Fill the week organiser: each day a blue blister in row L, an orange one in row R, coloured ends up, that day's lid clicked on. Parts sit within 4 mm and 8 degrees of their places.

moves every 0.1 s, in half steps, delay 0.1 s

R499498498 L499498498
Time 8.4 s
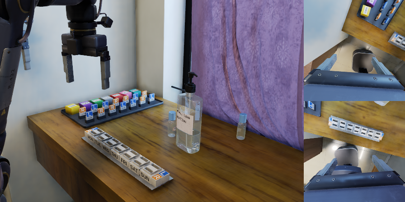C521 R456559434500600500587500451110e446497356 L378565507500600500587500451110e328502446

B502501496
B506502487
B513503473
B520505460
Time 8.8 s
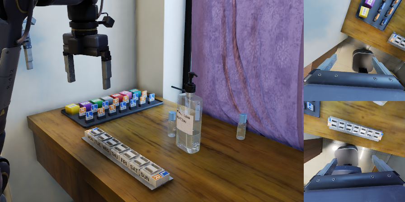C521 R458559434500600500586500449110e446497356 L381565508500600500586500449110e329502448

B526506447
B530507437
B533508430
B537509423
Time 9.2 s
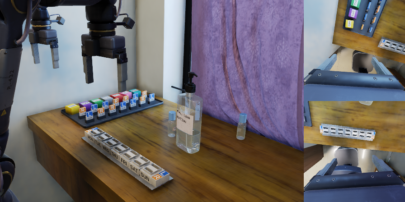C521 R471559429500600500577500436110e447497355 L406565515500600500577500436110e344502462

B539508421
R499500498 B539508421
B536508425
B534508428
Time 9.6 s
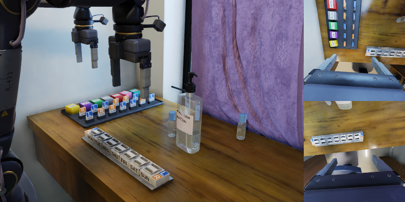C521 R487559420500600500560500420110e447497352 L444565517500600500560500420110e370502480

B530507438
B526506446
B521505457
B513504472
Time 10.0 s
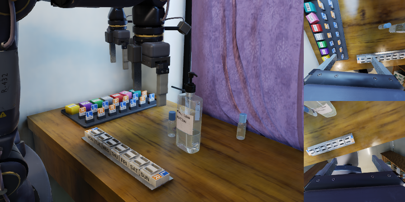C521 R498559410500600500546500411110e447497350 L472565513500600500546500411110e395502490

B507502486
hold
hold
hold
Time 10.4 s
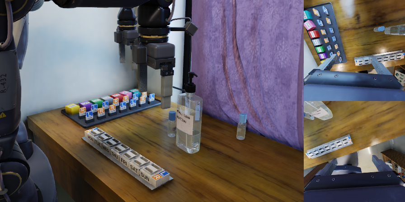C521 R500559407500600500542500409110e446497349 L478565512500600500542500409110e402502491

hold
R517500481 L481514504499496503460
R538498457 L460532507498494504460
R563498429 L435556512495488507460
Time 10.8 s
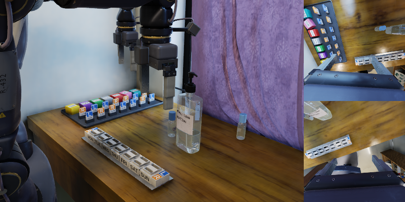C521 R502559405500600500542500409110e447497349 L476567512499600500544500410110e402502492

R581498412 L418572515494486510500
R591500401 L407582519494484513500
R591500401 L405582520493482511460
R586500404 L404584518493482511460
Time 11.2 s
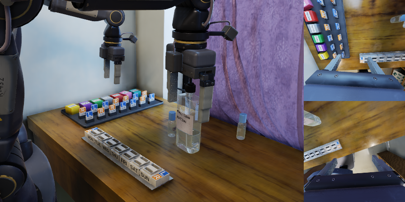C521 R519559387500600500542501409110e450498349 L459582516492600495553500415075e394501493

R576500417 L408582516493484511460
R558498436 L418578515494486510467
R538498457 L432570514495488507500
R519498477 L450558510496490505500
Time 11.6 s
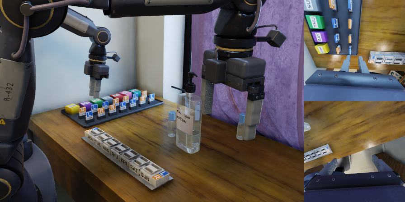C521 R534559372500600500542501409110e458501350 L441599519486598489562500422020e390501494

L472542504
L489522502
L496506500
hold
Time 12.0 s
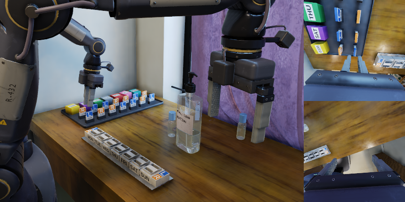C521 R536559370500600500542500409110e460502351 L436607520485598486565500424020e391502496

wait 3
R496498498
L499498498
hold
R497498499
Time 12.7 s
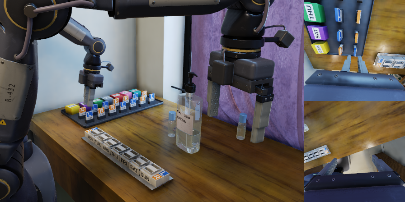C521 R536559370500600500542500409110e459502350 L436607520485598487565500424020e391502496

L497498499
hold
L497506499
L500522500499500503500
L502534499
L500538500500500500500
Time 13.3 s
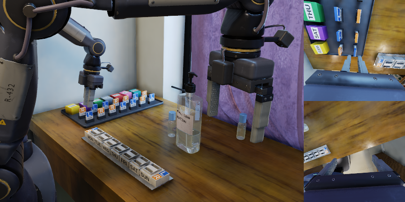C521 R535559370500600500542500409110e459502350 L436608520485598487565500424020e392503497

L497532499
L497522499
L499512498500500500487
hold
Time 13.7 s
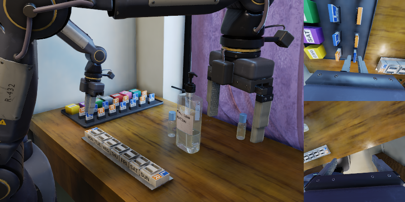C521 R535559370500600500542500409110e459502350 L436615520484598486565500424020e396504499

hold
hold
hold
L500500500
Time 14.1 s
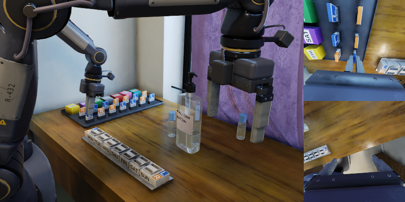C521 R535559370500600500542500409110e459502350 L436616520484598486565500424008e397505500

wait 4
L497498499
L497496499
L497480499
L499454498
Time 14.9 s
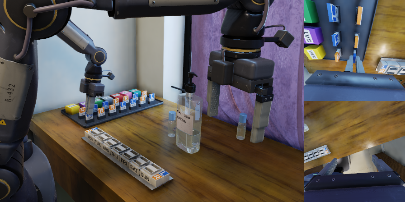C521 R535559370500600500542500409110e459502350 L436616520484598486565500424008e397505499

L501434495502506499500
L505430485500518500500
L511440471500536500500
L517458453500558500500
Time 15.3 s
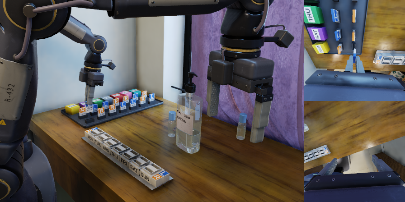C521 R535559370500600500542500409110e459502350 L437603518483598488558500418008e391501495

L522476441500574500500
L526486437500580500500
L526492437498580501500
L526494437498578501500
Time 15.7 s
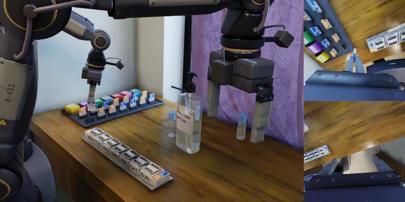C521 R535559370500600500542500409110e459502350 L443598506479598498509500400008e389500492

L526494437500578500500
L527494438499578498500
L527496438499578498500
L525502444500572500500
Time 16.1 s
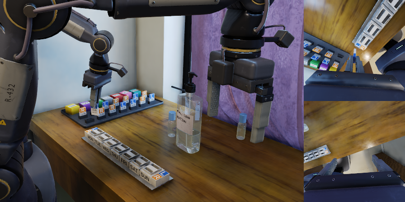C521 R535559370500600500542500409110e459502350 L448597493481598509454500411008e392499490

L521508453500558500500
L513516470500538500500
L505516485499520498500
L500510493
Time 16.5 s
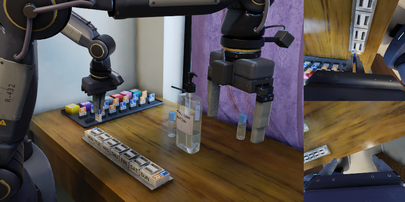C521 R535559370500600500542500409110e459502350 L452599485486598516426500433008e396500489

hold
L498498501500500500500
L498498501
hold
L497510499
L497532499
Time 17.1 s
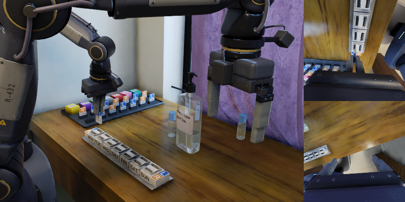C521 R535559370500600500542500409110e459502350 L453600484487598516424500436008e397500490

L498548501500502500500
L498552501
L498546501
L498540501
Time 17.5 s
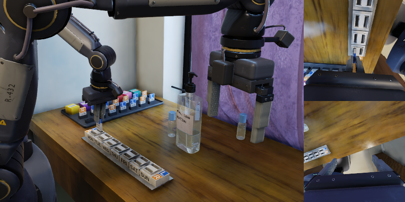C521 R535559370500600500542500409110e459502350 L453607484486598516423500436008e402502491

L497530499500500500507
L497516499
hold
hold
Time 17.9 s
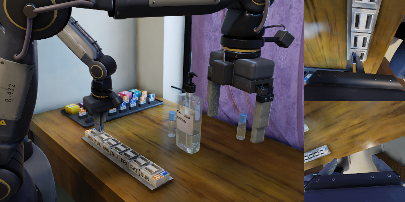C521 R535559370500600500542500409110e459502350 L453615484486598516423500436008e407503491

hold
hold
hold
L500496500
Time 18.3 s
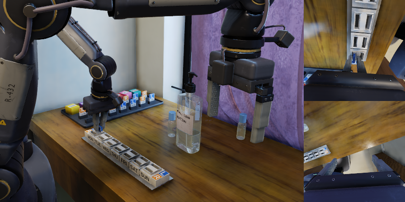C521 R535559370500600500542500409110e459502350 L453615484486598516423500436015e407503491

L499482503500498500500
L499458503
L496448516500482500505
L492456542500456500500
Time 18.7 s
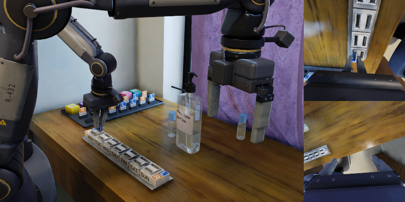C521 R536559370500600500542500409110e459502350 L453611485486598516424500435015e404502491

L488474567500434500500
L487488581500420500500
L487498586500414500500
L486502584500414500500
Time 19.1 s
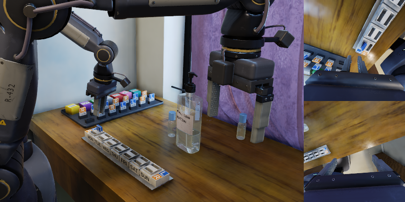C521 R535559370500600500542500409110e459502350 L451605497481598509457500410020e399502492

L486502587502410499500
L487502586502412499500
L488504583501414502500
L492510578500420500500
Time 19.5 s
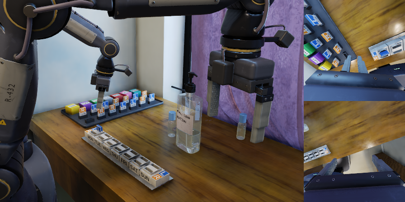C521 R535559370500600500542500409110e459502350 L449605514480598496519500402020e399504496

L494516561500436500500
L495522542500456500500
L495518524502476499500
L496510509
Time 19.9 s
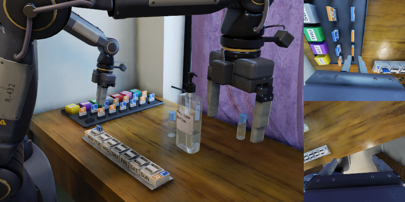C521 R535559370500600500542500409110e459502350 L447609528483598487561500421020e402507501

L498502501
hold
hold
L499514498
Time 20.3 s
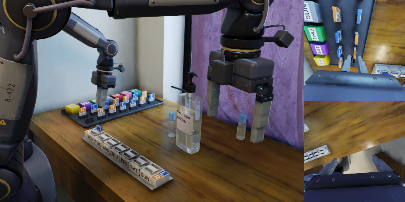C521 R535559370500600500542500409110e459502350 L447610529484598487565500424020e402507502

L499528498
L499528498
L499520498500500500488
L500510500
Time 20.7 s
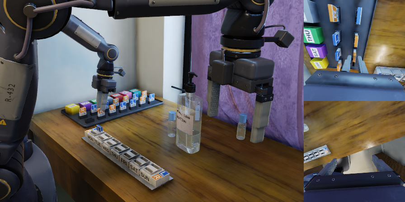C521 R535559370500600500542500409110e459502350 L447615529484598487565500424020e404509503

L500504500
L500500500500500500500
hold
hold
L497500499
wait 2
L497496499
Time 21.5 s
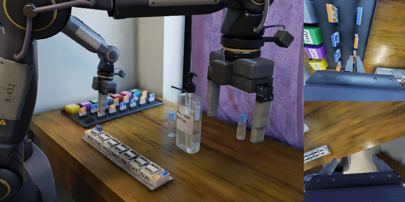C521 R535559370500600500542500409110e459502350 L447616529484598487565500424008e405509503

L497490499
L499466498
L501442497500502500500
L499430487500512500500
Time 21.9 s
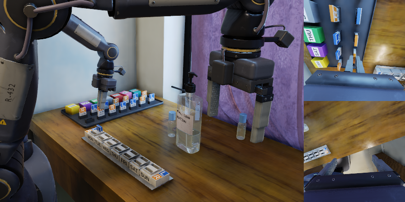C521 R535559370500600500542500409110e459502350 L447612529484598487565500424008e404509502

L497432471500526500500
L497452446500548500500
L496472426500568500500
L499486415498580501500
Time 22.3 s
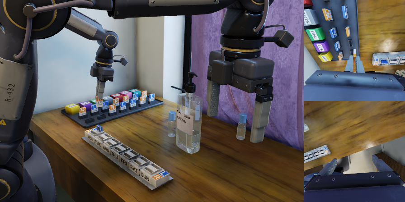C521 R535559370500600500542500409110e459502350 L447600521481598491543500410008e398504497

L498492413498580501500
L498496413500582500500
L498496413500582500500
L500496412500582500500
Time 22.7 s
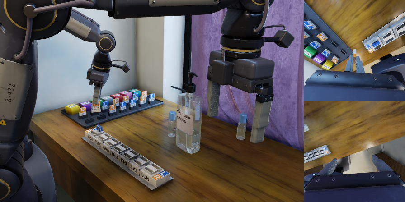C521 R535559370500600500542500409110e459502350 L447599503479598503486500401008e394500492

L501498414500580500500
L501502421498572501500
L500508433498562501500
L500516452499546498500
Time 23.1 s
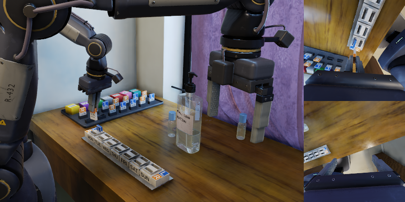C521 R535559370500600500542500409110e459502350 L448599486483598514436500423008e392499489

L498520469499528498500
L498514485498512501500
hold
L498500501500500500500
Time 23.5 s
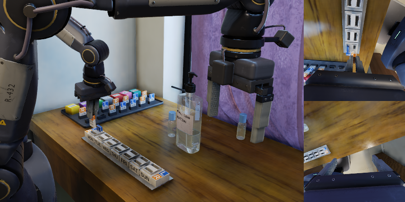C521 R535559370500600500542500409110e459502350 L448602480486598516423499436008e395499488

L498498501
L498500501
L498512501
L498528501
L498540501
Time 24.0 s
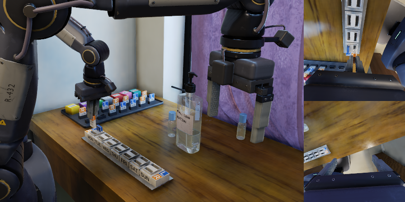C521 R535559370500600500542500409110e459502350 L448603480486598516423500436008e396499488

L498546501
L497544499
L497536499499500498507
L499522498
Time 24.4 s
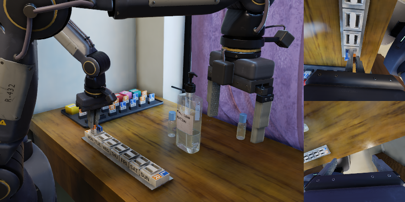C521 R536559370500600500542500409110e459502350 L448612480486598516423500436008e402501489

L500510500
hold
hold
hold
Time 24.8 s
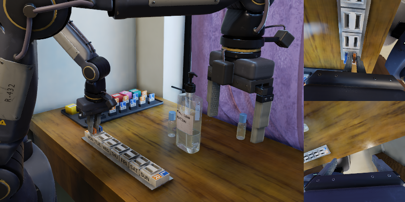C521 R535559370500600500542500409110e459502350 L448615480487598516423500436015e404502490

hold
L498496501
L498490501
L498472501
L499454505500496500505
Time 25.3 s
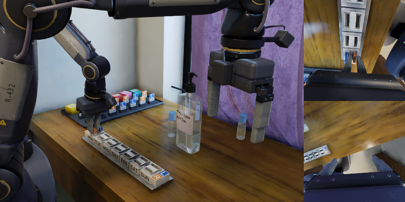C521 R535559370500600500542500409110e459502350 L448614480487598516423500436015e404502490

L507452528500480500500
L514462556500462500500
L524480585500442500500
L529492606500428500500
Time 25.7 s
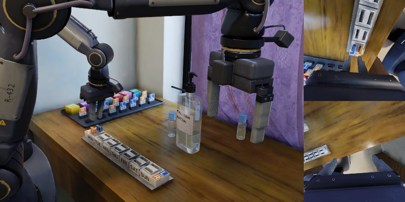C521 R535559370500600500542500409110e459502350 L450605488484598513436500423020e398500490

L532500615501420502500
L532502620501418502500
L534502619502418499500
L535502616502420499500
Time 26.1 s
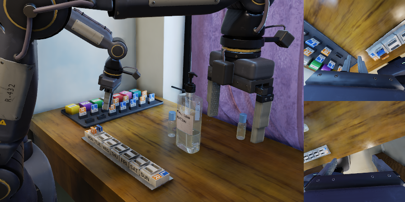C521 R536559370500600500542500409110e459502350 L457605512479598502488499401020e404505496

L535502616502420499500
L536504613502422499500
L529506599502434499500
L525512580502446499500
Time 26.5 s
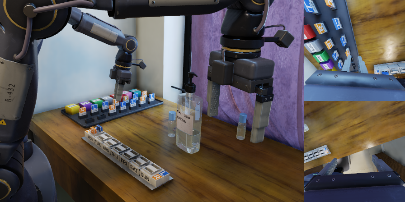C521 R535559370500600500542500409110e459502350 L465606536481598491544500410020e414514504

L518518554502462499500
L510520533500476500500
L505514516
hold
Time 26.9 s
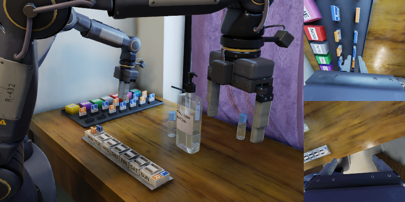C521 R535559370500600500542500409110e459502350 L468610546483598486565500424020e420522509

L499498498
L499498498502500499500
L499498498
hold
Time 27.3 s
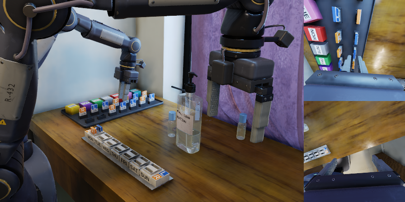C521 R535559370500600500542500409110e459502350 L468610547484598487565500424020e421523510

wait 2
L497514499
L497528499
L497530499
L499520498499500498488
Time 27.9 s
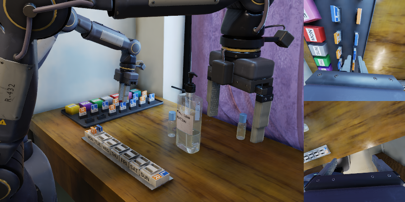C521 R535559370500600500542500409110e459502350 L468613547484598487565500424020e421524510

L497510499
L497504499500500500500
hold
hold
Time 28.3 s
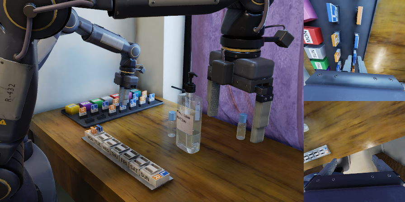C521 R535559370500600500542500409110e459502350 L468616546484598486565500424009e421525511

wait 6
L500496500
L500488500
L497464499
L498438497500502500500
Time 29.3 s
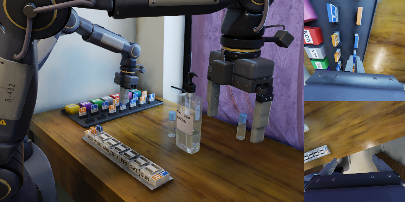C521 R535559370500600500542500409110e459502350 L468615547484598486565500424008e422524511

L495426480500512500500
L493432456500528500500
L487452417500550500500
L484474389500570500500
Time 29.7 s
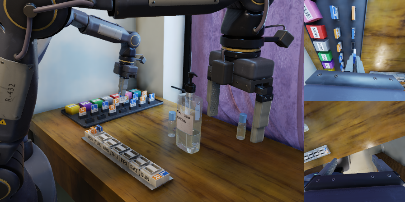C521 R535559370500600500542500409110e459502350 L467602542483598488557500418008e417518507

L485486370500582500500
L483492367500584500500
L483496367500584500500
L484498368500582500500
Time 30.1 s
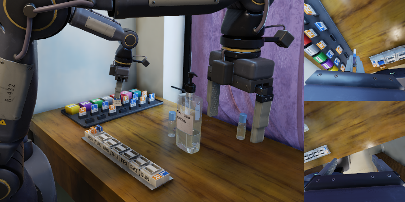C521 R535559370500600500542500409110e459502350 L465599518479598499507500400008e409507497

L485496370498582501500
L487496369498582501500
L487500385500572500500
L489508405500560500500
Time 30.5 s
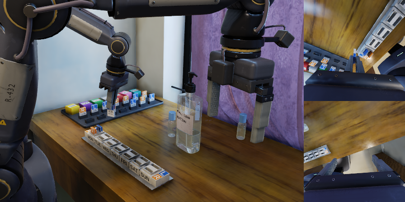C521 R535559370500600500542500409110e459502350 L462598490482598511449500414008e405502490

L491516433498542501500
L495520459498524501500
L498514480497512499500
hold
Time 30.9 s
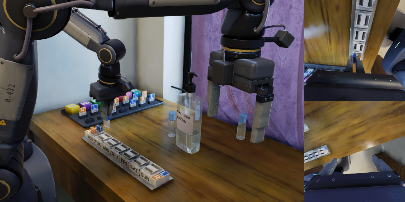C521 R536559370500600500542500409110e459502350 L461601475486598516424500435008e406501487

L498500501
L497500502500498500500
hold
hold
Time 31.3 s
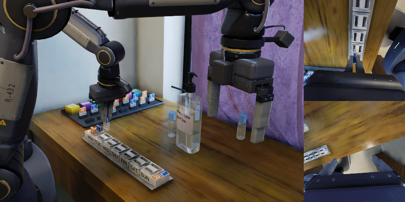C521 R535559370500600500542500409110e459502350 L461602474487598516423500437008e407501487

hold
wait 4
L498512501
L498528501
L498542501
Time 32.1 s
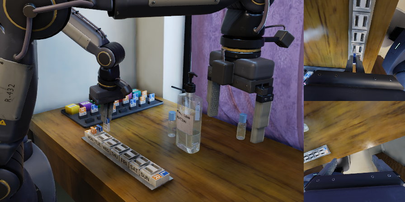C521 R535559370500600500542500409110e459502350 L461604475487598516423500436008e407502487

L498546501e530516508
L498542501
L497536499500500500507
L497522499
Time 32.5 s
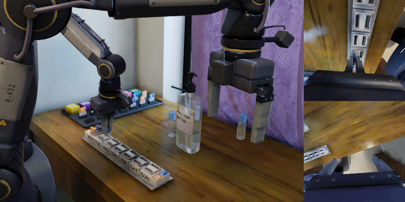C521 R536559370500600500542500409110e459502350 L461613475486598516423500436008e413504488

L497510499
hold
hold
hold
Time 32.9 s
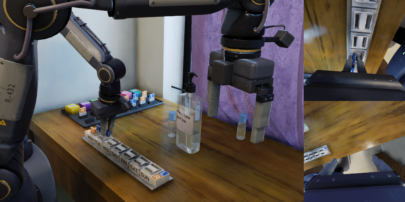C521 R535559370500600500542500409110e459502350 L461615475486598516423500436015e415505488

L500498500
L500496500
L498492501
L498472501
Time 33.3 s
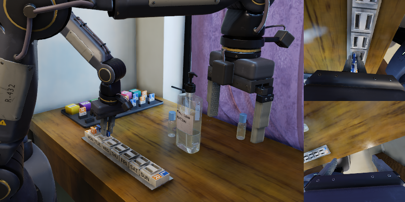C521 R535559370500600500542500409110e459502350 L461615475486598516423500436015e415505488

L497454506500496500505
L495452528500480500500
L494464554500462500500
L493478585500442500500
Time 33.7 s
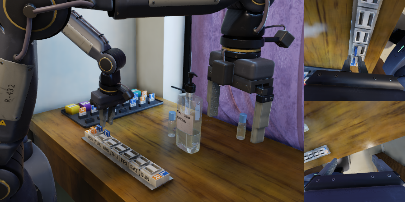C521 R535559370500600500542500409110e459502350 L460607478485598514429500429020e410503488

L492490602500428500500
L492500611500420500500
L492502613502418499500
L492502611502420499500
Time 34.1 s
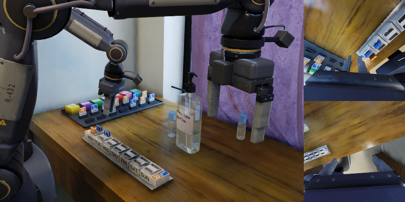C521 R535559370500600500542500409110e459502350 L459605499480598505474499403020e406504493

L493502608500422500500
L493502608500422500500
L494504610500422500500
L496506593502432499500
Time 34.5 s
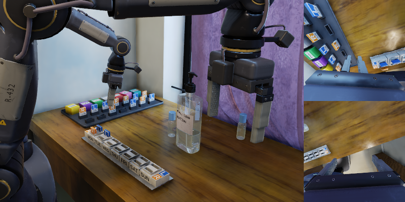C521 R535559370500600500542500409110e459502350 L458606522480598493530499405020e407507499

L498512580503442501500
L498518552500462500500
L497520532500478500500
L498514513502490499500
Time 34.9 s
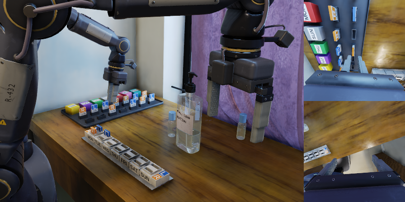C521 R535559370500600500542500409110e459502350 L457609537484598486562499422020e411513505

hold
hold
hold
hold
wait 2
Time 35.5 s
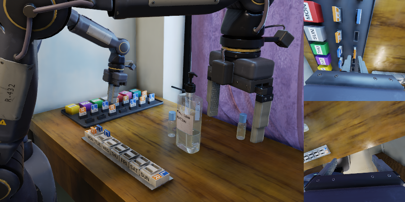C521 R535559370500600500542500409110e459502350 L457610538484598487564500424020e411514505

L499498498
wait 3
L500514500
L500528500
L497530499
L497520499500500500488
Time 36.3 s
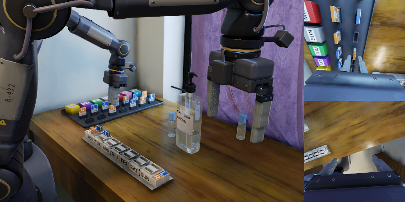C521 R535559370500600500542500409110e459502350 L458613538484598487564500423020e412515506

L497510499
hold
hold
hold
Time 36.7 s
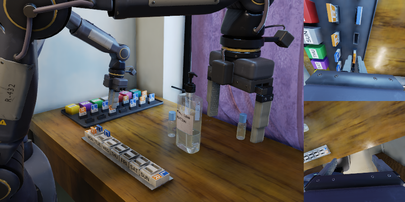C521 R535559370500600500542500409110e459502350 L458616538484598487564500423009e413516507

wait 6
L500498500
L500490500
L497464499
L498438497500502500500
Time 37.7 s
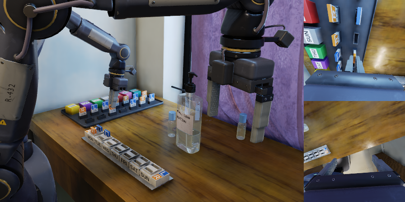C521 R535559370500600500542500409110e459502350 L458615538484598487564500423008e413516507

L497426483500512500500
L498434460500526500500
L494454425500548500500
L493472396500568500500
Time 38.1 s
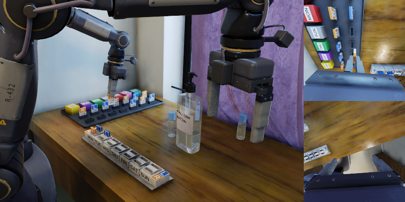C521 R535559370500600500542500409110e459502350 L457601532483598489554500416008e408510502

L494486381498580501500
L495492376498586501500
L494496374500586500500
L494498374500584500500
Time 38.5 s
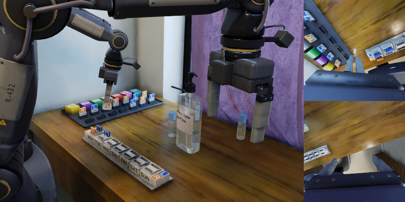C521 R535559370500600500542500409110e459502350 L457599508479598500500500400008e402504495

L495496376500584500500
L495498380498582501500
L496502389498574501500
L496508410500560500500
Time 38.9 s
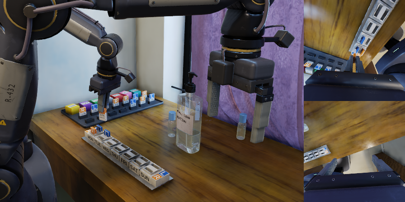C521 R535559370500600500542500409110e459502350 L456598483483598512443500418008e400500489

L498514437499542498500
L499520462497524499500
L497514483498510501500
hold
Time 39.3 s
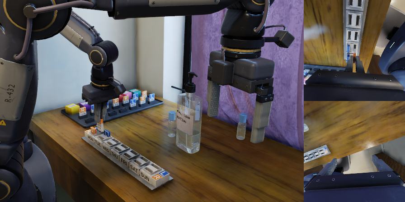C521 R535559370500600500542500409110e459502350 L456602471487598516423500436008e403500486

hold
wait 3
L499500503
hold
hold
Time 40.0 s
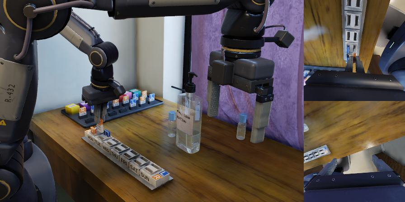C521 R535559370500600500542500409110e459502350 L456602471486598516423500436008e404500486

hold
L497514499
L497528499
L497542499
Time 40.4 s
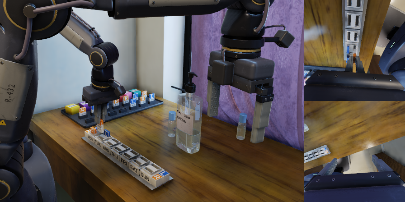C521 R535559370500600500542500409110e459502350 L456603471486598516423500436008e405501486

L497546499
L497542499
L497536499500502500507
L497524499
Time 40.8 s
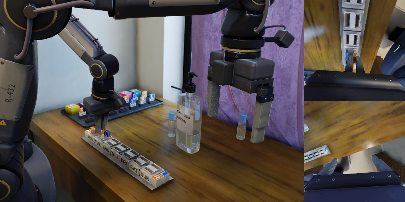C521 R536559370500600500542500409110e459502350 L456612471486598516423500436008e411503486

hold
L497502499
hold
hold
hold
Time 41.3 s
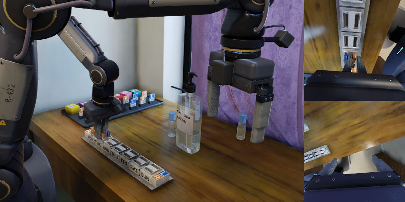C521 R535559370500600500542500409110e459502350 L456615471486598516423500437015e413504486

L498496501
L498490501
L499472503499498498500
L501454509499496498505
L507452533499482498500
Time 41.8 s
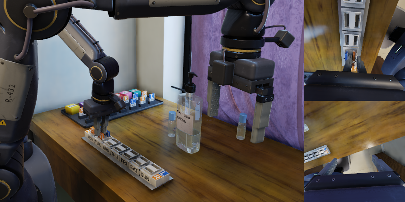C521 R536559370500600500542500409110e459502350 L456611471487598516423500436015e411503486

L515464563498466497500
L524480593495448496500
L528492613494438494500
L531500621495434491500
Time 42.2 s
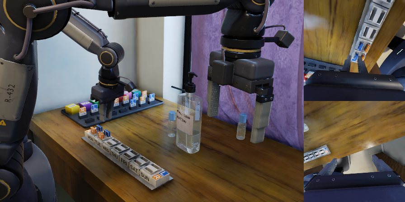C521 R535559370500600500542500409110e459502350 L460605485485598509444500417020e405502489

L532502627497432490500
L532502623499434491500
L532502623499434491500
L532500623501434490500
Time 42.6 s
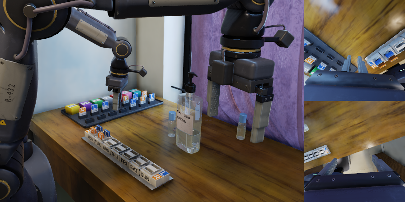C521 R535559370500600500542500409110e459502350 L467605511489599501489500401020e407506496

L534500626502434492500
L535502628502434492500
L534504623504434491500
L530506608504442491500
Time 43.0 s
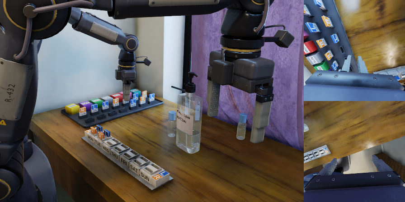C521 R535559370500600500542500409110e459502350 L473606534494600498530500405020e413513503

L524510593505450493500
L516518567504466495500
L509522536503480498500
L504514514
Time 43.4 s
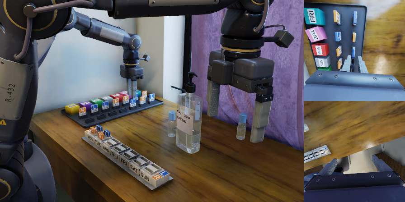C521 R535559370500600500542500409110e459502350 L478609555500600499563500422020e420522509

hold
L500498500
hold
L499502498
L499514498
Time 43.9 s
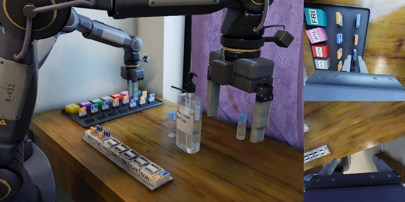C521 R535559370500600500542500409110e459502350 L479610556500600500564500423020e421524510

L499526498
L499528498
L499520498499498498488
L497510499
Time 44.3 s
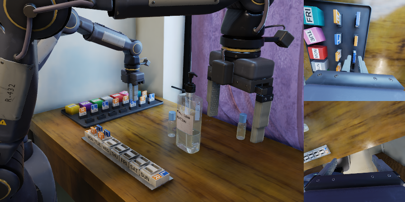C521 R535559370500600500542500409110e459502350 L479615556500600500564500423020e422525511

L497504499500500500500
hold
hold
hold
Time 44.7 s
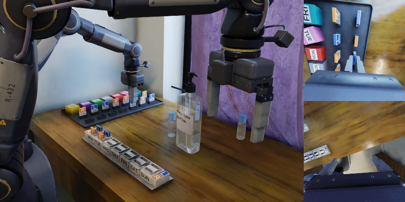C521 R535559370500600500542500409110e459502350 L479616556500600500565500424008e422526511

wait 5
L499496498
L499490498
L497464499
L498436497500502500500
L496426477500512500500
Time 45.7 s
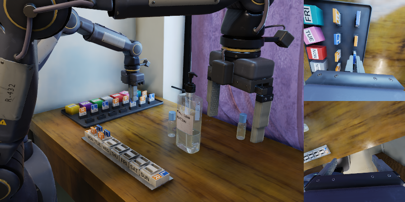C521 R535559370500600500542500409110e459502350 L479614555500600500565500424008e422525511

L494432450500524500500
L489454414500542500500
L485474382500558500500
L484490364500566500500
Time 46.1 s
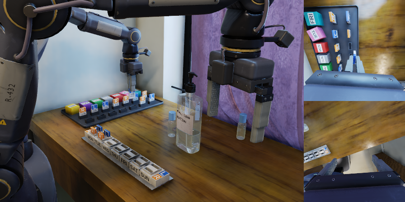C521 R535559370500600500542500409110e459502350 L478600546500600500551500414008e416516505

L483494362500570500500
L484496364500570500500
L482496360500570500500
L482496360498568501500
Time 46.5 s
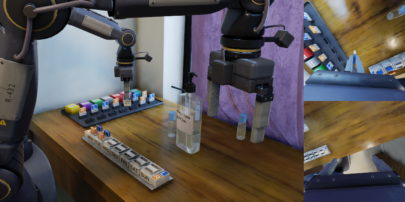C521 R535559370500600500542500409110e459502350 L475599522500600500511500401008e407506497

L482496365498566501500
L483496359498570501500
L484498364500568500500
L485502377500562500500
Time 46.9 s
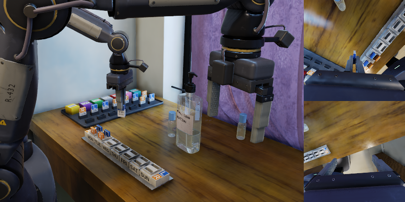C521 R535559370500600500542500409110e459502350 L472599489500600500456500410008e403502491

L485508393498552501500
L489516425498538501500
L492520454497524499500
L495514480499510498500
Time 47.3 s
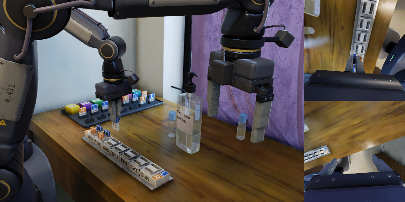C521 R535559370500600500542500409110e459502350 L469600467500600501426500433008e405501488

hold
hold
hold
L501514502
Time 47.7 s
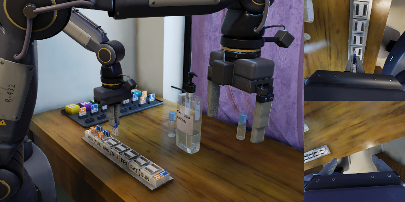C521 R535559370500600500542500409110e459502350 L469602465500600500423500436008e406502487

L501528502
L499542503
L498544501
L497544499e530516508
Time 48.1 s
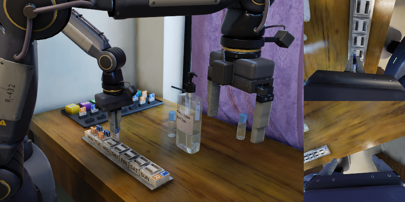C521 R535559370500600500542500409110e459502350 L469609465500600500423500436008e410503488

L498536501500498500507
L498522501
L497508499500500500500
L497502499
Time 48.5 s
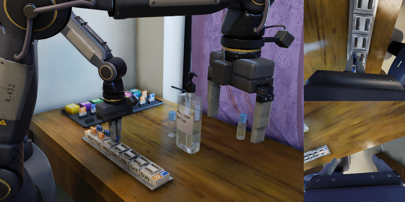C521 R536559370500600500542500409110e459502350 L469615465500600500424500435014e415505489

hold
hold
hold
L498496501
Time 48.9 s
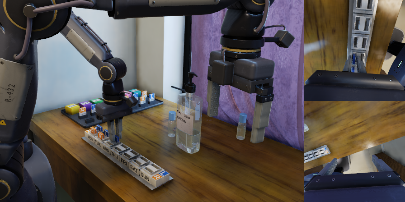C521 R535559370500600500542500409110e459502350 L469615465500600500423500436015e415506489

L498490501
L498472501
L500454507500496500505
L506452534499484498500
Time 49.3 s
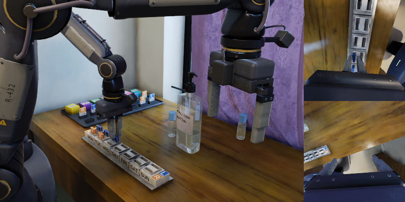C521 R536559370500600500542500409110e459502350 L469612465500600500424500435015e413505489

L514460564496470498500
L518478596495458496500
L523490616496448493500
L525498627496442493500
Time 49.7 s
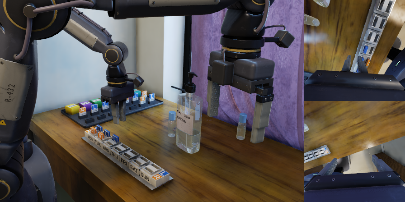C521 R535559370500600500542500409110e459502350 L473605480503600498441500419020e407503491

L526502626496442493500
L526502626498442492500
L525502624500444493500
L526500628500442493500
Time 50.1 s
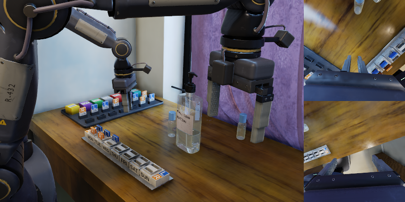C521 R535559370500600500542500409110e459502350 L478605506509600498479500402020e406506497

L524500625500442493500
L526500628501442490500
L526500626502444492500
L525502627502442492500
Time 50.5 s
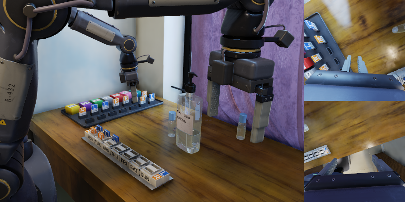C521 R535559370500600500542500409110e459502350 L483606533514599502520500402020e410511502

L524502625505442493500
L522506614505450493500
L519510593504458495500
L510518566502470496500
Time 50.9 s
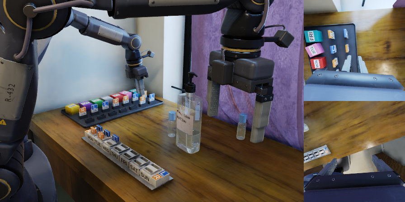C521 R535559370500600500542500409110e459502350 L488607558516598510555500417020e418520508

L508520537502484496500
L503512517503492498500
L500502504
L499498498500500500500
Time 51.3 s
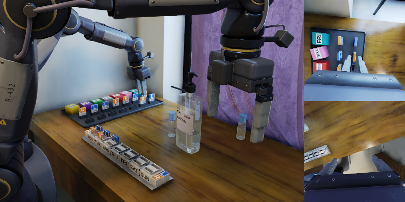C521 R535559370500600500542500409110e459502350 L490610565516598513565500424020e422526511

hold
hold
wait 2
L498498497
hold
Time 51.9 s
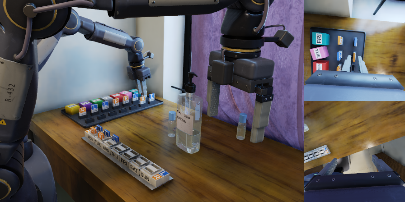C521 R535559370500600500542500409110e459502350 L490610565516598513565500424020e423526511

hold
L499498498
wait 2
L497514499
L497528499
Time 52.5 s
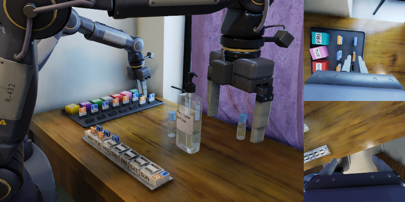C521 R535559370500600500542500409110e459502350 L490610564516598513565500424020e422526511

L497530499
L498520501502500499488
L497510499
L499504498500500500500
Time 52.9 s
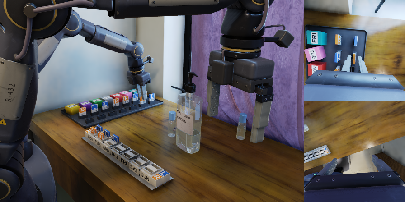C521 R535559370500600500542500409110e459502350 L489616565516598514565500424020e423527512

hold
hold
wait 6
L497496499
L497488499
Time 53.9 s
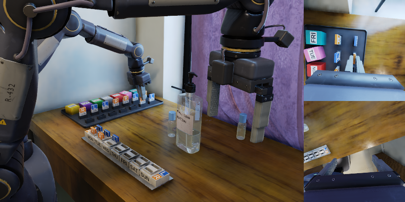C521 R535559370500600500542500409110e459502350 L490616565516598513565500424008e424528512

L498462501
L498438497500502500500
L493426476500510500500
L488432451500520500500
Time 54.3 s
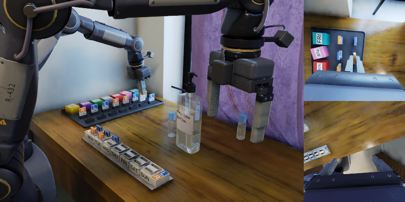C521 R535559370500600500542500409110e459502350 L489608564516598513564500423008e422525511

L480452414500536500500
L471474383500550500500
L466488365500558500500
L465494363500560500500
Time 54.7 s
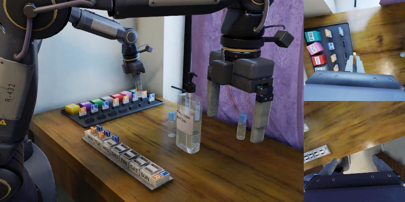C521 R535559370500600500542500409110e459502350 L485599545519598509539500408008e413514505

L466498365498558501500
L467498362498560501500
L466496365498560501500
L465496363500560500500
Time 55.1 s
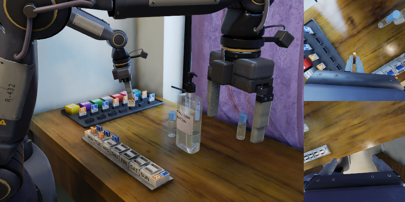C521 R535559370500600500542500409110e459502350 L479599517521598500498500400008e401505498

L464498362500560500500
L465498363498558501500
L464498362498560501500
L464498366498558501500
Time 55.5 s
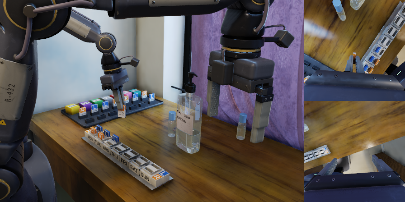C521 R535559370500600500542500409110e459502350 L472599488519598491456501410008e394501493

L468500380498552501500
L470506397498546501500
L478516422498534501500
L487520454499520498500
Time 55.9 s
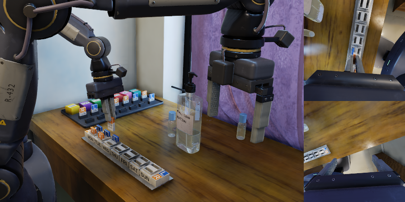C521 R535559370500600500542500409110e459502350 L466599465514598485427500431008e393500491

L492514479
L496504493
L498500501498500501500
hold
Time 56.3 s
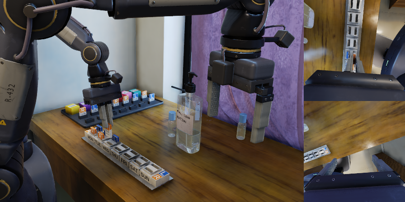C521 R535559370500600500542500409110e459502350 L465602460514598484423501436008e395500490

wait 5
L498500501
hold
hold
hold
L498512501
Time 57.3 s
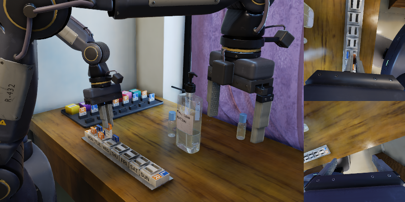C521 R535559370500600500542500409110e459502350 L465602461513598484423500436008e396500491

L497528502
L497540502
L498544501
L498542501
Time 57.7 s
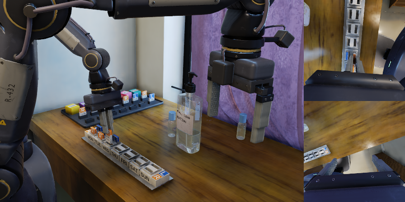C521 R535559370500600500542500409110e459502350 L465608461513598484423500436008e399501491

L497536499502500499507
L497524499
hold
L498502501
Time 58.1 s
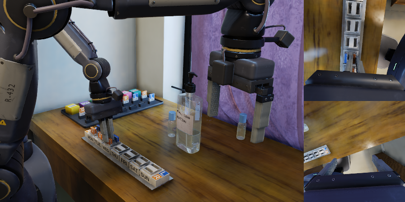C521 R535559370500600500542500409110e459502350 L465615461513598484423500436015e405503492

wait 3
L500496500
L500490500
L498470501
L500454507500496500505
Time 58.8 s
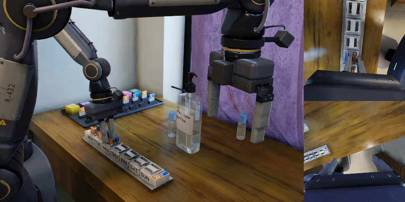C521 R535559370500600500542500409110e459502350 L465615461513598484423500436015e405503492

L510452533499486498500
L521462564496474498500
L532478595495462496500
L537490615495454496500
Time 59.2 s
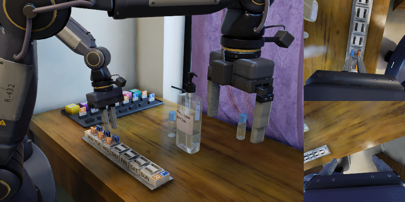C521 R535559370500600500542500409110e459502350 L467606467516598485430500429020e397501492

L541498622497450495500
L540500625497448495500
L540500625498448492500
L542500628498448492500
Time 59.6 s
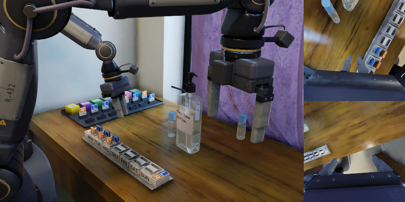C521 R535559370500600500542500409110e459502350 L475605492524596488458499409020e397503496

L540500625500450493500
L540502625500450493500
L539500628500450493500
L539500628500448493500
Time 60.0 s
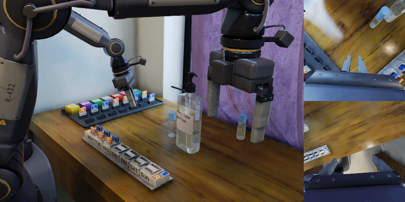C521 R535559370500600500542500409110e459502350 L484605518531595498493500400020e402507501

L540500625503450494500
L539500628503448494500
L538500626503450494500
L538500626505450493500
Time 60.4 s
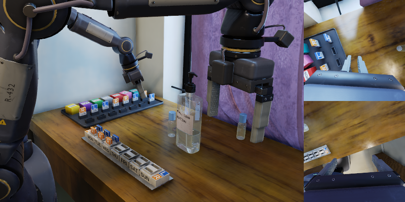C521 R535559370500600500542500409110e459502350 L492606545534594510529500404020e411514505

L535504612505454493500
L526510593503462494500
L517516566502472496500
L510520538503484498500
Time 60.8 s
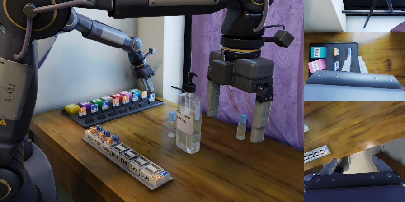C521 R535559370500600500542500409110e459502350 L499607569532592523559500419020e422524510

L507514517
L501504506502498499500
hold
hold
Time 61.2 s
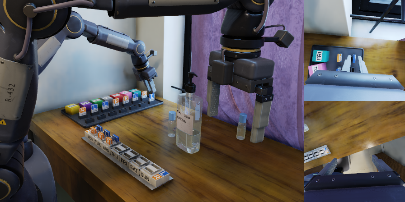C521 R535559370500600500542500409110e459502350 L500610574531591526565500424020e425529511

hold
hold
L498498497
hold
hold
L499498498
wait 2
L497514499
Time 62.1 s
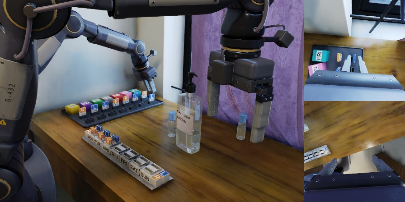C521 R535559370500600500542500409110e459502350 L500610574531591527565500424020e425528511

L498528501
L500532500
L500520500500500500488
L497510499
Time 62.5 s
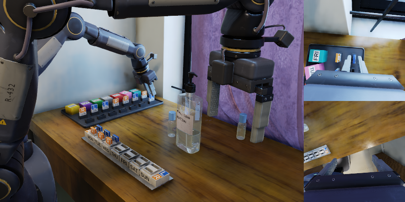C521 R535559370500600500542500409110e459502350 L500614574531591526565500424020e426530512

hold
hold
hold
hold
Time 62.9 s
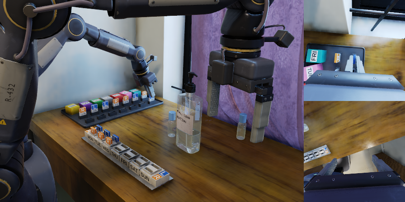C521 R535559370500600500542500409110e459502350 L500616574531591526565500424008e427531512

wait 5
L499496498
L499488498
L497464499
L498438497
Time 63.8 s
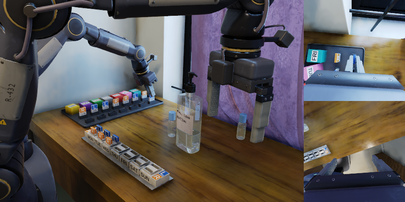C521 R535559370500600500542500409110e459502350 L500614574531591526565500424008e427530512

L494428478500508500500
L491432452500518500500
L484452412500532500500
L479474383500544500500
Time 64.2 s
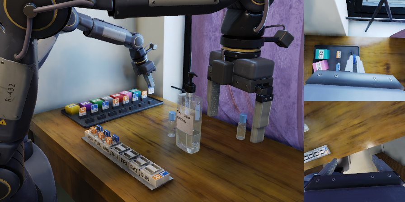C521 R535559370500600500542500409110e459502350 L499601567533591524558500418008e422523509

L476488366498550501500
L475494364498552501500
L474498363500554500500
L472498359500554500500
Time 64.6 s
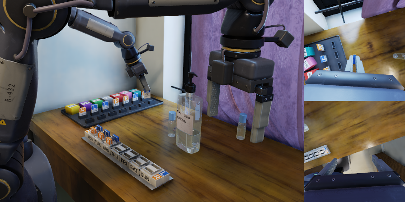C521 R535559370500600500542500409110e459502350 L495599544539591513530500405008e410511503

L471498358498554501500
L472498359498552501500
L472498364498552501500
L472496364498552501500
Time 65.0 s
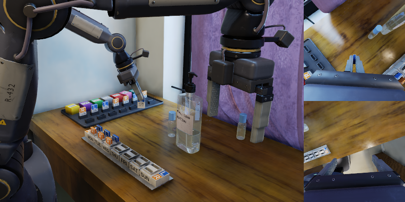C521 R535559370500600500542500409110e459502350 L489598511540591496488501401008e400505499

L471496362497552499500
L468498361499552498500
L468498361500554500500
L470498365500552500500
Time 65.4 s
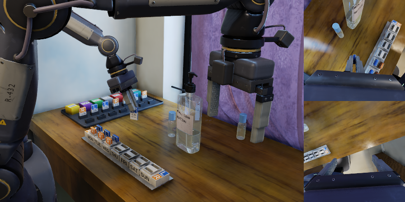C521 R535559370500600500542500409110e459502350 L484598486537591482457500410008e396503496

L472502375498548501500
L473508393498542501500
L481516428498528501500
L488520456500516500500
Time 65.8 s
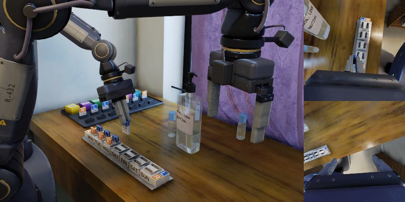C521 R535559370500600500542500409110e459502350 L479599459528591470427500432008e399502494

L494514478500508500500
hold
hold
hold
hold
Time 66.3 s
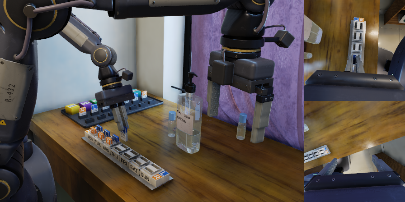C521 R535559370500600500542500409110e459502350 L478602455526591469423500436008e402503494

L498500501
L499500503
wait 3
L496514500
L496528500
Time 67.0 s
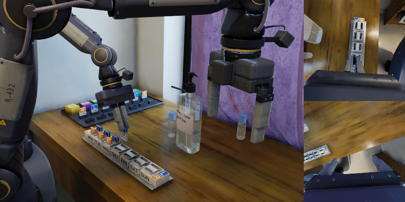C521 R535559370500600500542500409110e459502350 L478602455526591469423500436008e402503494

L497542499
L497544499
L497544499
L498536501500500500507
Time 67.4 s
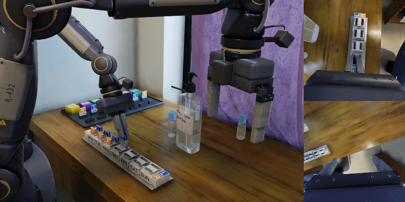C521 R535559370500600500542500409110e459502350 L478610455526591469423500436008e407505495

L498522501
L498510501
hold
hold
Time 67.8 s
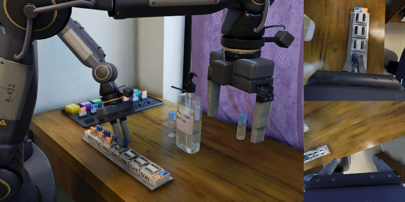C521 R535559370500600500542500409110e459502350 L478615455526591469423500436015e410507496

hold
hold
hold
L498490501
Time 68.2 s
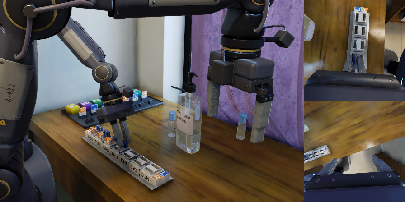C521 R535559370500600500542500409110e459502350 L478615455526591469423500436015e410507496

L498470501
L495452507500496500505
L486452536505482504500
L476462570509466508500
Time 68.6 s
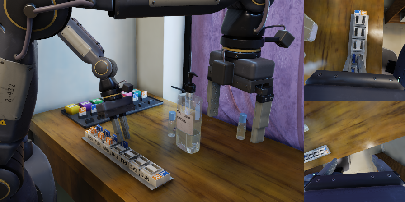C521 R536559370500600500542500409110e459502350 L477610456526592469424500435015e406505496

L464480602513450515500
L454494621514440520500
L445502629514434524500
L439504626512432525500
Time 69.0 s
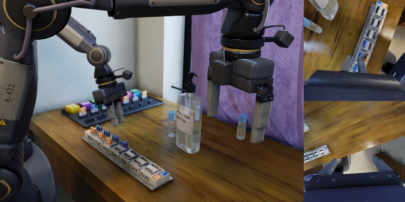C521 R535559370500600500542500409110e459502350 L471605474524596485449500414020e395501492

L432504622509432527500
L426502619504432528500
L420502613502432527500
L414502607500432528500
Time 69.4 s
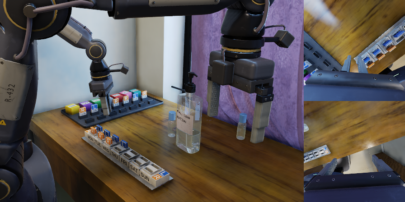C521 R535559370500600500542500409110e459502350 L457606499510600499495499400020e390499491

L408502601495432528500
L408502592492436526500
L415506581490442522500
L429510564492452518500
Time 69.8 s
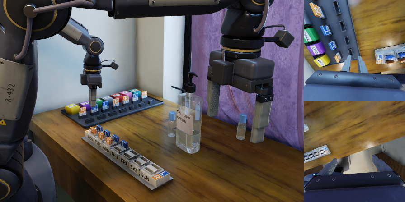C521 R535559370500600500542500409110e459502350 L441606518493600497536499407020e389500494

L451518542495468512500
L469522527497480506500
L485514511498492504500
L495504503
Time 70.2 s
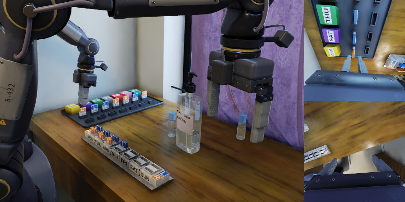C521 R535559370500600500542500409110e459502350 L428609530485598487563500422020e391503498

hold
hold
hold
hold
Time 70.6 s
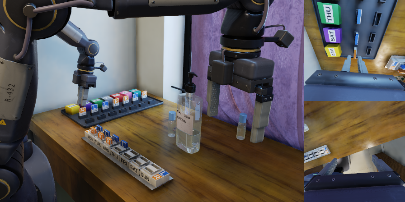C521 R535559370500600500542500409110e459502350 L428610531484598486564500423020e392503498

L499500498
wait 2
L499498498
hold
L499500498
L499514498
L499528498
L500528500
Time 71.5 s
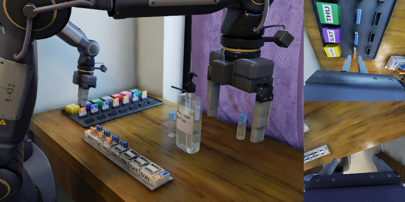C521 R535559370500600500542500409110e459502350 L428610530484598486564500423020e392503498

L498520501500498500488
L497510499
L497504499
hold
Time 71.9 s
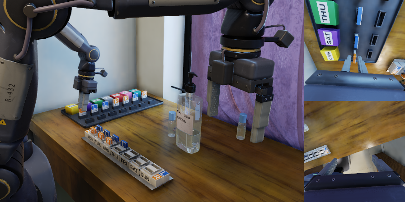C521 R535559370500600500542500409110e459502350 L428616530484598486565500424020e395505500

hold
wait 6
L499496498
L499490498
L499464498
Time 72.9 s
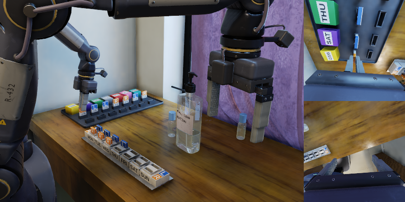C521 R535559370500600500542500409110e459502350 L428616530484598486565500424008e395505500

L500436496502502499500
L510424481502512499500
L522432457500526500500
L539456424498544501500
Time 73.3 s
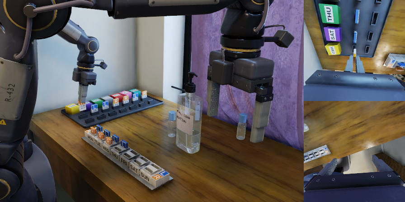C521 R535559370500600500542500409110e459502350 L428607530484598487564500423008e389501496

L555476395500560500500
L561490382500566500500
L564494380500568500500
L564498382498566501500
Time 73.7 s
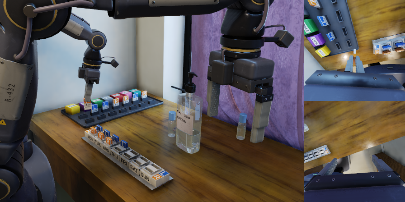C521 R535559370500600500542500409110e459502350 L439599510480598495528501404008e388499491

L564498380499568498500
L565498377499570498500
L563496381500568500500
L565498381498566501500
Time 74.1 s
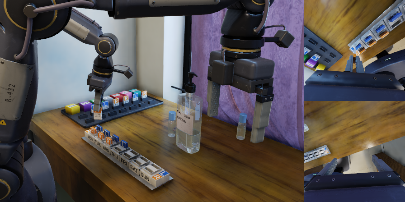C521 R535559370500600500542500409110e459502350 L453599485480598505479501402008e399500488

L567498380497568499500
L560502392499562498500
L550506406499552498500
L535516436500536500500
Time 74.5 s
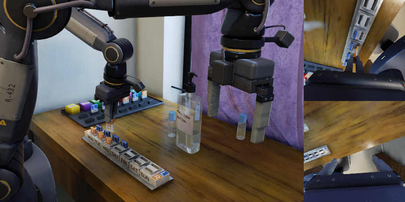C521 R536559370500600500542500409110e459502350 L467598461484598513437500422008e414502481

L523522459500524500500
L509516483
hold
L497498502499500498500
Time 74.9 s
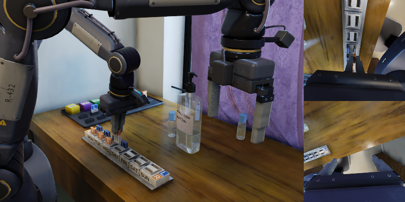C521 R536559370500600500542500409110e459502350 L472602451486598517423500436008e422505476

hold
L499500503
L499514503
L498528504
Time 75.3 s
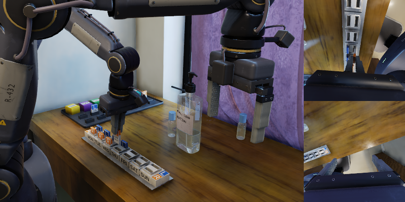C521 R535559370500600500542500409110e459502350 L472602451487598516423500436008e422505477

L497540502
L497544502
L498542501
L498536501500500500507
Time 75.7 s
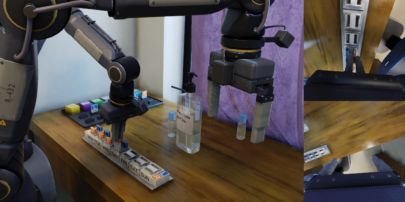C521 R536559370500600500542500409110e459502350 L472608451487598516423500436008e426507476

L498522501
L498510501
hold
hold
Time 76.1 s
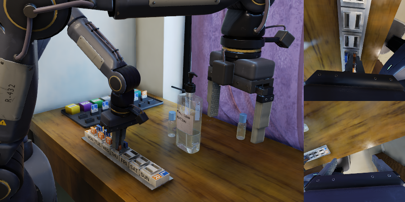C521 R536559370500600500542500409110e459502350 L472615452486598516423500436008e429509476

hold
hold
hold
L498490501
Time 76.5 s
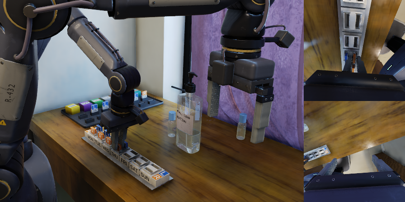C521 R536559370500600500542500409110e459502350 L473615452487598516423500436015e429509476

L497470502
L493450508499494498505
L481450539500480500500
L469464574500464500500
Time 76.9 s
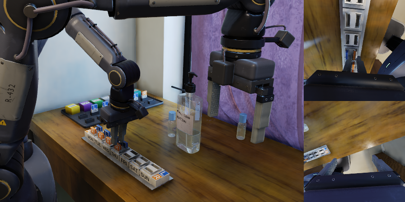C521 R536559370500600500542500409110e459502350 L472610452487598516424500435015e425507476

L459482605500448500500
L451494619498440501500
L448500629500434500500
L449502627500434500500
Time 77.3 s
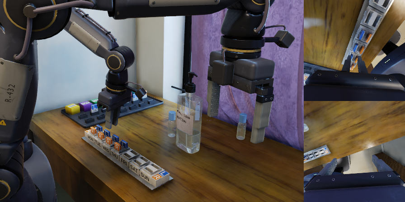C521 R536559370500600500542500409110e459502350 L465605471482598510450500413020e413503485

L450500626500436500500
L450500626500436500500
L450500626501436502500
L452502625501436502500
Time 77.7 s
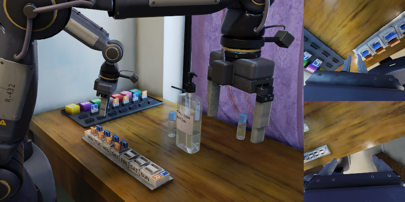C521 R535559370500600500542500409110e459502350 L454605498480598500495499400020e402502492

L452502625500436500500
L452502625502436499500
L456506616502440499500
L462512598501450502500
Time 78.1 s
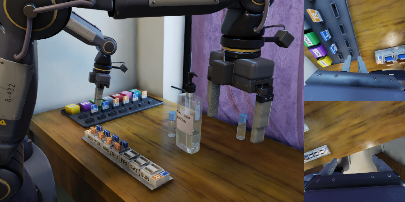C521 R535559370500600500542500409110e459502350 L444606523481598491540499408020e398504497

L475518568501466502500
L484520540500480500500
L491514517502490499500
hold
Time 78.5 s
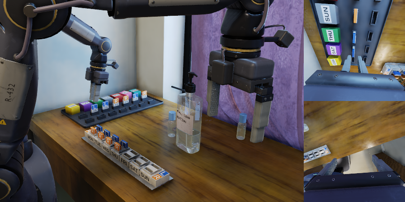C521 R535559370500600500542500409110e459502350 L439609538484598487563500422020e400508503

L500500500
hold
L499502498
L501514497
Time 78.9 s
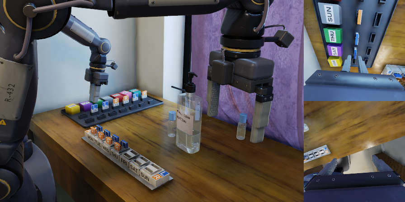C521 R535559370500600500542500409110e459502350 L438610540484598487565500424020e400508503

L501526497
L501528497
L499520498500500500488
L499510498
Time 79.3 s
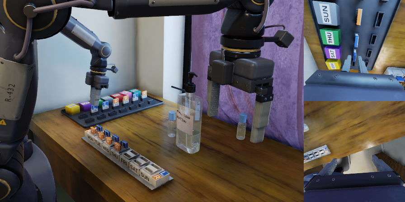C521 R535559370500600500542500409110e459502350 L438615539484598487565500424020e402509505

hold
L497500499
hold
hold
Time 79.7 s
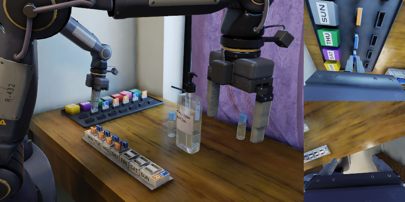C521 R535559370500600500542500409110e459502350 L438616539484598487565500424008e403510505

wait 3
L499496498
L499490498
L500464500
L501438497500502500500
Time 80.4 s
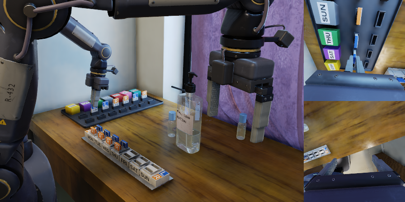C521 R535559370500600500542500409110e459502350 L438615539484598487565500424008e403510505

L509426479500510500500
L520432454500522500500
L536454422500538500500
L548476396500550500500
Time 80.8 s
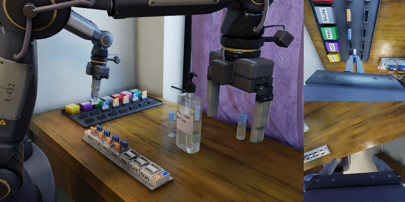C521 R535559370500600500542500409110e459502350 L441601533483598489556500417008e398505500

L555490380500558500500
L558494376500560500500
L558496376498558501500
L558498376498558501500
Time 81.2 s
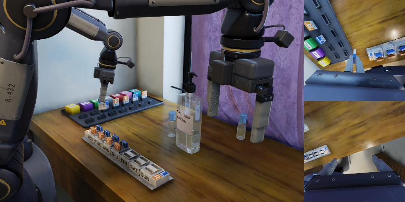C521 R535559370500600500542500409110e459502350 L453599509480598497518501402008e399502494

L557498379499558498500
L560498375499560498500
L558496376500558500500
L558498376500560500500
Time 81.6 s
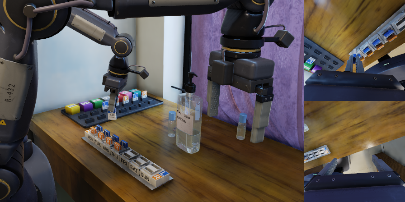C521 R535559370500600500542500409110e459502350 L466599484480598505477500403008e408503488

L560498375499560498500
L558498381497558499500
L554502390498554501500
L545508407500544500500
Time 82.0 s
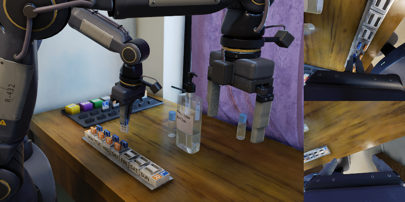C521 R535559370500600500542500409110e459502350 L479598458483598513438500421008e422506480

L531516434499532498500e544524472
L520520458499520498500
L509514483
L501504495499502498500
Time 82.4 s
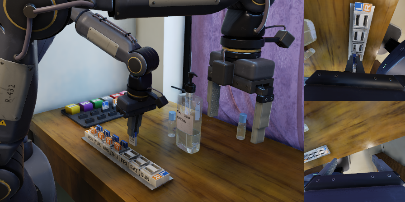C521 R536559370500600500542500409110e459502350 L485602446486598516423500436008e431511473

hold
hold
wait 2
L497500502
L496500505
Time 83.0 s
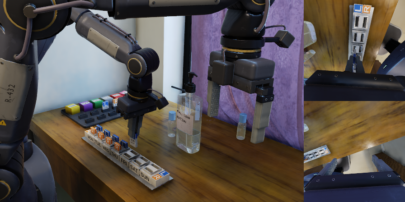C521 R536559370500600500542500409110e459502350 L485602446487598516423500436008e432511473

hold
hold
hold
L499512498
L499528498
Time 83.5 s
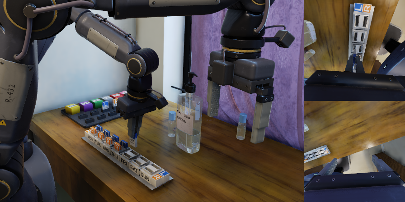C521 R536559370500600500542500409110e459502350 L485602446487598516423500436008e432511473

L499540498
L498544501
L498542501
L498536501500500500507
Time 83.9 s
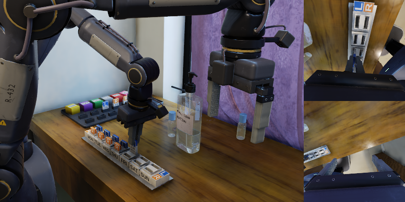C521 R536559370500600500542500409110e459502350 L485609446487598516423500436008e435513472

L497524499
hold
L498502501
hold
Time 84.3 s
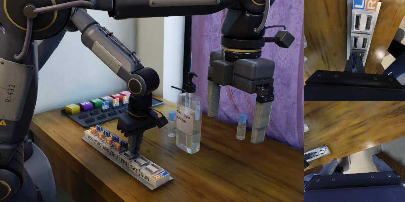C521 R536559370500600500542500409110e459502350 L485615446486598516423500436015e437515471

hold
hold
L498496501
L498490501
L497470502
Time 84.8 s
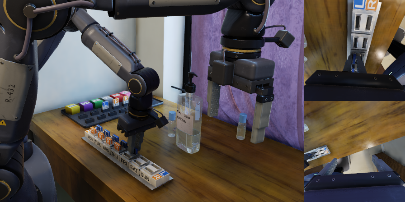C521 R536559370500600500542500409110e459502350 L485615446487598516423500436015e437515472

L495454507500498500505
L489450534499486498500
L482462566496472498500
L474478598495460496500
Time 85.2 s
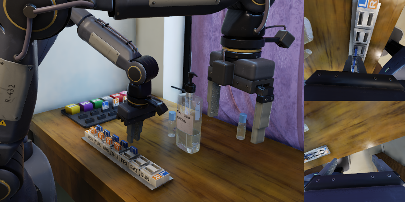C521 R536559369500600500542500409110e459502350 L484607450486598514428500431016e433512473

L471492614497454495500
L469498626497450495500
L469500626497450495500
L470500624497448495500
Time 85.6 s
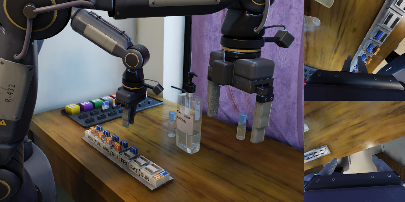C521 R535559370500600500542500409110e459502350 L479605474486599507454500411020e422508485

L470500624499448494500
L471502621499450494500
L469502626500450493500
L470502628500450493500
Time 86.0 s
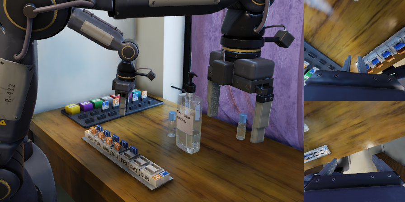C521 R535559370500600500542500409110e459502350 L473605499489599501489500401020e413507493

L472500627500450493500
L471500625500448493500
L472500627503448494500
L471500625503450494500
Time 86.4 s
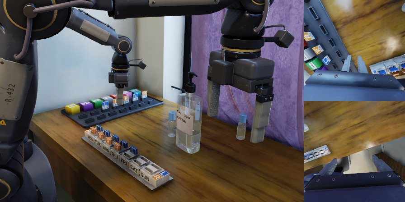C521 R535559370500600500542500409110e459502350 L467606525494600498526499403020e407508499

L472502623503450494500
L474506614503454494500
L479512595504462495500
L485518566503474498500
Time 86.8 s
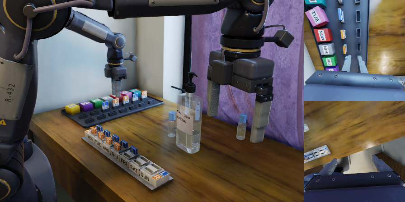C521 R535559370500600500542500409110e459502350 L461607550499600499557499418020e407512506

L490520538502484499500
L495514515
hold
hold
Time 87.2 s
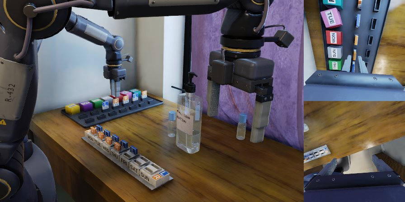C521 R535559370500600500542500409110e459502350 L459610558500600499565500424020e409516510

L499498498
hold
hold
L499498498
L501498497
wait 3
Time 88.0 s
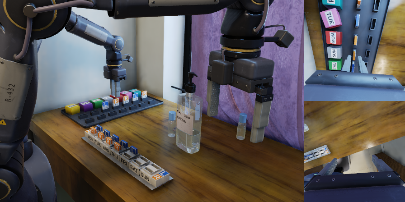C521 R535559370500600500542500409110e459502350 L460610557500600500564500424020e409516510

L497514499
L496528498
L496530498
L499520498502500499488
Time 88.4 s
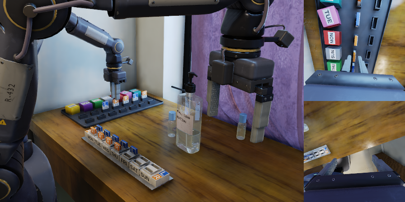C521 R535559370500600500542500409110e459502350 L459614557500600500564500424020e409517510

L500508500
L500502500
hold
L497500499
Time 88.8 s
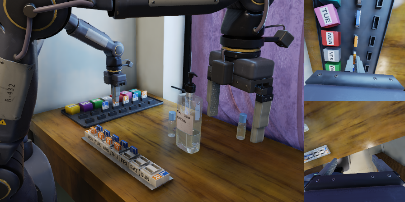C521 R535559370500600500542500409110e459502350 L460616557500600500564500424008e410517511

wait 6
L499496498
L499490498
L499464498
L498438497
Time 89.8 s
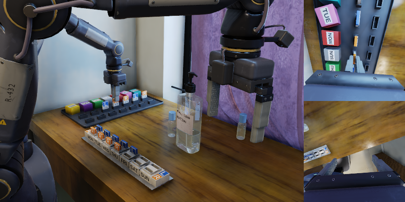C521 R535559370500600500542500409110e459502350 L459615557500600500564500424008e410517511

L501426478500508500500
L506434455500518500500
L515454415500532500500
L519474385500544500500
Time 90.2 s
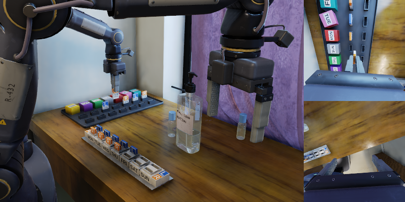C521 R535559370500600500542500409110e459502350 L460601551500600500558500418008e406512506

L522488367500552500500
L521494365498552501500
L521498365498552501500
L521496365500552500500
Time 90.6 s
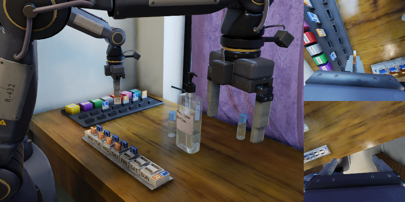C521 R535559370500600500542500409110e459502350 L465599524500600500526500403008e401505498

L521498365500554500500
L522496367499552498500
L521498365498552501500
L521498365498552501500
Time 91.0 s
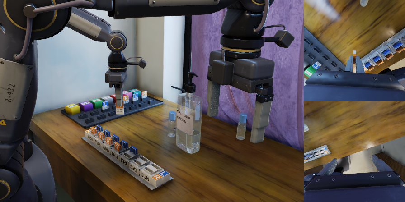C521 R535559370500600500542500409110e459502350 L470599500500600501492501400008e401502493

L522498367500552500500
L521496368499552498500
L521496365497552499500
L520498371498550501500
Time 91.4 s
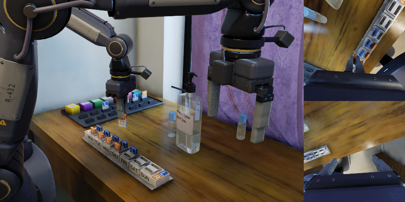C521 R535559370500600500542500409110e459502350 L476598469500600500452501412008e408502487

L519502381500546500500
L516508396500540500500
L511516427499530498500
L506520455499518498500
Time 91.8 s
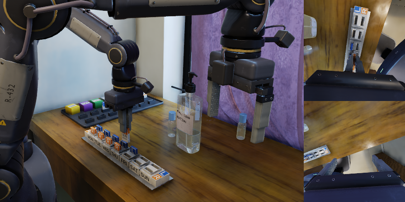C521 R536559370500600500542500409110e459502350 L480600445500600501427500432008e418504480

L502514483
L500506496498502501500
hold
hold
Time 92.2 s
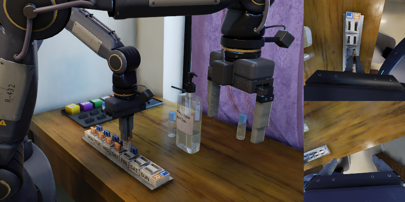C521 R536559370500600500542500409110e459502350 L481602441500600500423500436008e422506478

hold
hold
L497498502
L498498504
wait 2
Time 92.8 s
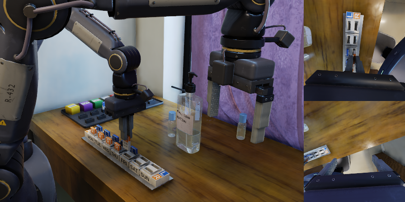C521 R535559370500600500542500409110e459502350 L481602442500600500423500436008e422506478

hold
L498512501
L498528501
L498542501e523514503
L498546501e524516502
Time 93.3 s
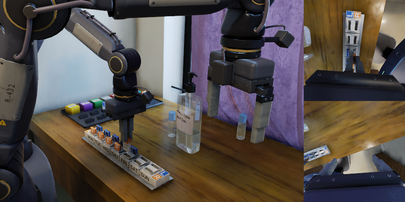C521 R535559370500600500542500409110e459502350 L481605442500600500423500436008e424507478

L497542499e522514499
L497538499501500497507e519512496
L498522501
L497510502500500500500
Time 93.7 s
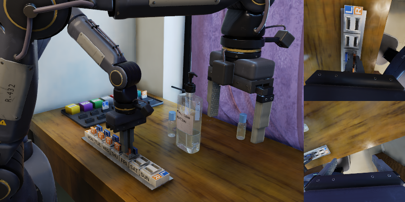C521 R536559370500600500542500409110e459502350 L481614442500600500423500436008e428509478

hold
hold
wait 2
L498496501
L498490501
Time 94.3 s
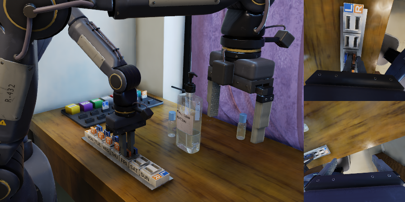C521 R536559370500600500542500409110e459502350 L481615442500600500423500436015e429510478

L497470502
L494452510500496500505
L487452542500482500500
L476464579500468500500
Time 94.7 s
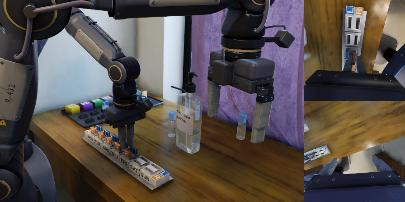C521 R536559370500600500542500409110e459502350 L480609443500600500425500434015e426508479

L466480612500454500500
L461492624500448500500
L460500631500444500500
L461500636500442500500
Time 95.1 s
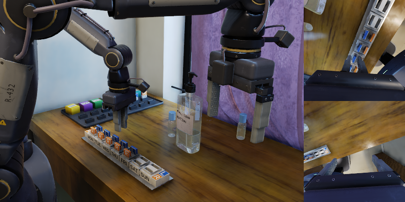C521 R535559370500600500542500409110e459502350 L473605466500600500450500413020e413504486

L460500631500444500500
L460500631500444500500
L460502631500444500500
L458502635502444499500
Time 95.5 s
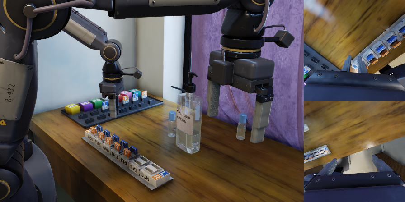C521 R535559370500600500542500409110e459502350 L465605493500600499489499401020e402502492

L459500632503444501500
L461500633501444502500
L461502633500444500500
L460504631500444500500
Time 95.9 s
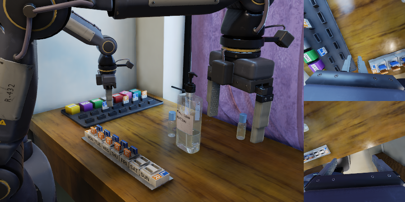C521 R535559370500600500542500409110e459502350 L457606521500600500529500404020e397503496

L462504619502450499500
L468508604503456501500
L477518576500468500500
L487522545500480500500
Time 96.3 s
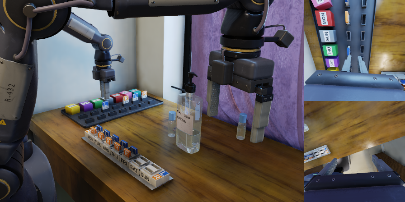C521 R535559370500600500542500409110e459502350 L450607545500600500560500420020e398506502

L492514518
L497504506
hold
hold
hold
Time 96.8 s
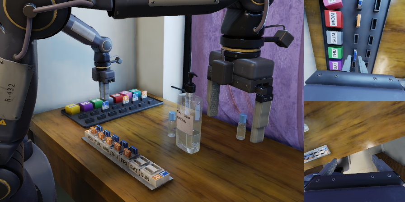C521 R535559370500600500542500409110e459502350 L449610549500600500565500424020e400509505

hold
L500498496
L501498495
hold
hold
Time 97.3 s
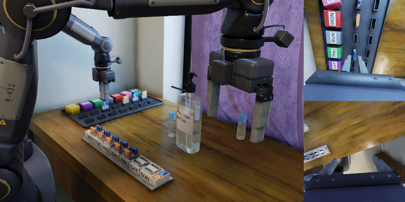C521 R535559370500600500542500409110e459502350 L449610548500600500564500424020e400509504

hold
L498514501
L498530501
L497530499
L497520499500500500488
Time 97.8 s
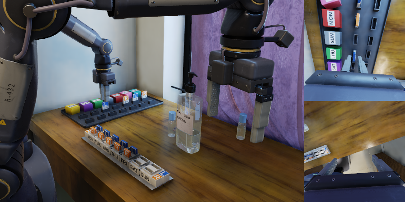C521 R535559370500600500542500409110e459502350 L449613548500600500564500423020e401510505

L497510499
hold
hold
hold
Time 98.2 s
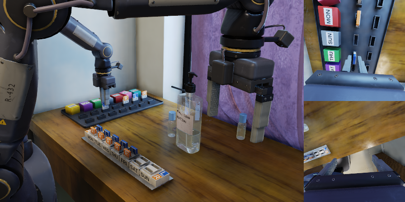C521 R535559370500600500542500409110e459502350 L449616548500600500564500423010e402511506

hold
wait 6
L499490498
L499464498
L500436496
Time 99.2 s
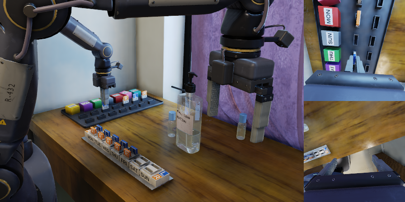C521 R535559370500600500542500409110e459502350 L449616548500600500564500424008e402510506

L506426478500508500500
L517432453500518500500
L531452417500534500500
L543474387500546500500
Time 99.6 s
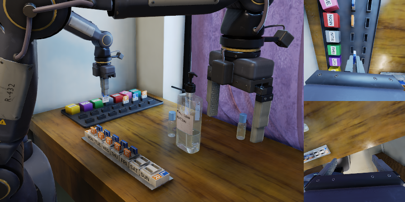C521 R535559370500600500542500409110e459502350 L450604546500600500562500421008e397506501

L548490371500550500500
L548496368500552500500
L548498371500552500500
L548498368500554500500
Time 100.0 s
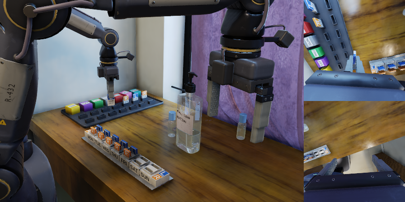C521 R535559370500600500542500409110e459502350 L460599520500600500530500405008e396502495

L548498371500552500500
L549498370500552500500
L548498371497552499500
L548496371497552499500
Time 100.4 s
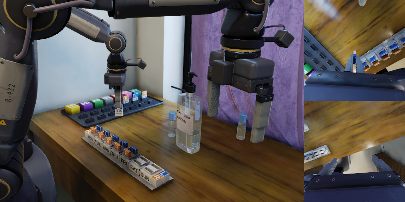C521 R535559370500600500542500409110e459502350 L471599493500600501492501400008e403502491

L547496374500550500500
L549496373500550500500
L548498371499552498500
L545498375499550498500
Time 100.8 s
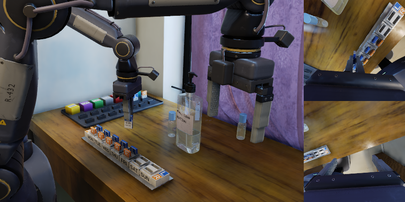C521 R535559370500600500542500409110e459502350 L482599466500600501456500410008e415504485

L544502380499548498500
L539508396500542500500
L526516429500528500500
L514520457500518500500
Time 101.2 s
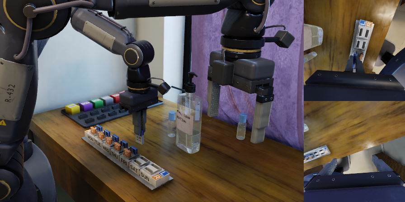C521 R536559370500600500542500409110e459502350 L491599442500600501429500430008e428509476

L504514484497508499500
L500504496
hold
hold
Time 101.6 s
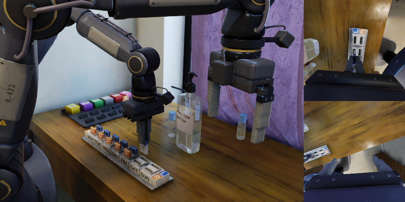C521 R536559370500600500542500409110e459502350 L493602436500600500423500436008e432511473

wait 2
L498500504
hold
L498498504
hold
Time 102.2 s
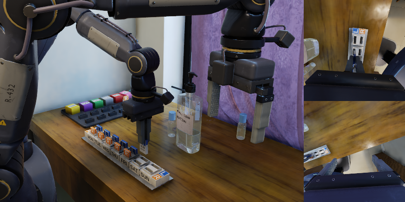C521 R536559370500600500542500409110e459502350 L493602436500600500423500436008e432511474

hold
hold
L497514499
L497528499
L498542501
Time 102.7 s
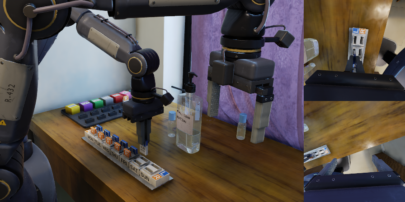C521 R535559370500600500542500409110e459502350 L493604436500600500423500436008e432512474

L498544501
L498544501
L498536501502502499507
L498522501
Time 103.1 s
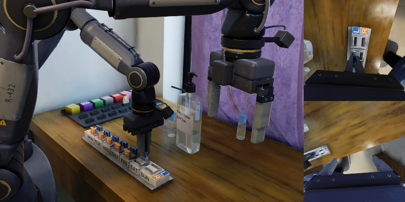C521 R536559370500600500542500409110e459502350 L493612436500600500423500436008e436514473

L497510499500500500500
hold
hold
hold
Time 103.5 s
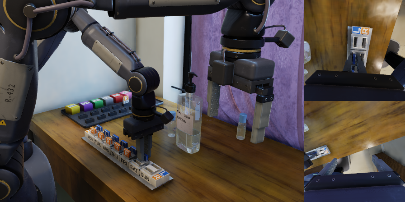C521 R536559370500600500542500409110e459502350 L494616436500600500423500436015e437516472

hold
L497496502
L497490502
L497470502
L498452508500498500505
L491450537500488500500
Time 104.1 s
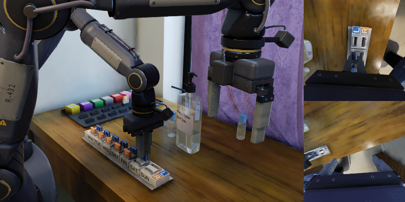C521 R536559370500600500542500409110e459502350 L493612437500600500423500436015e436515473

L486462573500474500500
L479478604500464500500
L476492622500458500500
L475498632500454500500
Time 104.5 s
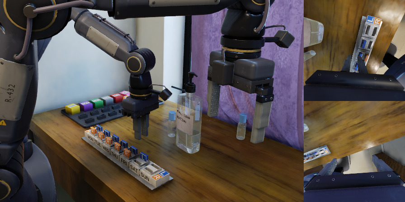C521 R536559370500600500542500409110e459502350 L490605452500600500437500422020e428510479

L477500631500454500500
L476500630500456500500
L476500630500456500500
L475500628500456500500
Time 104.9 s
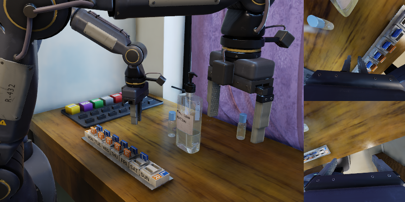C521 R536559370500600500542500409110e459502350 L486605479500600500465500406020e419508488

L476500630500454500500
L477500629502456499500
L477500631502454499500
L477500629500456500500
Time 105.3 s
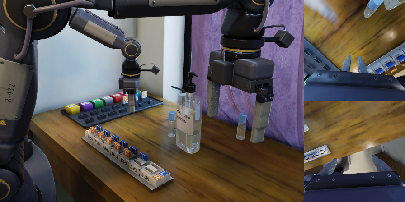C521 R535559370500600500542500409110e459502350 L481606506500600500497500400020e413508495

L476500630500456500500
L476502630500456500500
L475502628502454499500
L476502627501454502500
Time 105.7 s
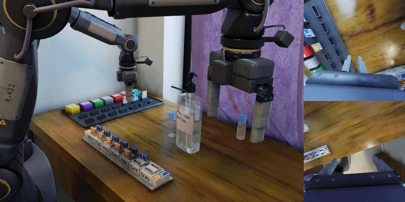C521 R535559370500600500542500409110e459502350 L476606533500600499529499404020e412511502

L478500626500456500500
L478506619500460500500
L481510599502466499500
L485516571502474499500
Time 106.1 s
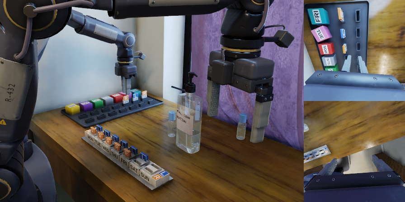C521 R535559370500600500542500409110e459502350 L471607558500600499557499418020e415519510

L491520540502484499500
L496514516
hold
hold
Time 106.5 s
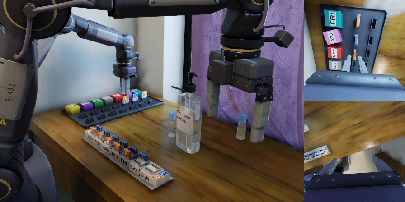C521 R535559370500600500542500409110e459502350 L470610566500600500565500424020e417525514

hold
hold
hold
L501498497
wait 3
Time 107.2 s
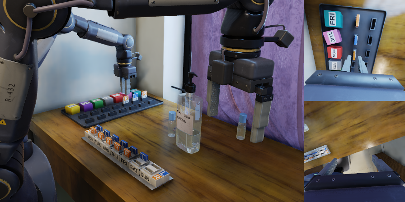C521 R535559370500600500542500409110e459502350 L470610566500600500565500424020e417525514

L499514498
L497528499
L497532499
L497520499500500500488
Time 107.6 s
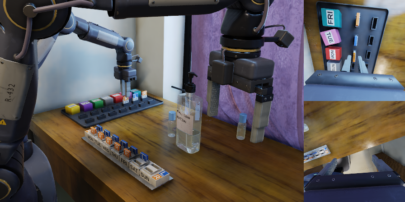C521 R535559370500600500542500409110e459502350 L470614566500600500565500424020e417526515

L499510498
hold
hold
hold
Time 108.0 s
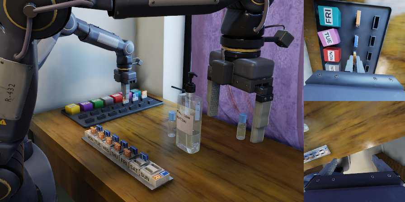C521 R535559370500600500542500409110e459502350 L470616566500600500565500424008e418527515

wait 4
L499496498
L499490498
L497464499
L498436497
L502424476500508500500
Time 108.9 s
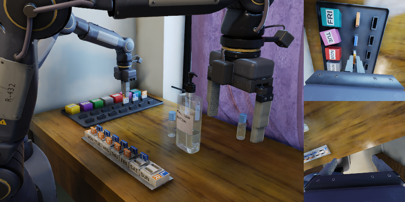C521 R535559370500600500542500409110e459502350 L470612566500600500565500424008e417526515

L505434449500518500500
L511454411500530500500e474454467
L514476381500538500500
L518490363500546500500
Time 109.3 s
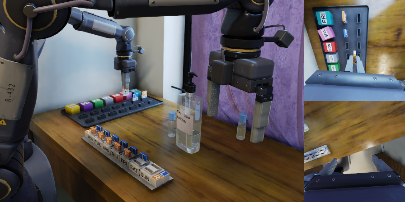C521 R535559370500600500542500409110e459502350 L472600553500600500552500415008e413517509

L517494361498546501500
L516496364498546501500
L516498364500546500500
L516498364500546500500
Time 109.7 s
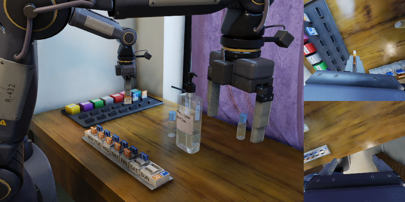C521 R535559370500600500542500409110e459502350 L476599525500600500521500402008e409509500

L517498361500546500500
L515496366500544500500
L516496364498546501500
L518498363498546501500
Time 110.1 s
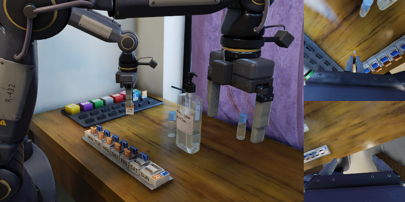C521 R535559370500600500542500409110e459502350 L480599496500600501489501401008e409505494

L517498361500546500500
L517498361500548500500
L515496362497548499500
L516498364497546499500
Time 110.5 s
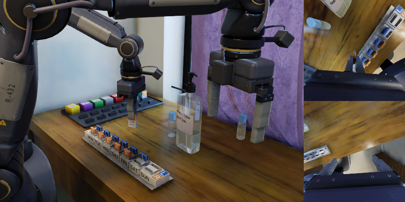C521 R535559370500600500542500409110e459502350 L484599467500600501456501410008e415505487

L516498368500544500500
L515502378500540500500
L511508392500536500500
L508516422499526498500
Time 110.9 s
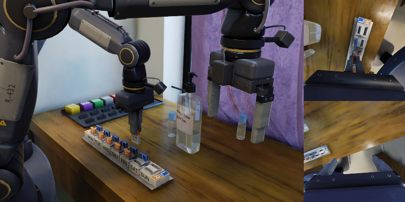C521 R536559370500600500542500409110e459502350 L487599444500600501433500426008e425507478

L505520453499516498500
L501514478497508499500
hold
hold
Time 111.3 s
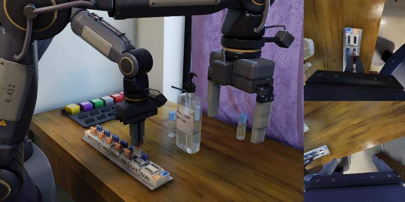C521 R536559370500600500542500409110e459502350 L489602432500600500423500436008e431510472

hold
hold
hold
L496500505
hold
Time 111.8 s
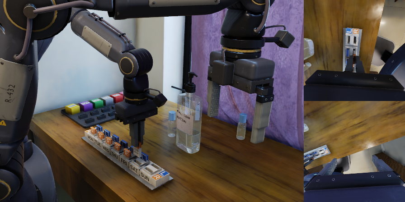C521 R536559370500600500542500409110e459502350 L489602432500600500423500436008e430510472

hold
L498498501
hold
L498500501
L498512501
L498526501
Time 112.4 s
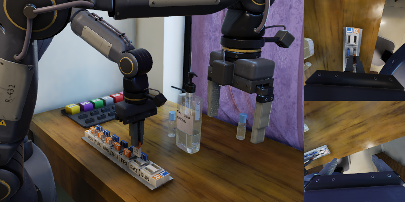C521 R536559370500600500542500409110e459502350 L489603432500600500423500436008e430510473

L498540501
L497544499
L497542499
L498536501502500499507
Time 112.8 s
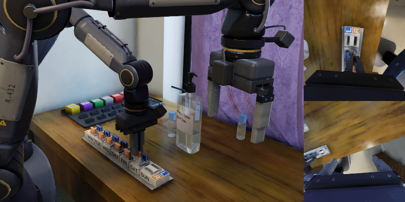C521 R536559370500600500542500409110e459502350 L489611432500600500423500436008e433512472

L498522501
L497510499
hold
hold
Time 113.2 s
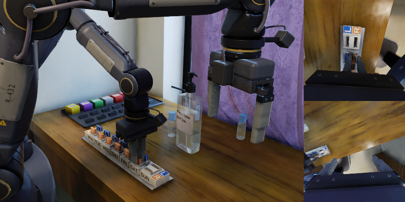C521 R536559370500600500542500409110e459502350 L489615432500600501423500436015e436514471

hold
hold
L498496501
L498490501
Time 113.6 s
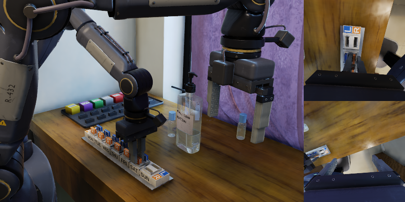C521 R536559370500600500542500409110e459502350 L489615432500600501423500436015e436514471

L498468504
L498450513499496498505
L497450546497486499500
L493462585496474498500
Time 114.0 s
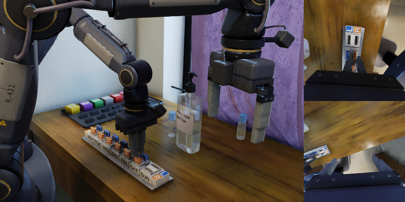C521 R536559370500600500542500409110e459502350 L489608434501600500425501434015e433512472

L492480618496464498500
L491492632497458495500
L492498641497454495500
L491500637497456495500
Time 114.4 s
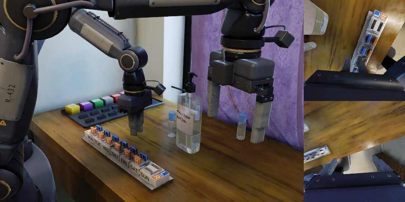C521 R536559370500600500542500409110e459502350 L487605458504600498444500417020e423508482

L492500641497456495500
L492500641499456494500
L492500641499454494500
L492500638500454496500
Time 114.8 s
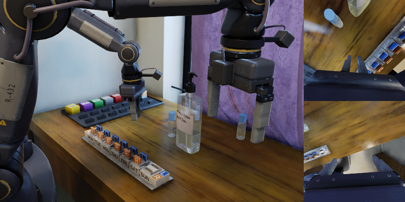C521 R535559370500600500542500409110e459502350 L486605487508600498473500404020e414507492

L493500643500454496500
L492500638500458493500
L493500640500458493500
L492500641501456495500
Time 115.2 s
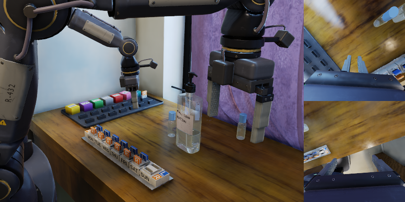C521 R535559370500600500542500409110e459502350 L484605512512599500501500400020e410508498

L492500641501454495500
L491500639503456494500
L491500639503456494500
L491500637504456495500
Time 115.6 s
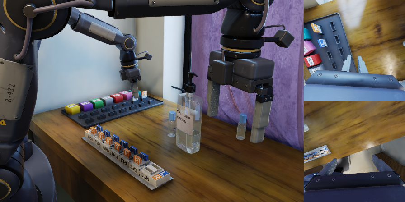C521 R535559370500600500542500409110e459502350 L482606545515599506536500407020e411514505

L491504632504458495500
L493510612504464495500
L493516585502474496500
L498520548501486497500
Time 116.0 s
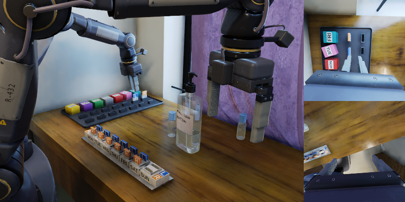C521 R535559370500600500542500409110e459502350 L481607571516598512561500421020e416523513

L499514522502494499500
L499504505502498499500
L499498498
hold
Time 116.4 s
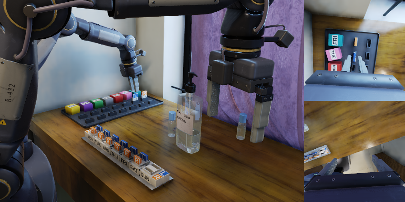C521 R535559370500600500542500409110e459502350 L480610576516598513565500424020e418527516

L499500498
L499514498
L500528496
L500530496
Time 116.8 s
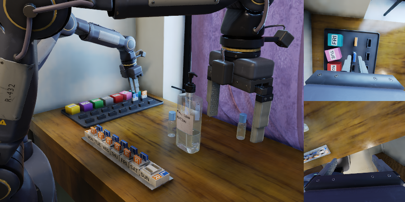C521 R535559370500600500542500409110e459502350 L481612575516598513565500424020e418528516

L499520498500500500488
L498510501
hold
hold
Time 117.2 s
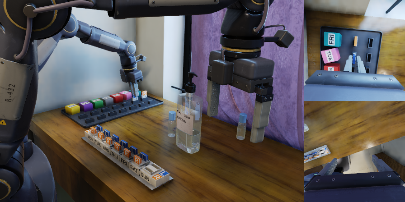C521 R535559370500600500542500409110e459502350 L481616575516598513565500424008e419529517

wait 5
L497496499
L497488499
L499464498
L500438496
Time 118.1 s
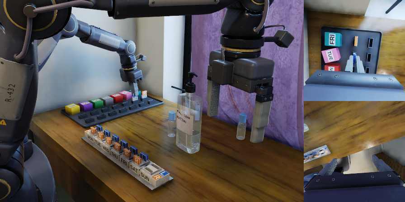C521 R535559370500600500542500409110e459502350 L481615575516598513565500424008e419529517

L502426476502506499500
L505432449500516500500
L511452408500528500500
L517474377500536500500
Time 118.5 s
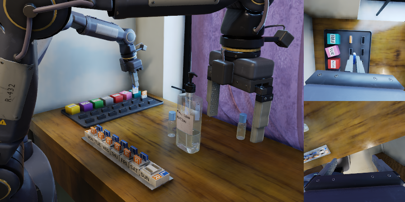C521 R535559370500600500542500409110e459502350 L482601568517598512559500419008e416522513

L519490364500540500500e473456465
L519496364500542500500
L518498363498542501500
L516498364498540501500
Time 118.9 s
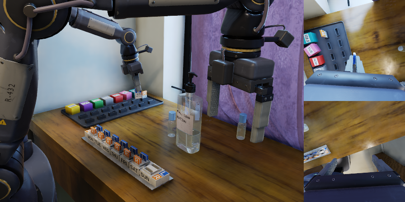C521 R535559370500600500542500409110e459502350 L486599541520598508533500406008e410512505

L518496360500542500500
L516496359500542500500
L518498363500542500500
L517498361498542501500
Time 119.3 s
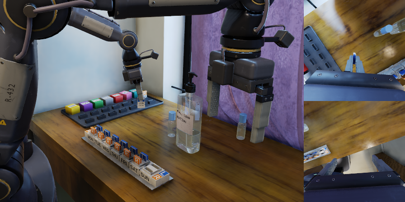C521 R535559370500600500542500409110e459502350 L490599512521598501504501400008e408507498

L516498364498542501500
L516498364500542500500
L517498361500542500500
L517498361500542500500
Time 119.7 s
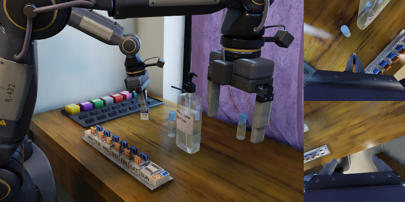C521 R535559370500600500542500409110e459502350 L494599487520598496477501403008e412506493

L515498362498542501500
L515498362498542501500
L514496365499540498500
L516498364499542498500
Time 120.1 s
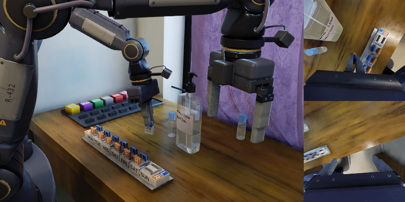C521 R535559370500600500542500409110e459502350 L498599455517598489446500416008e420507486

L512502377500538500500
L510508390500534500500
L507514420499524498500
L505520453497514499500
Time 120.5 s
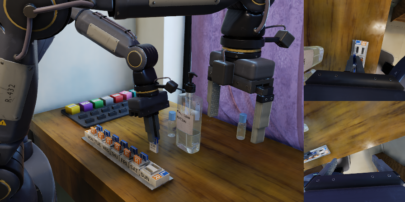C521 R536559370500600500542500409110e459502350 L501600430514598486426501433008e430511477

L502514480497506499500
hold
hold
hold
L497512502
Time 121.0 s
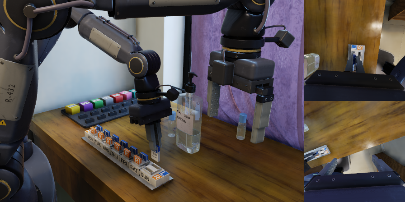C521 R535559370500600500542500409110e459502350 L502602426513598484423500436008e434513474

L498528504
L498540504
L498546501
L498544501
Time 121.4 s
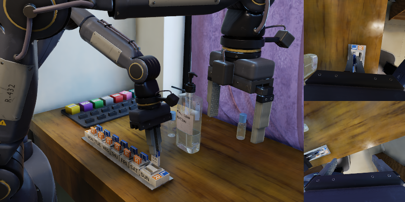C521 R536559370500600500542500409110e459502350 L502607426514598484423500436008e435514474

L498536501500500500507
L498522501
hold
L497502502
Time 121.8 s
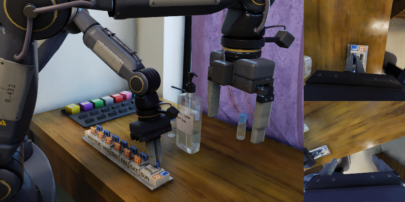C521 R536559370500600500542500409110e459502350 L502615426513598484423500436014e439517474

hold
hold
hold
L497496499
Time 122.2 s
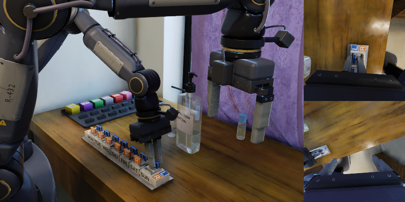C521 R536559370500600500542500409110e459502350 L502615426513598484423500436015e439517474

L497490499
L498470501
L498450513500498500505
L497448546499486498500
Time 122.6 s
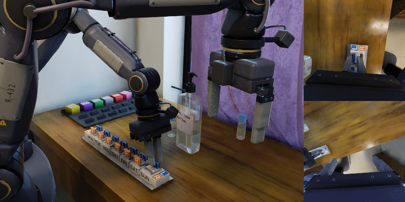C521 R536559370500600500542500409110e459502350 L502613426513598484423500436015e438516474

L493460585498476497500
L492478618498466497500
L493492631496462498500
L493498640497460495500
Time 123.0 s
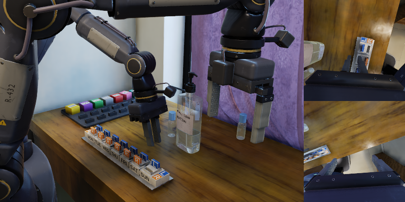C521 R535559370500600500542500409110e459502350 L501605441517597485434500425020e429511481

L490500642497460495500
L489500640497460495500
L492500641498458497500
L492500641500458496500
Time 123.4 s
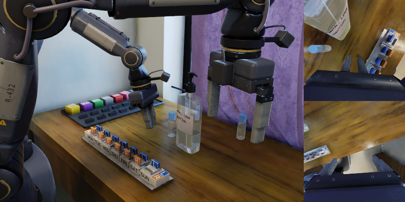C521 R535559370500600500542500409110e459502350 L499605466524596488455500411020e419509491

L492500641500460496500
L491500639499462494500
L491498639499460494500
L492498641501460495500
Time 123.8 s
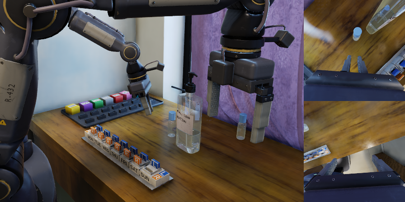C521 R535559370500600500542500409110e459502350 L498605499530595495486500401020e413509498

L492498641501460495500
L491500639501460495500
L488500643501458495500
L490500638501460495500
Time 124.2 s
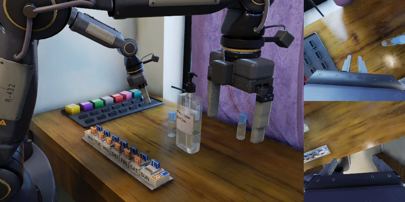C521 R535559370500600500542500409110e459502350 L496605529533594505515500401020e411512504

L491500639503460494500
L491500639503460494500
L489500640504460495500
L489504629502464496500
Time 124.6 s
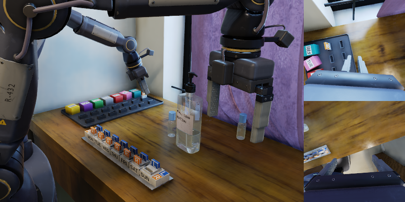C521 R535559370500600500542500409110e459502350 L494605555534593515540500408020e414519510

L491508612502468496500
L491516581502476496500
L494520550503484498500
L498514520
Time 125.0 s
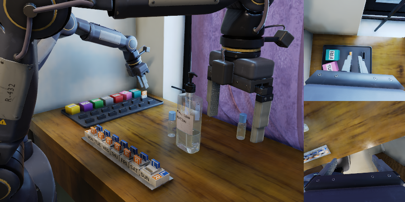C521 R535559370500600500542500409110e459502350 L491608582531592524562500422020e418529517

L499504505502498499500
hold
hold
hold
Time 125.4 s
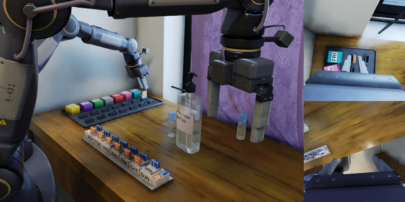C521 R535559370500600500542500409110e459502350 L491610585531591526565500424020e419531518

hold
L501498497
L500498496
hold
hold
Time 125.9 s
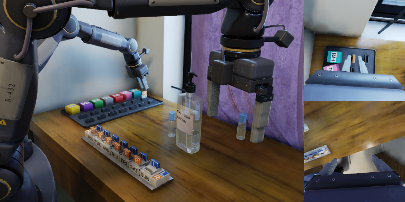C521 R535559370500600500542500409110e459502350 L491610584531591526565500424020e419530517

hold
L498502501500494500500
L498508504500488500500
L499516503500490500500
L500522500
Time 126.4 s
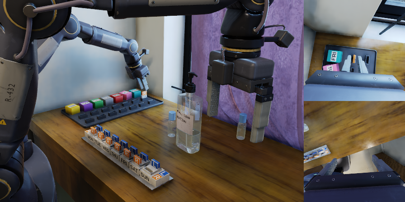C521 R535559370500600500542500409110e459502350 L491611585530591527568500426020e420531517

L499522498
L497518499500500500488
L497510499
hold
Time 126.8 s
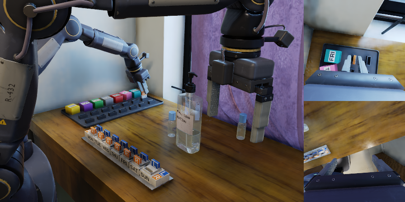C521 R535559370500600500542500409110e459502350 L491615585529591528569500428020e422532518

hold
hold
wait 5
L497490499
L497464499
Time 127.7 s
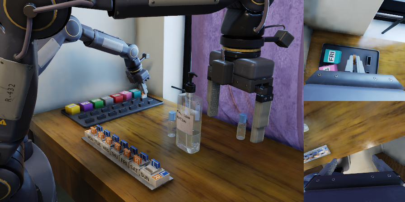C521 R535559370500600500542500409110e459502350 L491616585529591528569500427008e422533518

L500436496
L500426477500506500500
L501432451500514500500
L503452413500524500500e463444473
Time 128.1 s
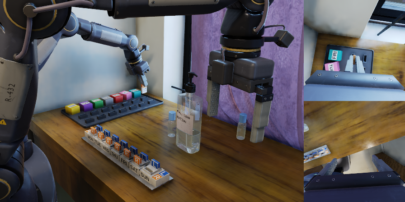C521 R535559370500600500542500409110e459502350 L492604582530591527567500426008e420528515

L504474382500534500500
L505490365500538500500
L506494363500540500500
L506498363500540500500
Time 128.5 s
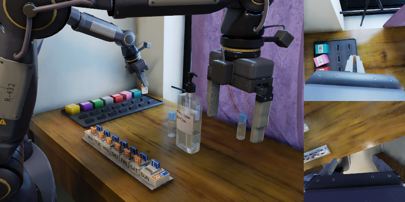C521 R535559370500600500542500409110e459502350 L493599561535591521551500414008e411516509

L503498365500540500500
L504498359498540501500
L503498362498540501500
L503498365500540500500
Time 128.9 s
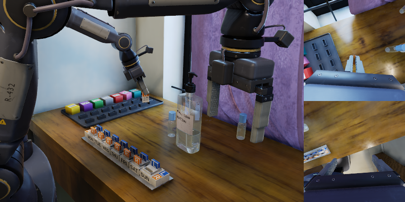C521 R535559370500600500542500409110e459502350 L494599529540591509520500402008e406509502

L502498363500540500500
L502498360498540501500
L502498363498540501500
L502498363498540501500
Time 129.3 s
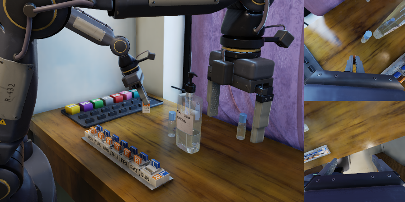C521 R535559370500600500542500409110e459502350 L495599504541591499495501400008e404505497

L502498363500540500500
L501498358500540500500
L502496363499538498500
L500498364497540499500
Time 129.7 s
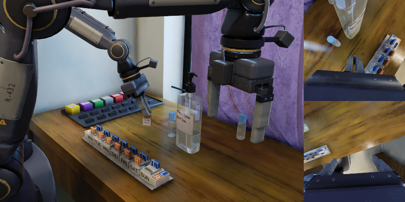C521 R535559370500600500542500409110e459502350 L496598472538591486464501407008e407504493

L500498364498540501500
L500498364500540500500
L499498367500538500500
L500502375500536500500
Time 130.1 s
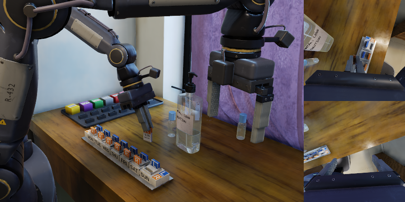C521 R535559370500600500542500409110e459502350 L497598443532592476439500421008e415505488

L499506394500532500500
L498516420499524498500
L498520453497514499500
L499514482
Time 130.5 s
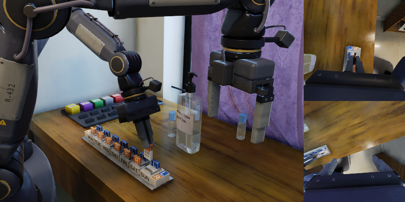C521 R536559370500600500542500409110e459502350 L497601423527592470424501435008e425508481

hold
hold
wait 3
L497498502
hold
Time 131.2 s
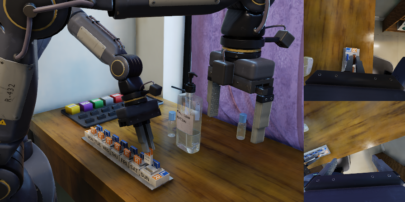C521 R536559370500600500542500409110e459502350 L497602422526591469424500436008e427509481

L497498502
hold
hold
L500504500
L501510497500502500500
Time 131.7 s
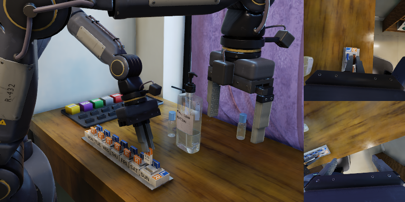C521 R536559370500600500542500409110e459502350 L497602422526591469424500436008e427509481

L501516497
L499520498
L498532501
L497542502
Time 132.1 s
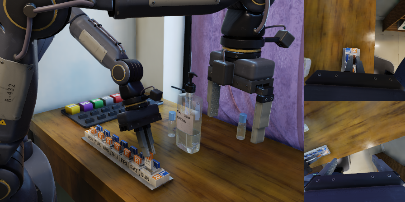C521 R536559370500600500542500409110e459502350 L498606422526591469423500436008e429511480

L497542502
L497536499500500500507
L498522501
L498510501
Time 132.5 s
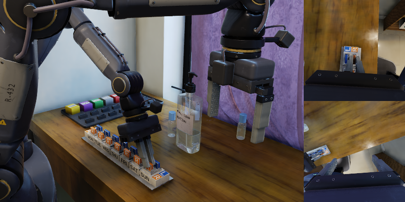C521 R536559370500600500542500409110e459502350 L498614422526591469423500436008e433513479

L498502501
hold
hold
hold
L498496501
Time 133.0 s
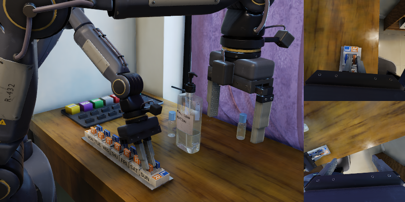C521 R536559370500600500542500409110e459502350 L498615422526591469423500436015e434514479

L498488501
L497470502
L496452509502496499540
L490452538503488501540
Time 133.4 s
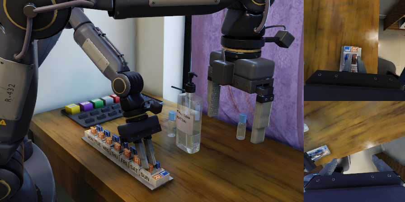C521 R536559370500600500542500409110e459502350 L498613422526591469423500436015e432513480

L482462573504478502529
L474480607506470506500
L471494625507464508500
L469504634505462509500
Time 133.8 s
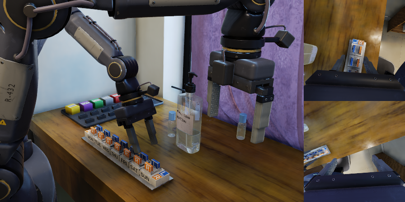C521 R535559370500600500542500409110e459502350 L495605435528593475433500426057e422507483

L467504635505460509500
L468504632505462509500
L468504629505462509500
L466504633505460509500
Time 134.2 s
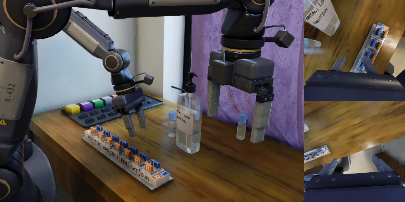C521 R535559370500600500542500409110e459502350 L488606462528595486455500411057e411504489

L467504630503460510500
L468504629503462510500
L468504629503462510500
L467502630502462511500
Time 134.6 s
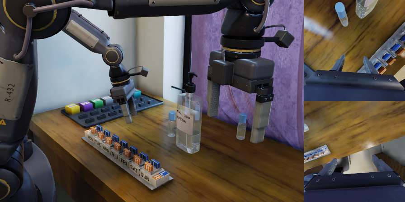C521 R535559370500600500542500409110e459502350 L481607490524597495482499402057e404503494

L465502631502460511500
L467504627502462511500
L467504627501462509500
L466504626499462510500
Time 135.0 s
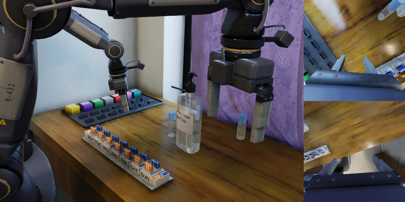C521 R535559370500600500542500409110e459502350 L474608517517599502510500401057e403505498

L465504627499462510500
L466504628498462508500
L466504628498462508500
L466504626496462509500
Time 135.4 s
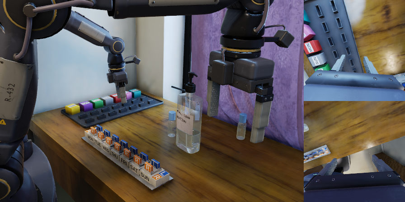C521 R535559370500600500542500409110e459502350 L467609543509600503537500407057e405510505

L467504623496462509500
L470508612495464507500
L474512598497468506500
L482518568498478504500
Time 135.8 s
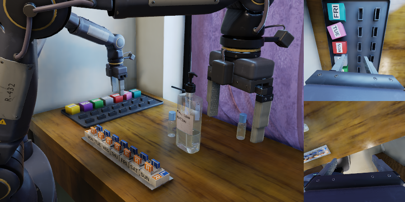C521 R535559370500600500542500409110e459502350 L461610569502600501560500420057e411521514

L489520541498488501500
L494514517
hold
L499498498503500501500
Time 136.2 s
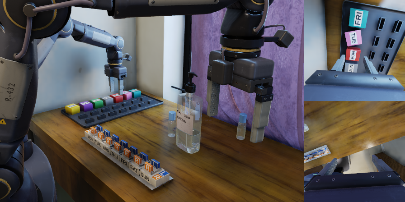C521 R535559370500600500542500409110e459502350 L458614579500600499569499427057e413529520

hold
hold
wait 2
L501498497
hold
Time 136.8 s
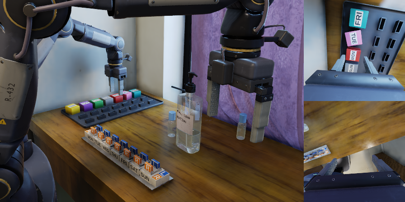C521 R535559370500600500542500409110e459502350 L458614579500600500569500427057e414529520

hold
hold
L496504505499506498500
L494510510499512498500
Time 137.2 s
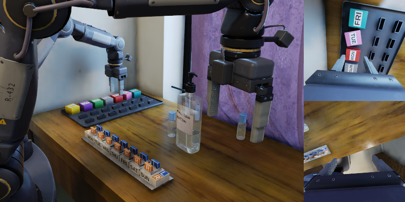C521 R535559370500600500542500409110e459502350 L458614579500600500569500427057e414529520

L495518507500510500500
L498524501
L499524498
L499518498500500500480
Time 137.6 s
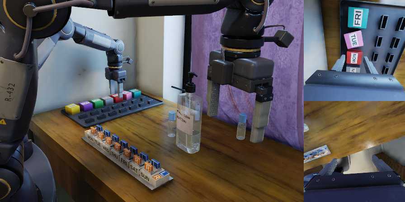C521 R535559370500600500542500409110e459502350 L458619580500600500564500424057e414531521

L499510498
hold
hold
hold
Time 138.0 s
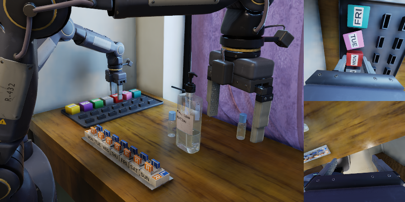C521 R535559370500600500542500409110e459502350 L458621580500600500564500424047e414532522

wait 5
L497490499
L497464499
L500438496502502499500
L498428480502508499500
L497432458500518500500
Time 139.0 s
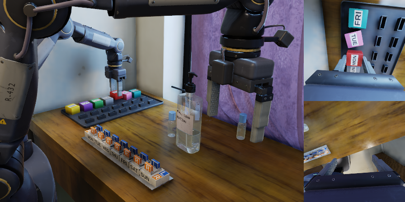C521 R535559370500600500542500409110e459502350 L458614580500600500564500423047e413529520

L493450423500534500500
L492468389500550500500
L488484375500558500500
L489492370498560501500
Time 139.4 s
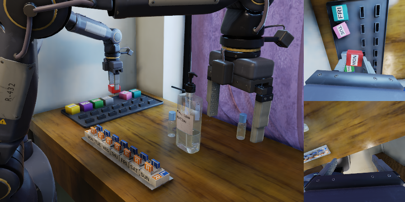C521 R535559370500600500542500409110e459502350 L457604565501600501545500411047e406516512

L488496368498560501500
L488494368498560501500
L487494366498560501500
L487494366498560501500
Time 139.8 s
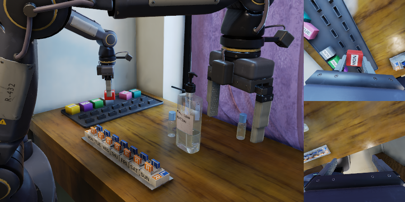C521 R535559370500600500542500409110e459502350 L455603539500600500503500400047e397506502

L488496368500560500500
L488494368500560500500
L489494370498560501500
L489496373498560501500
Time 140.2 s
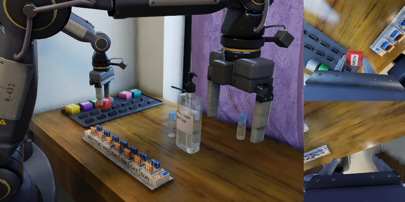C521 R535559370500600500542500409110e459502350 L453602511500600501461501408047e389501494

L490502383500554500500
L491506401500544500500
L493514432498530501500
L494520457497520499500
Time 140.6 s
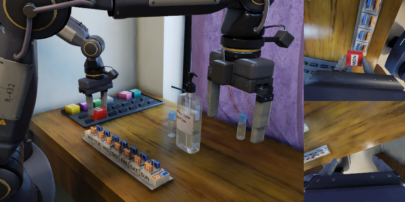C521 R535559370500600500542500409110e459502350 L451602488500600501429501429047e387499491

L496514481
L499504494500502500500
hold
hold
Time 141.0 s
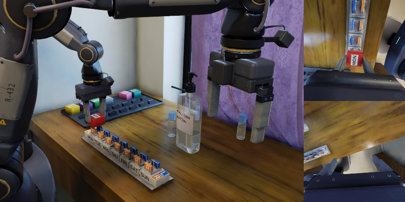C521 R535559370500600500542500409110e459502350 L451605482500600500423500436047e389499491

hold
hold
hold
L498500504
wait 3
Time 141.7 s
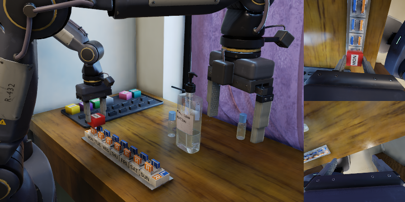C521 R535559370500600500542500409110e459502350 L451605482500600500423500436047e389499491

L496510498500500496500
L494522497498500489500
L492528498498498485500
L493528500498498485500
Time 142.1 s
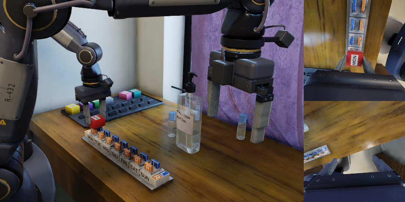C521 R535559370500600500542500409110e459502350 L451607482503600500423502436047e389499491

L495522499498500489500
L497514499
L503506501
L506502499501500502500
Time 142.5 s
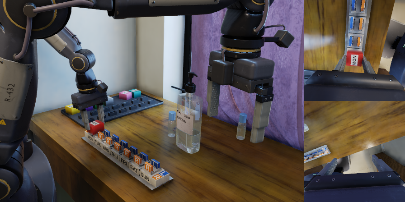C521 R535559370500600500542500409110e459502350 L450612482511599499424508435047e388499491

L506502499503500512500
L503506498502500520500
L502510499500500516500
L499514498e520510511
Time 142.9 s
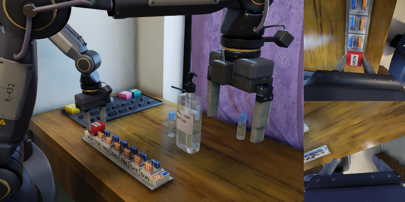C521 R535559370500600500542500409110e459502350 L451613482503600500424502435047e394500492

L497516499
L497522499
L497522499
L497520499
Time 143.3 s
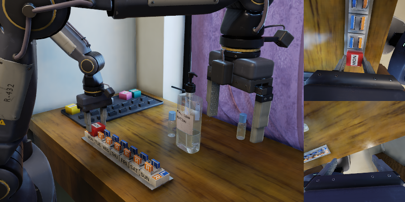C521 R535559370500600500542500409110e459502350 L451614482500600500424500435047e396501494

L497508499
L496498498
L496496498
hold
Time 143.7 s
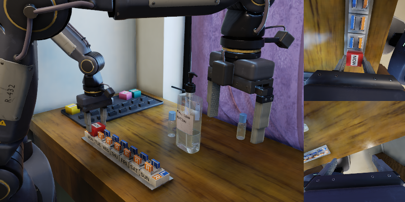C521 R536559370500600500542500409110e459502350 L451614482500600500424500435047e395501493

hold
hold
L497498499500500500510
hold
hold
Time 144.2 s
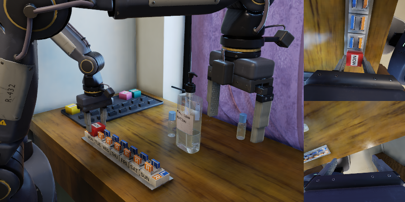C521 R535559370500600500542500409110e459502350 L451614482500600500424500435047e395501493

hold
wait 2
L500498500
L500492500
L498472501
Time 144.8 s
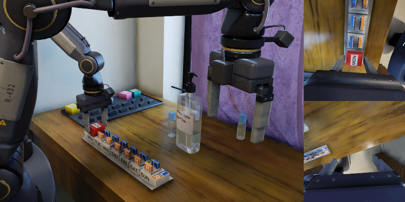C521 R535559370500600500542500409110e459502350 L451614482500600500424500435057e395501493

L499452510499496498500
L504452539498480497500
L510466573496462498500
L517486606495446496500
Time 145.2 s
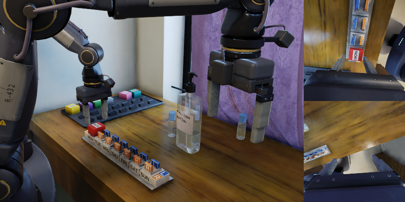C521 R535559370500600500542500409110e459502350 L451606485501600500427501431057e389500492

L522498626497436495500
L522506635496432493500
L522508638498432492500
L521508636500434493500
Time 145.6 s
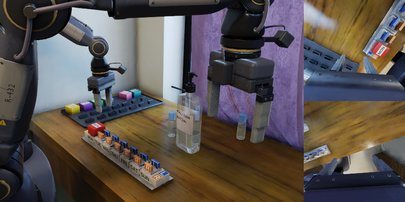C521 R535559370500600500542500409110e459502350 L456605510505600498463500407057e390502496

L522508635500434493500
L522508635500434493500
L521506636502432492500
L521506636504432491500
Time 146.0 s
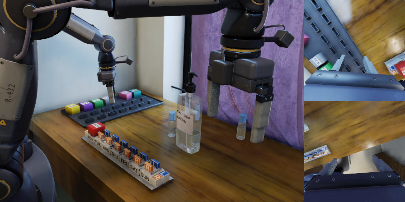C521 R535559370500600500542500409110e459502350 L460607538510599501510500401057e397507503

L522506638504432491500
L523508637505434493500
L521508636506434494500
L518510623506440494500
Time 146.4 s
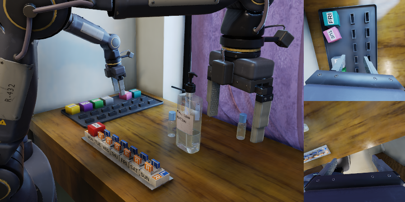C521 R535559370500600500542500409110e459502350 L464609567513599508555500417057e406516512

L515514602506448494500
L511520570505464497500
L506522543503478498500
L504514519502490499500
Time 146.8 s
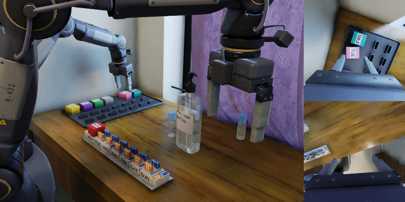C521 R535559370500600500542500409110e459502350 L467612588511598516582500442057e416530519

hold
L499498498
hold
hold
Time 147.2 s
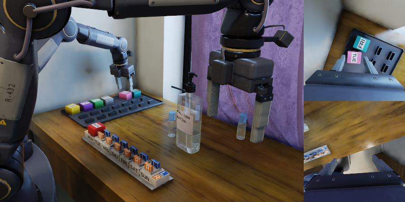C521 R535559370500600500542500409110e459502350 L468614591511598517584500446057e417532520

hold
L501498497
hold
hold
hold
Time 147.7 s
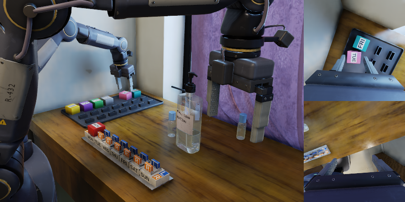C521 R535559370500600500542500409110e459502350 L468614591511598517584500446057e417532520

L497516499
L497532499500498500500
L497532499
L499520498500500500480
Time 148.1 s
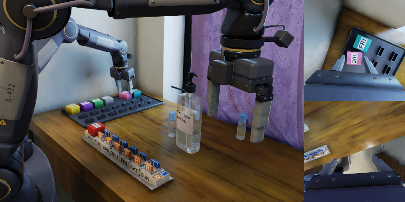C521 R535559370500600500542500409110e459502350 L468618591511598517585500447057e418534521

L499510498
hold
hold
hold
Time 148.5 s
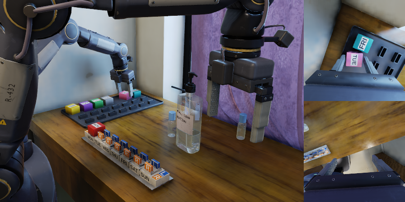C521 R535559370500600500542500409110e459502350 L468620591511598517584500446055e418535521

L499498498
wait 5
L499496498
L499488498
L499464498
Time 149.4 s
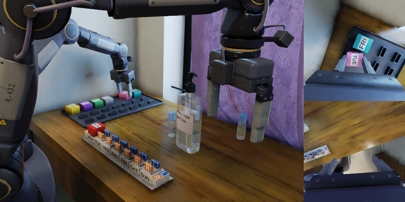C521 R535559370500600500542500409110e459502350 L468620591511598517584500446047e418535521

L497438495502498499500
L496424477502492499500
L493430451500486500500
L492450414500474500500
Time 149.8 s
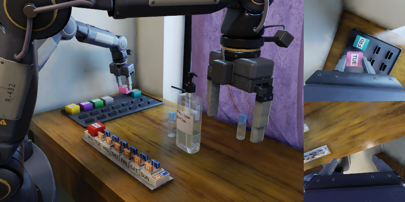C521 R535559370500600500542500409110e459502350 L468610589511598518586500448047e416529518

L490472386498464501500
L487486366498460501500
L485492363498458501500
L486496365500458500500
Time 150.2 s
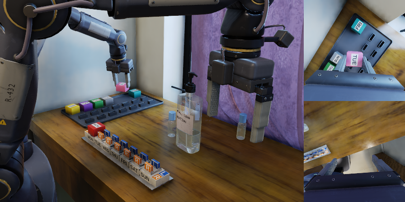C521 R535559370500600500542500409110e459502350 L466603568507598520595500469047e413513504

L487496366500458500500
L485496363498458501500
L485496363498458501500
L486496365498458501500
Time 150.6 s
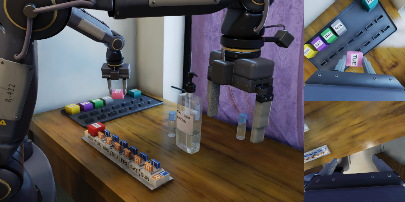C521 R535559370500600500542500409110e459502350 L464602540501598521600500498047e409503489

L488496364500456500500
L486496365500456500500
L487496362500458500500
L486496365498458501500
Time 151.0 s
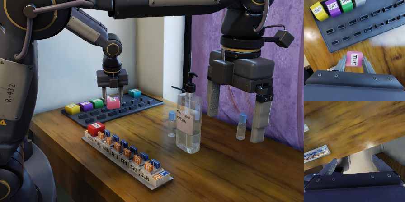C521 R535559370500600500542500409110e459502350 L462602511494598521596500528047e406498477

L487496366498458501500
L488500375497462499500e500494461
L489506393499466498500e505498465
L491516424500476500500
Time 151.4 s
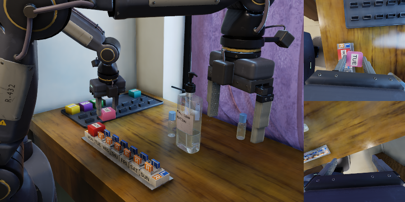C521 R536559370500600500542500409110e459502350 L459601484489598518584500554047e404496466

L494520450498484501500
L497514479
L499506494
hold
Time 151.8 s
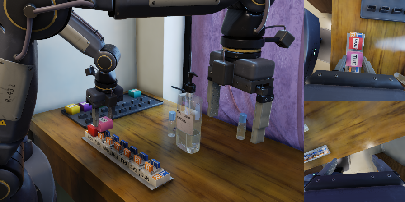C521 R536559370500600500542500409110e459502350 L458604473486598516576500564047e407496462

hold
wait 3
L497500502
hold
hold
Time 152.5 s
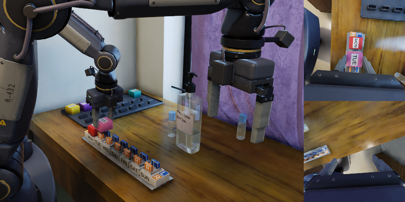C521 R535559370500600500542500409110e459502350 L459605472486598516576500564047e407496462

L498498501
hold
L498504501501500497500
L499516503500500493500
L497526502499500487500
L494530501498500485500
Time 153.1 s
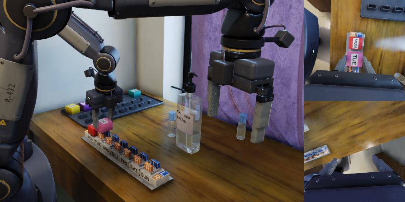C521 R536559370500600500542500409110e459502350 L458606473487598516576499565047e407496462

L496526500498500485500
L497518499
L500510500
L503504501
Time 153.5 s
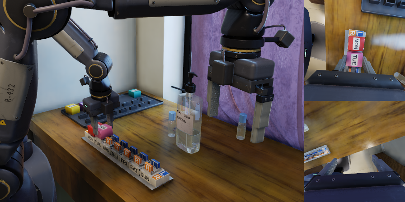C521 R535559370500600500542500409110e459502350 L458612473497599515576492565047e407496462

L507502500501500506500
L504504500501500518500
L504508500501500518500
L501512502
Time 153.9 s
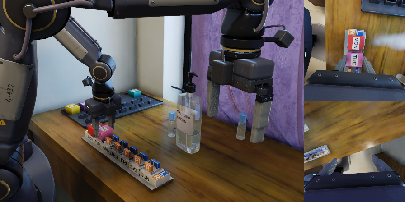C521 R535559370500600500542500409110e459502350 L459613473491598515576497564047e411498461

L498514501
L498520501502500499500
L498522501
L498522501
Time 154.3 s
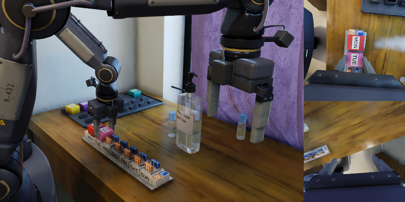C521 R535559370500600500542500409110e459502350 L459614473486598516576500565047e414499460

L498514501
L498502501
L498494501
hold
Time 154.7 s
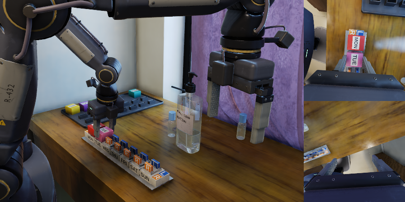C521 R536559370500600500542500409110e460502350 L459614473486598517576500565047e414499459

hold
L498496501499500498510
hold
L498498501
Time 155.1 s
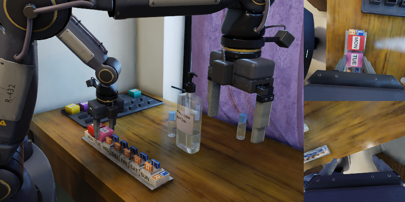C521 R536559370500600500542500409110e459502350 L459614473486598516576500565047e414499459

hold
hold
hold
L498498501
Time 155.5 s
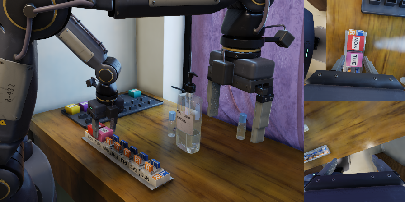C521 R535559370500600500542500409110e459502350 L459614473487598516576500565057e414499460

L498490501
L498472501
L495454507500504500500
L484454532497516499500
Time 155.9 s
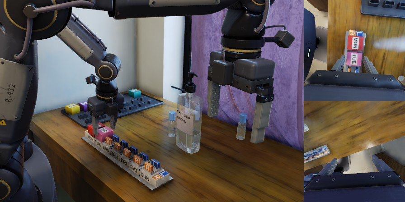C521 R536559370500600500542500409110e459502350 L459610473487598516576500564057e412498460

L473466564496532498500
L460486595494546497500
L454498612493556495500
L450506617492558498500
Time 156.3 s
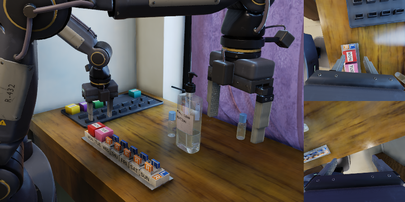C521 R535559370500600500542500409110e459502350 L453605487492599515590500544057e400495470

L447510621492562498500
L445510617492562498500
L444508615493562500500
L440508616494562501500
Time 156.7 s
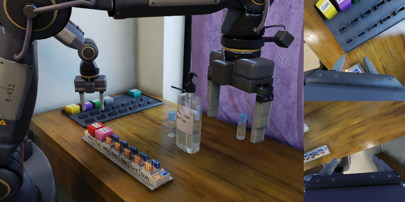C521 R535559370500600500542500409110e459502350 L442607512500599510600499502057e389496482

L437510610492560502500
L428510604492560502500
L421510599493562504500
L417510580495556503500
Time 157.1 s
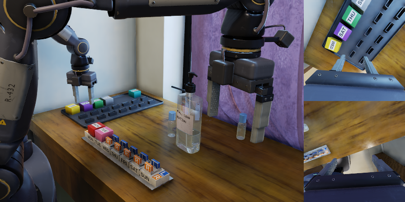C521 R535559370500600500542500409110e459502350 L428609534502600504592499460057e386498489

L421512559496544505500
L441520534498530504500
L466526517499516503500
L485520506500508500500
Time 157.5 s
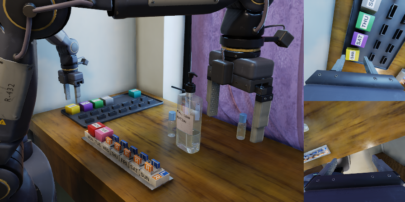C521 R535559370500600500542500409110e459502350 L415612545500600500577500437057e385500494

L494508501500502500500
hold
L499498498
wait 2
L499498498
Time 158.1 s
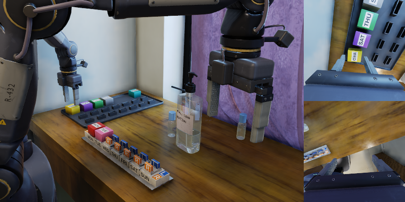C521 R535559370500600500542500409110e459502350 L414614545500600500576500435057e387501496

L501498497
hold
hold
hold
L499502498491500508500
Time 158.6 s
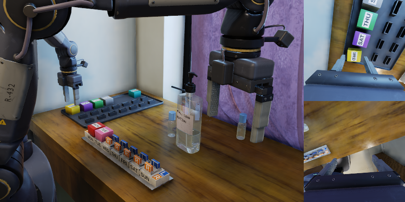C521 R535559370500600500542500409110e459502350 L414614545500600500576500435057e387501496

L496504498481502515500
L497504499479502519500
L496506498480502518500
L498514497488500511500
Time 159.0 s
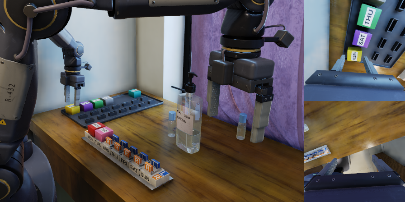C521 R535559370500600500542500409110e459502350 L414615545490599488576500435057e392504499

L499524498
L497524499
L497520499500500500480
L499510498
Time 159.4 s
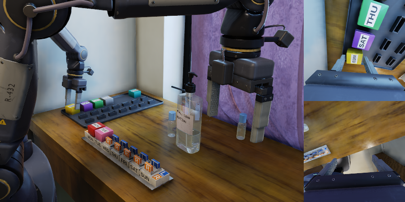C521 R535559370500600500542500409110e459502350 L413619545486598484576500435057e398507503

L500504500
hold
hold
hold
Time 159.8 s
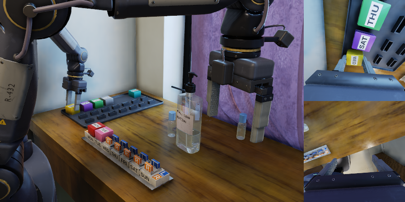C521 R535559370500600500542500409110e459502350 L413621545486598484576500435047e398508504

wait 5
L499496498
L499490498
L499466498
L501442497
L510428485500494500500
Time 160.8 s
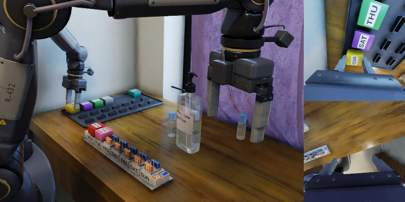C521 R535559370500600500542500409110e459502350 L414618545486598485576500435047e397506502

L526430469500484500500
L554450441500468500500
L576470417499454498500
L586486404499448498500
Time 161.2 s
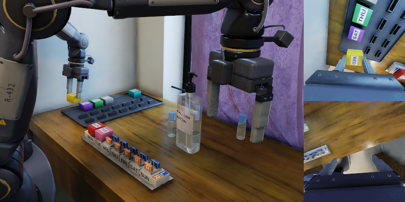C521 R535559370500600500542500409110e459502350 L419605539488598484583500444047e391501495

L587492399499446498500
L583496396498446501500
L579496392498446501500
L575494390499444498500
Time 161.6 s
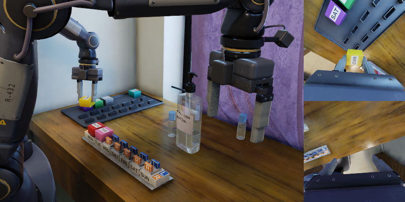C521 R535559370500600500542500409110e459502350 L437603519495598480598500478047e391499490

L571494387499444498500
L565494384499444498500
L561496382500444500500
L553494384499446498500e514490460
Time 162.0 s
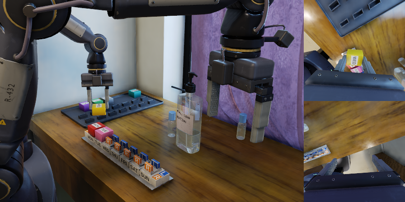C521 R535559370500600500542500409110e459502350 L451602499502598480599500512047e393497484

L550494383499446498500
L542500393499450498500
L535506408500458500500
L524514438500470500500
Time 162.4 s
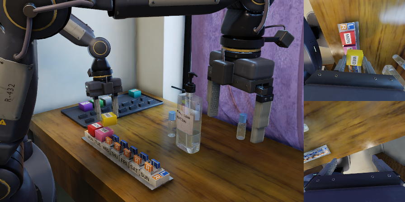C521 R535559370500600500542500409110e459502350 L464601472511598483585500552047e396495476

L513518462499482498500
L505514485
hold
hold
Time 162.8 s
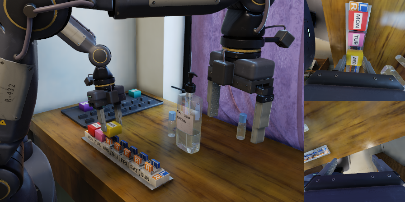C521 R536559370500600500542500409110e459502350 L468605462514598484577499564047e401495470

hold
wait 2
L496498500
L497498502
L497500502
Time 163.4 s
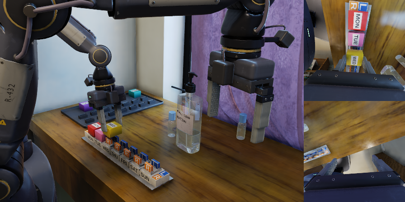C521 R535559370500600500542500409110e459502350 L467605462514598484577500564047e401495471

hold
hold
hold
L497510499500498496500
L496520500499498491500
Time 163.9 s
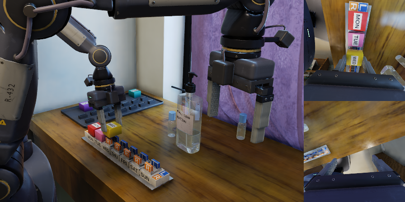C521 R535559370500600500542500409110e459502350 L467605463514598484577499564047e401495471

L494528501499500487500
L491530501498500485500
L494522501498500489500
L498514501
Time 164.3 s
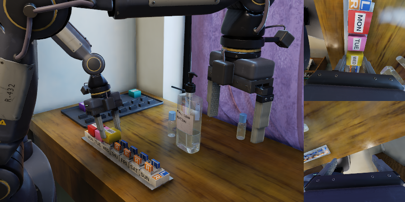C521 R535559370500600500542500409110e459502350 L467610463522596484576494565047e401496472

L503506498
L506502499
L504502500502500511500
L503506501502500520500
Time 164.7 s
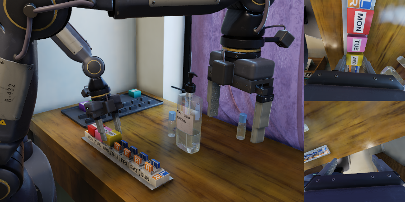C521 R535559370500600500542500409110e459502350 L467612463522596483576493564047e403496473

L503510501502500515500
L498514501
L498516501
L498522501
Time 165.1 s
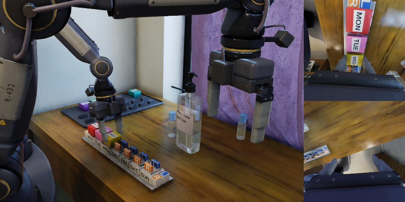C521 R535559370500600500542500409110e459502350 L467614463514598484576500564047e408497470

L498522501
L498518501
L498508501
L498498501501500502500
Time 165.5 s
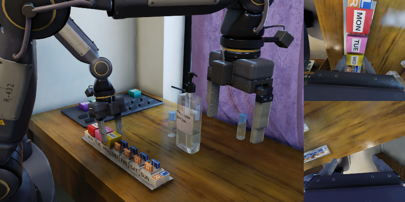C521 R535559370500600500542500409110e460502350 L467614463514598484576500564047e408498470

L498494501
hold
hold
hold
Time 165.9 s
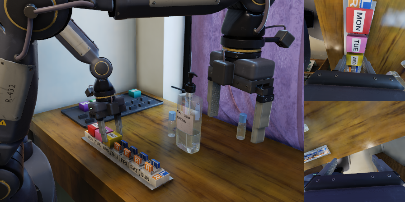C521 R536559370500600500542500409110e459502350 L467614463514598484576500564047e408498470

L498496501500500500510
L498498501
hold
hold
hold
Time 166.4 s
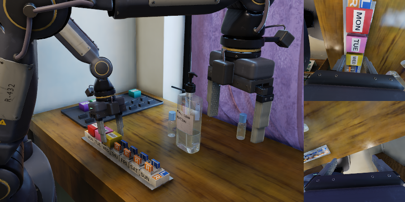C521 R535559370500600500542500409110e459502350 L468614463514598484576500564057e408497470

hold
L497498499
L497492499
L497472502
L495454507501502502500
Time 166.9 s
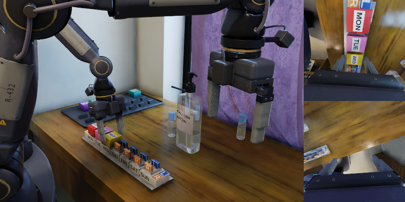C521 R536559370500600500542500409110e459502350 L467613463514598484576500564057e407497470

L488452535503516501500
L478466566504530502500
L467484600505544504500
L461498617506552503500
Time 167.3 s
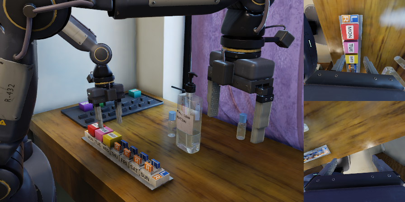C521 R535559370500600500542500409110e459502350 L465605469511598484583500556057e400496474

L459506625508556502500
L457508629508558502500
L458508628508558502500
L458508628507558500500
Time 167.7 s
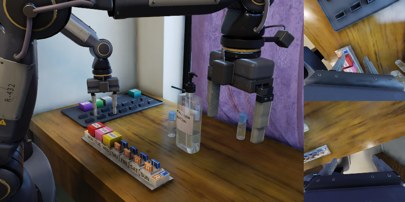C521 R535559370500600500542500409110e459502350 L456606498502599486599500515057e398498483

L460508627509558499500
L459508630509560499500
L462508626509558499500
L463508628508558498500
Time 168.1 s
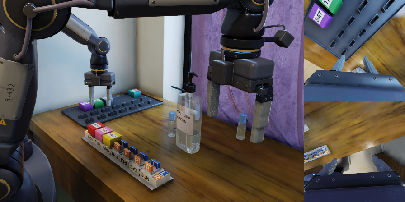C521 R535559370500600500542500409110e459502350 L448607524498600492597500474057e399501491

L465508627509558495500
L463508623509558495500
L466512612507552496500
L473516594505542497500
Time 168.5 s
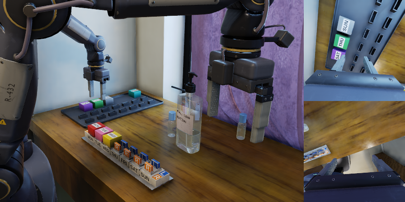C521 R535559370500600500542500409110e459502350 L440609550499600498578500438057e400506500

L481520564505530497500
L489522537503518498500
L495514515502508499500
hold
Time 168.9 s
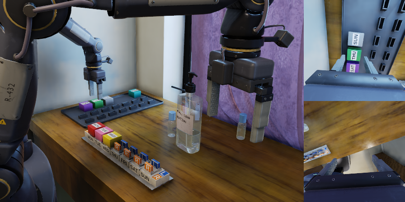C521 R535559370500600500542500409110e459502350 L436614562500600500565500424057e401511507

hold
L499498498
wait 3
L501498497
hold
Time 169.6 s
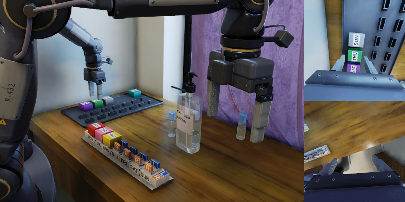C521 R535559370500600500542500409110e459502350 L436614563500600500565500424057e401511508

hold
hold
L499516498500502500500
L499532498
L497534499
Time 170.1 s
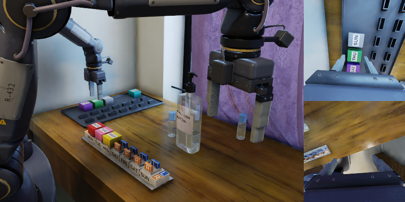C521 R535559370500600500542500409110e459502350 L437615563500600500565500424057e402512508

L497522499499500498480
L497510499
L499504498
hold
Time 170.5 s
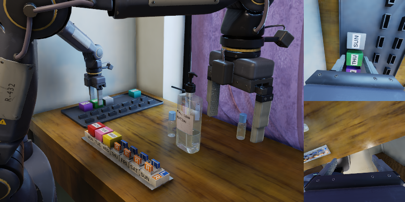C521 R535559370500600500542500409110e459502350 L437620562500600500564499424057e403514510

hold
hold
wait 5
L498496501
L498490501
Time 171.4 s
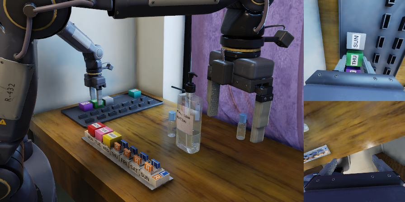C521 R535559370500600500542500409110e459502350 L437621562500600500564499424047e403514510

L499464498
L500438496502502499500
L504426479500508500500
L512432456500518500500
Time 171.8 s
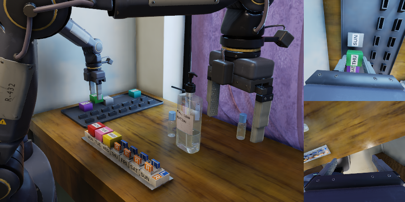C521 R535559370500600500542500409110e459502350 L437612562501600500564500423047e401511508

L526452420500532500500
L536472391501544502500
L542488377501550502500
L543492374500552500500
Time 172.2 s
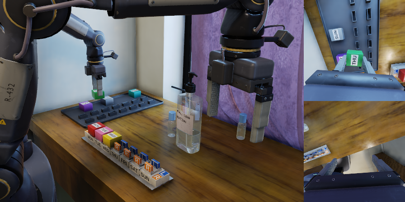C521 R535559370500600500542500409110e459502350 L443604544500600501542501409047e395504499

L541494375497552499500
L542496372497552499500
L543496374500552500500
L543496371500552500500
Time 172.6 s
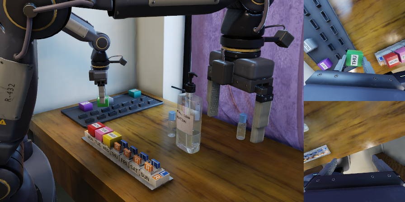C521 R535559370500600500542500409110e459502350 L452603519500600500507500400047e392501493

L543494371498552501500
L542496372498552501500
L541496375500552500500
L542496372499552498500
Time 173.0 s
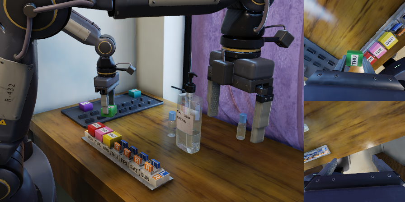C521 R535559370500600500542500409110e459502350 L460602495500600500474500404047e396499489

L542494372499552498500
L540496378497550499500
L537500388498546501500
L531506401500540500500
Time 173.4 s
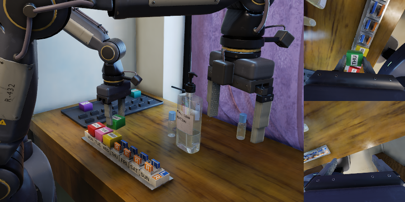C521 R535559370500600500542500409110e459502350 L471601466500600500437500423047e405500485

L523514431499528498500
L513520458499516498500
L505514481499508498500
hold
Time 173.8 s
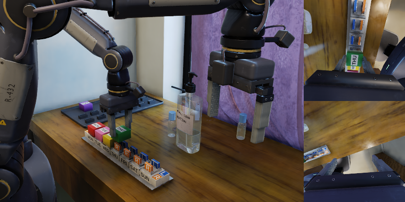C521 R536559370500600500542500409110e459502350 L475605453500600500424500435047e415502480

hold
hold
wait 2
L498500504
hold
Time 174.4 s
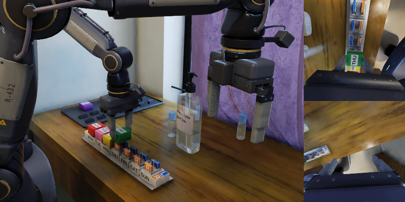C521 R535559370500600500542500409110e459502350 L475605453500600500423500436047e416503480

hold
hold
L496510500500500496500
L494522501499500491500
L492528502499500487500
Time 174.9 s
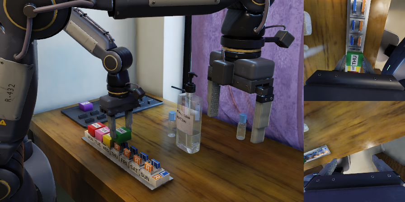C521 R536559370500600500542500409110e459502350 L475606453501600500423501436047e415503480

L494528501498500485500
L494522501498500489500
L496514500
L502506499
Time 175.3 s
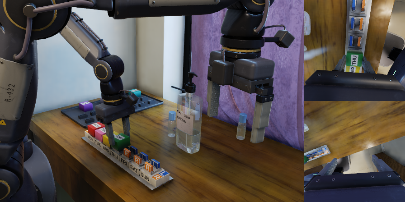C521 R535559370500600500542500409110e459502350 L474612454510599499424507436047e415502480

L506502499501500502500
L507502500500500512500
L503506501500500521500
L502510499
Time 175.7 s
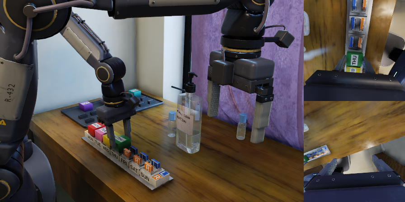C521 R535559370500600500542500409110e459502350 L475613453507600500424505436047e417503480

L498514501
L497516499502500499500
L497522499500500500500e513506490
L498524501
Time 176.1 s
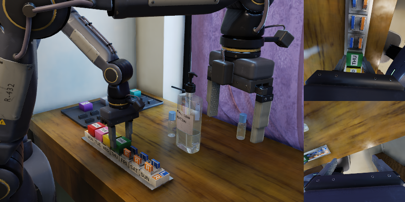C521 R535559370500600500542500409110e459502350 L475614453500600500423500436047e421505479

L498520501
L498508501
L498496501
L497494499
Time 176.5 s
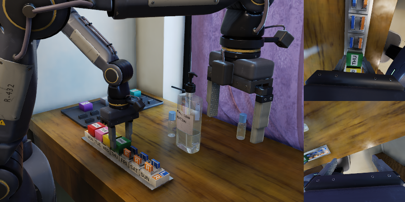C521 R535559370500600500542500409110e459502350 L475614453500600500424500436047e421505479

hold
hold
hold
L497496499500500500510
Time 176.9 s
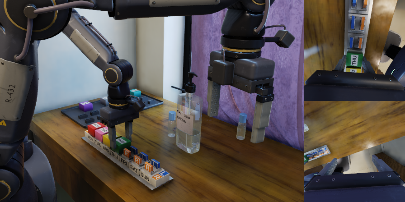C521 R536559370500600500542500409110e459502350 L475614453500600500424500436047e420505479

hold
L498498501
L498498501
hold
hold
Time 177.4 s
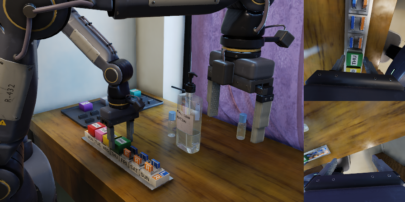C521 R535559370500600500542500409110e459502350 L475614453500600500424500436057e420505479

L498498501
L498492501
L497472502
L498454508500498500500
L499452535498488497500
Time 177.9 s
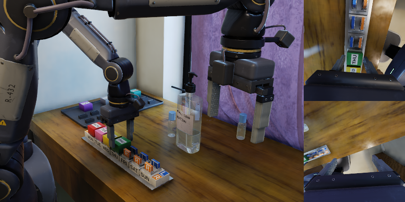C521 R536559370500600500542500409110e459502350 L475612454500600500424500436057e419504479

L501464569495478496500
L501482601494468494500
L503494621493462492500
L504502627493460492500
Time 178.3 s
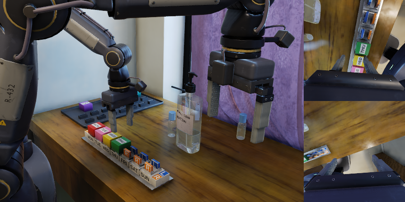C521 R535559370500600500542500409110e459502350 L475604466503600498433500425057e411502484

L504506631494458490500
L503506630496458489500
L503504630497460490500
L505504629497460490500
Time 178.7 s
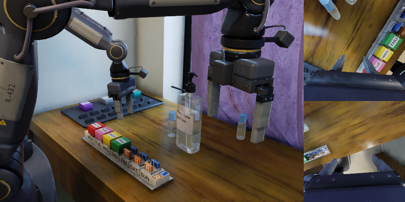C521 R535559370500600500542500409110e459502350 L476605493511599495458500409057e405503492

L505506633498460489500
L503506630498460489500
L502504628498460489500
L503504630500460488500
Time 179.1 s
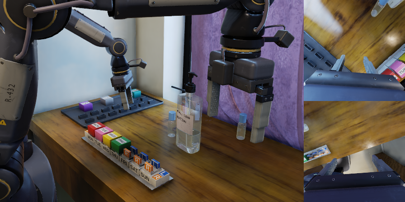C521 R535559370500600500542500409110e459502350 L477607520519598497486500401057e404506499

L503504630502460487500
L504504631502458487500
L503504630503460489500
L504504631503460489500
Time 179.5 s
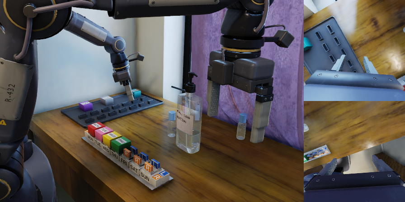C521 R535559370500600500542500409110e459502350 L478608547527596504515500401057e407512506

L502504631503460489500
L501504633506458490500
L502504631506460490500
L504506618507464492500
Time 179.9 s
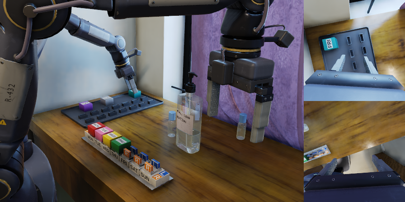C521 R535559370500600500542500409110e459502350 L478609575531594514543500410057e411522514

L501512601507468492500
L502518568506478494500
L502522543502486496500
L501514518
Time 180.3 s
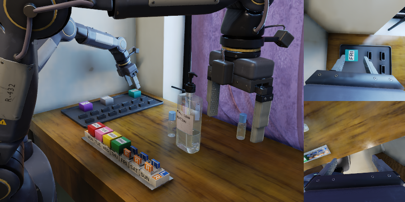C521 R535559370500600500542500409110e459502350 L479612596531592525562500421057e416533521

L498504504502498499500
L499496498
hold
L501500497
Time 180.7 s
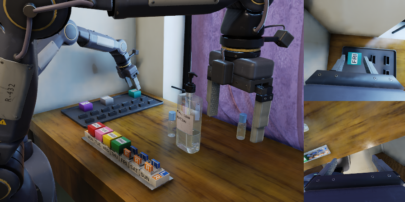C521 R535559370500600500542500409110e459502350 L479614599531591526564500423057e417536523

L501516497
L501530497
L499532498
L499520498500500500480
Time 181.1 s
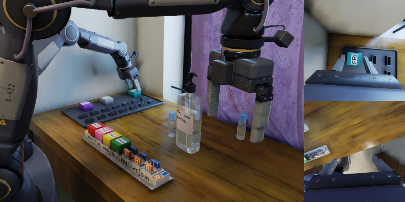C521 R535559370500600500542500409110e459502350 L479617599531591526564500423057e418537523

L499510498
hold
hold
hold
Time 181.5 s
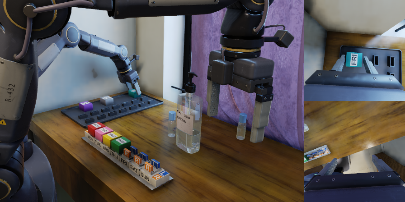C521 R535559370500600500542500409110e459502350 L479620599531591526564500423052e418539524

hold
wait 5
L497496499
L497488499
L499462498
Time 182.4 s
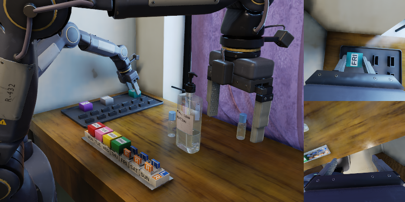C521 R535559370500600500542500409110e459502350 L479620599531591526564500423047e418539524

L499436494500502500500
L500422472500508500500
L500434444500516500500
L503452406500526500500
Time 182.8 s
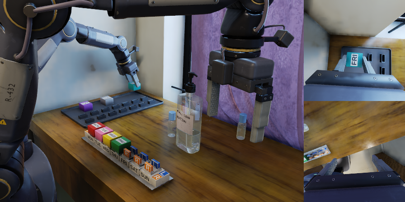C521 R535559370500600500542500409110e459502350 L479610597532591525562500422047e416533521

L504472375500536500500
L505488356500542500500
L504494355498542501500
L504496355498542501500
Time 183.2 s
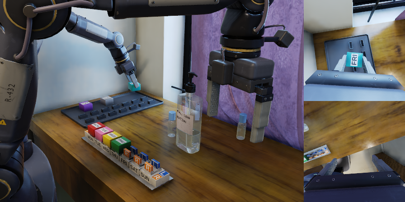C521 R535559370500600500542500409110e459502350 L481603570538591516539500408047e408518512

L503496357500542500500
L502496356500542500500
L503496357498540501500
L503496357498540501500
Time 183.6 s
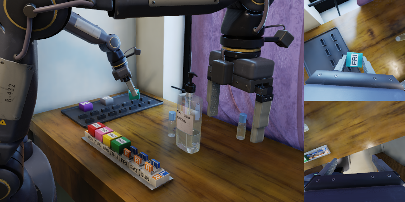C521 R535559370500600500542500409110e459502350 L482602540541591505510501401047e400509504

L503496357498542501500
L501496354500542500500
L500496357499542498500
L499496355497542499500
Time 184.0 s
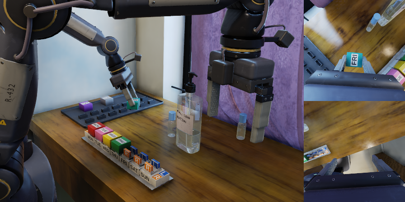C521 R535559370500600500542500409110e459502350 L483602510540591493481501402047e397504499

L499496355498542501500
L500496357500542500500
L500496357500542500500
L500496357498542501500
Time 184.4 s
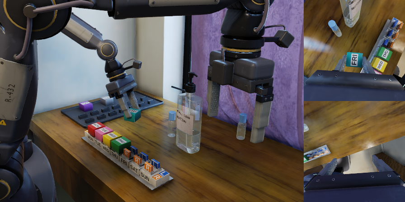C521 R535559370500600500542500409110e459502350 L483601481536591481453501412047e398502495

L499496358498540501500
L498500369500538500500
L498506385499534498500
L498514416499524498500
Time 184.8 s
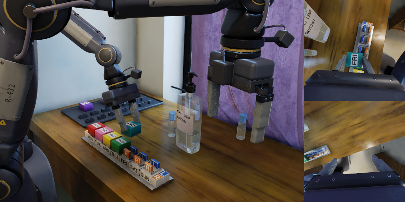C521 R535559370500600500542500409110e459502350 L484601453529592472430500429047e405502491

L498520448498514501500
L497514479
L499504494499502498500
hold
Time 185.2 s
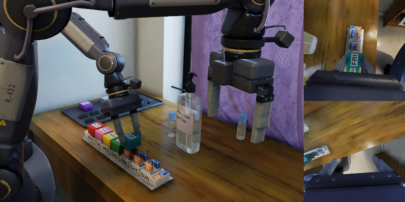C521 R536559370500600500542500409110e459502350 L484604443526591469424500435047e412504488

hold
L497512502500500496500
L495524503499500491500
L495530503499500487500
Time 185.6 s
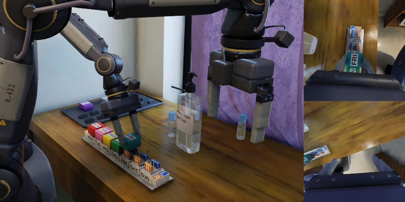C521 R535559370500600500542500409110e459502350 L484606443528591469424502436047e412504488

L494528501498500485500
L494522501498500489500
L497514502
L503506501
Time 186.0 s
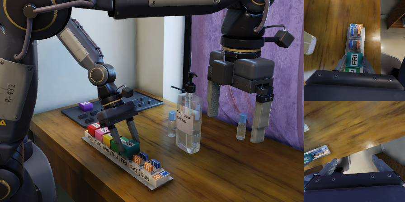C521 R535559370500600500542500409110e459502350 L483611443536588468424507436047e413505489

L506502499501500502500
L506502499502500511500
L504506500502500520500
L503510501502500515500
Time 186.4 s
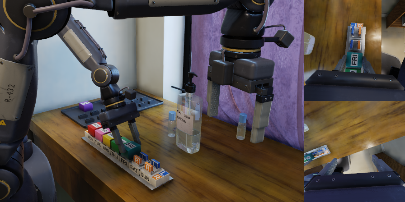C521 R535559370500600500542500409110e459502350 L484613443530590469424503436047e415506489

L500516500
L498518501
L498526501500500500500
hold
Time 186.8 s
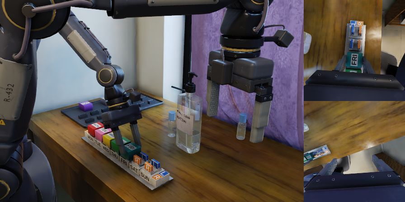C521 R535559370500600500542500409110e459502350 L484614443527591469423500436047e418507489

L498522501
L498510501
L498498501
L498496501
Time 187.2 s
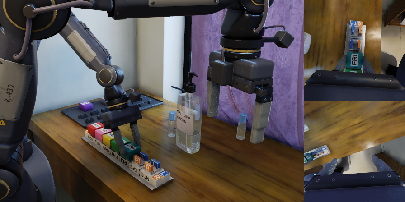C521 R535559370500600500542500409110e460502350 L484614443527591468423500436047e418507489

L498494501
hold
hold
L498496501501500502510
L498498501
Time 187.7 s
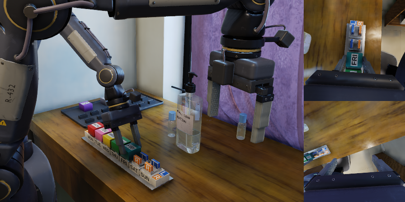C521 R536559370500600500542500409110e459502350 L484614443526591469423500436047e418507489

hold
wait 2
L498500501500500500500
L498498501
L498492501
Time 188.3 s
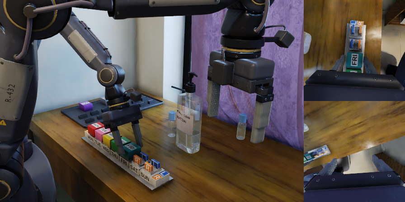C521 R535559370500600500542500409110e459502350 L484614443526591469423500436057e418507489

L497472502
L494452510500496500500
L486450540504484502500
L477466576506472506500
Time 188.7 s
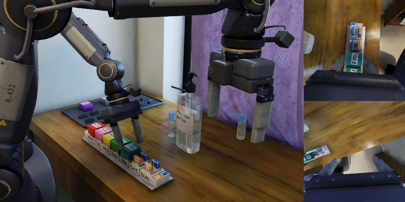C521 R536559370500600500542500409110e459502350 L484609444526591469424500435057e414505489

L467486607507460508500
L458498628508454509500
L456504636509450511500
L454508635507450512500
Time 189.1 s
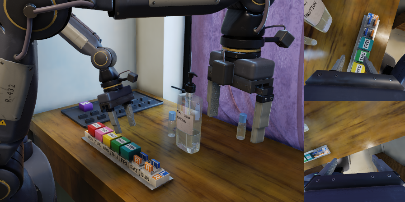C521 R535559370500600500542500409110e459502350 L478604464528594480443500418057e401501490

L450508633505450513500
L444508632505448513500
L439506630505448513500
L436506625504450514500
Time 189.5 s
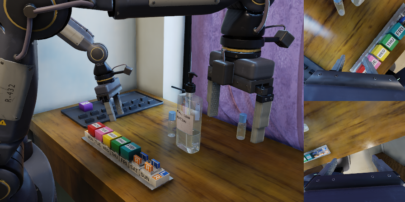C521 R535559370500600500542500409110e459502350 L467606491524597494476499403057e392500491

L433506624501450513500
L430508619501450513500
L426508619499450514500
L421506615498450513500
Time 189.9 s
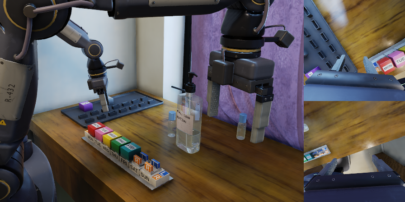C521 R535559370500600500542500409110e459502350 L454608517516599501512500401057e389500493

L419506612496450514500
L419508607496452514500
L424512597495454512500e524516525
L432514583496460509500
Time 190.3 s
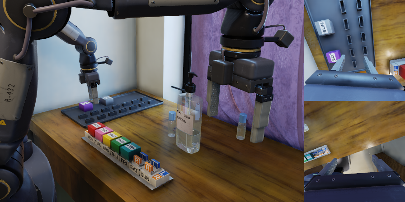C521 R535559370500600500542500409110e459502350 L437609540505600502546500411057e389502497

L455520558497474506500
L471524538499484503500
L487516514
L495504503500498500500
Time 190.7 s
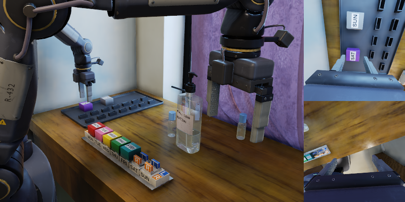C521 R535559370500600500542500409110e459502350 L427614553500600500564500423057e394506502

hold
hold
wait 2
L501498497
hold
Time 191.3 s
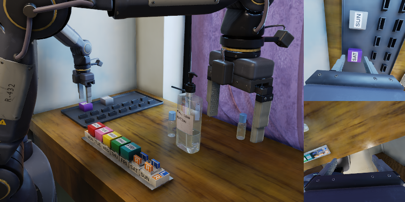C521 R535559370500600500542500409110e459502350 L426614554500600500565500424057e394506503

L501498497
L499498498
hold
hold
L497516499
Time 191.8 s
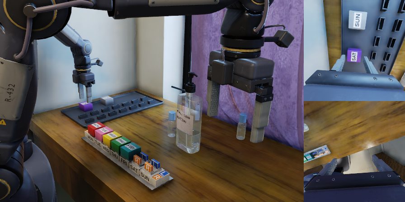C521 R535559370500600500542500409110e459502350 L427614554500600500565500424057e394506502

L496532498
L496532498
L497522499500500500480
L499510498
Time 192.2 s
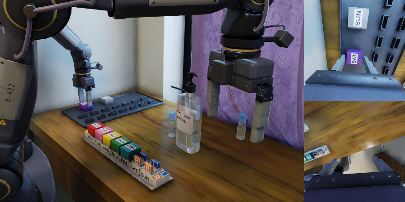C521 R535559370500600500542500409110e459502350 L426619553500600500565500424057e396508504

L499504498
hold
hold
hold
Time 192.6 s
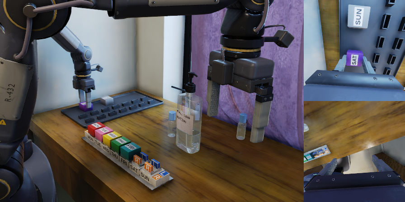C521 R535559370500600500542500409110e459502350 L426620553500600500565500424047e396508505

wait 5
L499498498
L499490498
L500464500
L501436497502502499500
L513424479500508500500
L530432455500516500500
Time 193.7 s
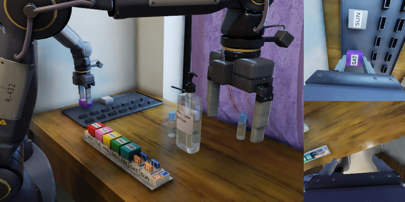C521 R535559370500600500542500409110e459502350 L426614553500600500564500423047e393506502

L555454427500530500500
L570476402500540500500
L579490389500544500500
L582492386500546500500
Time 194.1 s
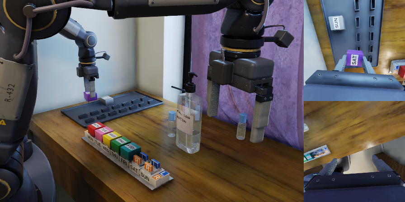C521 R535559370500600500542500409110e459502350 L437604540500600500549500413047e389501495

L579496385498546501500
L575496385498546501500
L573496382499546498500
L570496381499546498500
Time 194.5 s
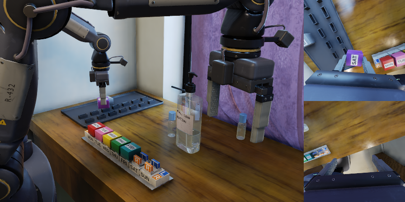C521 R535559370500600500542500409110e459502350 L454603516499600500517500401047e394500492

L568496378499546498500
L564496380500546500500
L560496375500546500500
L556496373500546500500
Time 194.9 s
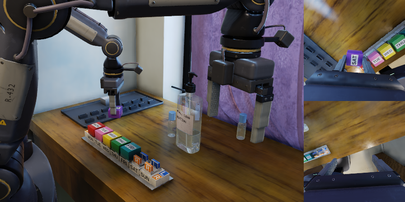C521 R535559370500600500542500409110e459502350 L468602492500600501484501401047e403501488

L551496373497544499500
L549496373497546499500
L547496369499546498500
L544496373499544498500
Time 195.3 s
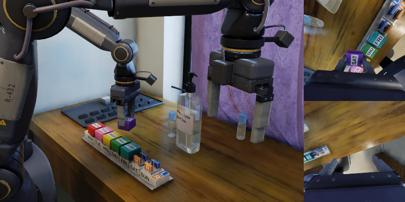C521 R535559370500600500542500409110e459502350 L480602465500600500453500412047e415503481

L541500379499542498500
L537506393500538500500
L525514423500526500500
L515520454500516500500
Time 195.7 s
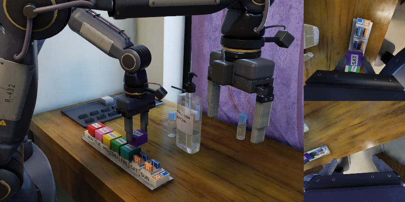C521 R536559370500600500542500409110e459502350 L489602440500600501429500430047e427507472

L505514481499508498500
hold
hold
hold
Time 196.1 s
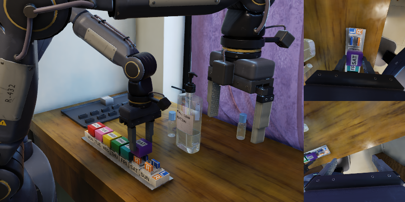C521 R536559370500600500542500409110e459502350 L491605434500600501423500436047e431510468

hold
hold
L497500502
L496500505
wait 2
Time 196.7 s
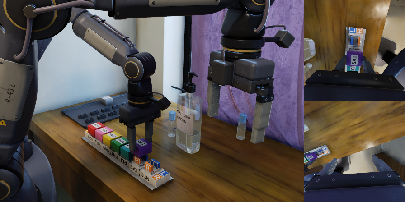C521 R536559370500600500542500409110e459502350 L491605434500600501424500436047e431510469

hold
L497508499500500496500
L496520498498500489500
L493528500496500486500
L491530501498500485500
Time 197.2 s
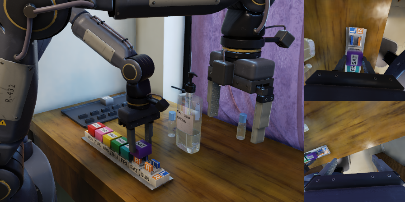C521 R536559370500600500542500409110e459502350 L491607434503600500424503436047e431509469

L495522503
L498514501500500496500
L503506501
L504502500501500502500
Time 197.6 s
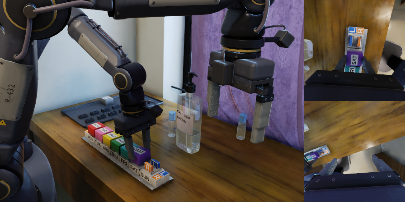C521 R536559370500600500542500409110e459502350 L490612434510599499424507436047e430509469

L506502499500500512500
L503504498499500519500
L502510499499500514500
L499516498
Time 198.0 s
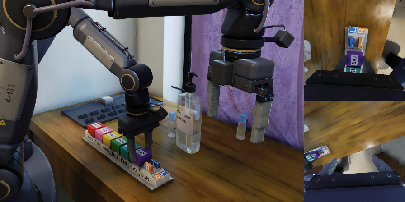C521 R535559370500600500542500409110e459502350 L491613434502600500424502436047e434512468

L497520499
L497528499
L497528499500500500500
L497524499
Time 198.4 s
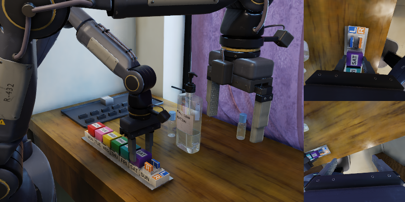C521 R535559370500600500542500409110e459502350 L491614434500600500424500436047e435513468

L497510499
L497496499
L497494499
hold
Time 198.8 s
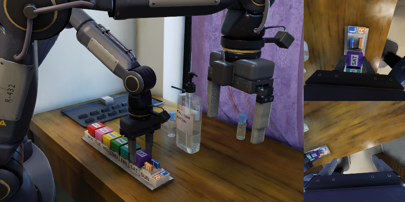C521 R536559370500600500542500409110e460502350 L491614434500600500424500435047e435513468

hold
hold
L497494499500500500510
L497496499
hold
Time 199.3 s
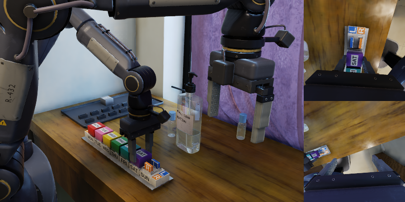C521 R536559370500600500542500409110e459502350 L491614434500600500424500435047e435512468

hold
hold
L498500501
L498498501
L498492501
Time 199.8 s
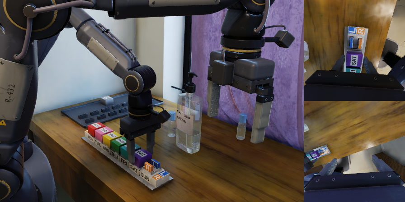C521 R536559370500600500542500409110e459502350 L491614434500600500424500435057e435512468

L497472502
L494454510500498500500
L486452536500488500500
L477462569500478500500
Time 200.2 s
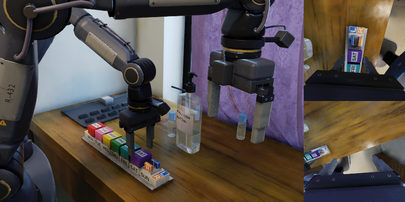C521 R536559370500600500542500409110e459502350 L491608435500600500424500434057e432511469

L467482600500468500500
L462496619500462500500
L459504625500458500500
L458504623500460500500
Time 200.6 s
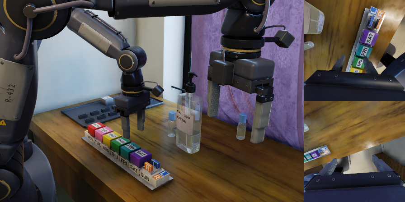C521 R535559370500600500542500409110e459502350 L484605456500600500442500418057e422506477

L460504622500460500500
L458504628501458502500
L458506628501458502500
L460504622500460500500
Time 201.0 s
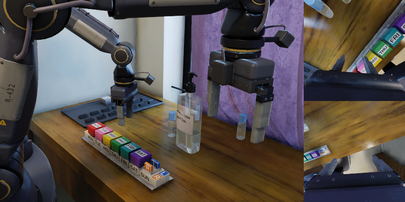C521 R535559370500600500542500409110e459502350 L476606482500600500469500405057e412503486

L460504622500460500500
L461504624500460500500
L460506627502458499500
L459506625502458499500
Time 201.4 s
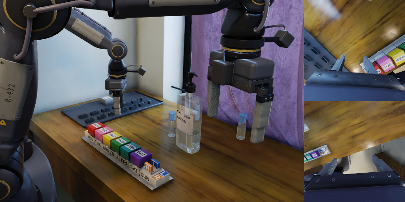C521 R535559370500600500542500409110e459502350 L468607508500600499497499400057e405503492

L460504622500460500500
L458504628501460502500
L460506622501460502500
L459506625502458499500
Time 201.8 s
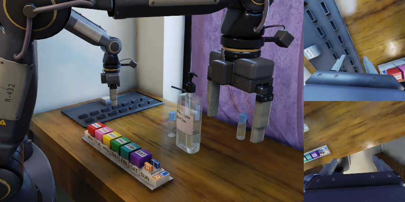C521 R535559370500600500542500409110e459502350 L459608534500600500526500404057e403506498

L460504622502458499500
L461506620500460500500
L464510613500464500500
L468514597502470499500
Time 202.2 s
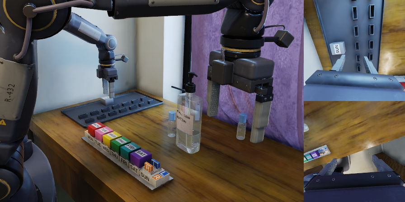C521 R535559370500600500542500409110e459502350 L451610559500600499553499415057e405512507

L480518565502478499500
L487522538503486501500
L493516516
L496504505500498500500
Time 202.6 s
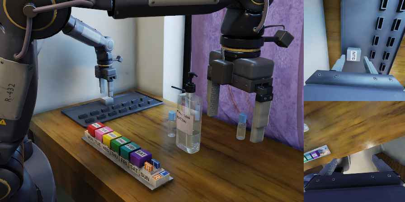C521 R535559370500600500542500409110e459502350 L447614571500600500565500424057e408519513

hold
hold
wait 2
L501498497
L500498496
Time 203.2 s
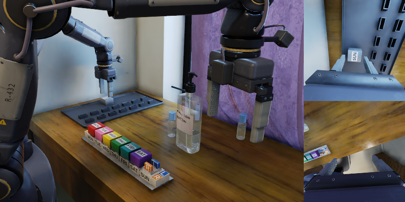C521 R535559370500600500542500409110e459502350 L447614572500600500565500424057e408519514

hold
L499498498
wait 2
L497516499
L497532499
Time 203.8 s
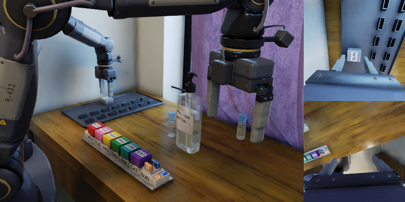C521 R535559370500600500542500409110e459502350 L447614571500600500565500424057e408519514

L497534499
L500522500502502499480
L500510500
L499504498
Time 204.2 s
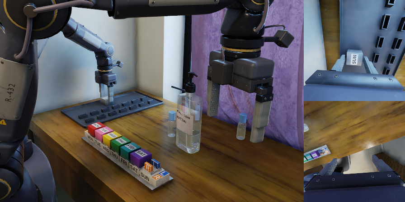C521 R535559370500600500542500409110e459502350 L447620571500600500565500424057e409521515

hold
hold
hold
hold
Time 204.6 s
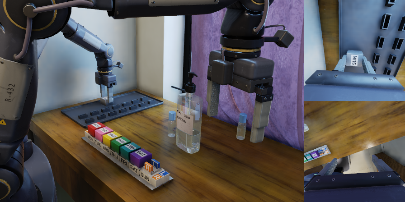C521 R535559370500600500542500409110e459502350 L447621571500600500564500423047e409522516

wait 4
L499496498
L499488498
L499464498
L500440496
L505428481500506500500
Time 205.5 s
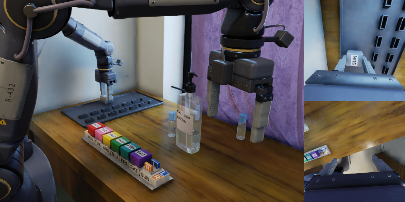C521 R535559370500600500542500409110e459502350 L447616571500600500564500423047e409520515

L513430458500512500500
L525452423498522501500
L536472394498532501500
L540488378500538500500
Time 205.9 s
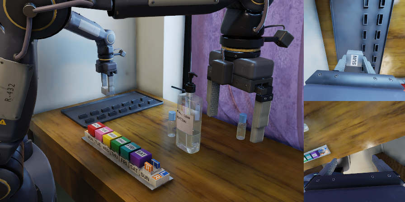C521 R535559370500600500542500409110e459502350 L451605560500600500555500417047e405513508

L543492374500538500500
L542496372500538500500
L543496374500538500500
L543496374500540500500
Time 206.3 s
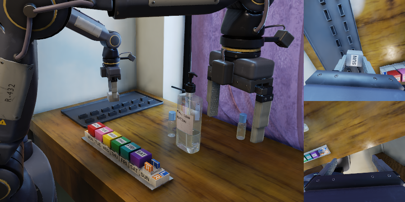C521 R535559370500600500542500409110e459502350 L460603534500600501530501405047e403506499

L541496375498538501500
L541496375497538499500e519490468
L540496378497538499500
L543496374500538500500
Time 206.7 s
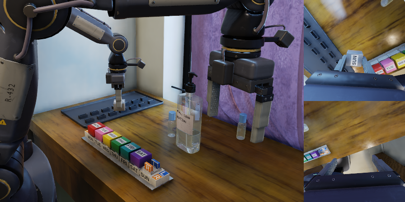C521 R535559370500600500542500409110e459502350 L470603508500600500503500400047e404503493

L541496375500538500500
L543496374500538500500
L542496377499538498500
L543496374499538498500
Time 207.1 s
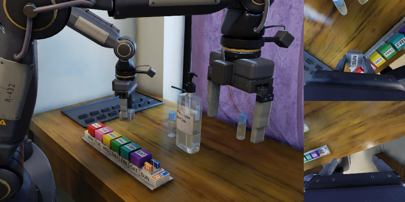C521 R535559370500600500542500409110e459502350 L478602486500600501479500402047e411503486

L541496375500538500500
L541498375498538501500
L542498372498540501500
L540496378499538498500
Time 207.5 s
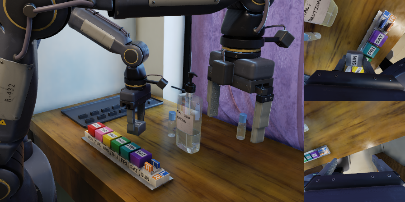C521 R536559370500600500542500409110e459502350 L488602457499600500450500413047e421505478

L539496376499538498500
L538500386499536498500
L533508400500530500500
L523516431499522498500
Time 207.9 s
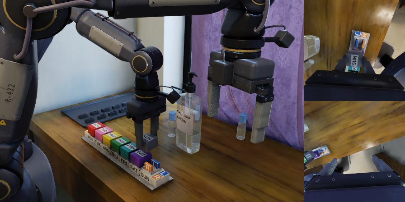C521 R536559370500600500542500409110e459502350 L497602432500600500429500430047e432510467

L512520461499512498500
L504512484499506498500
hold
hold
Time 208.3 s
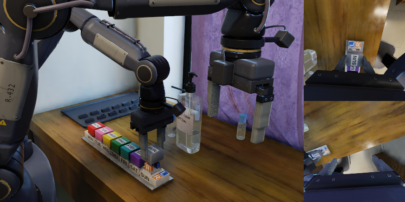C521 R536559370500600500542500409110e459502350 L499605424500600500423500436047e438514461

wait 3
L498498504
hold
hold
L497500502
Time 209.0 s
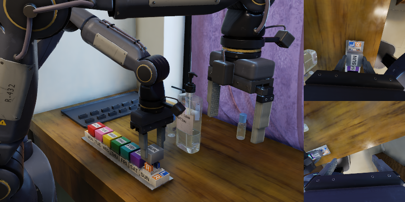C521 R536559370500600500542500409110e459502350 L499605425500600500423500436047e438514462

hold
hold
L497508499500500496500
L496520500499500491500
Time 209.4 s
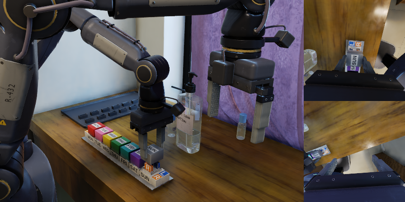C521 R536559370500600500542500409110e459502350 L499605425500600500423500436047e438514462

L492528502497500488500
L492530502498500485500
L494524501498500489500
L497514499
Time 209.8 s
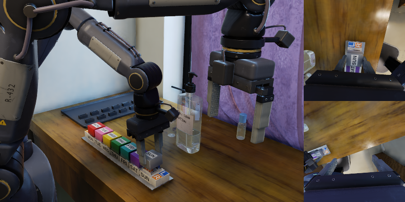C521 R536559370500600500542500409110e459502350 L498611425508600499424506436047e436513462

L503506501499500498500
L505502501500500500500
L504502500502500511500
L502506499502500520500
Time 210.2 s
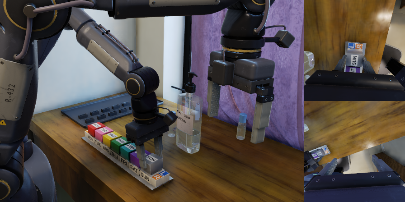C521 R536559370500600500542500409110e459502350 L499613425510599499424507436047e437513462

L500510500501500518500
L497516502
L496520500
L494528501
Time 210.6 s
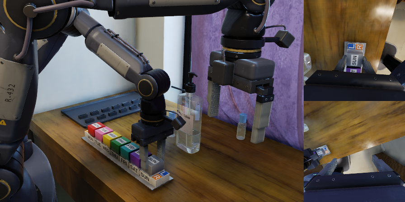C521 R535559370500600500542500409110e459502350 L500614425500600500423500436047e441518461

L496528500
L497526502
L497512502
L497498502
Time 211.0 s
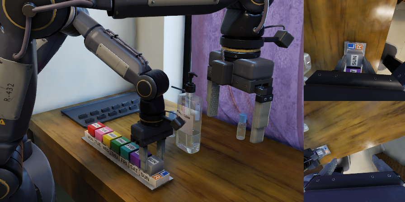C521 R535559370500600500542500409110e460502350 L499614425500600500424500436047e441518461

L496494500
hold
hold
hold
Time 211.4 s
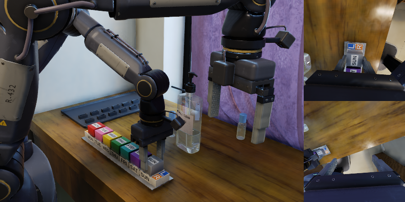C521 R536559370500600500542500409110e459502350 L499614425500600500424500436047e441517461

L496496500500500500510
hold
L497498502
hold
L498498501
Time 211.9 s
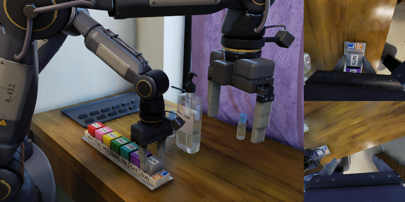C521 R536559370500600500542500409110e459502350 L499614425500600500423500436057e441517461

hold
L498496501
L498490501
L498462501
L496430500
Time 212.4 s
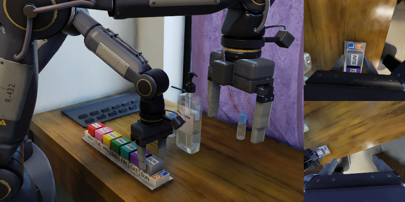C521 R536559370500600500542500409110e459502350 L499614425500600500424500436057e441517461

L487398498
L475380496
L463382496
L456392496
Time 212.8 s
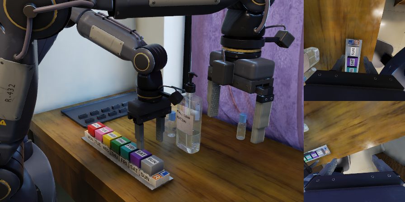C521 R536559370500600500542500409110e459502350 L497595424500600500423500436057e433510463

L462416494
L472446495
L483472498
hold
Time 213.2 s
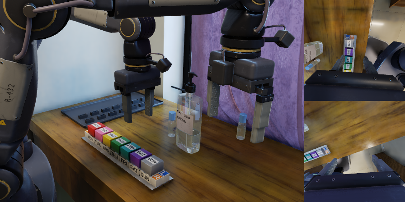C521 R535559370500600500542500409110e459502350 L490577423500600500424500436057e424504464

hold
L498500501
hold
hold
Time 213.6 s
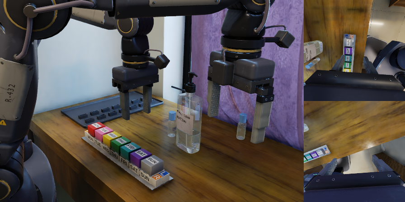C521 R536559370500600500542500409110e459502350 L489576423500600500424500436057e424504464

hold
hold
hold
hold
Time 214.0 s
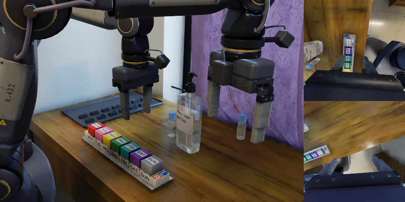C521 R536559370500600500542500409110e459502350 L489576423500600500424500436057e424504464

done
